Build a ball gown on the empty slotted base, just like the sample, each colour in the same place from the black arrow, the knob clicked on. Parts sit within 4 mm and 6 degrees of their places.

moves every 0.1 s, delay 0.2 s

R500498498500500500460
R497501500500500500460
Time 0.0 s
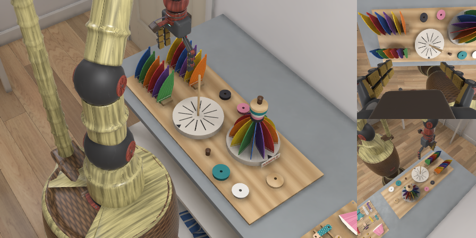C550 R498782556500600501558500419132e466652475

R493506503501500500460
R482519510501501501500
R469535518
R462546523502501501460
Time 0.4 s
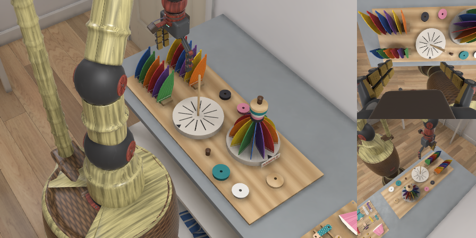C550 R494786558500600501558501418126e466653479

R462548523503501502460
R472537515502501502460
R485521506502500501460
R495508501502500501460
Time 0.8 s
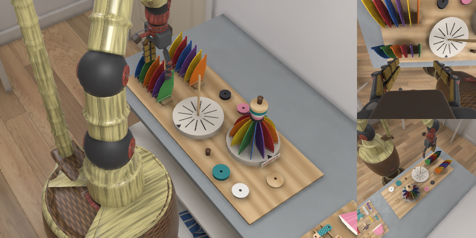C550 R479806568498600502556502417091e465661494

R499501499502500501460
R500498499501500500460
R499498499500500500460
R499499500500500500460
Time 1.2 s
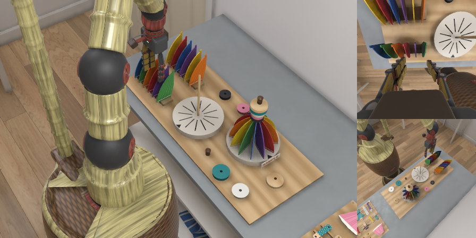C550 R478808568498600503556504417055e465662496

R500499499500500500467
R500498498
hold
hold
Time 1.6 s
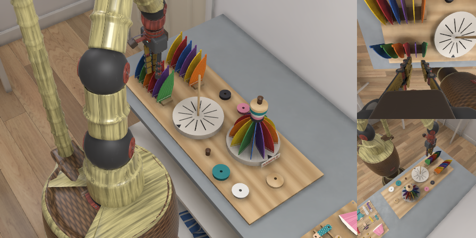C550 R478809569498600503556504417019e465662496

R498501501501500500500
R497504504
R498507503
R499511500
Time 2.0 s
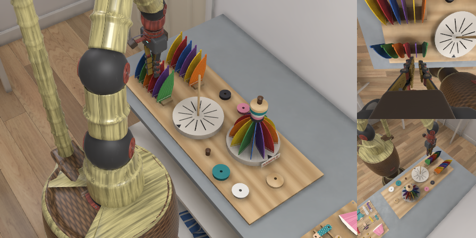C550 R477810570498600504556504417013e465663497

R499524499
R499537499
R499545500
R499543501
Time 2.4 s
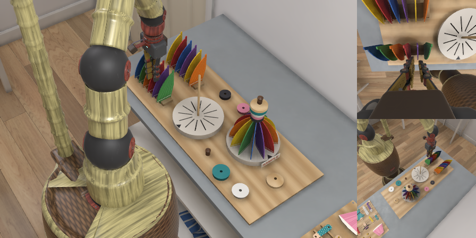C550 R477820570498600503556504417013e466669504

R499529499
R499514499501499500488
hold
R500500498
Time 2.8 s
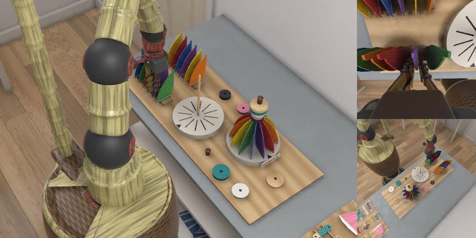C550 R477834571497600503557504418013e467677512

hold
hold
hold
hold
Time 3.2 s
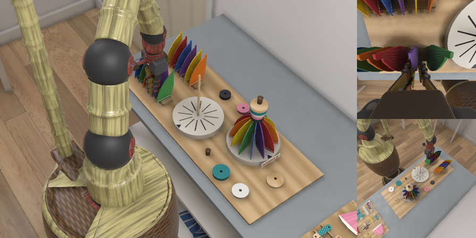C550 R477835570498600503557504418004e467677512

hold
hold
hold
R499496501
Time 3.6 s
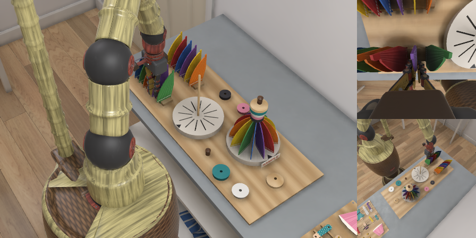C550 R477835570498600503557503418002e467677513

R499493501
R499486501
R499468500
R500451499
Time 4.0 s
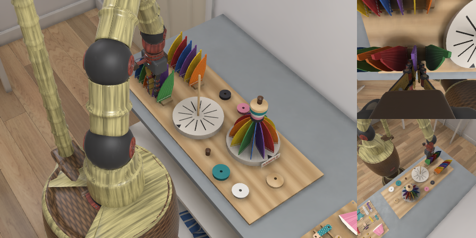C550 R477833570498600502557503418002e467676511

R501437496
R502433493500501500500
R505432483499503500500
R508438470498506500500
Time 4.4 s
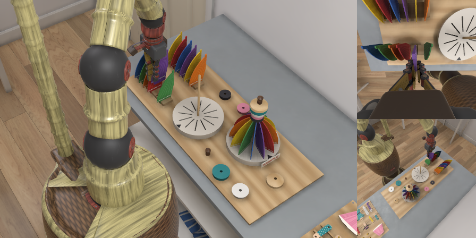C550 R477806568498600505556505417002e464663496

R516455456497509499500
R526477447497511499500
R535507450497512499500
R539532458497512499500
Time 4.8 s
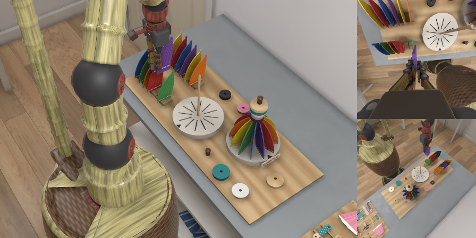C550 R484790552499600504546504411002e463652474

R533552472497509499500
R523561484498506498500
R511560491
R503551495
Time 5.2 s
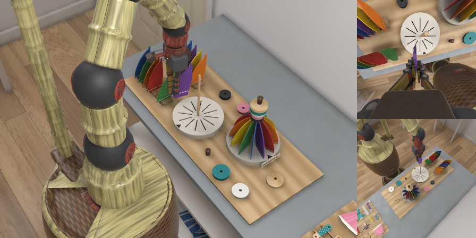C550 R498810540499600500534500406002e472658482

R500532496
R499516497
R500505498501500500500
hold
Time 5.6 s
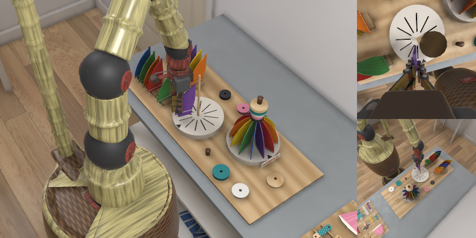C550 R499826539500600500534500406002e476666492

hold
hold
hold
R499498498
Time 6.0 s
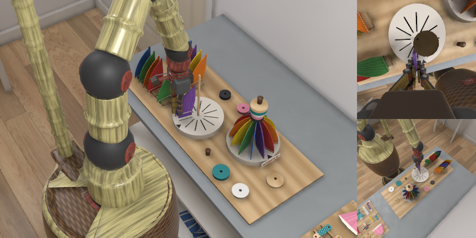C550 R499827539500600500534500406002e477666492

R499497497
hold
hold
hold
R501499497
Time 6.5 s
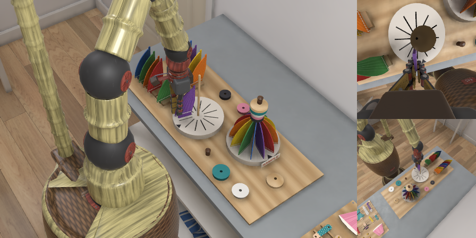C550 R498827538500600500534500406002e477666492

R503501495501500500500
R502502496
R501501498
R500502499
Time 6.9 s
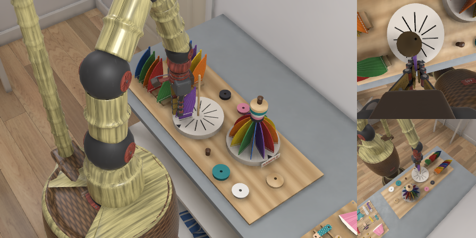C550 R499828537500600501533501406002e477666492

R499503499
R499505499
R500506499
R500507498
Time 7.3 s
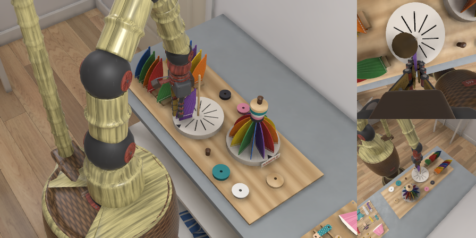C550 R499830537500600501534501406002e478668493

R500505499
R500502499
hold
hold
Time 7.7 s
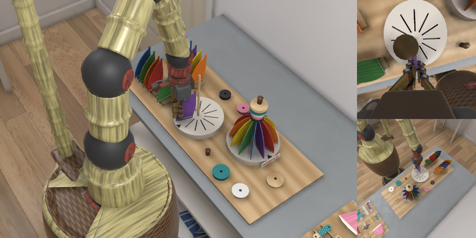C550 R499832538500600501534501406002e479669495

R499498498500500500510
R499499498500500500507
R500499499
hold
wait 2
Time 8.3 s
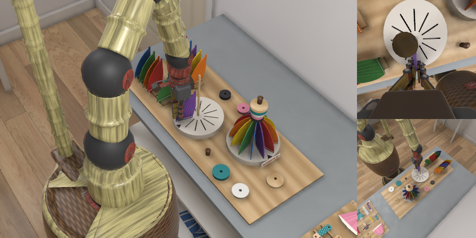C550 R499833537500600501534501406006e479669495

hold
R500494498
R500488498
R499475499
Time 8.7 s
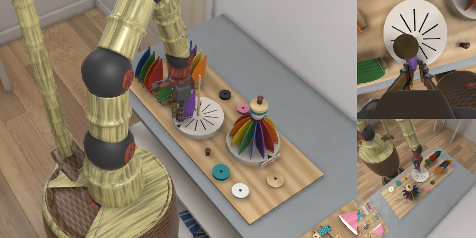C550 R499832537500600501534501406013e479669494

R499463499
R500455499
R499455500
R495466507500499500500
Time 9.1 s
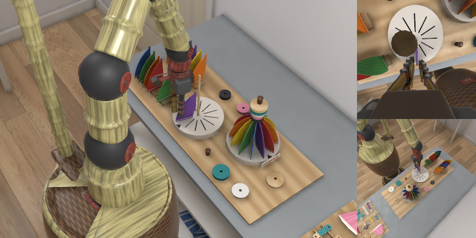C550 R499818537500600501534501406013e474661485

R489480516500498500500
R480491529500496501500
R471497540500495501500
R466498546501494501500
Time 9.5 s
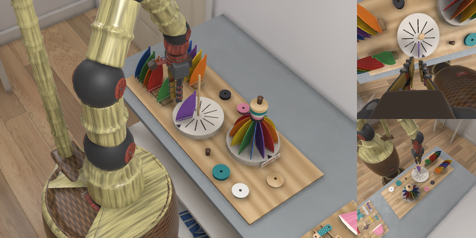C550 R496808542501600502536501407013e470658482

R464498549502493501500
R464498549502493501500
R464498550502493501500
R464498550502493501500
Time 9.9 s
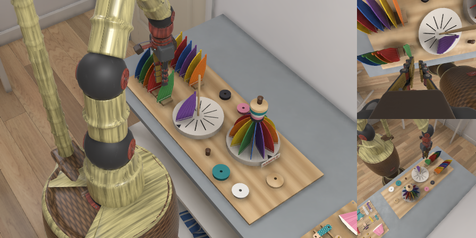C550 R479808566500600502545502411013e465662494

R465498549502493501500
R469498543502494501500
R475498535502495501500
R484498522502497501500
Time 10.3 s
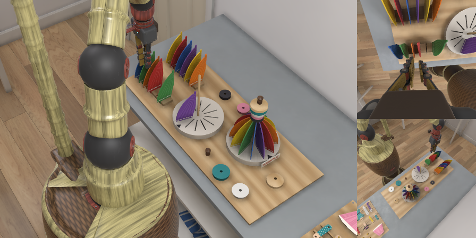C550 R465808587499600503554503416013e459669507

R492498511
hold
R499498499501500501500
hold
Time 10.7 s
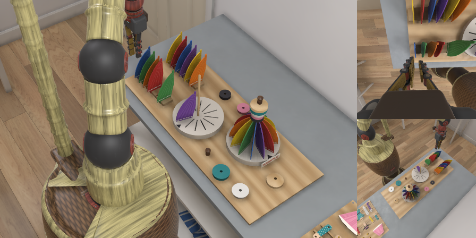C550 R460808594499600504556504417013e457671510

hold
R500503499
R499510499
R499526500
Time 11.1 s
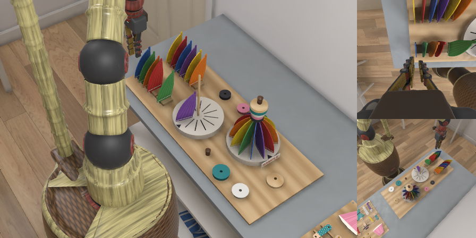C550 R460808594498600505556505418013e457671511

R499540501
R499548500
R498545500
R499530500
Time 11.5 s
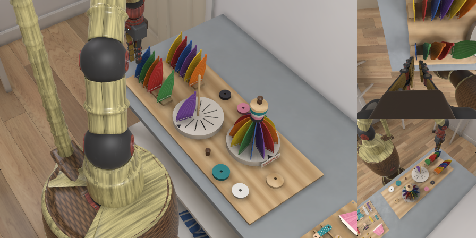C550 R460822595498600504556505417013e457680519

R499515499501500500487
R500504498
hold
R500498499
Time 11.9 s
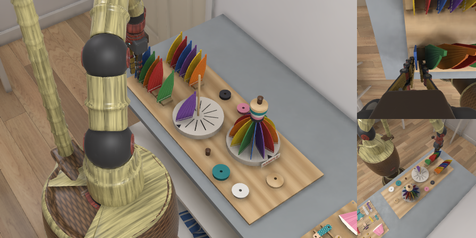C550 R459834595498600504556505417013e457685523

hold
hold
hold
hold
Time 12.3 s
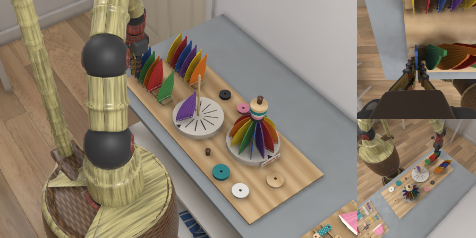C550 R459834595498600504556505417003e458685523

hold
hold
hold
R500495498
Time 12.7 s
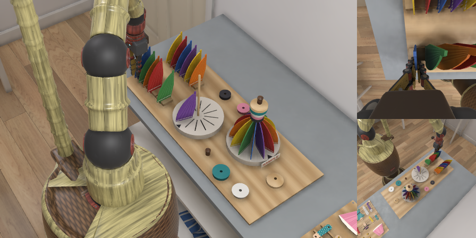C550 R459834595498600504556505417002e457685523

R500489498
R500474498
R501458497
R501445496
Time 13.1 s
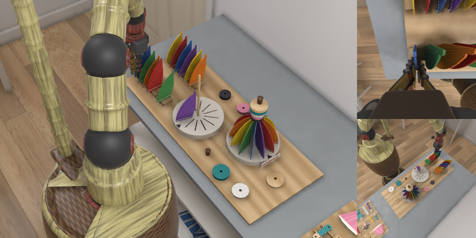C550 R459830595498600505556505417002e457682520

R501439494
R503438491499502500500
R506442485499504500500
R513455471499510500500
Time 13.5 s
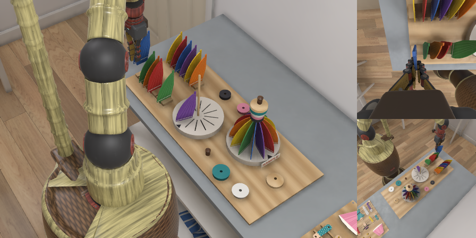C550 R460805593498600505555506417002e457669507

R520470458498516499500
R528485449498521499500
R533494446498523500500
R537498448497524500500
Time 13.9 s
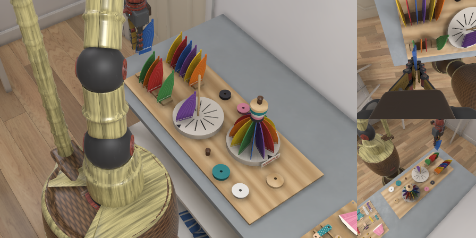C550 R467791580499600505541505409002e459658490

R540499451497524499500
R543502454497524499500
R544507459498522500500
R537520469498518500500
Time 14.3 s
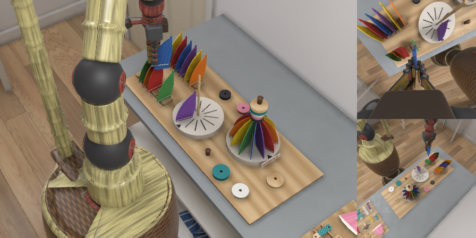C550 R483791558500600503506503400002e464654477

R528535478498513499500
R515550488499507498500
R506557495
R501554497500501499500e517525538
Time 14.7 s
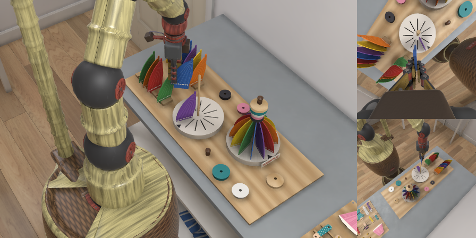C550 R498806547499600501482501402002e471658482

R500545498e514523533
R500529498e510517522
R500514497e505510512
R499503497e503505506
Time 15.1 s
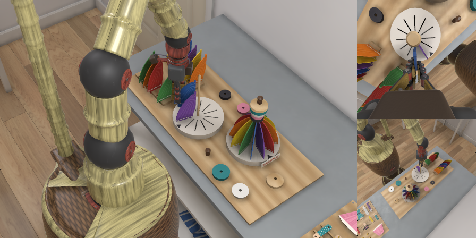C550 R498825547500600500482500402002e476667495

Re502504504
hold
hold
R502502500
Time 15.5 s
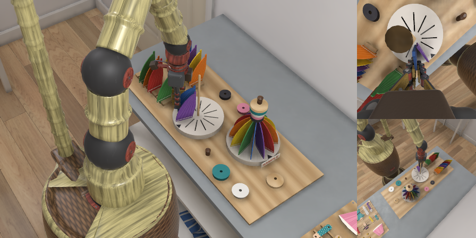C550 R498827546500600501481501402002e476668496

R503504500501499500500
R502504499
R500503499
R499504498
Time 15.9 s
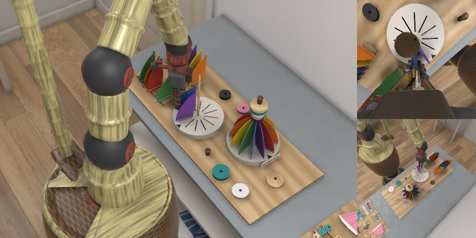C550 R499828547500600501482501402002e477669497

R499507499
R500507499
R500506499
hold
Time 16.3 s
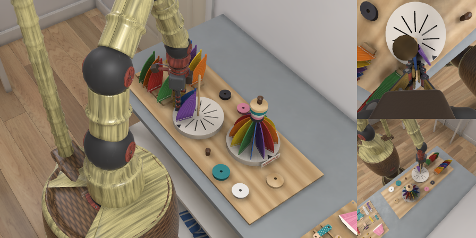C550 R499831547500600501482501402002e478671499

hold
R500501499500501500510
R500501499500500500507
hold
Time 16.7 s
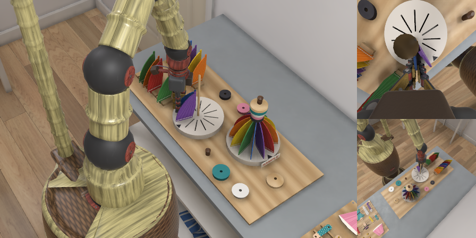C550 R499832547501600501482501402002e478671499

hold
hold
hold
hold
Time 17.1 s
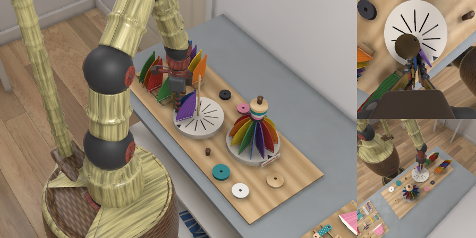C550 R499833547500600501482501402012e478672500

hold
R500496499
R500493499
R500483499
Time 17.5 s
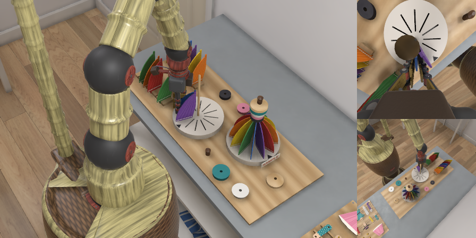C550 R499832547500600501482501402013e478671499

R500469498
R499455498
R499446499
R498447506500495500500
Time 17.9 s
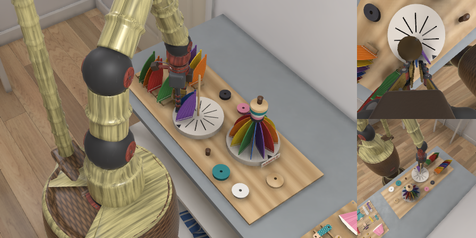C550 R499823547501600502482502402013e475664491

R496456515500486500500
R490472524500476500500
R480489530501465501500
R472504527501461501500
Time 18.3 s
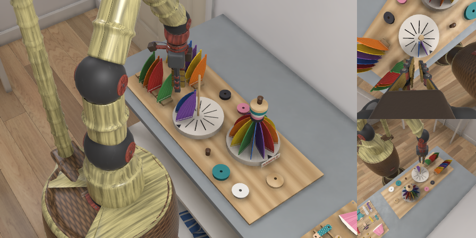C550 R498803551501600503496503400013e470657483

R467514518502464501500
R470515509502473501500
R481510502502484500500
R491505499501492500500
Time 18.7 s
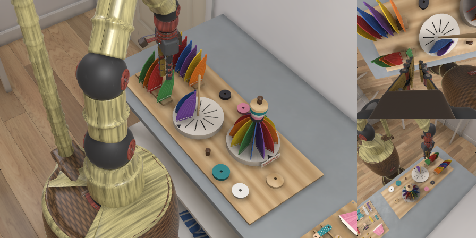C550 R485806562499600504547504412013e466660490

hold
hold
hold
hold
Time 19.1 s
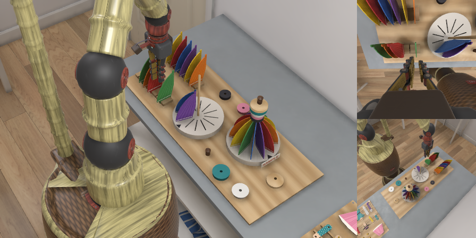C550 R482808562499600504557504418013e466661491

R500503499
R500510499
R500526500
R500540501
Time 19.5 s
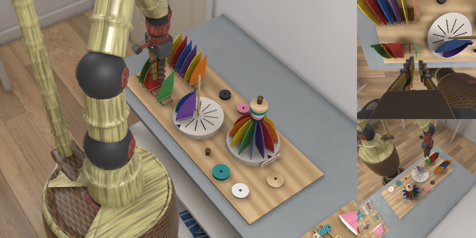C550 R482810562498600504556504418013e466662493

R499548501
R499545501
R499531499
R499515498501500500487
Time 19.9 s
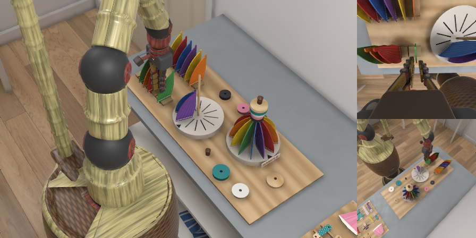C550 R482830564498600503556504417013e469673505

R499504499
R499500498501500500500
hold
hold
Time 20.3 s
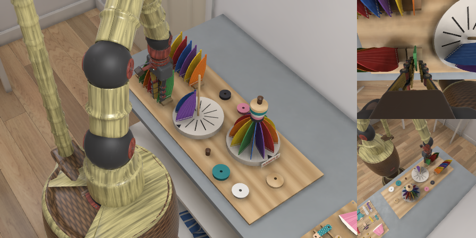C550 R482835564498600504556505417013e470675508

hold
hold
hold
hold
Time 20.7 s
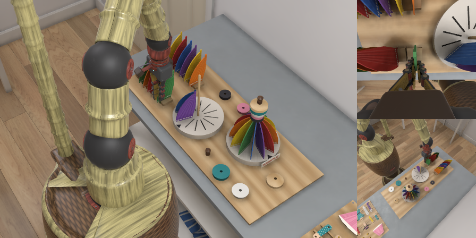C550 R482835563498600505556505418003e470675508

hold
R500498499
R500495499
R500488499
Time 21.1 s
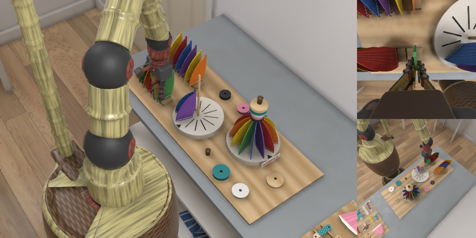C550 R482835563498600505556505418002e470675508

R501474497500501500500
R503459496500504500500
R507447494499512500500
R513442492499522500500
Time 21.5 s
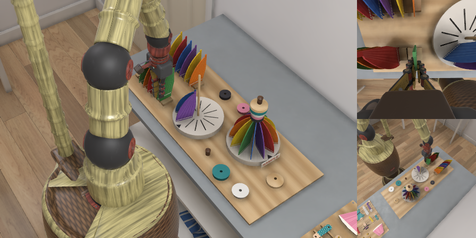C550 R482827563498600505555505417002e469669501

R519449491498534500500
R525461491497543500500
R529477496497547500500
R529491500498548500500
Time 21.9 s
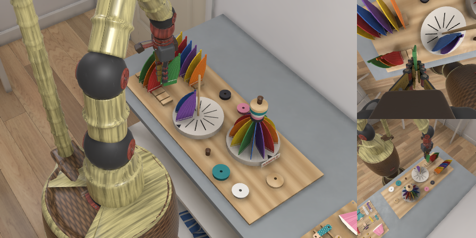C550 R489805560500600505519505402002e468659487

R526503499498545500500
R521512494499539500500
R512526488500528500500
R504540484500516500500
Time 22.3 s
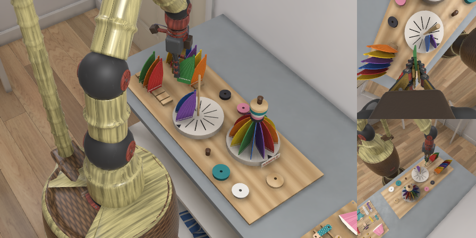C550 R501803559500600501453501412002e473661489

R500545488
R499541495500502499500
R499528499
R499514498
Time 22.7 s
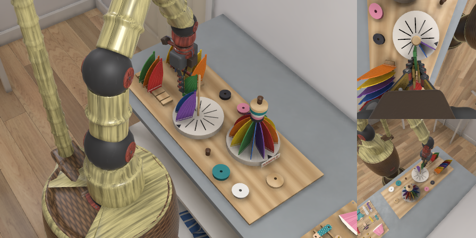C550 R503823555500600500435500424002e478669498

R500503497
R500499497
hold
hold
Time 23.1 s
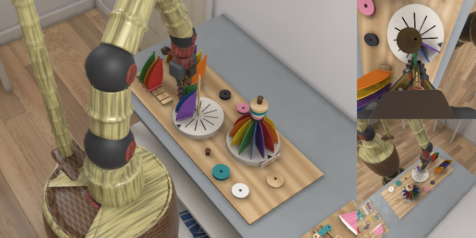C550 R503827555500600501435501424002e479671500

hold
hold
R500500499501499500500
R500503498
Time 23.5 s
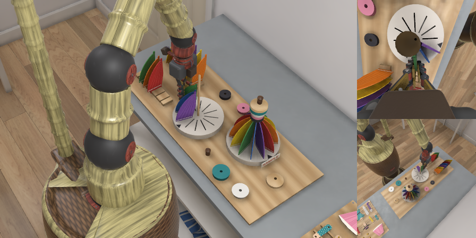C550 R503827555500600501435501424002e479671500

R500504498
R500503499
R500504499
R499507499
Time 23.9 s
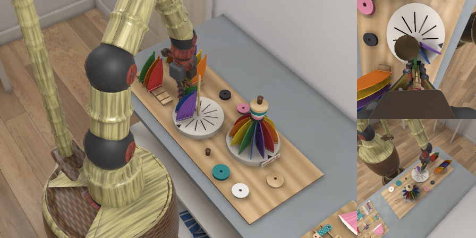C550 R503829555500600501435501424002e479672501

R500508499
R500505499
R500501499
R500500499
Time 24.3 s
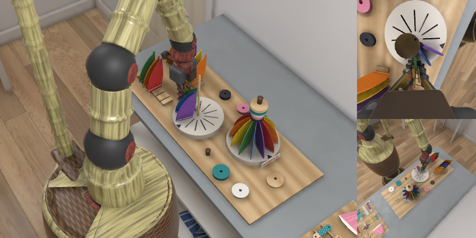C550 R503832555500600501435501424002e480674503

hold
hold
R500500499500500500510
R500500499500500500507
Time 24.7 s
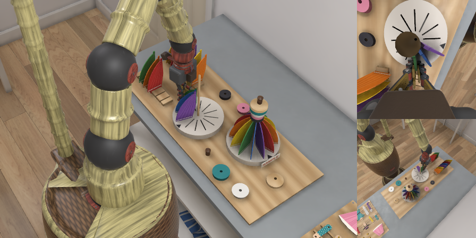C550 R503832555501600501435501424002e480674503

hold
hold
hold
hold
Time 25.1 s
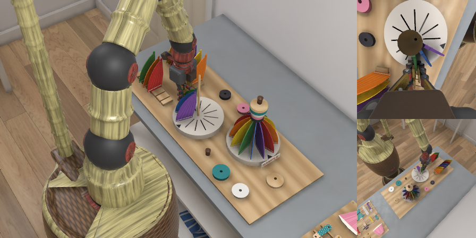C550 R503833555501600500435501424011e480674504

hold
hold
R499495498
R500492499
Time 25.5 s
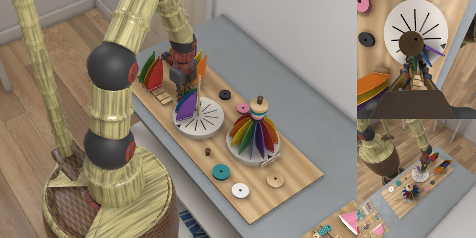C550 R503833555501600501435501424013e480674503

R500481499
R500467499
R499456499
R499453499500499500500
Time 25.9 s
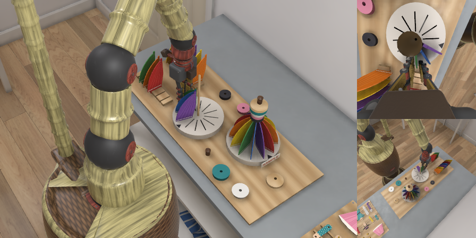C550 R503825555501600501435501424013e478670499

R498461508500494500500
R495475521500487500500
R492488536500477500500
R489496550500468500500
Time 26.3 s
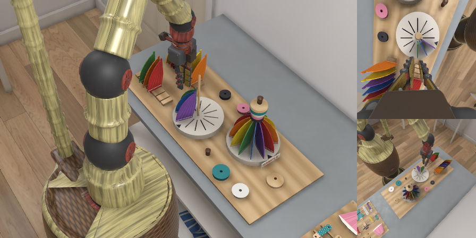C550 R501808561501600502447502415013e474663492

R488499558501463500500
R487498561502461500500
R486497561502461500500
R486497560502461500500
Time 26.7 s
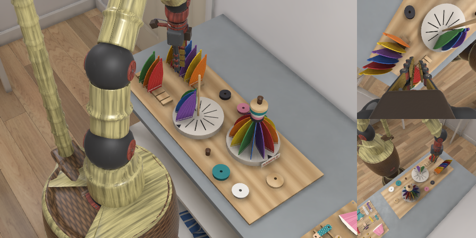C550 R496808587500600502500502400013e473670506

R487498557503463501500
R489499550503467501500
R492498536502476500500
R495497520502486500500
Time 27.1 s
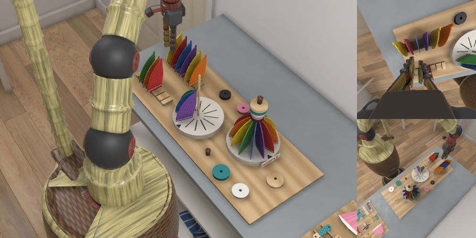C550 R491808609499600503545504411013e472681520

R498497507502494501500
hold
R500498499501500500500
R500499499
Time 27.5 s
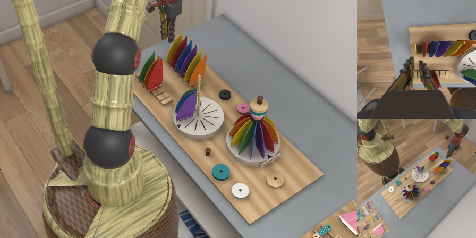C550 R490808615498600505557505418013e472683523

hold
R500501499
R499504498
R499516498
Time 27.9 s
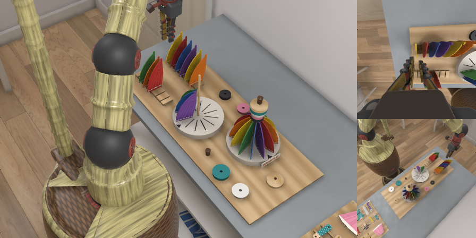C550 R490809615498600505557505418013e472684524

R499533500
R499546501
R498549501
R498538500
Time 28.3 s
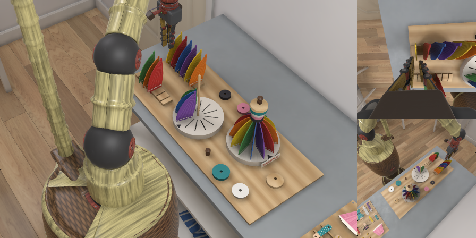C550 R490822615498600504556505418013e473691529

R499522499
R500508498501500500487
hold
hold
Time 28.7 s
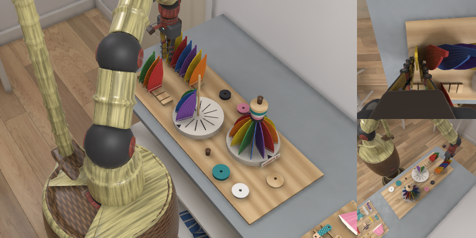C550 R489834616498600504557505418013e473698533

hold
hold
hold
hold
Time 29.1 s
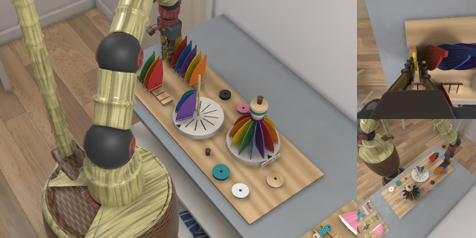C550 R489835616498600505557505418003e473698533

hold
hold
hold
R500496499
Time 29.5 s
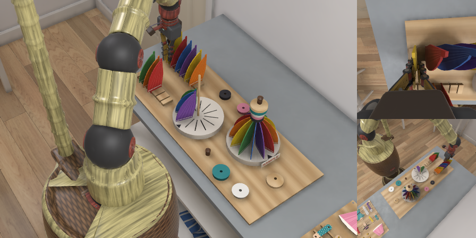C550 R489835616498600505556505418002e473698533

R500492499
R500480498
R500463497
R501447496
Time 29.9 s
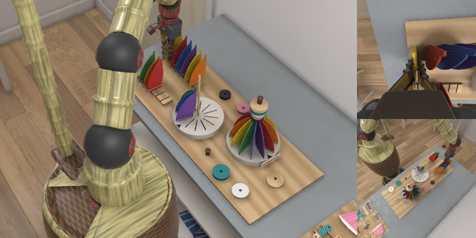C550 R490829616498600505557505418002e473696531

R501437495
R503434494499503500500
R507435490499507500500
R513444481499517500500
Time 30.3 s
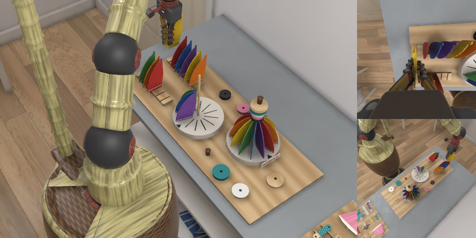C550 R490806614498600505555506417002e472682522

R520457469498530500500
R525474458498541500500
R527488452498547500500
R524496449498550500500
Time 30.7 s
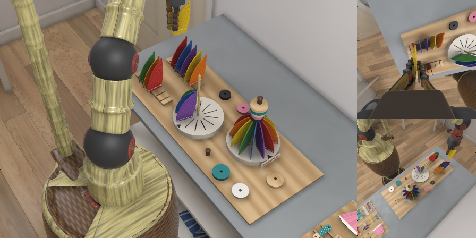C550 R500788600500600505508505400002e473670509

R520498448497551500500
R516501446497551501500
R513504445498551501500
R509515448499547501500
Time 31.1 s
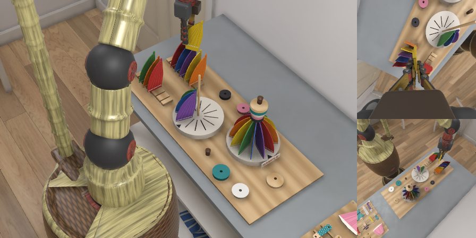C550 R508788577501600502437502422002e474662495

R505531455499540500500
R502548468498528500500e511510512
R501558483499515500500e515520526
R501559493500506500500e516526530
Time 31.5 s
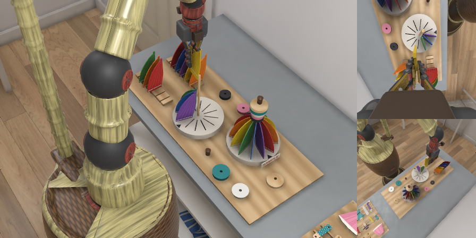C550 R510801561500600501408500462002e476662491

R499554496e514528529
R499538498501500499500e510522522
R499521498e505515515
R499507498e503507507
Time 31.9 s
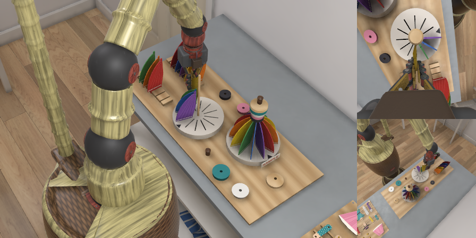C550 R510824560500600500406500467002e482672502

Re503504504
R500499499
R500499499
hold
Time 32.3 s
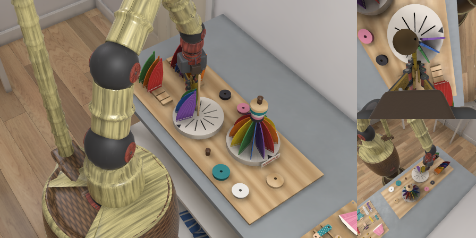C550 R510827560500600501406501467002e483673503

R500499499
R500502498
R500503498
R500503498
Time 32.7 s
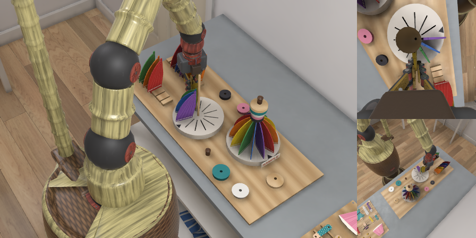C550 R510828560500600501406501467002e483673503

R500504499
R499506498
R499507499
R500506499
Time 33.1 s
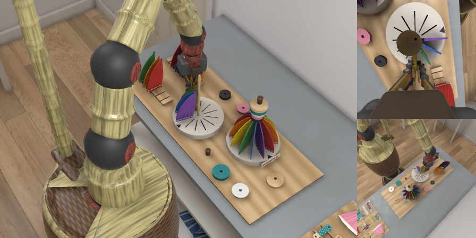C550 R510830560500600501406500467002e484675505

R500504499
hold
hold
R500500499500500500510
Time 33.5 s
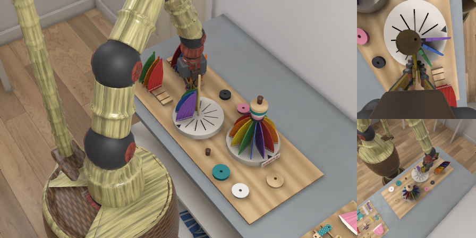C550 R510832560500600501406501467002e484676506

R500500499500500500507
hold
hold
hold
hold
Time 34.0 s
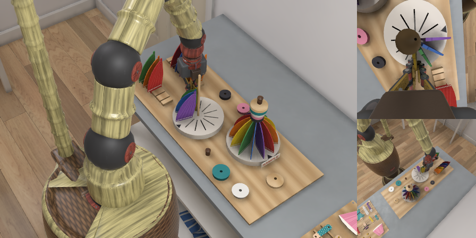C550 R510833560500600500406500467009e484677506

hold
hold
R499495498
R500491499
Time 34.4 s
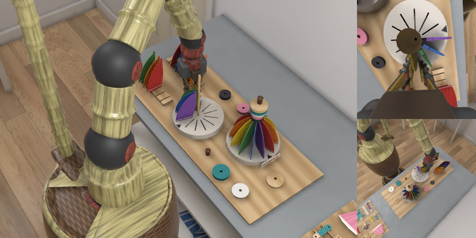C550 R510833560500600500406501467013e484677506

R500479499
R500463498
R499450498500499500500
R498446499500496500500
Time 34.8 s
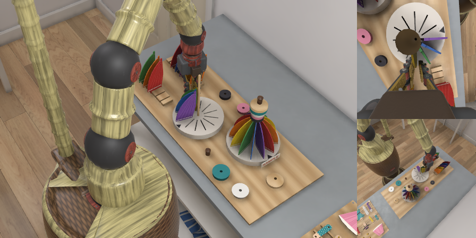C550 R510824560501600501406501467013e482671501

R496454504500488500500
R493471510500476500500
R492486516500464500500
R492495520500455499500
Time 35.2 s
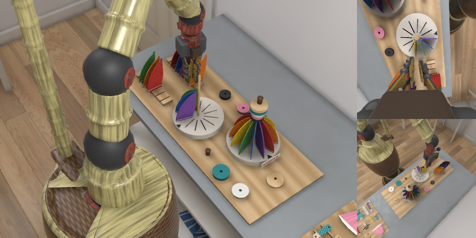C550 R508806562501600502414502449013e476663493

R494497522500450499500
R498498521501448500500
R503498520502448500500
R507498520502448500500
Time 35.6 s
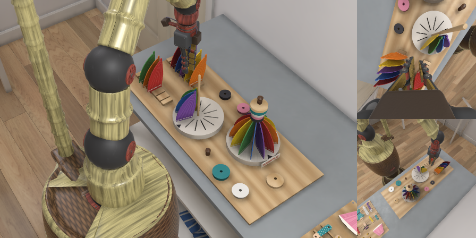C550 R506805573501600503479503402013e476665497

R509501519502451500500
R511506517502457500500
R510508512501467500500
R506505506501480500500
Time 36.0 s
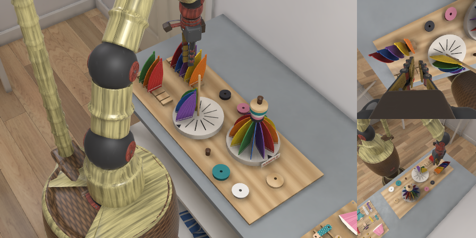C550 R511807581499600504545505411013e479669503

R502502502501491500500
hold
hold
hold
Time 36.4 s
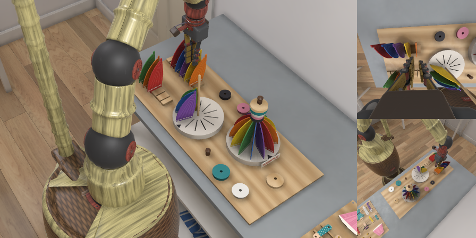C550 R512808583498600504557505418013e481671505

hold
R501503499
R501510499
R500526499
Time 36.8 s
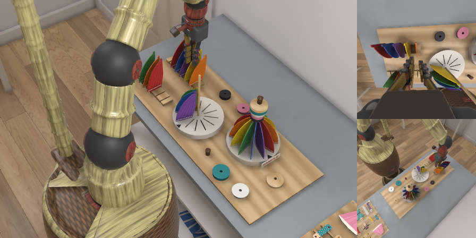C550 R512809583498600505556505418013e481672506

R499540500
R498548501
R499545501
R499531499
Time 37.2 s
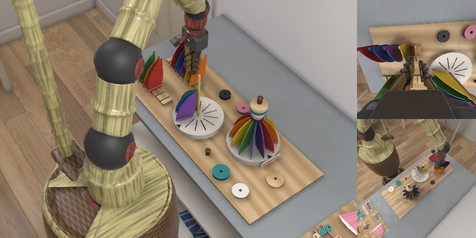C550 R512825584498600504556505417013e484680513

R499515498501500500487
R499503499
hold
hold
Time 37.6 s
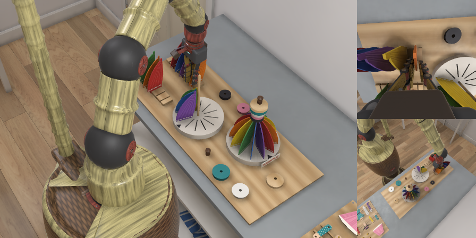C550 R512835584498600504556505417013e486686517

hold
hold
hold
hold
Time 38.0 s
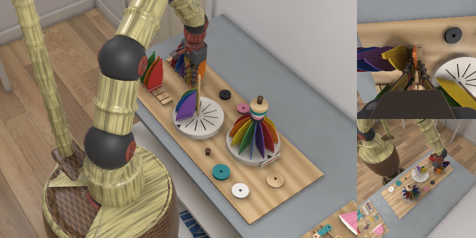C550 R512835584498600505556505417003e486686517

hold
hold
hold
R500494499
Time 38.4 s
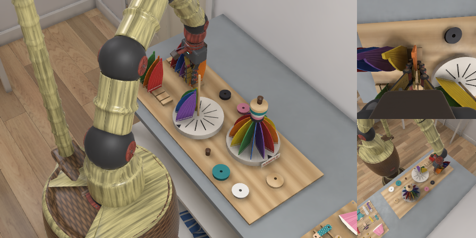C550 R512835584498600505556505417002e486686517

R500488498
R501474497500501500500
R501460496500503500500
R502450493500511500500
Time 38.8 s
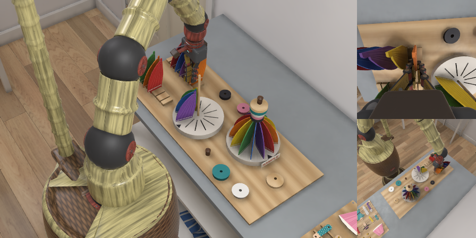C550 R512830584498600505556505417002e485683514

R503449489499521500500
R504458487498533500500
R505471485498542500500
R505486483498546500500
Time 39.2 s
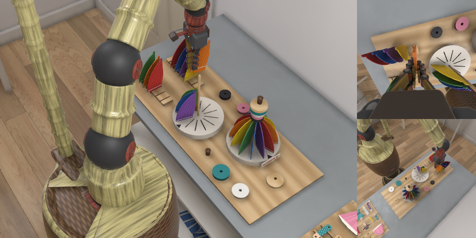C550 R513808579500600505520505402002e481671504

R505494483498548500500
R505498483499548501500
R505498483499548501500
R504498482499548500500
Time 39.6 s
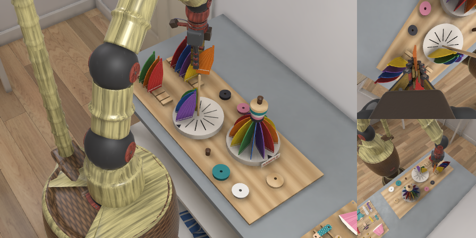C550 R515806573501600503459503409002e481668499

R504498483499548500500
R504498483499548500500
R505499484500548501500
R505501485500544501500
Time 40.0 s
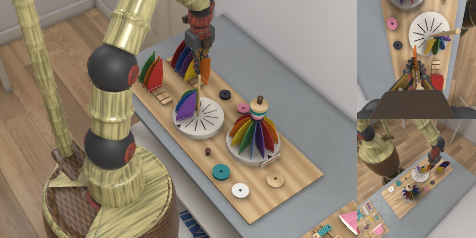C550 R518806565501600501405501467002e481666496

R504505487500537500500
R502517491500526500500
R501530494500515500500
R500538497
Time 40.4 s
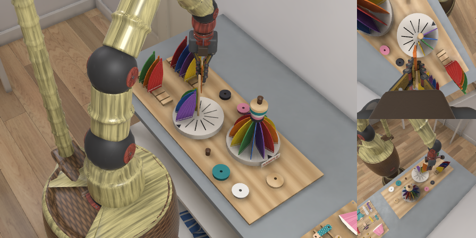C550 R519810561500600501401500513002e483667495

R500536499
R499525498
R499512498
R499503498
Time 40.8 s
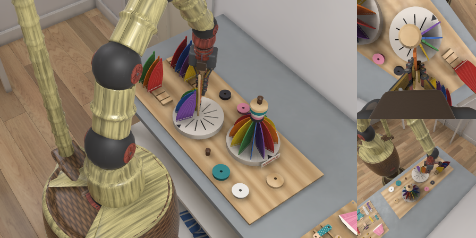C550 R519826561500600500402500518002e487674502

R499499498500501500500
R500498499
hold
hold
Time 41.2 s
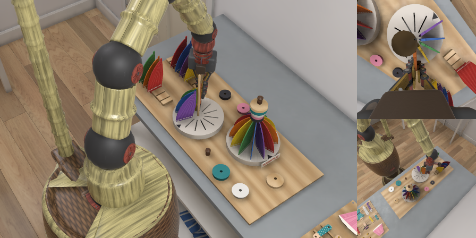C550 R519827561500600501402500519002e487675503

R500500498
R500502498500499500500
R500503498
R500503499
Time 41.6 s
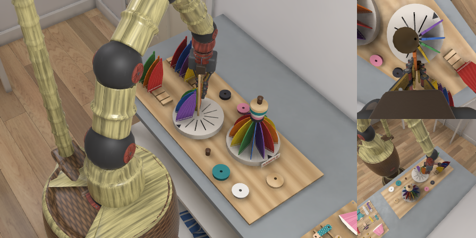C550 R519828561500600500402500518002e487676503

R500505499501500500500
R499506499
R499506499
R500505498
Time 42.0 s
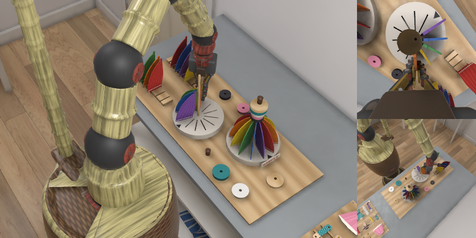C550 R519831561500600501402500518002e488677505

R500503498
hold
hold
R500499499500500500510
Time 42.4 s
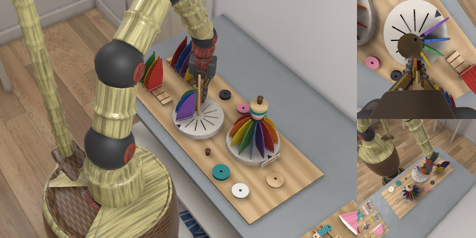C550 R519832560500600501402500518002e489678505

R500499499500500500507
hold
hold
hold
hold
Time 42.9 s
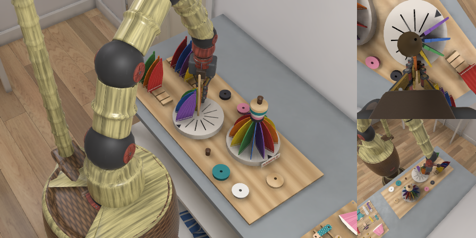C550 R519832560500600501402500518007e489678506

hold
hold
R500496499
R500492499
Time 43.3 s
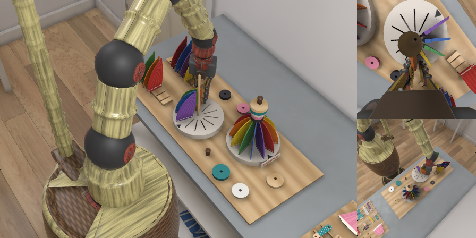C550 R519832560500600501402500518013e489678506

R500481499
R499467498
R499453498
R499444499500499500500
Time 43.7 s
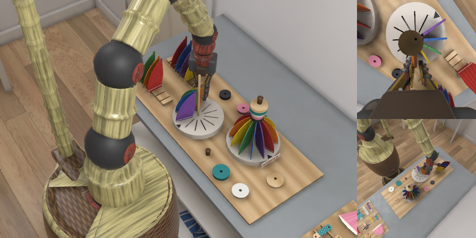C550 R519822561500600501402500518013e487674502

R497447504500493500500
R494459510499483500500
R490474519499472500500
R486487527499461500500
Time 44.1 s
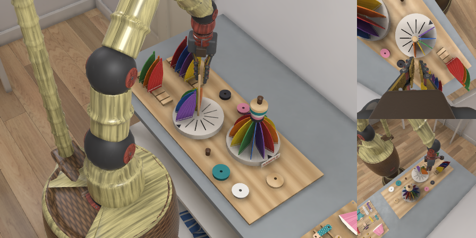C550 R518804562501600501400501506013e481664493

R483495531500454500500
R482499532500452500500
R482498532501452499500
R482498532502451499500
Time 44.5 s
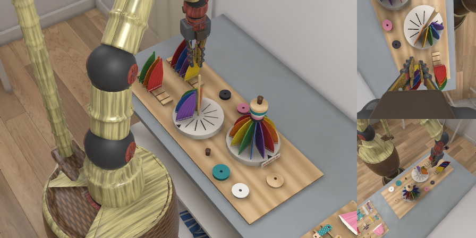C550 R511801576501600501417501444013e478666499

R482498532502451500500
R482498532501451500500
R482499532501451500500
R482501533502451501500
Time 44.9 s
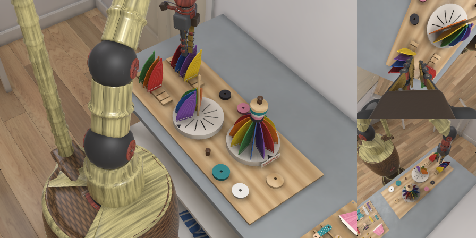C550 R504801591501600502476503403013e475671507

R483507530502455501500
R485514526502460501500
R489515519502470500500
R494511511502483500500
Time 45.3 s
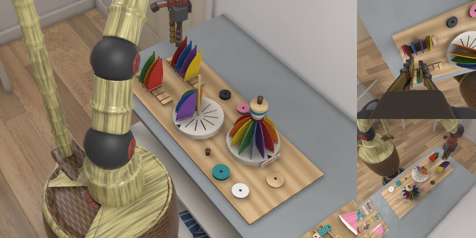C550 R496805605499600503542504409013e474678517

R497504504501493500500
R499500499
hold
R500498498501500500500
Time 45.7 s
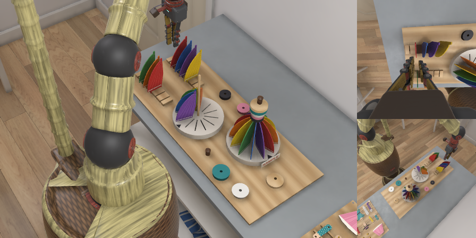C550 R495808608498600504556504418013e473681520

hold
hold
R500503499
R500510499
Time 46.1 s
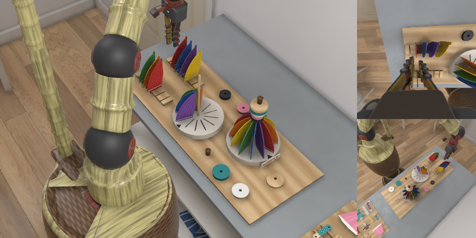C550 R495808608498600505556505418013e474681519

R499526500
R498540501
R498548500
R499545501
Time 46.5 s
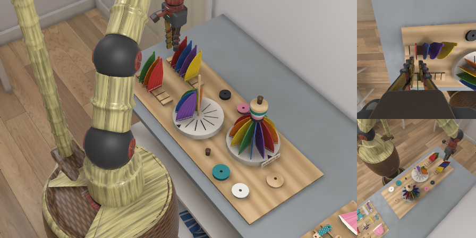C550 R494819609498600504556504418013e474687524

R499531500
R499515499501500500487
R500503498
hold
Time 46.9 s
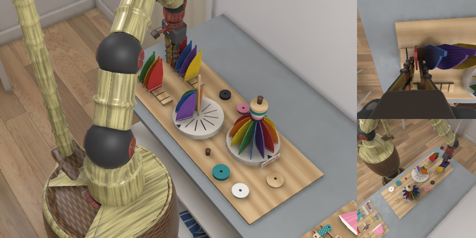C550 R494834610498600504556505418013e476695529

hold
hold
hold
hold
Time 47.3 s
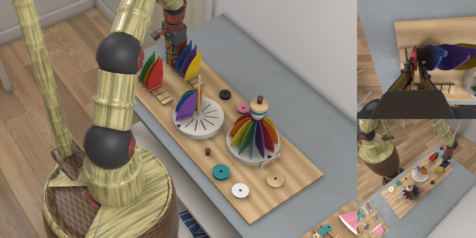C550 R494835609498600505556505418003e476695529

hold
hold
hold
hold
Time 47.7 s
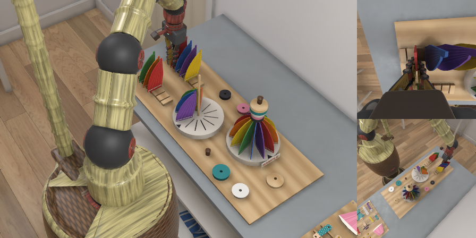C550 R494835609498600505556505418002e476695529

R500494499
R500487498
R500471497500499500500
R501455495500497500500
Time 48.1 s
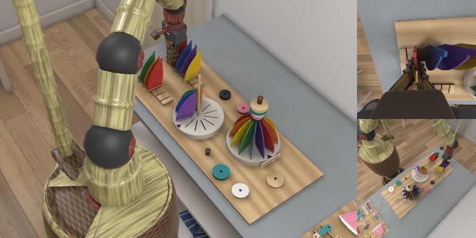C550 R494833609498600505556505418002e476694528

R504442491500490500500
R508437485499481501500
R512441479499468501500
R516452475499457500500
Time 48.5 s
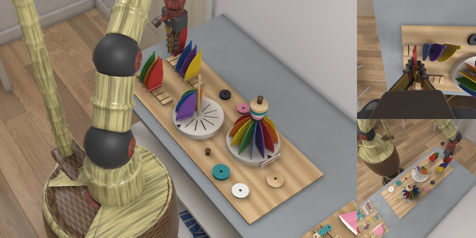C550 R496810606497600505568505427002e475680519

R518470473498452500500
R518484474498450500500
R519495474499449499500
R520498475500448499500
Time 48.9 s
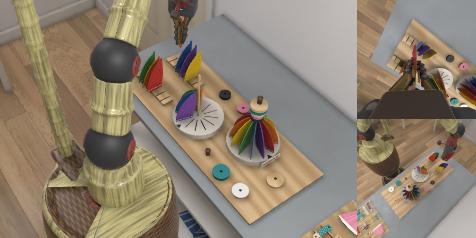C550 R504796594496600501600504497002e477672509

R521498474500449499500
R521498474500449499500
R521498476500449499500
R521498476500449500500
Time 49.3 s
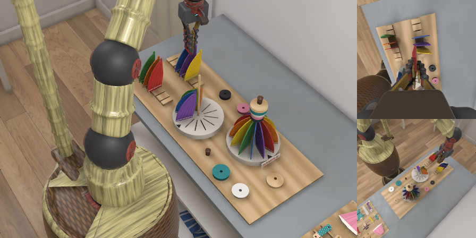C550 R512796585497600499580503560002e480669504

R521498476500449500500
R520499474501449499500
R517499473501449499500
R515497472501450500500
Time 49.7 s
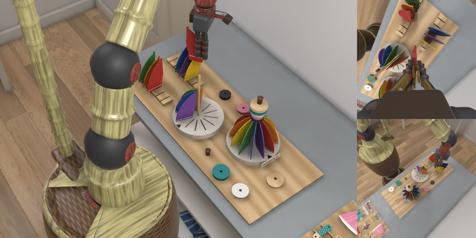C550 R522796575499600498516502599002e482667498

R511497471501450500500
R508499470501452500500
R504499473500461500500
R501500479500472500500
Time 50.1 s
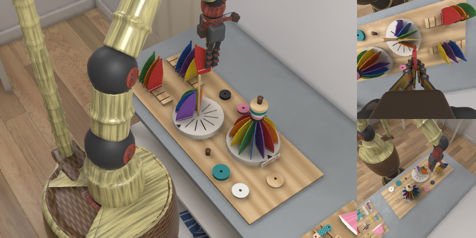C550 R527796561501600500439501579002e483663490

R500508488500484500500
R500519495500494500500
R500536498
R500549499
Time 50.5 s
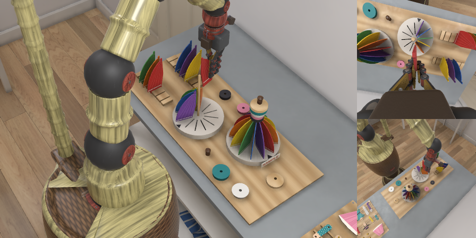C550 R527801557501600500424501565002e483664489

R500552498
R500546498
R499530498
R499514498
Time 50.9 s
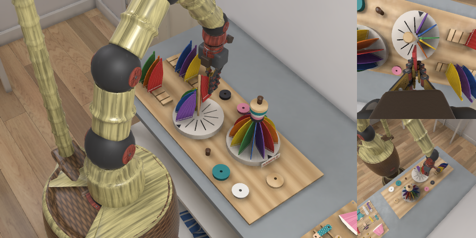C550 R528822557500600499424501565002e490674499

R500503498
hold
hold
hold
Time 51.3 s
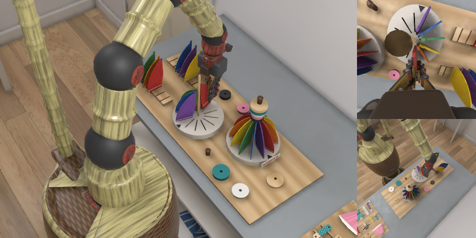C550 R527827557501600500424501565002e491676500

hold
hold
hold
R499501498
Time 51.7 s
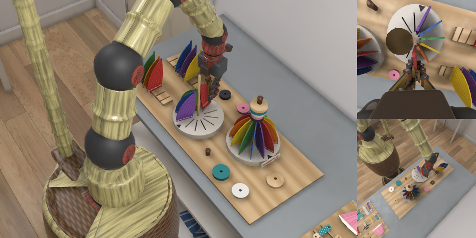C550 R527827557501600500424501565002e491676501

R499504497
R499504497
R500503498
R500504498
R500506499501500500500
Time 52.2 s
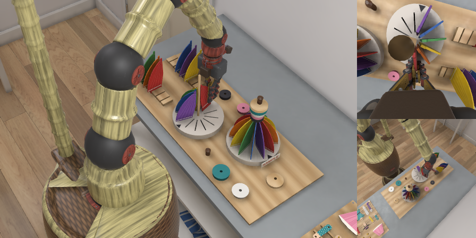C550 R527829556501600500424501565002e491677501

R500507499
R500505499
R499502499
hold
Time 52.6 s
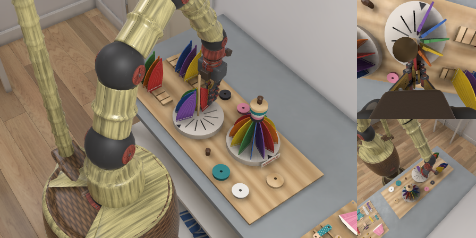C550 R527832556501600501424500565002e492679503

hold
R500500498500500500510
R500500498500500500507
hold
hold
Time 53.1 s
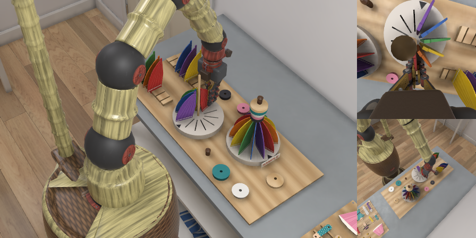C550 R527832556501600500424500565002e493679503

hold
hold
R499498499
hold
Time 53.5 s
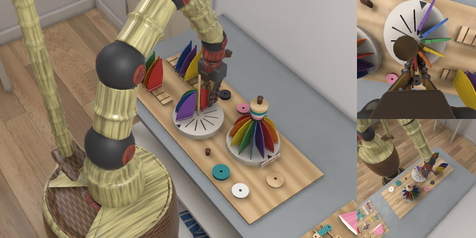C550 R527833556501600500424500565013e493679503

R499496499
R500493499
R500481499
R500466498
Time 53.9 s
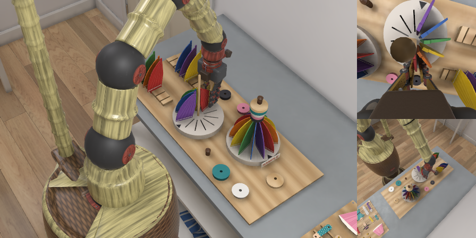C550 R527832556501600500424500565013e492679503

R500451499
R499444498
R498447501500505500500
R497458504500512501500
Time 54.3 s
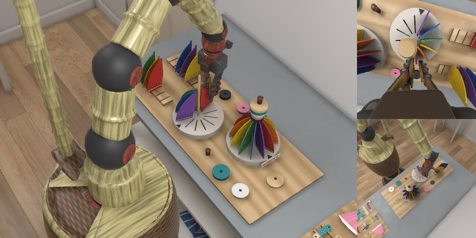C550 R527816556501600501424500565013e487668494

R494473508499523501500
R492488513498535500500
R489496517498544500500
R488498518499548500500
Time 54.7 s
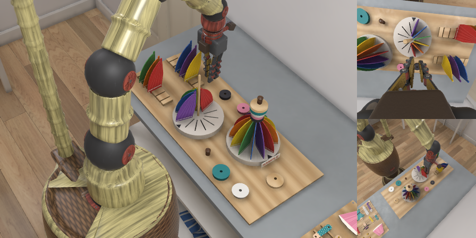C550 R525801560501600500450501587013e483664491

R488498517500549500500
R488498517500549500500
R488498517499549500500
R488498518499549500500
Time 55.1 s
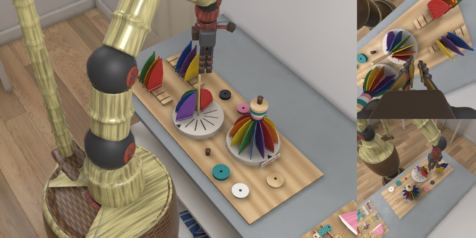C550 R520801567500600499512501599013e481666496

R488499518500549500500
R487498518501549501500
R487498517500550501500
R488498517500550501500
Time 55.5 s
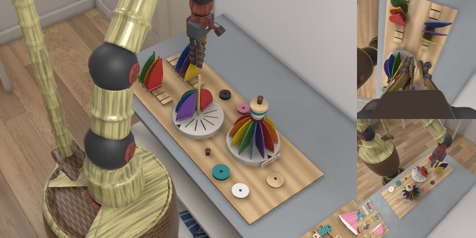C550 R514801577498600499581503558013e480669501

R488498518500549500500
R488498518501549500500
R488499518501549500500
R488501518501549501500
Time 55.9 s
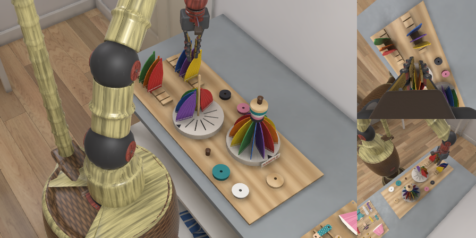C550 R510801584497600500600503497013e479671505

R489507517501546501500
R490514515501540500500
R492515511501530500500
R496511506501517500500
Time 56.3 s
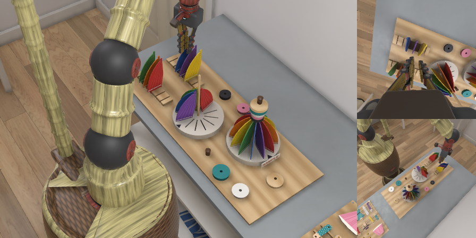C550 R505804593497600503574504433013e477674510

R498505501501508500500
Re503502509
hold
hold
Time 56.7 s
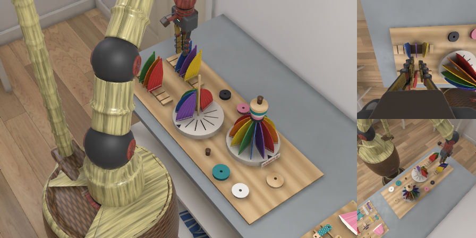C550 R503809596498600505556505417013e477676512

hold
R500503499
R500510499
R500526499
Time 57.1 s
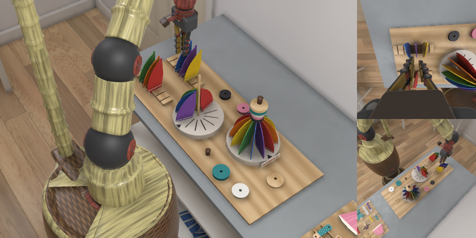C550 R503809596498600505556505418013e477676513

R499540500
R498548500
R499545501
R499531500
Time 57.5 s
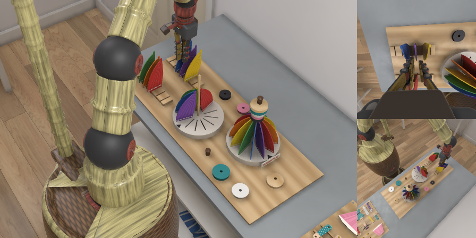C550 R503822596498600504556505418013e480685520

R499515499501500500487
R499503498
hold
hold
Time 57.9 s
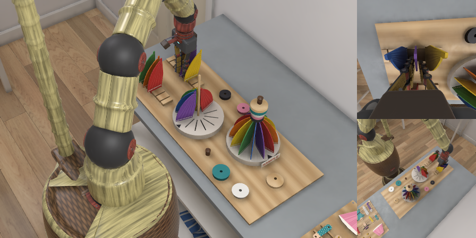C550 R503835597498600504556505418013e481690523

hold
hold
hold
R500495499
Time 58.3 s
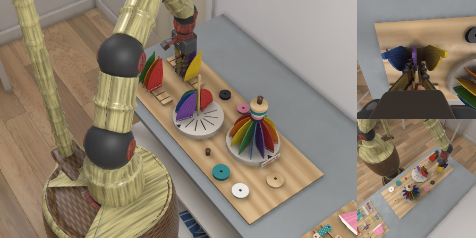C550 R503835597498600505556505418003e481690523

R500488498
R500473497
R501458496500498500500
R506444494500492500500
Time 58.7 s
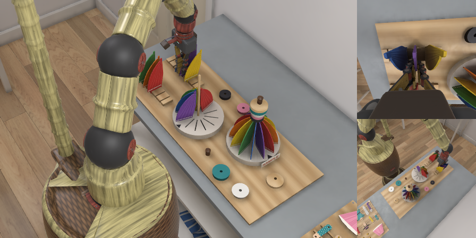C550 R503832596498600505556505418002e480687521

R510438489499484500500
R516437483499472500500
R522442478498461500500
R524456476498454500500
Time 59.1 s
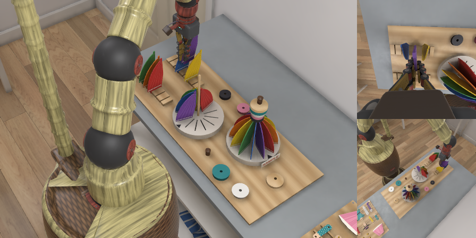C550 R506808593498600505570505429002e479673509

R524470475499452499500
R522485474499451499500
R520494473499450499500
R519498472499450499500
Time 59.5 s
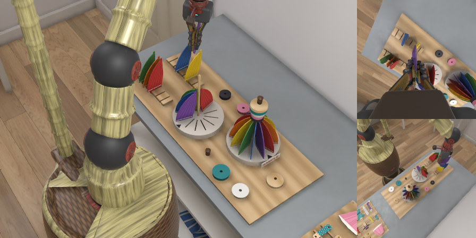C550 R516792583497600502599504489002e481666500

R518498471500451499500
R516498470501451499500
R515498470501451499500
R513498470501451499500
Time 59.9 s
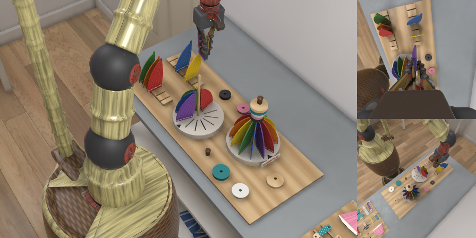C550 R524792571498600499580502559002e483664494

R512498469501451499500
R510498469501452499500
R509498470501454499500
R507501474500462500500
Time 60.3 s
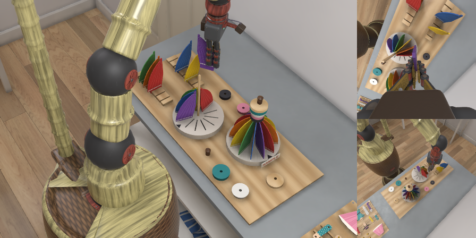C550 R530792558500600500520500598002e483660486

R504506481500473500500
R502519489500485500500
R501534495500494500500
R500548499500498500500
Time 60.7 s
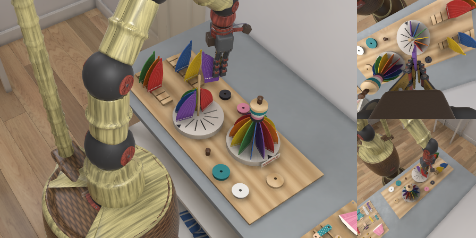C550 R532794549500600501470499595002e484660483

R500555499
R499553498
R499544498
R499527499
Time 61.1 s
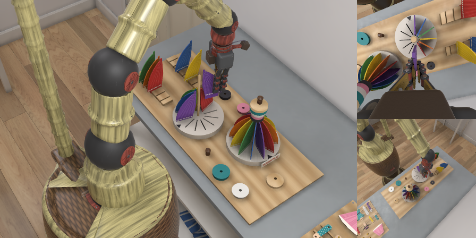C550 R533816549499600500467500594002e491670493

R499512499
R499503499
R500500498
hold
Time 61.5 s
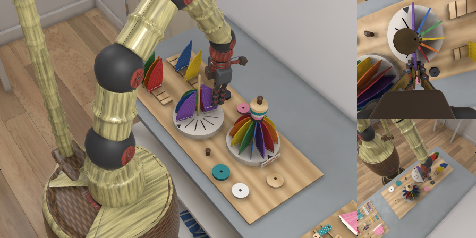C550 R532827549500600501467499594002e494675496

hold
R500500500
R500502500500499500500
R500503499
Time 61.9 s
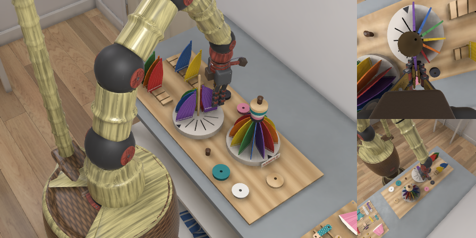C550 R533827549500600501467499594002e494675497

R500503499
R500504499
R500506498
R500508498
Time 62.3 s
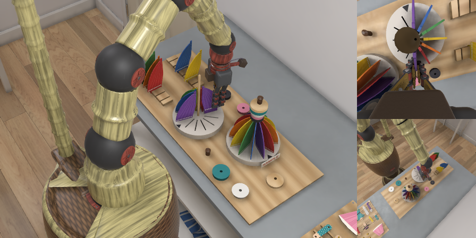C550 R533829549500600501466499594002e495676498

R500510499
hold
hold
hold
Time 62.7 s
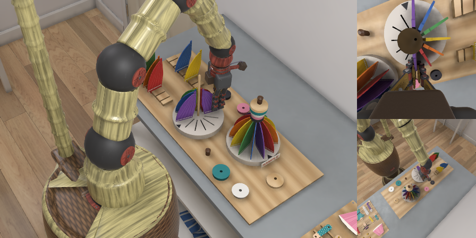C550 R533832549500600500466500594002e496678499

R500499499501500500510
R500499499501500500507
hold
hold
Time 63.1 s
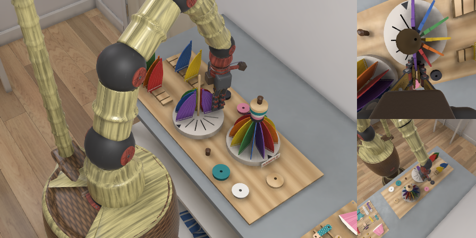C550 R533832549500600501466499594002e496678499

hold
hold
R499496498
R499493498
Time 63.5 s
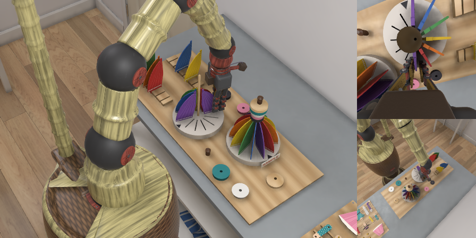C550 R533833549500600501466499594013e496678499

R500482499
R500467499
R500453498
R500445498
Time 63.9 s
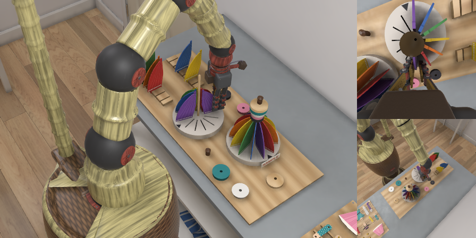C550 R533828549500600501466499594013e493673495

R499447500499503500500
R497457503499507500500
R493473510499517500500
R488487518499529501500
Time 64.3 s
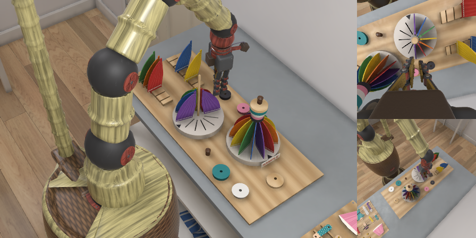C550 R532806549501600502469499595013e486663486

R484496523498539501500
R482498527499545500500
R480498529499548500500
R480498528499548501500
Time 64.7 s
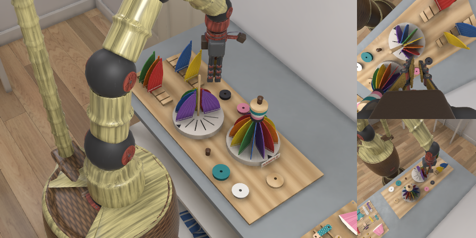C550 R526801560500600499525500597013e483664491

R480498528500548501500
R480498529500549501500
R480498529500549501500
R481498529500549501500
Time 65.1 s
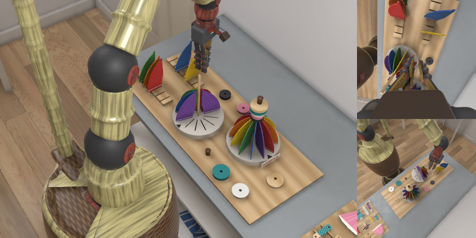C550 R518801571499600499577502563013e481668499

R480499528501549501500
R480498529501548500500
R480499529501548500500
R480502529501548501500
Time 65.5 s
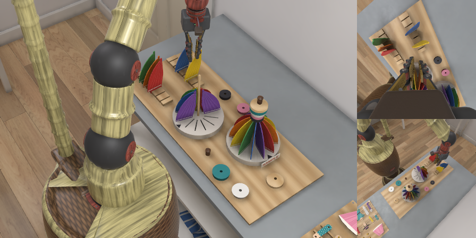C550 R510801585497600500600503495013e479671506

R482507526501545501500
R485514523501540500500
R488515517502529500500
R493511509502517500500
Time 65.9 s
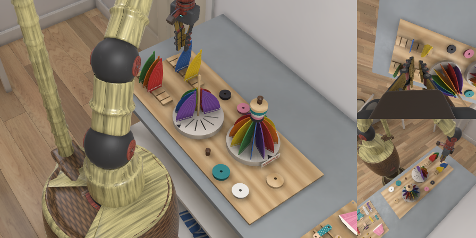C550 R502804598497600502574504433013e476676513

R497504503501507500500
R499500499501502500500
hold
R500498498
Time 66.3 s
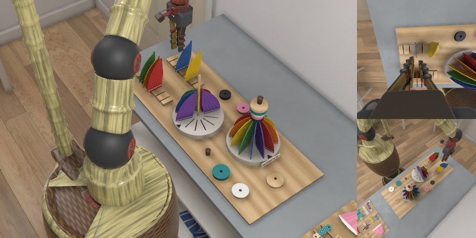C550 R499809602498600504557504418013e475678516

Re503502508
hold
hold
hold
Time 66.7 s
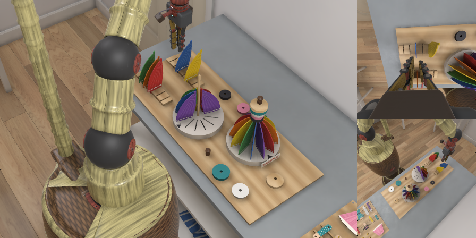C550 R499808602498600505557505418013e476678516

hold
hold
hold
R500498498
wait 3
R499502499
R499509499
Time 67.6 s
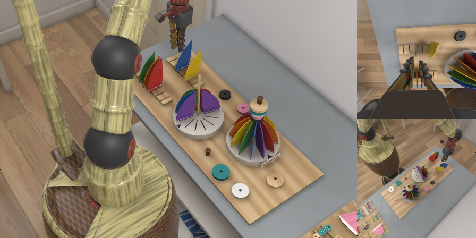C550 R499808602498600505557505418013e476678516

R499526499500500501500
R499540501
R499547501
R499544501
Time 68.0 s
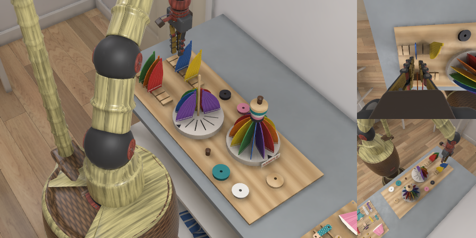C550 R499820602497600504557505418013e477684521

R498530499
R498515498501500499487
R499503499
R500500499501500500500
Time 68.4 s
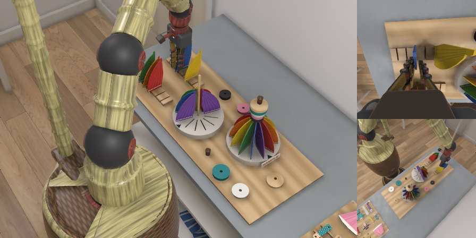C550 R498834603498600504557505418013e478692526

hold
hold
hold
hold
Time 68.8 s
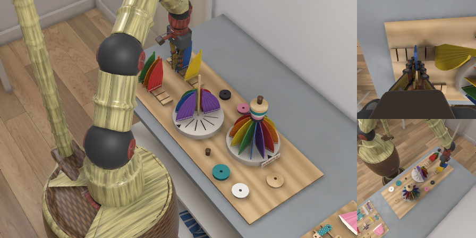C550 R499835603498600505557505418003e478692526

hold
R500497498
R500493498
R500487498
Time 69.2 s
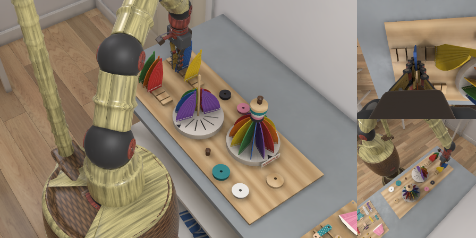C550 R498834603498600505557505418002e478692526

R501471496500499500500
R503455492500495500500
R508441483500486500500
R514436473499475500500
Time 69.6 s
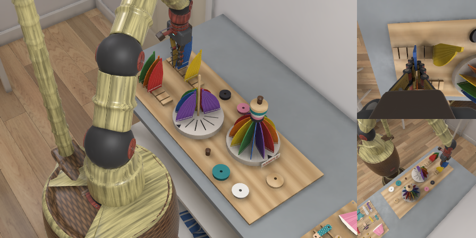C550 R499823602498600505559506420002e477685521

R520437465498466500500
R525443460498459500500
R529453457498453499500
R531463456499450499500
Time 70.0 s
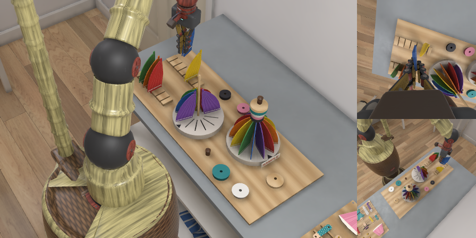C550 R507798588497600504590505456002e478669504

R532478455499449499500
R533490455499448498500
R533498455499447498500
R531499455500448498500
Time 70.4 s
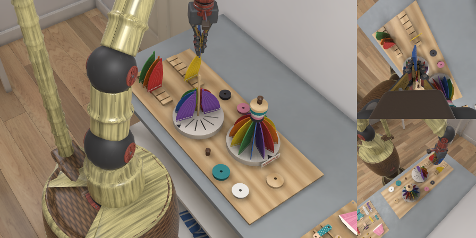C550 R521787569497600501596502529002e480661490

R526499453500449498500
R521499451501450498500
R512502455501458499500
R505507464500468499500
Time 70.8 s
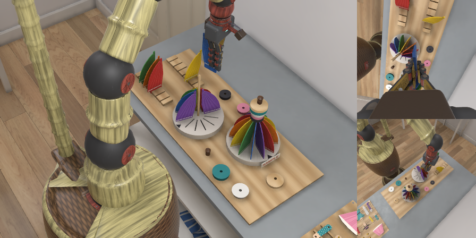C550 R532788550500600501549499587002e481657480

R501522479499481499500
R500539491499492500500
R501554497
R501561498e526525530
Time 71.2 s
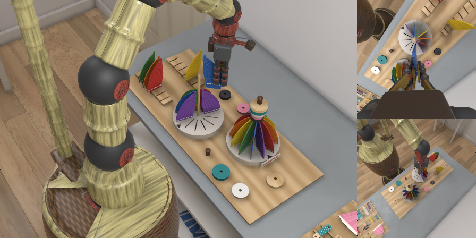C550 R533797540500600501519499598002e484659479

R499557498501500499500e524526529
R499548498e520525524
R498531497e514519516
R499515498e508511509
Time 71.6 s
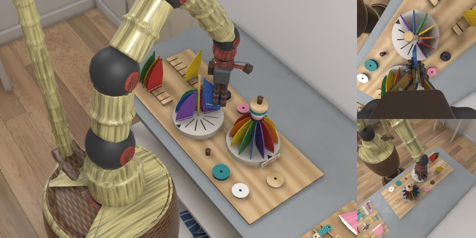C550 R534822540500600500518500598002e493669490

Re505506505
R500500498
hold
hold
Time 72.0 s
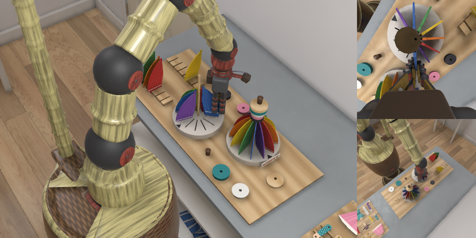C550 R534827540500600501519499598002e495672492

hold
hold
R499499499
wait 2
R500498499
hold
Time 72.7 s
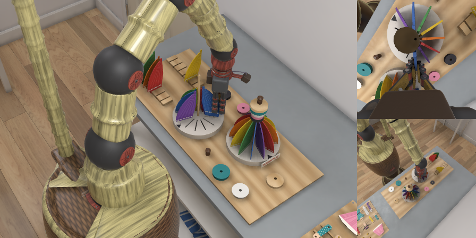C550 R534827540500600501519499598002e495672492

hold
R499501499
R499503499
R499503499
R500502499
R500504498
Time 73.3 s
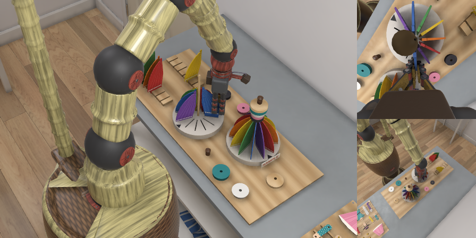C550 R533829540500600501519499598002e495673493

R500507498
R500508499501500499500
R500506500
hold
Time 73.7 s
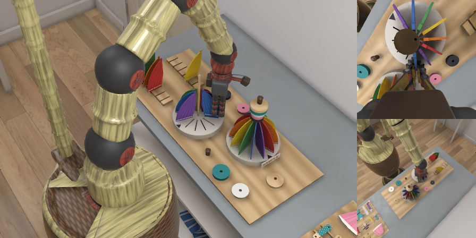C550 R533832540500600501518499598002e496675495

hold
R500500499500500500510
R500500499500500500507
hold
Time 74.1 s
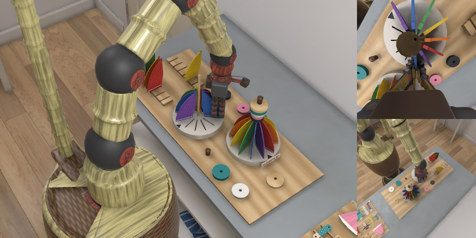C550 R533832540500600501518499598002e497675495

hold
hold
hold
R499496498
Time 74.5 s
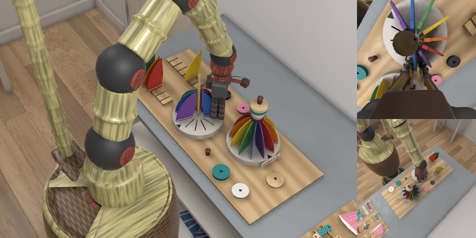C550 R534833540501600501518499598013e497675495

R500493499
R500488499
R500472498
R499455498
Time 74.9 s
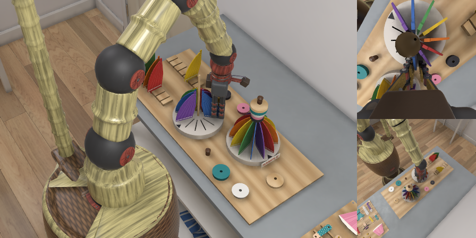C550 R534830540501600501518499598013e496674494

R499442499
R498438501500502500500
R495445511499509501500
R491457524499518501500
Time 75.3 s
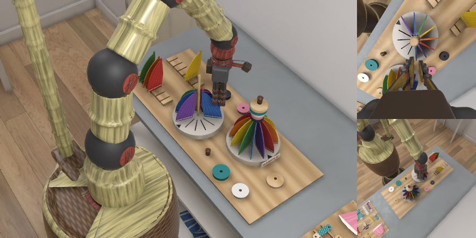C550 R533805541501600502521498598013e487662483

R483475540498530501500
R474489552498541501500
R466497554499548501500
R461498551500550501500
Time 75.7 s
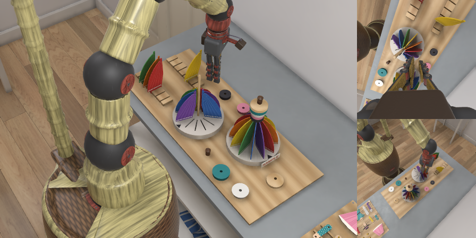C550 R524796560501600499565500576013e482661487

R455498543500550502500
R451498537501550502500
R447498531501551501500
R444499526501551501500
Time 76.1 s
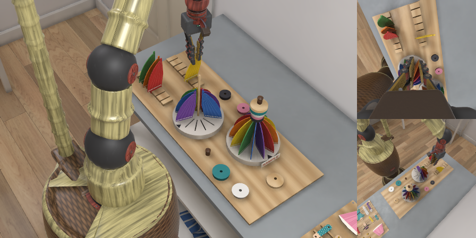C550 R508796577499600499598502520013e476664498

R440504519502550502500
R438510513502548502500
R440519507501544501500
R445527503501538501500
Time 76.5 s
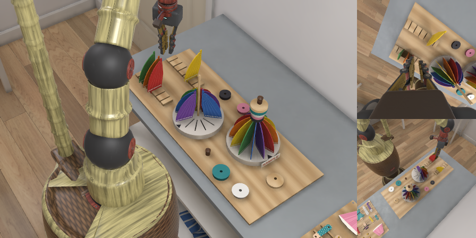C550 R482798586498600502585503448013e466665502

R461524500501526501500
R479515498501514501500
R492506497501506501500
R497501497501502501500
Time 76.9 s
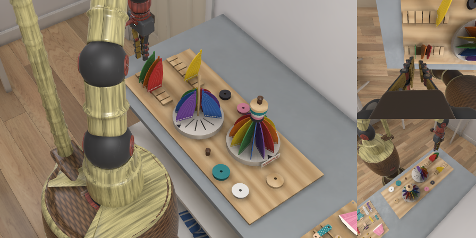C550 R465808588499600504558504418013e459669507

R499498499501500501500
hold
hold
R499503499
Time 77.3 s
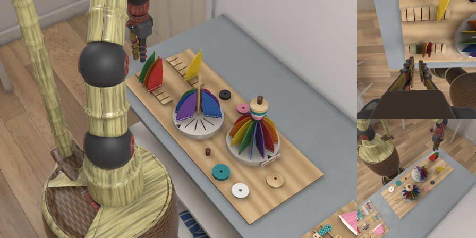C550 R465808588498600504556505418013e459669507

R499510498
R499526499
R499540501
R499548501
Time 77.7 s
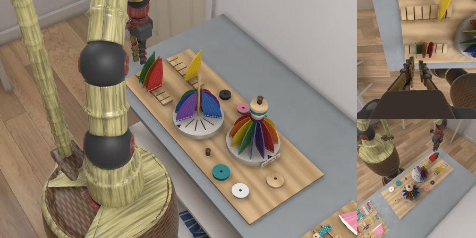C550 R464814588498600504556505418013e459672510

R499545501501500500500
R499531499
R499515498501500500487
R499503499
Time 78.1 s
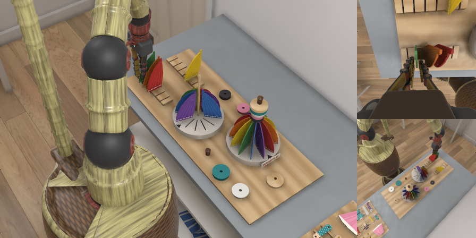C550 R464833589498600504556504418013e460682519

hold
R500499499
hold
hold
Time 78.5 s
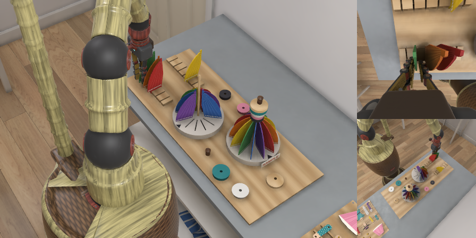C550 R464835589498600505556505418013e460683520

hold
hold
hold
hold
hold
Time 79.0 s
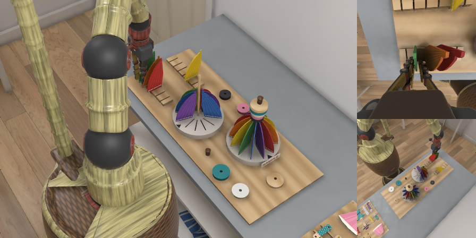C550 R464835589498600505556505418009e460683520

hold
hold
hold
hold
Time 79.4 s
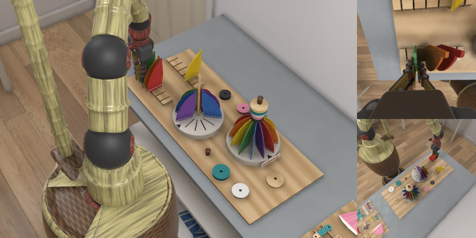C550 R464835589498600505556505418002e460683520

R500494498
R500486498
R500470497
R501454496
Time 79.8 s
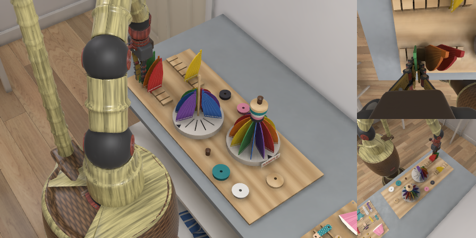C550 R464834589498600505556505418002e460682519

R502440496
R504433494500498500500
R510431488499492500500
R519434481498486500500
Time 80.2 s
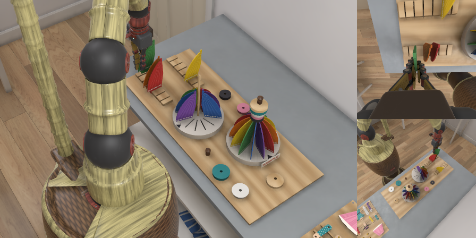C550 R465809587498600506557506418002e459669506

R529439473498478500500
R537444467498471500500
R544453461498465499500
R548462458498462498500
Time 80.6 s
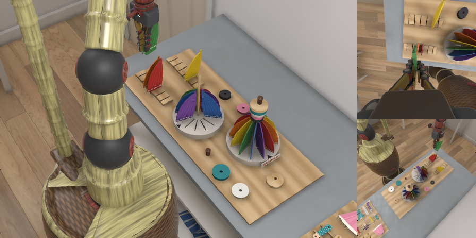C550 R474786579497600504576505435002e462656487

R550477456499459498500
R551490455499457498500
R552497454499457498500
R553498454499457498500
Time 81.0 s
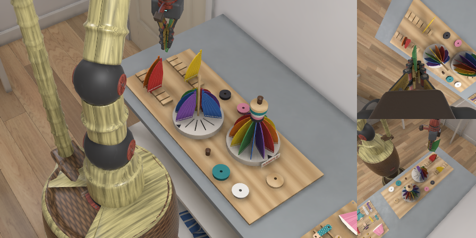C550 R498773558497600502600503495002e466651472

R552499454499457497500
R550500456500458497500
R542502463500465498500
R532507472500473498500
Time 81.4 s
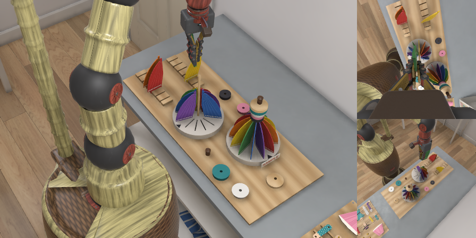C550 R517773542499600501587501549002e469650465

R519522483500483498500
R508538492
R502554497499498499500
R500563499
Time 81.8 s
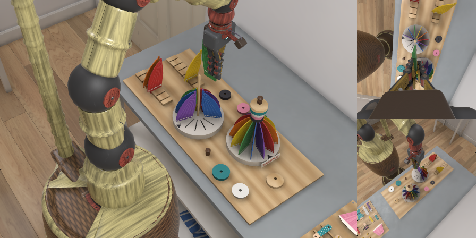C550 R529779531500600501566499575002e474652466

R500567499
R500566498
R499560497e528527532
R499551498e525525528
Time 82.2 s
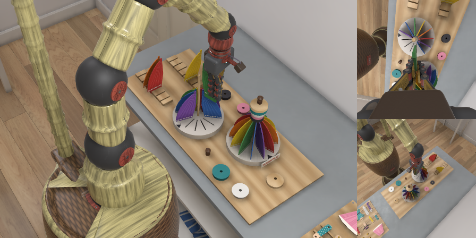C550 R530807532500600499565501576002e486662480

R499533499e517519519
R499517499e509512510
R499505498e505505505
Re504503503
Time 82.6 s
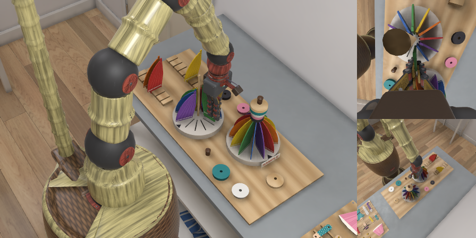C550 R530826532500600500565500576002e492669488

hold
hold
hold
R499501500501500500500
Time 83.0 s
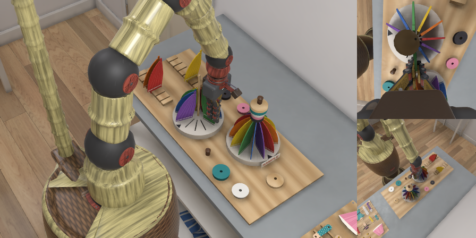C550 R530827532500600500565499576002e493669488

R499503500501499499500
R499503499
R500503499
R500505498
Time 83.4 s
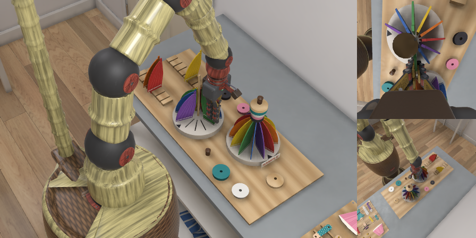C550 R529828532501600501565498576002e493670489

R500507498
R500507499
R500505499
R500502499
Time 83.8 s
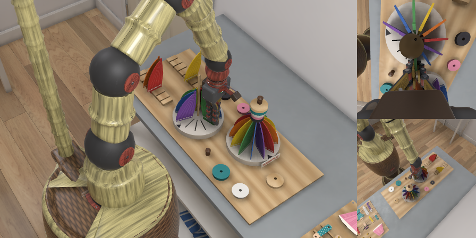C550 R529832532501600501565499576002e494672490

hold
hold
R500499499500500500510
R500499499500500500507
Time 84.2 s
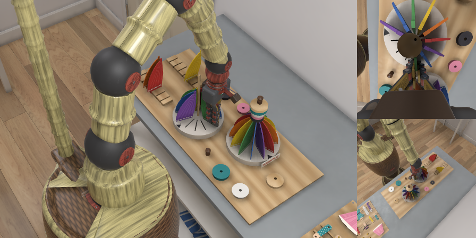C550 R529832532501600501565499576002e495673491

hold
hold
hold
hold
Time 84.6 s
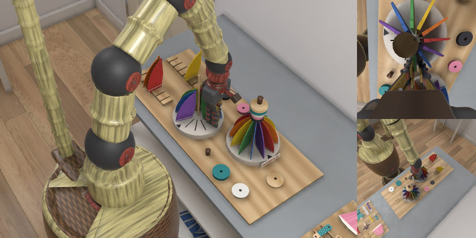C550 R530833532501600501565499576013e495673491

R499497499
R500493499
R500482498
R500467498
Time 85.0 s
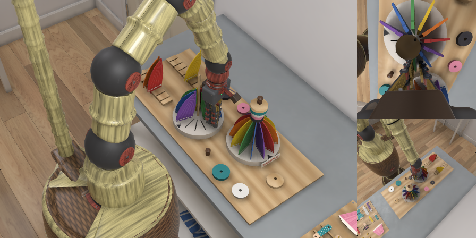C550 R529832532501600501565499576013e494672490

R499452499
R499442498
R500441503500504500500
R502448511500509501500
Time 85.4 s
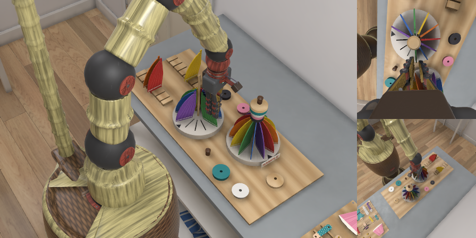C550 R529813532501600502565498576013e486662480

R504462524499519502500
R505478540498531502500
R502490551498541502500
R496497555499547501500
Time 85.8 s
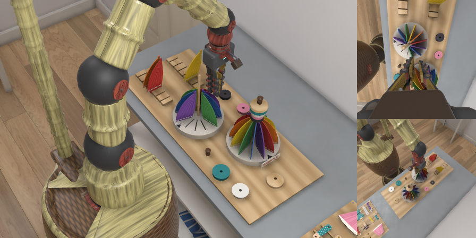C550 R530796542500600501583499555013e482658479

R489498554500548501500
R482498551501549501500
R475501549502549501500
R468508546502549501500
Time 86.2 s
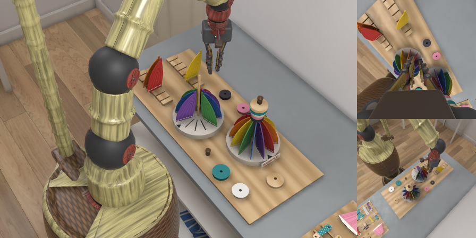C550 R527796566498600500599502487013e484664493

R465517542502545501500
R465525536502539501500
R471525525502530501500
R482517513502517501500
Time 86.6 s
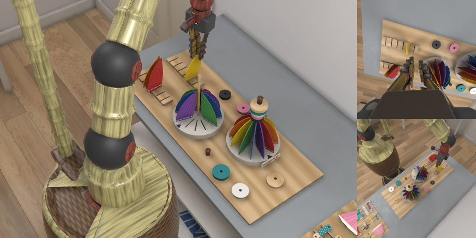C550 R513803585498600502569503428013e481671505

R492507504502507500500
hold
R499498498501501501500
hold
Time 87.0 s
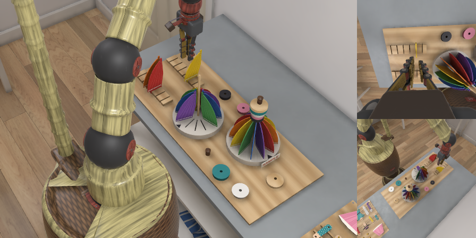C550 R508808589498600504557504418013e479673509

R500499500
R500502499
R500505498
R499517499
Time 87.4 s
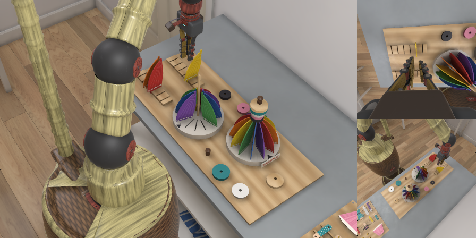C550 R508809589498600504556505417013e479674509

R499533500
R499545500
R499548501
R498539500
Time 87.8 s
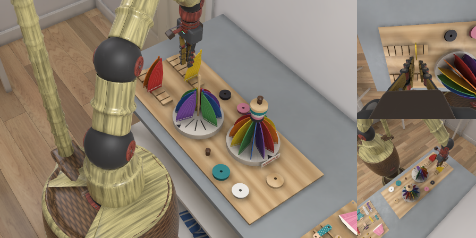C550 R508825590497600504556505417013e482681515

R498522499
R499507499502501499487
R500501498
hold
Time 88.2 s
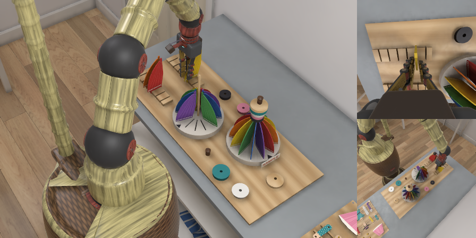C550 R507834590498600504556505417013e483687520

hold
hold
hold
hold
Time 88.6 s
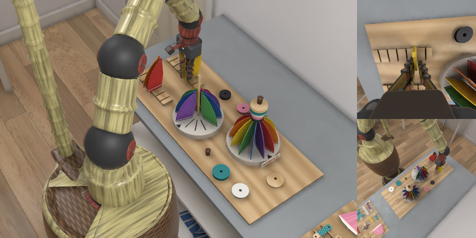C550 R507835590498600505556505417003e483688520

hold
hold
hold
R499496498
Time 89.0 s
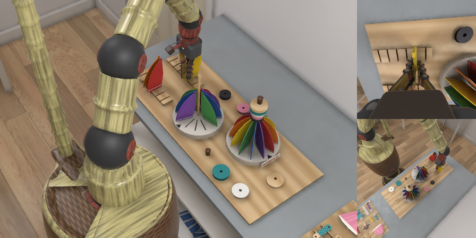C550 R507835590498600505556505417002e483688520

R499492498
R500481497500499500500
R501465496
R504451489499495500500
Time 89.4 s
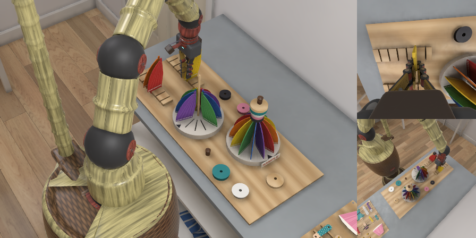C550 R507831590498600505556505417002e482685518

R506442478499489500500
R510440468499483500500
R515442460499477500500
R523451455498473500500
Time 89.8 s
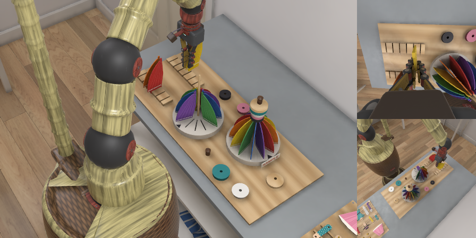C550 R510809582498600505568505427002e480671504

R531462452498470499500
R538475452498468499500
R541487452498467498500
R537496451498467498500
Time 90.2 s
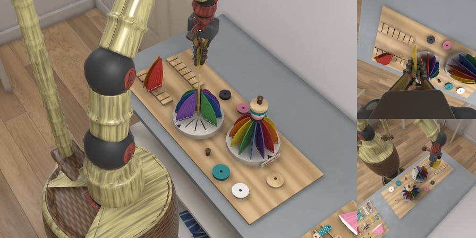C550 R524792559498600503595503468002e480660487

R527499448499467498500
R507498446500468498500
R483498445500471498500
R470499454499478498500
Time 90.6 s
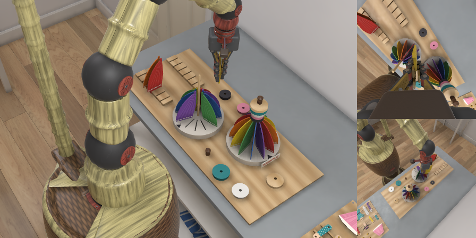C550 R532792537499600502599501515002e481656476

R472502469499486499500
R483512485499493500500
R495527495
R500542498
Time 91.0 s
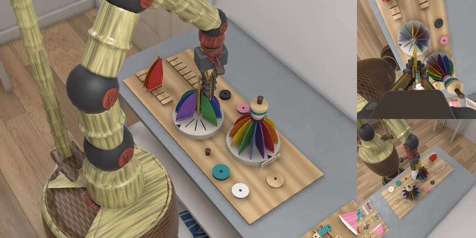C550 R522793526501600502594498533002e473653467

R501553499
R499555498
R499550498
R499536498
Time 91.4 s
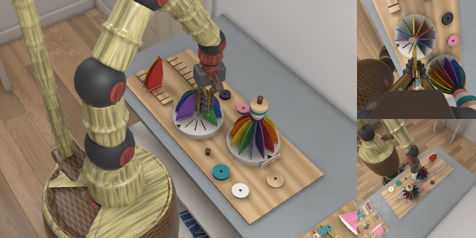C550 R522816527500600500594500533002e483661479

R499520498
R500507498
hold
hold
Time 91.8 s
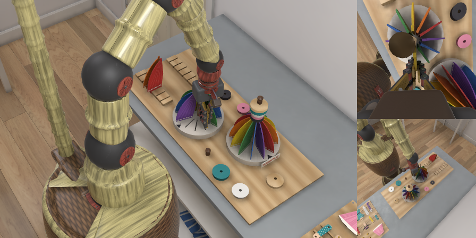C550 R522827527500600501594499533002e488667485

hold
R500501500500499500500
R499503500
R499504500
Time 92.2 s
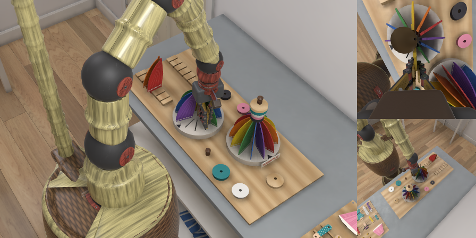C550 R522828527500600501594499534002e488667485

R500503499
R500505498
R500507498
R500508499500500499500
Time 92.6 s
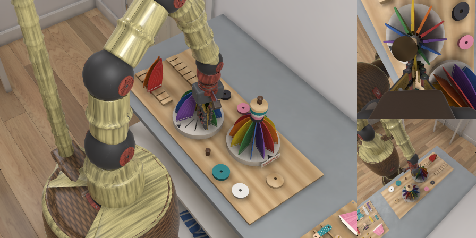C550 R522829527500600501594499534002e489669486

R500505499
R500502499
hold
hold
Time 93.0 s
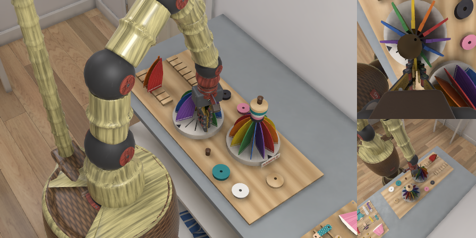C550 R522832527501600501594499534002e490671488

R500500499500500500510
R500500499500500500507
hold
hold
hold
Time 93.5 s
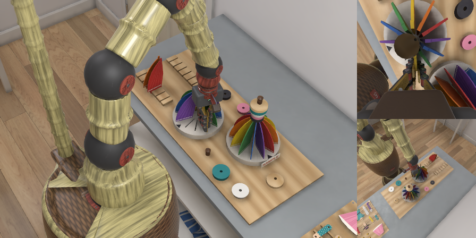C550 R522832527501600501594499534005e491671488

hold
R499496498
R499492498
R499481499
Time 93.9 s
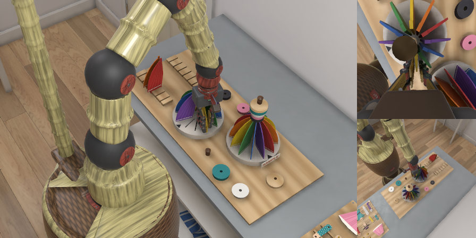C550 R522832527501600501594499534013e490671488

R500465499
R499450499
R498440499500501500500
R492441503500505501500
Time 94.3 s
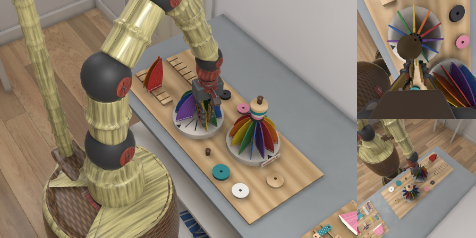C550 R522816527501600501594498534013e484663480

R482449510499511501500
R469465519499518501500
R458480530499525502500
R451492536499530502500
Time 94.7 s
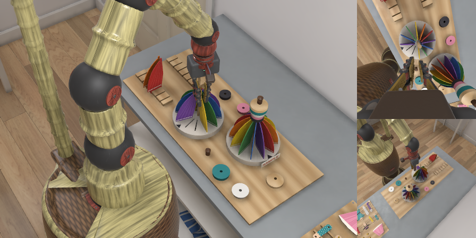C550 R514798531501600501598498518013e472654470

R450497541500532502500
R451499542501533503500
R453499544502533503500
R456502547502533502500
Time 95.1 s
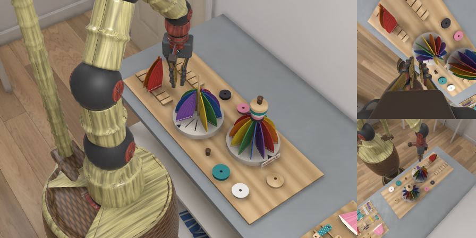C550 R493796549500600501596500472013e467655477

R458508550501533502500
R462516549502531502500
R468526545502527502500
R476526534502520502500
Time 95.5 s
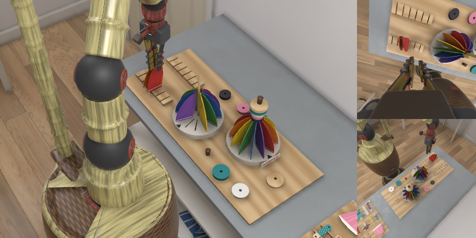C550 R476800571499600502572502431013e463660492

R486518520502512501500
R494507508502506501500
R498501500
hold
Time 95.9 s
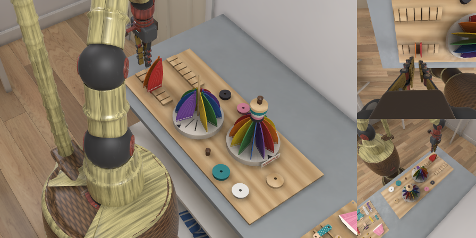C550 R469808581498600504556504418013e461667502

hold
hold
hold
R499503499
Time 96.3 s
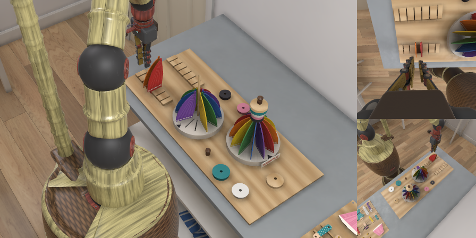C550 R469808581498600504557505418013e461667502

R499510499
R499526500501501500500
R499540501
R499548500500500500500
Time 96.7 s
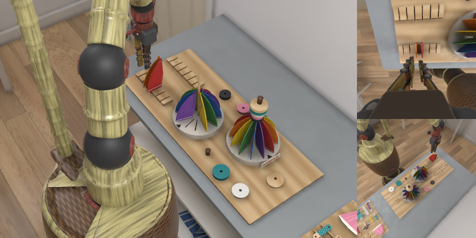C550 R469814582498600505556505417013e461670506

R499545500
R499531499
R499515498501500500487
hold
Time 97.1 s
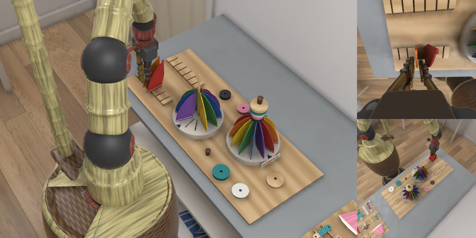C550 R468834583498600504556505417013e462680516

R499500498
hold
R500499499
hold
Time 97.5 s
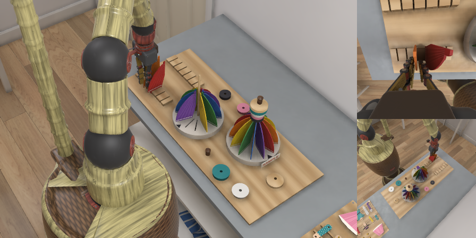C550 R468835583498600505556505417009e462681517

hold
hold
hold
hold
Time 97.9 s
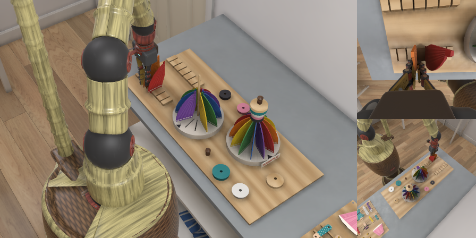C550 R468835583498600505556505417002e462681517

hold
R500494499
R500488498
R500473497
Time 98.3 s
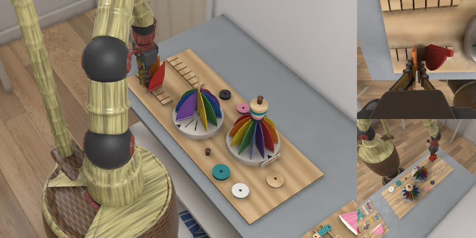C550 R468834583498600505556505417002e462681516

R501458496
R502444496
R502437492500499500500
R504436482499496500500
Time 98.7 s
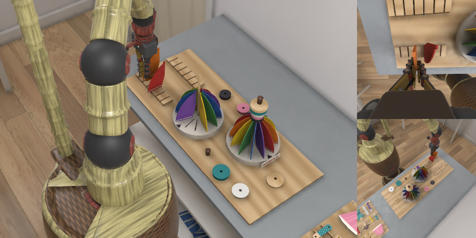C550 R469818582498600505556506417002e461671507

R507439470498492500500
R513450456498487499500
R519462446498483499500
R525478442498481499500
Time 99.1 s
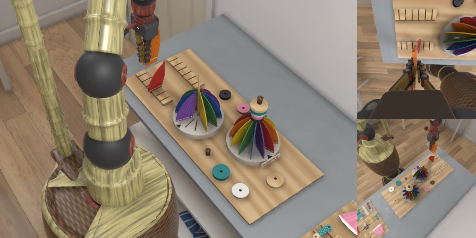C550 R472793570498600505565505424002e461657486

R530489444498480499500
R535497448498480498500
R540499452498480498500
R546499456498480498500
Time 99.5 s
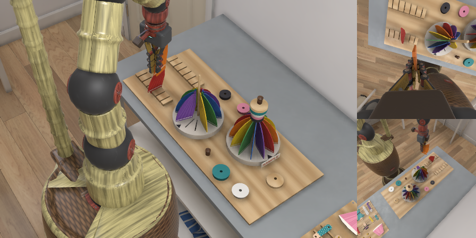C550 R484787546498600504584504446002e461651467

R550499461498480498500
R548503468498482498500
R542511475499485497500
R528527485499490497500
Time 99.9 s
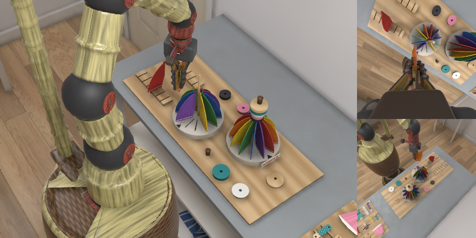C550 R505788530498600502596502472002e465650461

R514542492499495498500
R505554497
R502559499
R500556498
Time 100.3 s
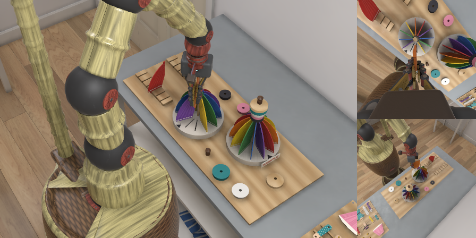C550 R513805526500600500598500481002e474656471

R500546497
R500529498
R499514498
R499504499
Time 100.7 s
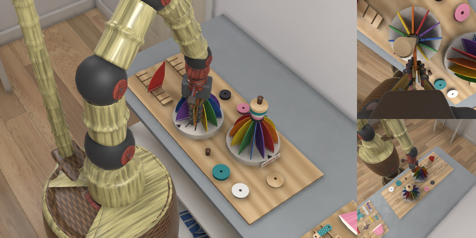C550 R513825526500600500598500481002e483665483

hold
R500499499
hold
hold
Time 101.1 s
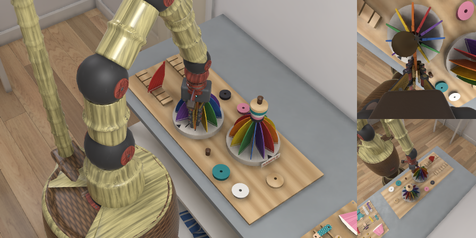C550 R513827526501600501598500481002e483666484

hold
R500501499
R499504499500499500500
R499504499
R500503499
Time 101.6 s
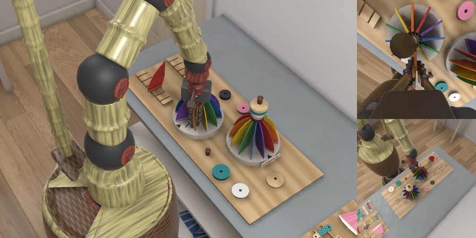C550 R513828526500600501598500481002e484667485

R500505499
R500507499
R500507499
R500505499501500499500
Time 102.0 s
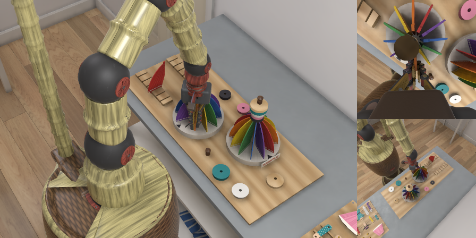C550 R513830526500600500598500482002e485669487

hold
hold
hold
R500500499500500500510
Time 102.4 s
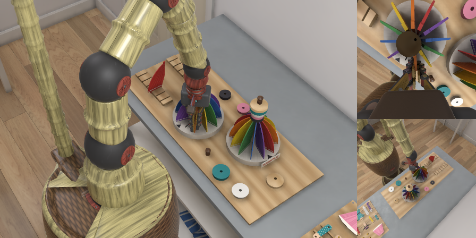C550 R513832526501600501598499482002e485669487

R500500499500500500507
hold
hold
hold
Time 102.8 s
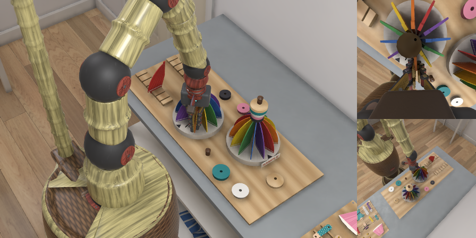C550 R513833526501600501598499482008e486670488

R499498498
R499496498
R500492498
R500480499
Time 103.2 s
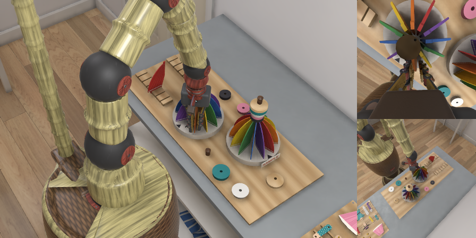C550 R513832526501600501598499482013e485669487

R500464499
R499450499
R498442499
R494446505499503501500
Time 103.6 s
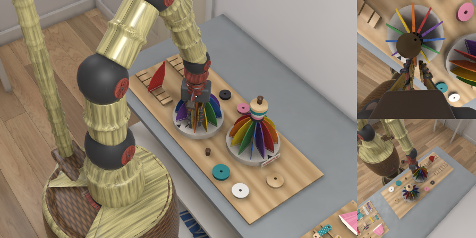C550 R513822526501600501598499482013e479661478

R487460515499508501500
R478477528500513501500
R468489540500518502500
R461497546500522502500
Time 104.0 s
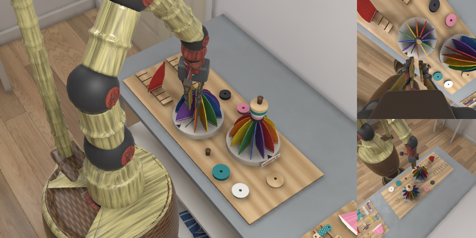C550 R509802530501600501597499474013e471655471

R458498550501524502500
R457499550502525502500
R457501550502525502500
R460507547502523502500
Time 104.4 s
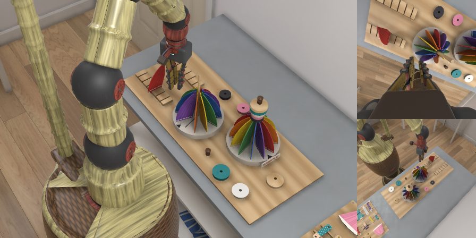C550 R490801554500600501580501440013e467657482

R464514543503520502500
R473516532503515502500
R484512518502509502500
R492506507
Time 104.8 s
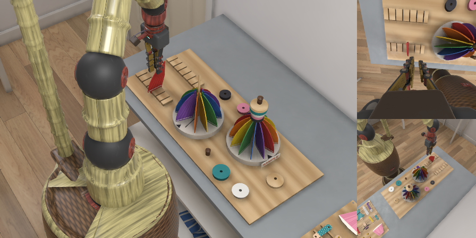C550 R476806571499600503561503421013e463664496

R497501501501501501500
hold
hold
hold
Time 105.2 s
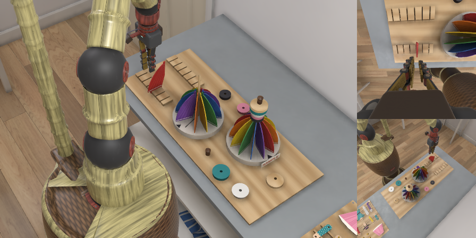C550 R473808575498600504557504418013e463665498

R501502497503500501500
R503505495504500502500
R502507495503500502500
R500510498
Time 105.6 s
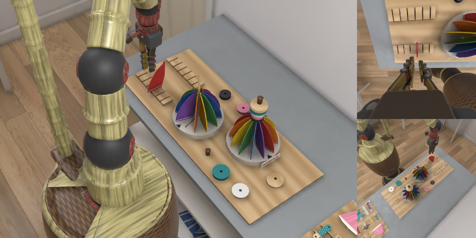C550 R473809575497600506557507418013e463665497

R499524501
R498538503
R498545503
R498542502
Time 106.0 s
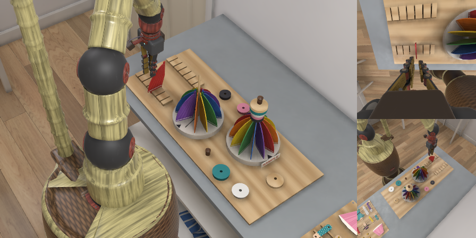C550 R474821575496600508557509418013e465671504

R498529500
R498514498501500500487
R499503499
hold
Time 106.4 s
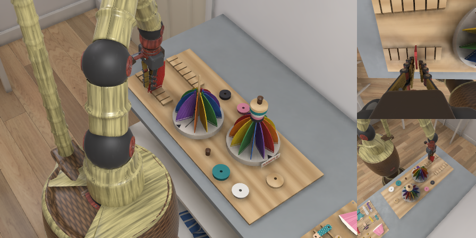C550 R473834576495600507557509418013e466678512

hold
hold
hold
hold
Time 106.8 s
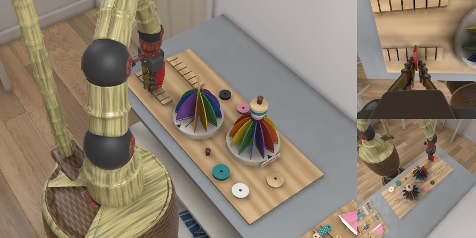C550 R473835576496600508557509418003e466679512

hold
hold
hold
R500498499
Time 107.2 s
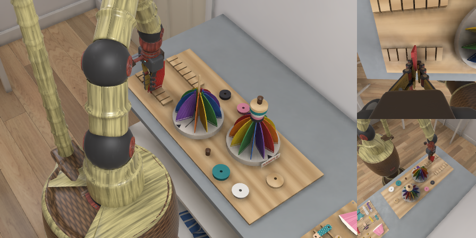C550 R473835576496600508557509418002e466679512

R500494499
R500488498
R502472495
R504457491
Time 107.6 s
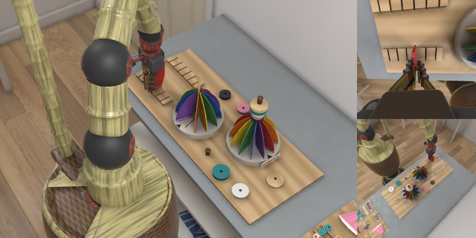C550 R473833576496600508557509418002e466678511

R511445481499498500500
R519441471498496499500
R526444463498495499500
R529449457497493498500
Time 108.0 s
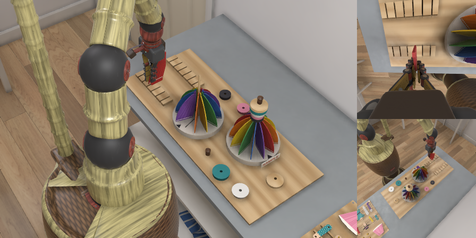C550 R478812569496600508559509420002e465664494

R533458451496492498500
R535466448496492498500
R536480447496492498500
R535491449496491497500
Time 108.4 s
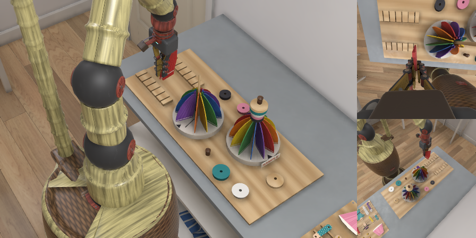C550 R489795552497600506567506426002e465654473

R528499458497493497500
R520504470497495497500
R511517483498497498500
R504532493
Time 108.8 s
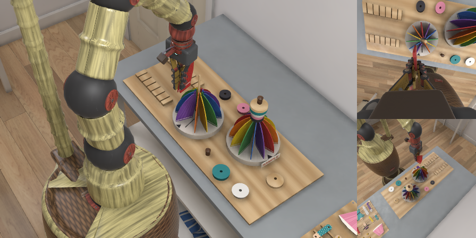C550 R503792532499600502575502433002e466651464

R501548498
R500556499
R500555498
R500547497
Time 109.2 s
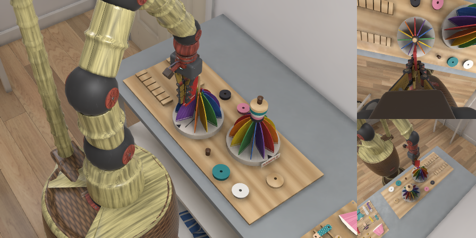C550 R505808530500600500576500435002e473658476

R499530497
R499514498
Re506502512
R500500498
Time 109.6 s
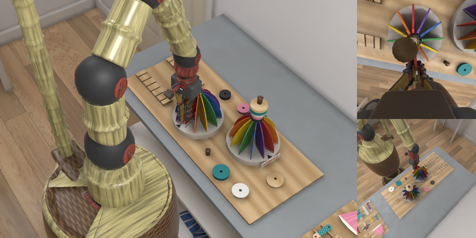C550 R505826530500600501576500435002e479666485

hold
hold
R500501499
R500503500
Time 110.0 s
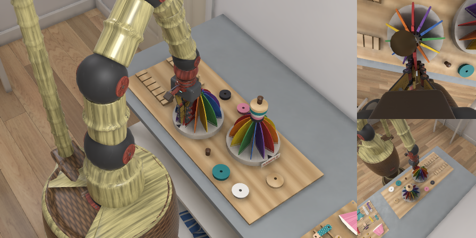C550 R505827530500600501576500435002e479665486

R500504500
R500503499
R500504499500500500500
R500506499
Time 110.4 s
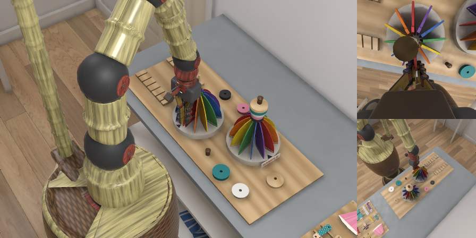C550 R505829530500600501576500435002e480667488

R500507499
R499506498
hold
hold
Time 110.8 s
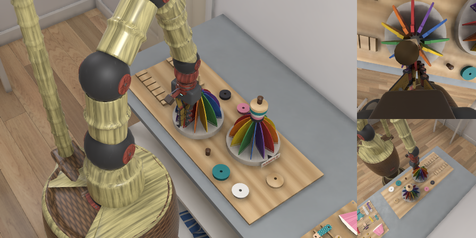C550 R505832530500600501576500435002e482669490

hold
R500500498500500500510
R500500498500500500507
hold
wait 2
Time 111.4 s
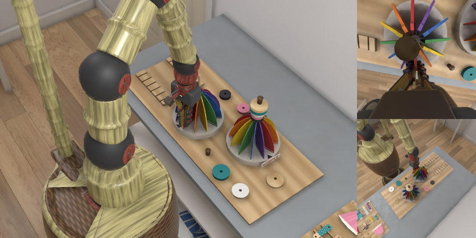C550 R505832530500600501576500435002e482669490

hold
hold
R499498499
R499496499
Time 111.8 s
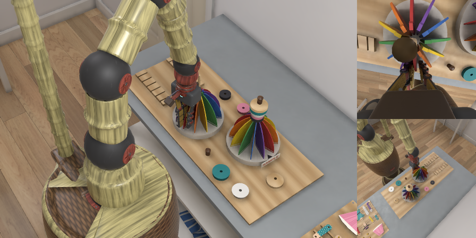C550 R505833530500600501576500435013e482669490

R500492499
R500481499
R500466498
R500451499
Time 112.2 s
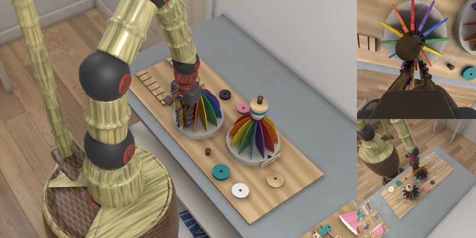C550 R505831530500600501576500435013e480667488

R500442499
R499445505
R498457514
R499474529499501501500
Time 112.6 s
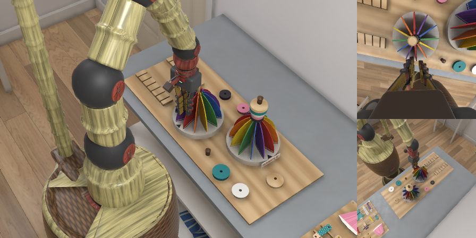C550 R504807531501600502576500435013e471656473

R501488547
R506497556499502500500
R514502556500503500500
R523511549
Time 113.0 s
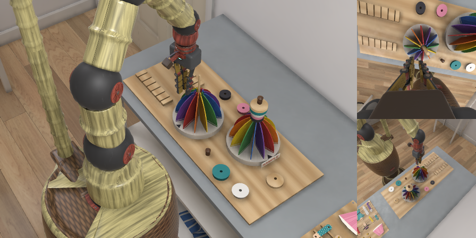C550 R505800546500600500575500434013e473658482

R533524540502502500500
R541537530502503500500
R545545522
R547546514501502499540
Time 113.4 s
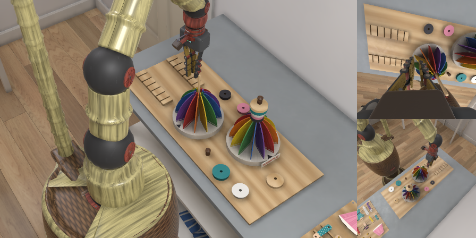C550 R516808566500600500572500431013e484669500

R548544508502502499540
R540534503502501499540
R526520499501501499540
R512507498501500498540
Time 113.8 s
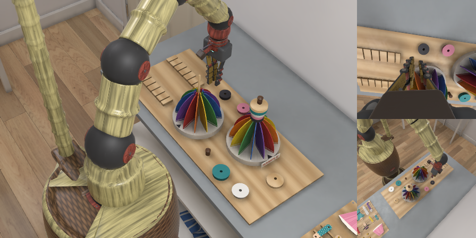C550 R538830573499600500570501429018e498685510

R504501498501500498534
R501499498501500499500
R500498499
hold
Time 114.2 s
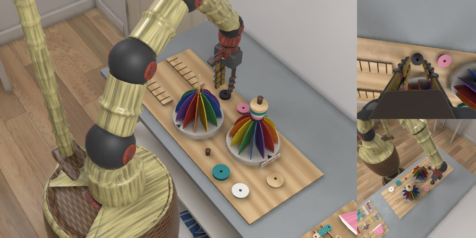C550 R542832572500600500570500429047e500687511

hold
R501501498
R502505498
R502512498
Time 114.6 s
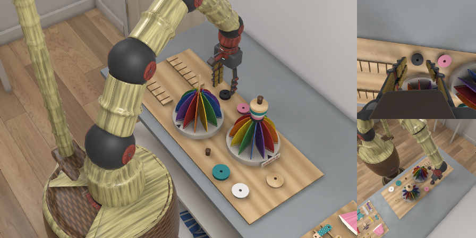C550 R542832572500600501570500429059e500687511

R501516499
R500514499
R500507499501500500473
R499502498
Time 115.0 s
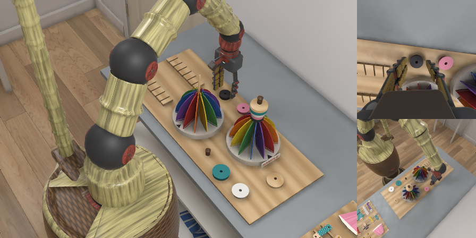C550 R543838572500600500570500429059e502692513

hold
hold
hold
hold
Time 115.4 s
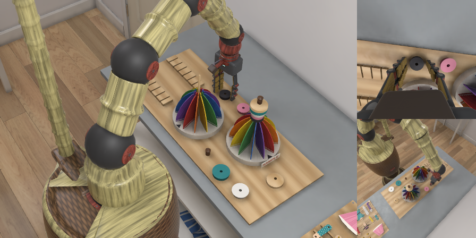C550 R542840572500600501570501429054e502692513

hold
hold
hold
hold
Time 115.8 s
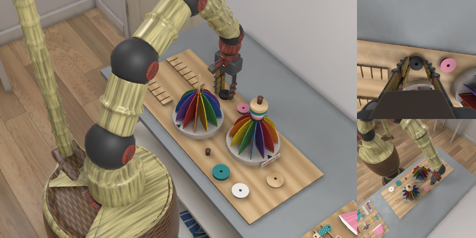C550 R542840572500600501570501429042e502692513

hold
R500494499
R500487499
R500471498
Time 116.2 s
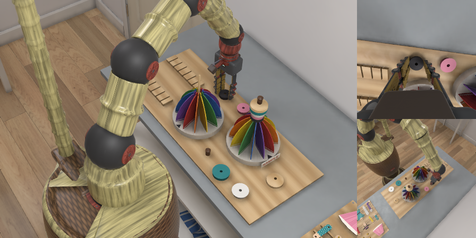C550 R542840572500600501570501429042e502692513

R499454497
R499439496
R498434491499500500500
R494434480
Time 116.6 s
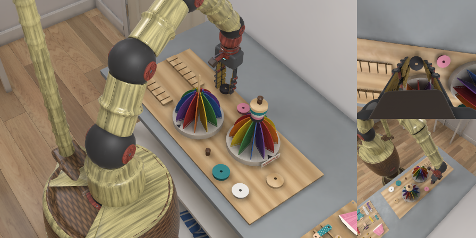C550 R542826572501600502570501429042e497681506

R489436468
R480440460
R471446458
R463457464
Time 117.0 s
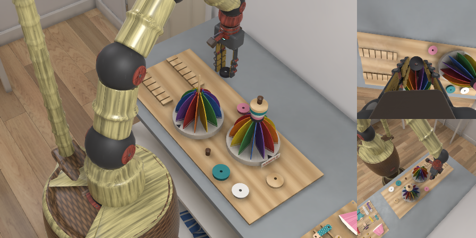C550 R537795560501600502570501429042e487663489

R461469472
R471483483
R484493492
R494498497
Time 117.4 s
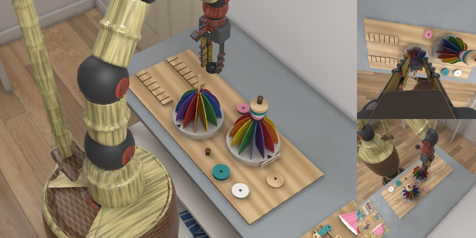C550 R523782548502600502570500429042e474654474

R498499498
hold
hold
hold
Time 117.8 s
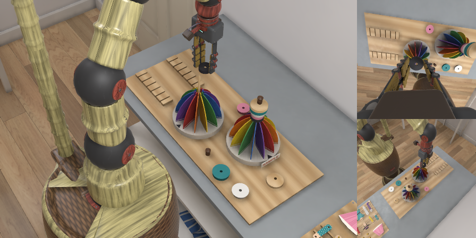C550 R521782548500600500570500429042e473653474

hold
R496499495
R492499490
R490499488
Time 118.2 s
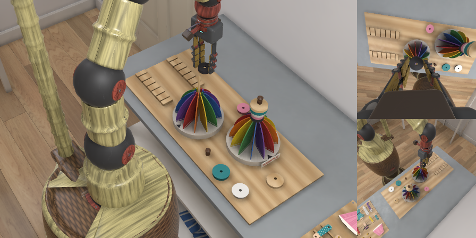C550 R520781547500600501570500429042e473653473

R490500489
R494505493500500501500
R498510497
R500510499
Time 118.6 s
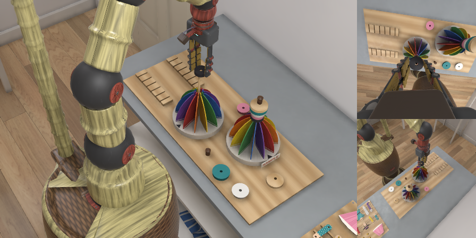C550 R516782543501600501570500429042e471652470

R500508499
R500510498
R500516498
R500522498
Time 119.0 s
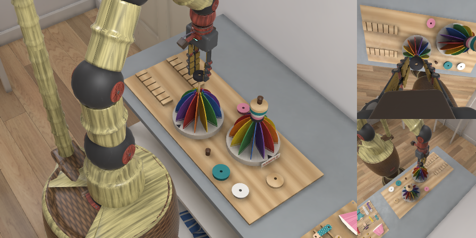C550 R516787543500600501570501429042e473654473

R500525499
R500523499
R499519498
R499512498
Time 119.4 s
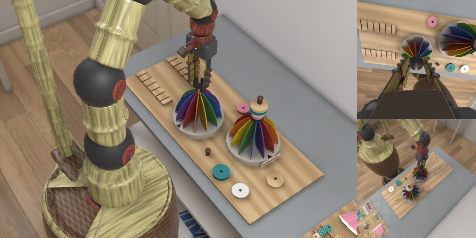C550 R516798543499600500570501429042e476657478

R500507498
R500503499
R500502499
hold
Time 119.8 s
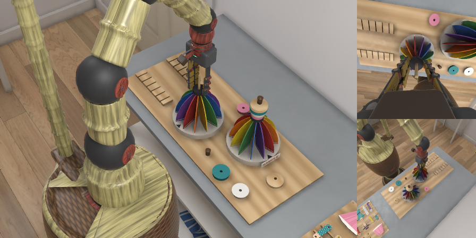C550 R516803543500600501570501429042e477659481

hold
hold
R500498498501500500511
hold
R499499499500500500500
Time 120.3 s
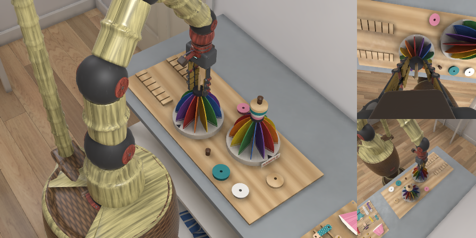C550 R516804543500600501570501429042e478659481

R499499499
hold
hold
hold
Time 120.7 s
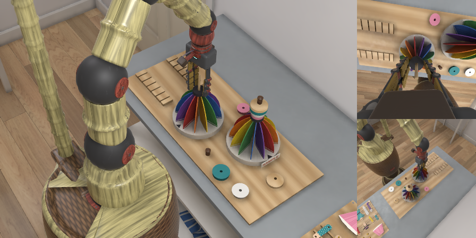C550 R516804543500600501570501429052e478659481

hold
R500496499
R500492499
R501486500
R502479501
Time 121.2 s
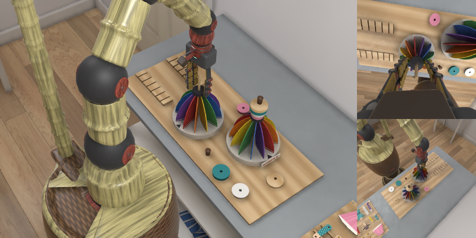C550 R516803543500600501570501429053e477659480

R508481510500501500500
R519493523500503500500
R531513530499505500500
R541531531500506500500
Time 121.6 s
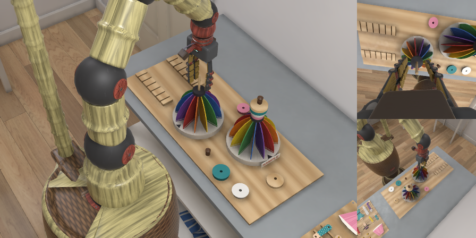C550 R519796547500600501569501428053e478658481

R546544523501506500509
R548550510501506499500
R547550498501506499500
R546546488501505499500
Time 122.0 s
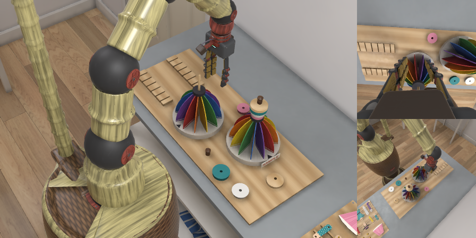C550 R540814559499600500562501421053e494673497

R538536486501504498500
R523522489
R510509493501501498500
R503501496
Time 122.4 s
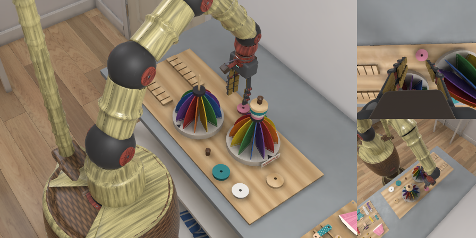C550 R555830555499600500557500418062e507685501

R500499498
hold
hold
hold
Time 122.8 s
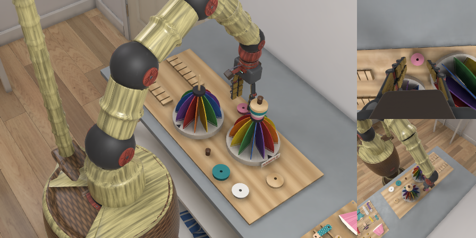C550 R557832554501600501557500418062e508685501

R502501498
R503505498
R502513498
R501518499
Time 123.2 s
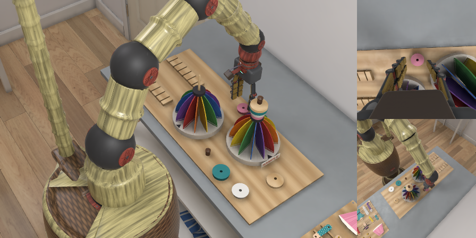C550 R557832554501600501557500418062e509686501

R500515499
R500508499501500500473
hold
R499499498500500500500
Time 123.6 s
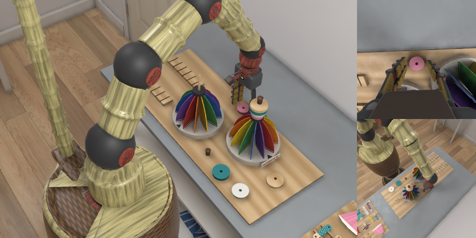C550 R558840554500600500557500418062e511690503

R500498498
hold
hold
hold
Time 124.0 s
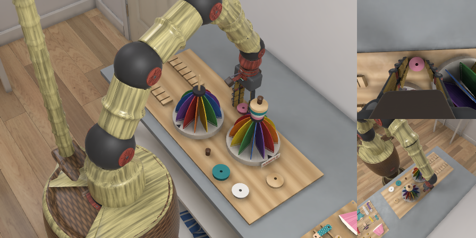C550 R558840554500600501557500418046e511690503

hold
hold
hold
R499498499
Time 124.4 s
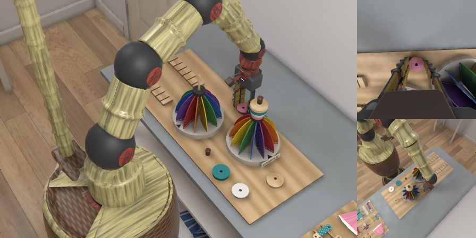C550 R558840554500600501557500418044e511690503

R499494499
R500486499
R500469498
R499452498
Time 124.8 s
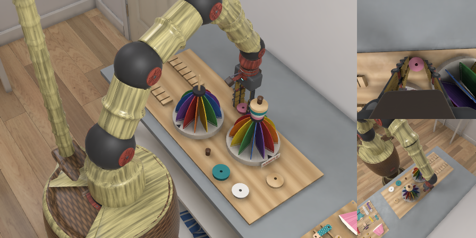C550 R558839554500600501557500418044e510689503

R497439498
R493432497
R480432493
R467435490
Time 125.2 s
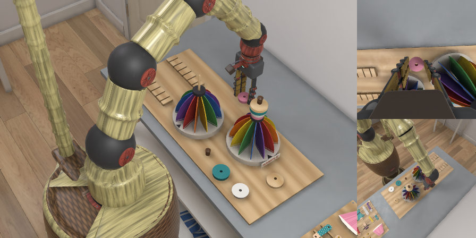C550 R557818554501600501557501418044e502675494

R455440487
R449445486
R444453484
R443463484
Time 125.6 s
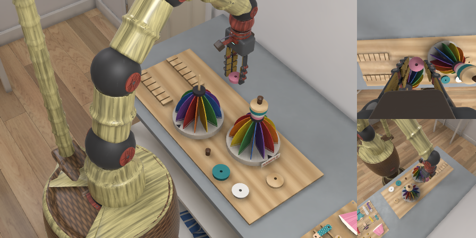C550 R542791550502600502557500418044e484659480

R452482486
R464498489
R480506494
R493505498
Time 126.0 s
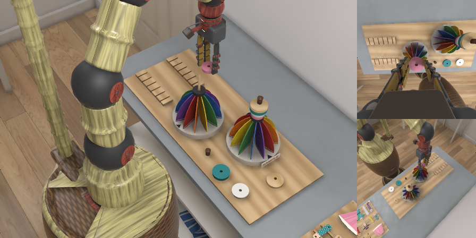C550 R520779544502600501557500418044e471652469

R499502498
R499500498
hold
R499498498
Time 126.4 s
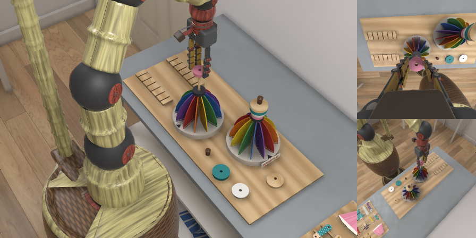C550 R516782543500600501557501418044e470652469

hold
R501502499
R501505499
R501506499
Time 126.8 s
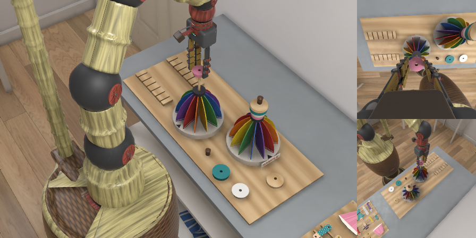C550 R516781543500600501557501418044e471652470

R500506498
R499511498
R499517498
R500522499
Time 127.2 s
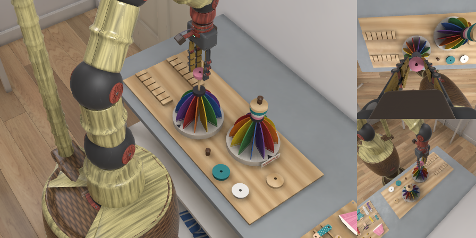C550 R517785543500600501557501418044e472653472

R500525499
R500523498
R500519498
R500512499
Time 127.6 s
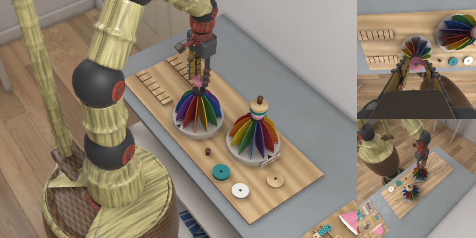C550 R516796543500600500557500418044e475657477

R500505499
R500500499
hold
hold
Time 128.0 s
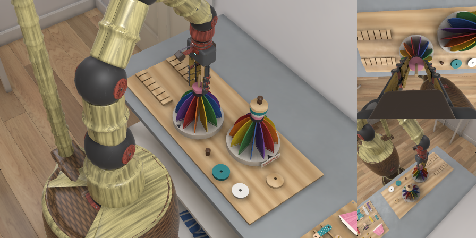C550 R517801543500600501557500418044e477658479

R500499498500500500512
hold
hold
hold
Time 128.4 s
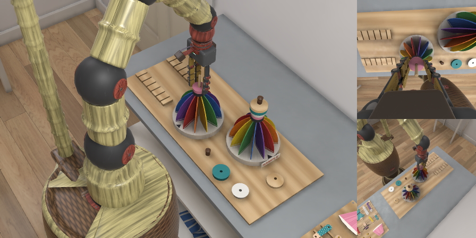C550 R517801543500600501557500418044e477658479

hold
R499498499
R499496499
R500492499
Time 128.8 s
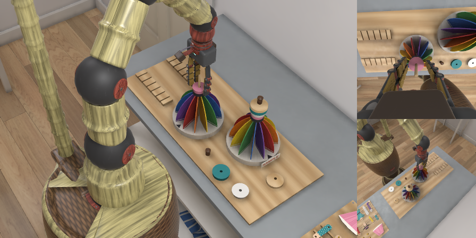C550 R517801543500600501557500418056e477658479

R500482498500500500514
R500468498
R501455494501501500500
R504448488500503500500
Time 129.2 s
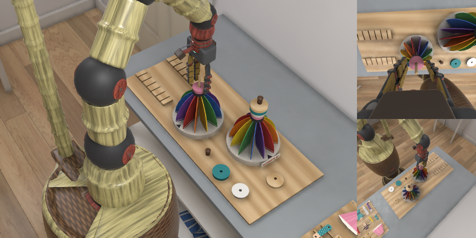C550 R517796543500600501557500418056e474656475

R509454476500507500500
R515468462500511500500
R520487450499514501500
R522507444499516501500
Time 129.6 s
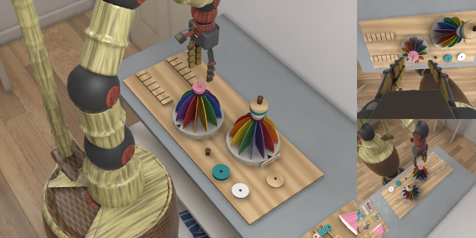C550 R519777536501600502551501414070e467649461

R522526444499516500500
R520538448499515500500
R518544451499514500500
R518547453499514499500
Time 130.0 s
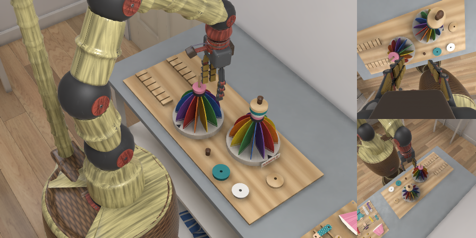C550 R528782513500600502530502405070e468650455

R517548453499514499500
R517549453499513499500
R518548453499513499500
R517548453499514499500
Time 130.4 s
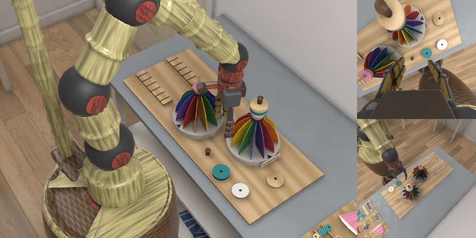C550 R536803493499600502509502400070e480655457

R517547455499513499500
R516544457499512499500
R512534466499509498500
R506520480499505498500
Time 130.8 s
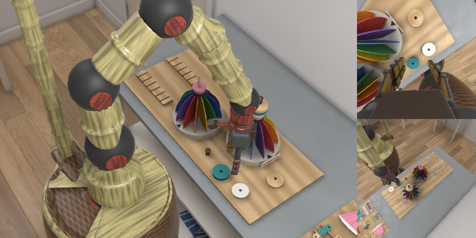C550 R544824474499600502490502401070e498665456

R501509491498503499500
hold
R499500499
hold
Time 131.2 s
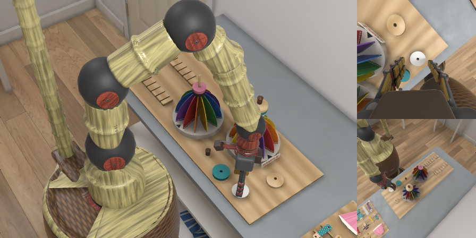C550 R547832466500600501482501402070e503668455

hold
hold
hold
R499499501
hold
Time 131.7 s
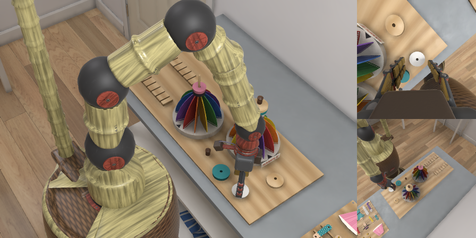C550 R547832466500600501482501402070e503668455

hold
hold
R501502497
R503506496
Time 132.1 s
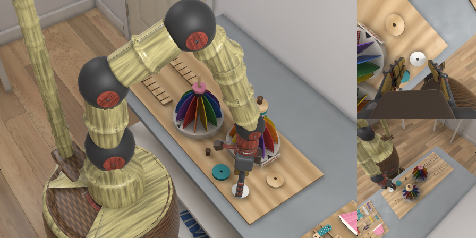C550 R547832466500600500482500402070e503668455

R503513497
R501517499
R499515499
R499508500501500499473
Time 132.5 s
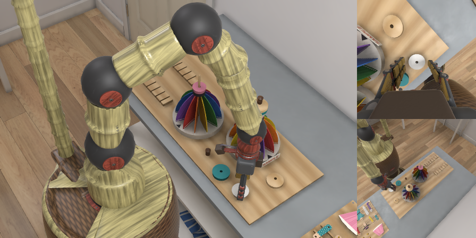C550 R548838465500600500482500402070e509672456

hold
R498499499
hold
hold
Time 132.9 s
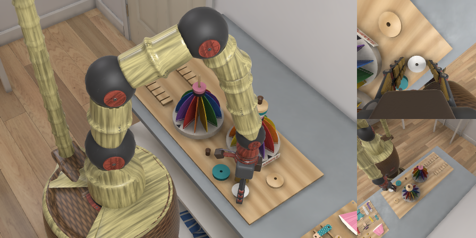C550 R548840465500600501482501402070e510674456

hold
hold
hold
hold
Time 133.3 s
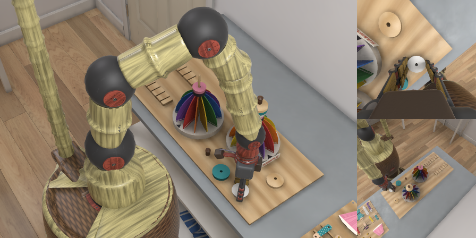C550 R548840465500600501482501402052e510674456

hold
hold
R499495500
R499488500
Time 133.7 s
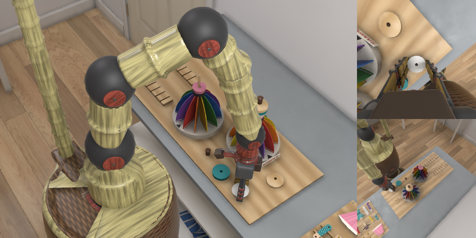C550 R548840465500600501482501402051e510674456

R499472501
R497456504
R492444515
R487440527
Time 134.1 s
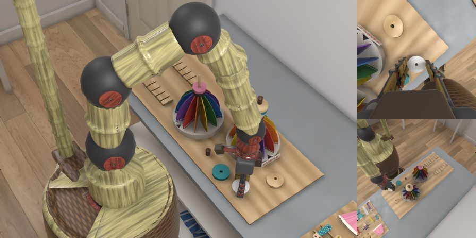C550 R547826467501600501482502402051e501666454

R484442537
R482445544
R480447547500500502500
R480448547
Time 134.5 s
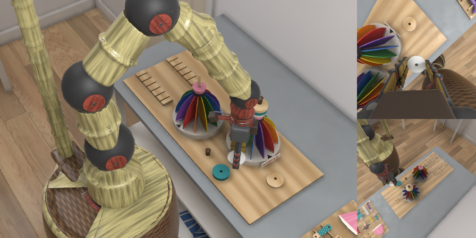C550 R540802484502600500482501402051e480654454

R480450548
R478454551
R476465555501500501500
R475477559
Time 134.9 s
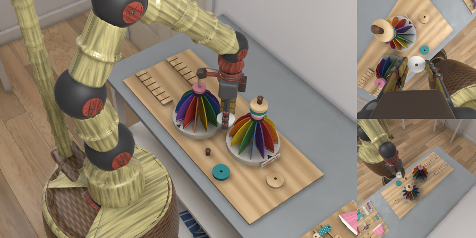C550 R531782506501600500482500402051e467649453

R475489561
R475497560
R477504554
R480508545
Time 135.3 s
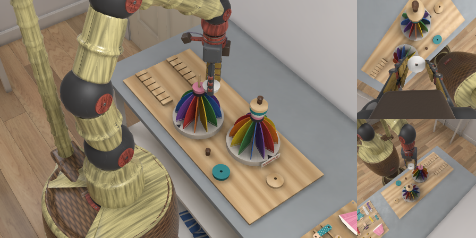C550 R521778532501600499482500402051e468650461

R487507528
R493505514
hold
hold
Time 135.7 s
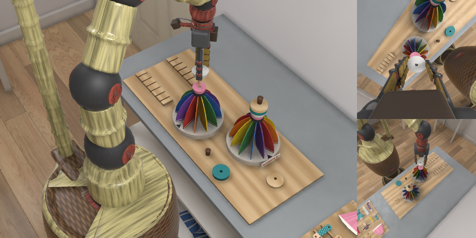C550 R516781543500600500482500402051e470652469

hold
R499499500
hold
R500502499
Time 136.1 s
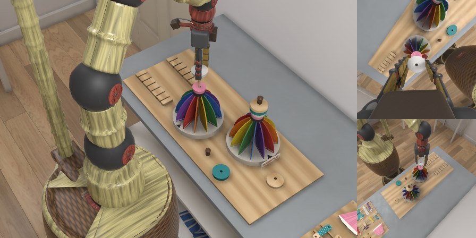C550 R516782543500600501482501402051e470652470

R501505498501500501500
R501506497
R500507498501500500500
R499514499
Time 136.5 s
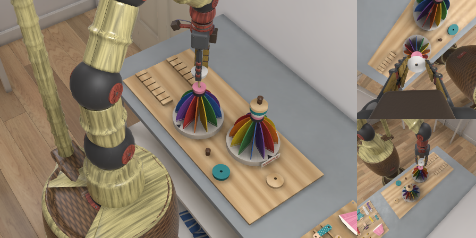C550 R516784543499600502482501402051e471653470

R499522499
R500526499
R500524499
R500515499
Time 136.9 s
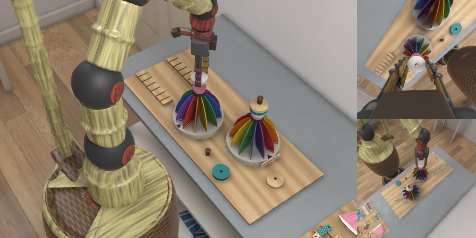C550 R516794543499600501482501402051e474655475

R500506499
R500500499
hold
R500499499
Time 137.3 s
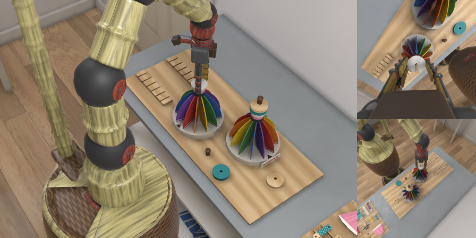C550 R516798543500600502482502402051e475657477

hold
R500499499500500500513
hold
hold
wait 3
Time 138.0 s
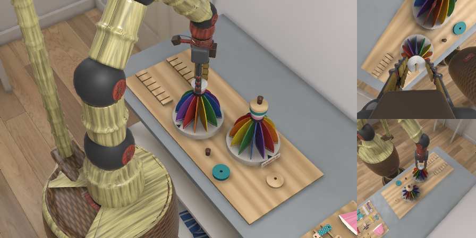C550 R516798543500600502482502402056e476657477

hold
hold
R499497498
R500494498
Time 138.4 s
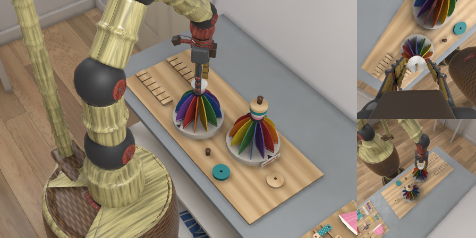C550 R516798543500600502482502402065e476657477

R500487498500500500510
R501472497
R505459493500501500500
R515457483500505500500
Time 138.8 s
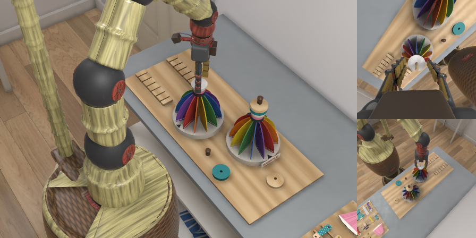C550 R517792543500600502482502402065e474655474

R525467471500508500500
R531493460500511500500
R532520453499513500500
R526541450498514500500
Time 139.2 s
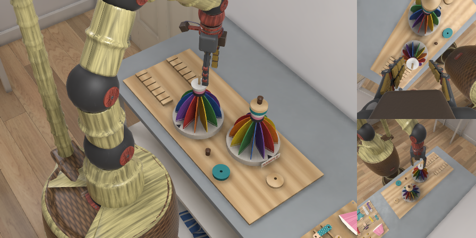C550 R526780532500600503471503404075e471651464

R519550451499513500500
R511553450499513499500
R506552448499513499500
R500552447499512499500
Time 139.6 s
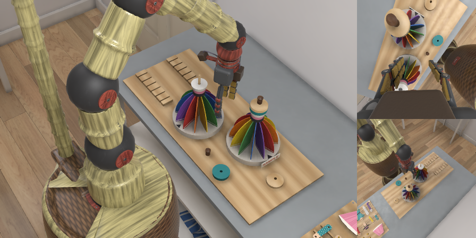C550 R535800511499600502453501412075e480655464

R495552449499511499500
R492550455499510499500
R491546463499508499500
R493531478499505499500
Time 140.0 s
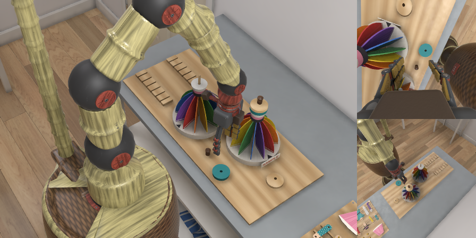C550 R534825489500600501437501422075e490662464

R496516490
R498505497
hold
hold
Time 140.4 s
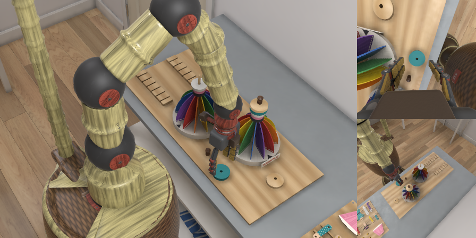C550 R533832485500600501435501424075e496666465

hold
R501503498
R503507497
R503513497
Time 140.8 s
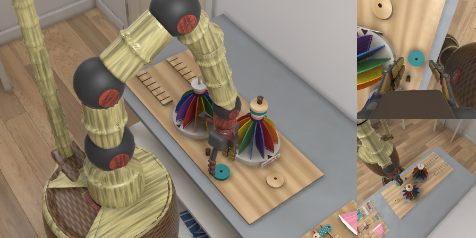C550 R533833485500600501435501424075e497667465

R502517498
R500515498
R499509499500500500473
hold
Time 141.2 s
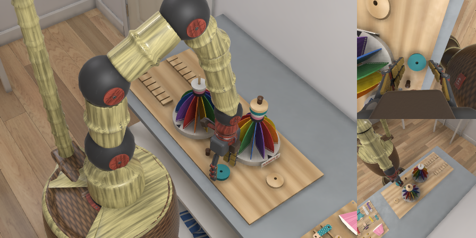C550 R534839484500600500435500424075e502672467

hold
hold
hold
R500499499
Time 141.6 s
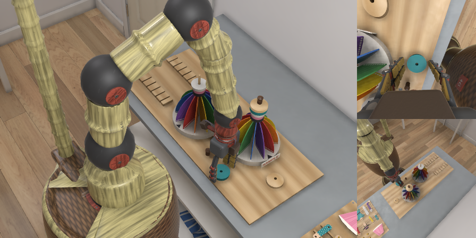C550 R533840484500600500435500424067e503672468

hold
hold
hold
hold
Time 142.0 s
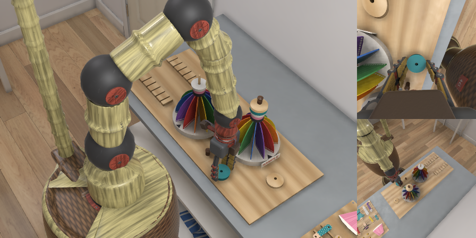C550 R534840484500600500435500424056e503672468

hold
R499496499
R499490499
R499476500
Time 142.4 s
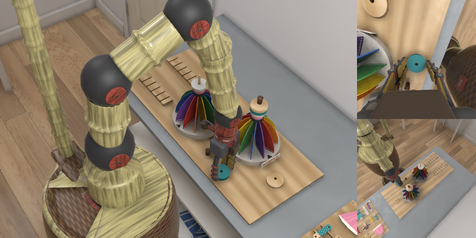C550 R534840484500600500435500424055e503672468

R499461503
R495449511500500500500
R493443522
R490444533
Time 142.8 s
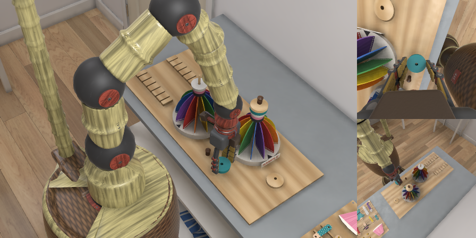C550 R533825486501600501435501424055e491662463

R487448541
R486450544
R486450545
R486451546
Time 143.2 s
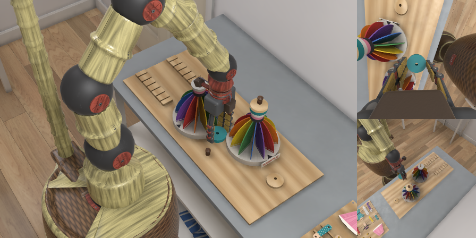C550 R528802503502600500435501424055e474653460

R485453547
R484460551
R484470553
R485487549
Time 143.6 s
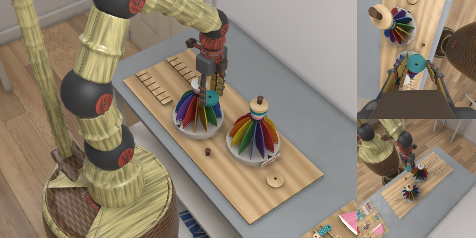C550 R522783524501600500435501424055e468650460

R487500541
R491506526
R495504513
hold
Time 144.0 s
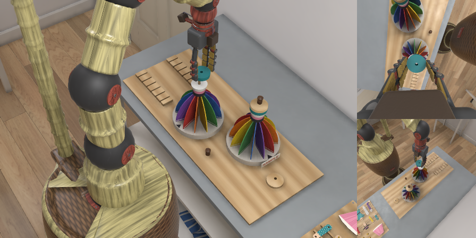C550 R517781542500600500435500424055e470652469

hold
hold
hold
R500502500
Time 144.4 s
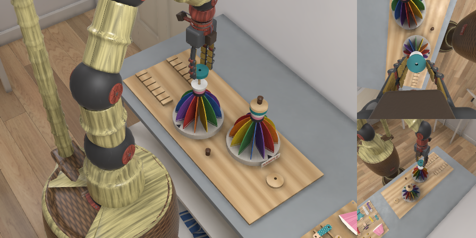C550 R516781543500600501435501424055e470652469

R500505500500500501500
R499506499
R500506498
R500510498
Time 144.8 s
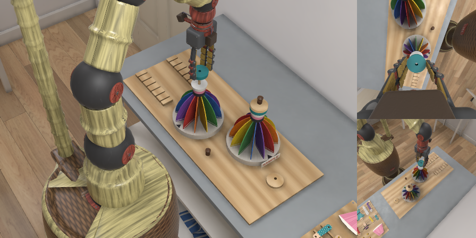C550 R516784544499600501435500424055e472653471

R500515499
R499517499
R500516499
R500511499
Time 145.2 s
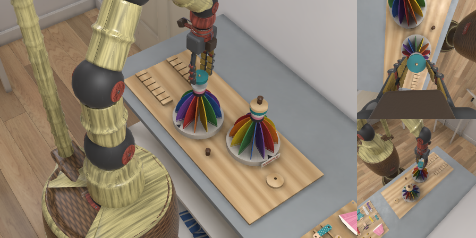C550 R516790543499600500435500424055e473654474

R500505499
hold
R500499499
hold
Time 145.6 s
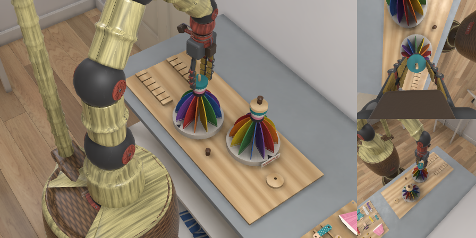C550 R516794543499600501435500424055e475656476

hold
R500499499501500500513
hold
R500498499500500500500
hold
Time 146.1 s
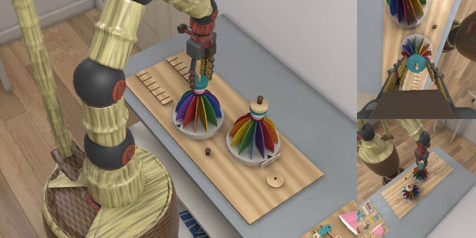C550 R516794543499600501435500424055e475656476

hold
hold
hold
hold
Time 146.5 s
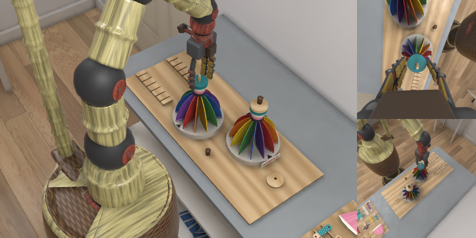C550 R516794544499600501435500424069e475656476

R499497498
R499493498
R500486497500500500505
R501479496
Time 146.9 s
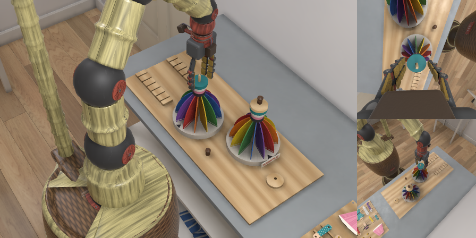C550 R516793543499600501435500424069e474655475

R505479487500503500500
R510485473500506500500
R516493458500509500500
R523497447500512500500
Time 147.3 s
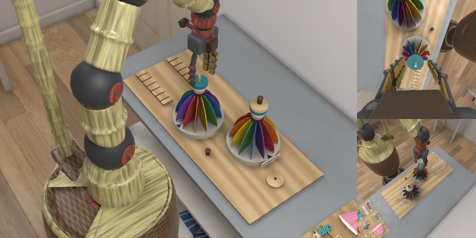C550 R518786538499600501432500427070e472652468

R529498442500514500500
R534499443499515500500
R537501446499515500500
R540505450499514499500
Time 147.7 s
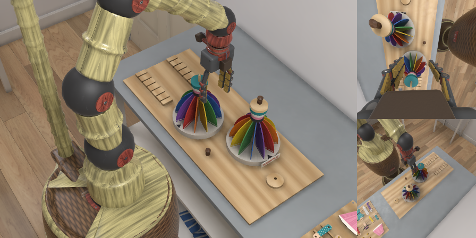C550 R530785514499600502419500442074e471650458

R543514453498514499500
R545528457498514499500e539509507
R545540463499513499500e549516510
R544548467499512499500e554523510
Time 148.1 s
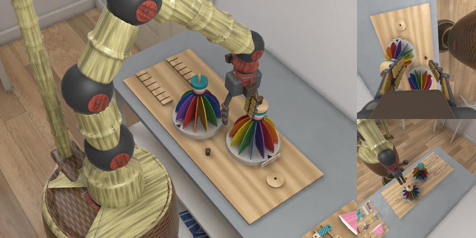C550 R551794492499600502407500462074e481652457

R543551471498511498500e556529508
R542552474499510498500e557532507
R536552479499509498500
R527550486499507498500
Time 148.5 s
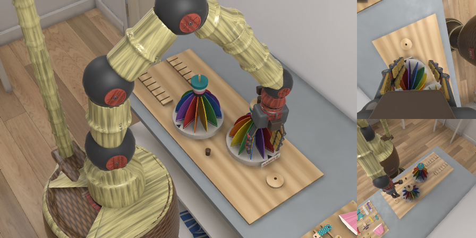C550 R567814481498600501403499476074e505664459

R516540493499504498500
R507523497
R501509500
R498502500500500498500
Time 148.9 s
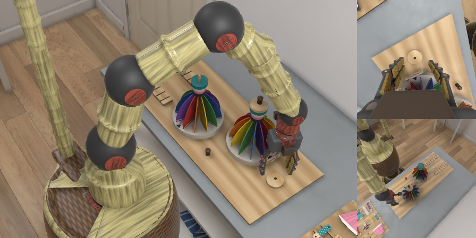C550 R576831477499600501401499483074e519675460

hold
hold
hold
hold
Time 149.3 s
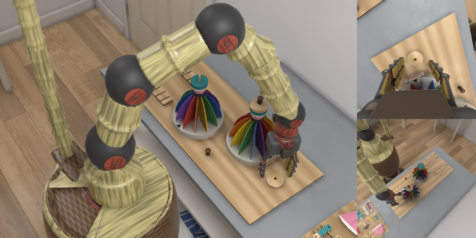C550 R576832477500600501401500483074e519675461

R502502498
R504506496
R502514497
R500519499
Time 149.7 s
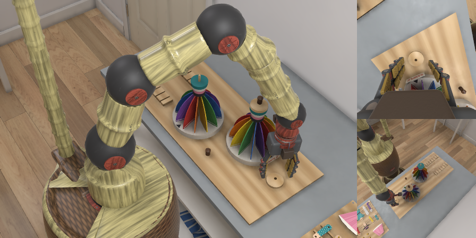C550 R577833476500600501401500483074e521677460

R499516500
R499509500500500499473
hold
hold
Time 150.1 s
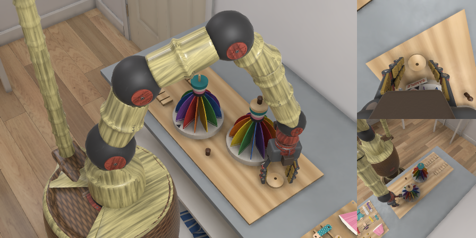C550 R577841476500600500401500483074e525681461

hold
hold
hold
hold
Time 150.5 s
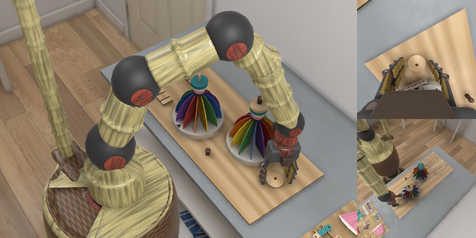C550 R577841476501600501401501483063e525681461

hold
hold
hold
hold
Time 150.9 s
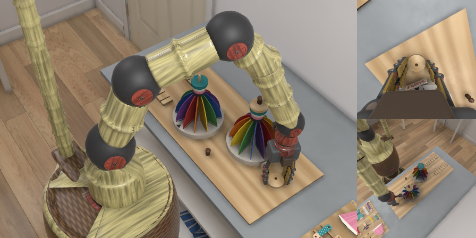C550 R577841476501600501401501483055e525681461

hold
hold
R499495500
R499489500
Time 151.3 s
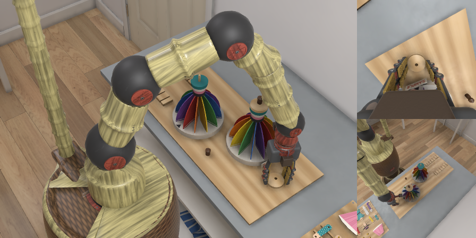C550 R577840476501600501401501483054e525681461

R498474500500500500490
R494459501
R484447506
R473441512500500501500
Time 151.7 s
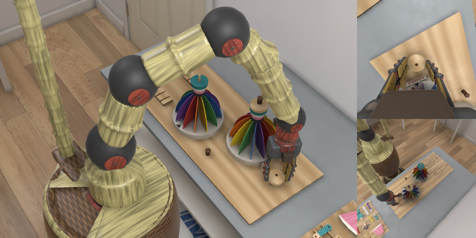C550 R577831476501600501401501483054e518674460

R464442518
R459446522
R458449525
R459450528
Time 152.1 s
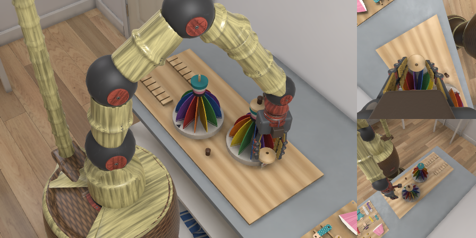C550 R563806483502600501401502483054e496659458

R459450530
R459453533
R459461538
R459472543
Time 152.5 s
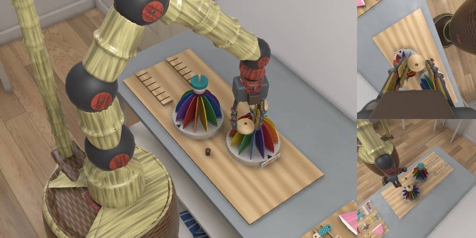C550 R543784499502600500401502483054e474650455

R461485547
R463494551
R466499553
R469501554
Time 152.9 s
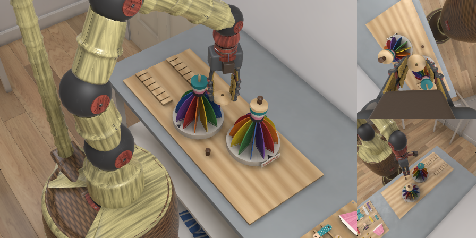C550 R528778517502600500401502483054e468648457

R475504550501500501500
R480507543
R487507528
R494505514
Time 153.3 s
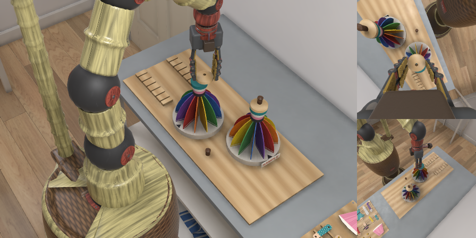C550 R518780539501600499401501483054e470651467

R498502504
hold
hold
hold
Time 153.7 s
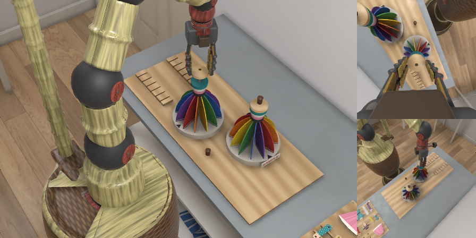C550 R516782543500600501401500483054e471651470

R499502499
R499505499501500500500
R500506499
R500506499
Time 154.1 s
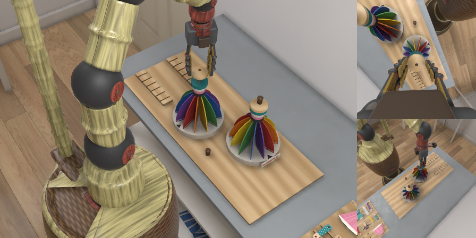C550 R516784543500600501401500483054e471652471

R500511498
R500517499
R500513500
R500505499
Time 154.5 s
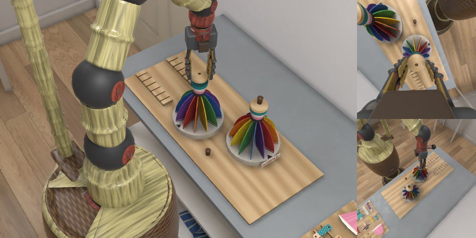C550 R516789543500600501401500483054e473653474

R500500499501500499500
hold
hold
hold
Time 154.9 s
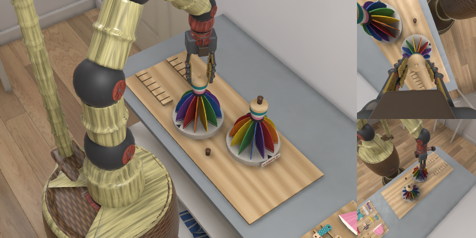C550 R516791543501600501401501483054e473654474

R500498499500500500513
hold
hold
hold
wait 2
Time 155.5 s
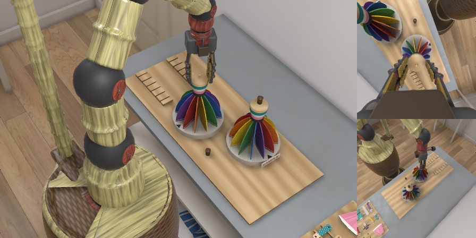C550 R516791543501600501401501483056e473654474

R499499498
hold
R499498498
R500494498
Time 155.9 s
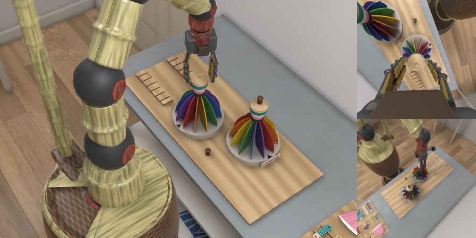C550 R516791543501600501401501483067e473654474

R500488498
R500477497
R500469494500501500500
R502478482500502500500
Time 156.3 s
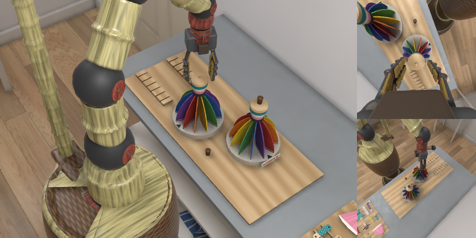C550 R516786543501600501401501483067e472652471

R505497469500504500500
R507521458500505501500
R509539453500506501500
R509548450499506500500
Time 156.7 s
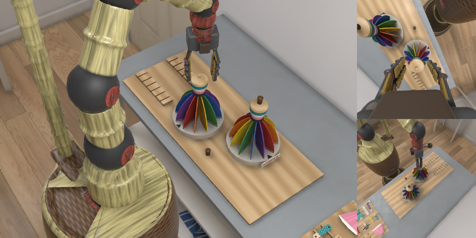C550 R518784532501600502401501488067e469650464

R508549452499506499467
R506552456499506499500
R505555463500505499500
R503552476500503499500
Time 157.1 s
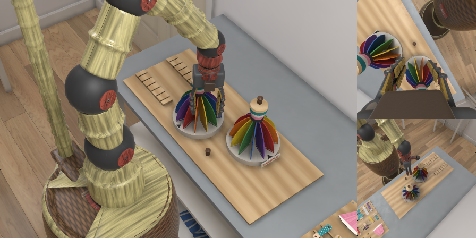C550 R521807512500600501400500498067e477655466

R501544488
R500529496
R500514498
R500504499
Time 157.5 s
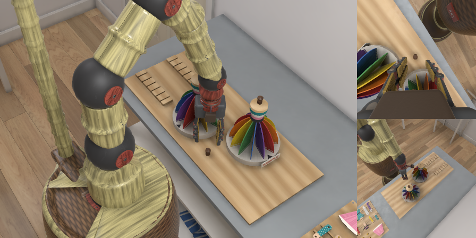C550 R522826505500600501400500500048e488663473

R499500498
hold
hold
hold
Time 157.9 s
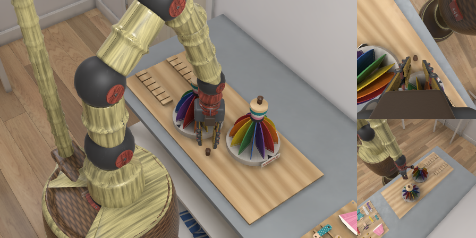C550 R522828505501600501400501500034e489664474

hold
R500501498
R501504497
R502511497
R503517497
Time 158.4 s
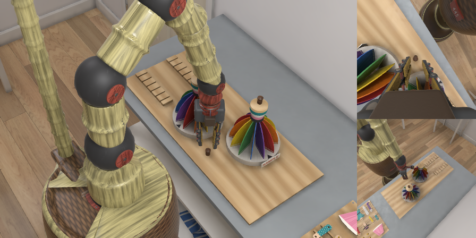C550 R523829505501600501400501500034e489665475

R502520498
R501519499
R499514498
R499506499500500500475
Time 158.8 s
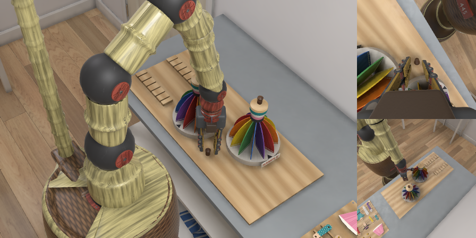C550 R524837505500600501400500500034e495671479

hold
hold
hold
hold
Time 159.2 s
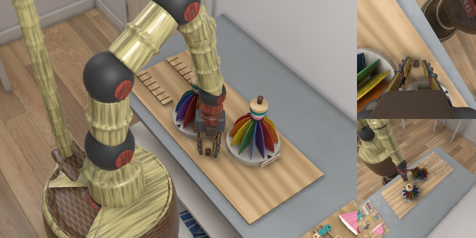C550 R523839505500600500400500500030e496672480

R500499499
hold
hold
hold
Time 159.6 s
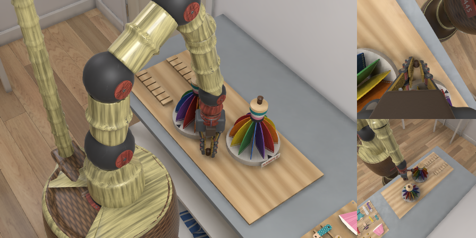C550 R523839505500600500400500500017e497672480

hold
hold
R500495499
R500490499
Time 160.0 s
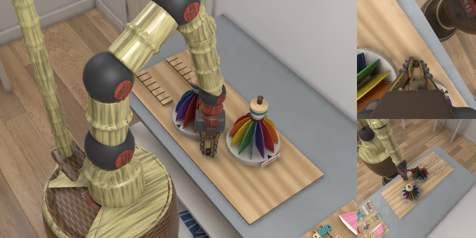C550 R523839505500600500400500500016e497672480

R500476498
R500462498
R501448501
R501441506
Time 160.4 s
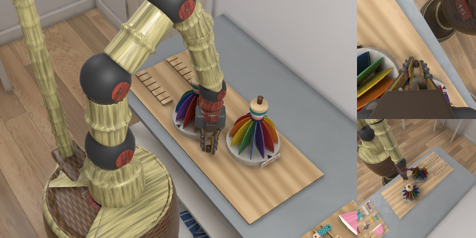C550 R524830505501600501400501500016e491665475

R503439518
R505441530
R504445540
R499448545
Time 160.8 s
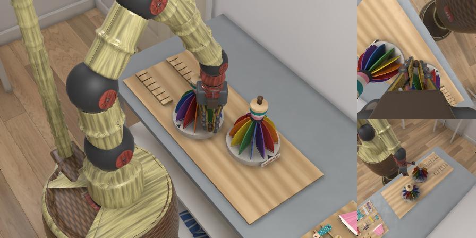C550 R525805512501600501400501500016e477654465

R493450546
R487451545
R482457541
R480466535
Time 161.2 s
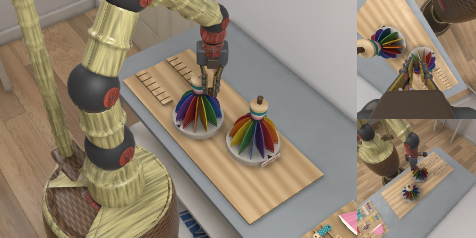C550 R521781534501600500400501500016e471651465

R485479523
R492490512
R497497504
hold
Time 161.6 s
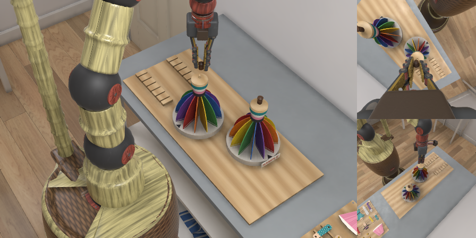C550 R516774543500600500400500500016e469650466

hold
hold
hold
hold
R500498498
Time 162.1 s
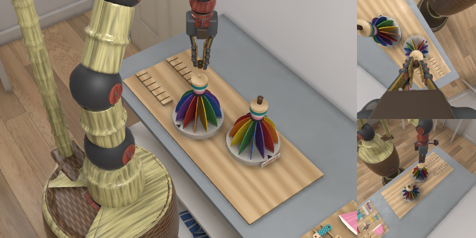C550 R516774543500600501400500500016e469650467

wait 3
R499506499
R499513499500500501500
R500517499
R501515499
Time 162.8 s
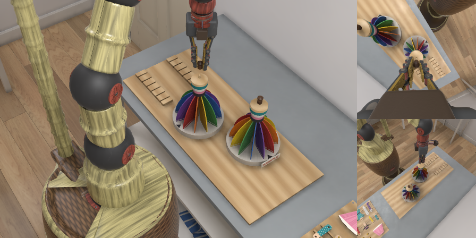C550 R516778543499600500400499500016e470650468

R500511498
R499507498
R499505498
R499504498
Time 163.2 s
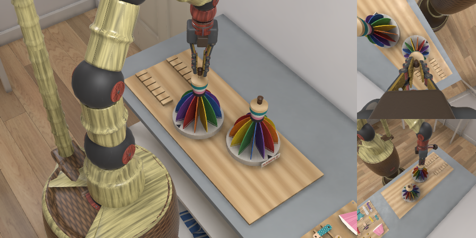C550 R516783543499600500400499500016e471652471

R500502499
hold
hold
hold
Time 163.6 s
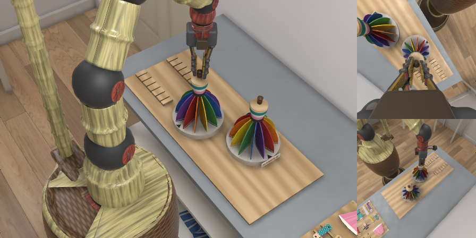C550 R516785543499600500400499500016e472652472

R500501498
R500505498
R500506498
R500507499
R500508499
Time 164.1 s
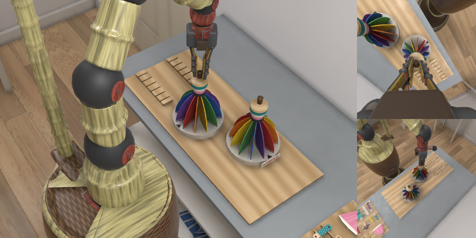C550 R516785543499600501400499500016e472653472

R500508499
R500508499
hold
hold
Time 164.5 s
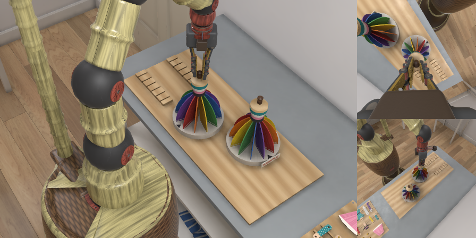C550 R516786543499600500400499500016e473653473

R500502499
R500497498
R500496498
hold
hold
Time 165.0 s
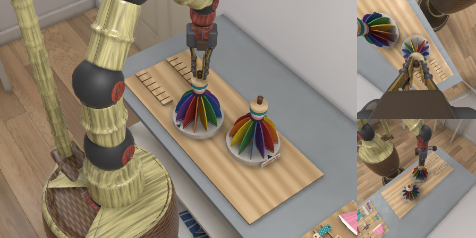C550 R516785543499600500400499500016e472653472

R500496498501500500514
hold
hold
R500496499
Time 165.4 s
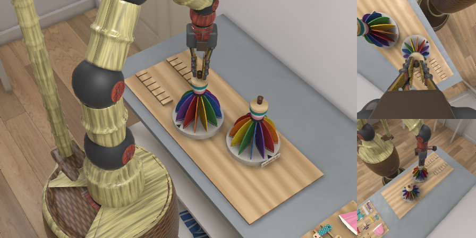C550 R516786543499600501400499500016e472652472

hold
hold
hold
hold
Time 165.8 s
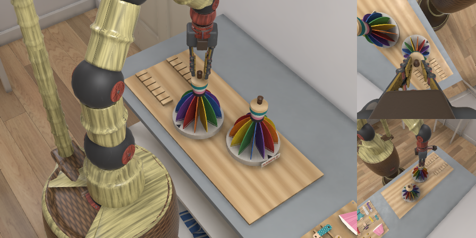C550 R516785543499600501400499500031e472652471

R499496498500500500520
R499490498
R499480498500500500540
R499469497
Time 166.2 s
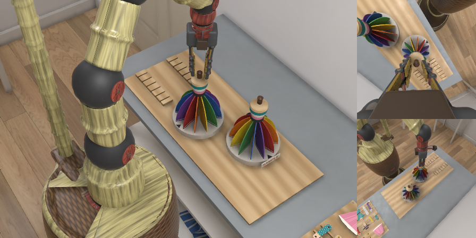C550 R516783543499600501400499500030e471652471

R497461493
R493458486
R489461482
R488470482
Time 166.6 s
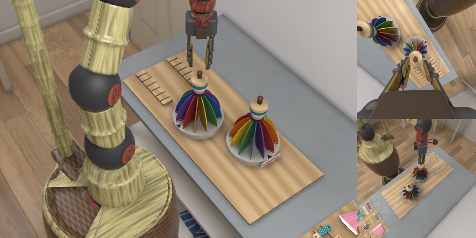C550 R514768541499600501400499500047e466648462

R491480486
R496489491
R499494496
hold
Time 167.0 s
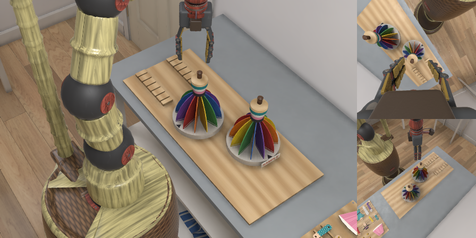C550 R511759535499600501400499500070e461646454

R499498498
hold
hold
hold
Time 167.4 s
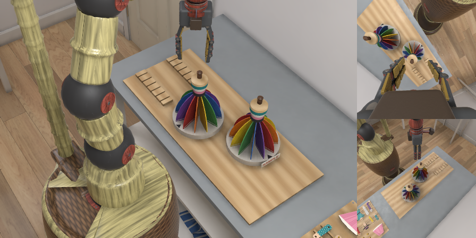C550 R510759535499600501400499500070e460646453

hold
hold
hold
hold
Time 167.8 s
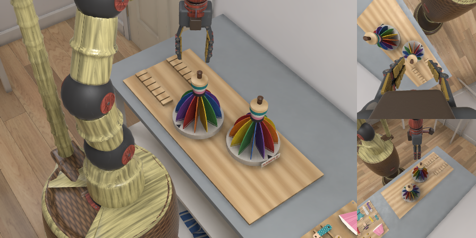C550 R510759535499600501400499500070e460646453

hold
hold
hold
hold
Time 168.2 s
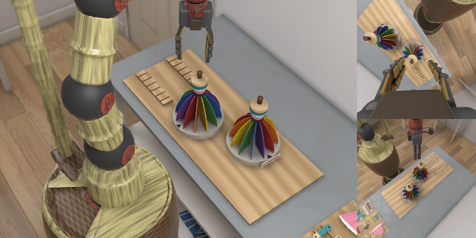C550 R510759535499600501400499500071e460646453

done
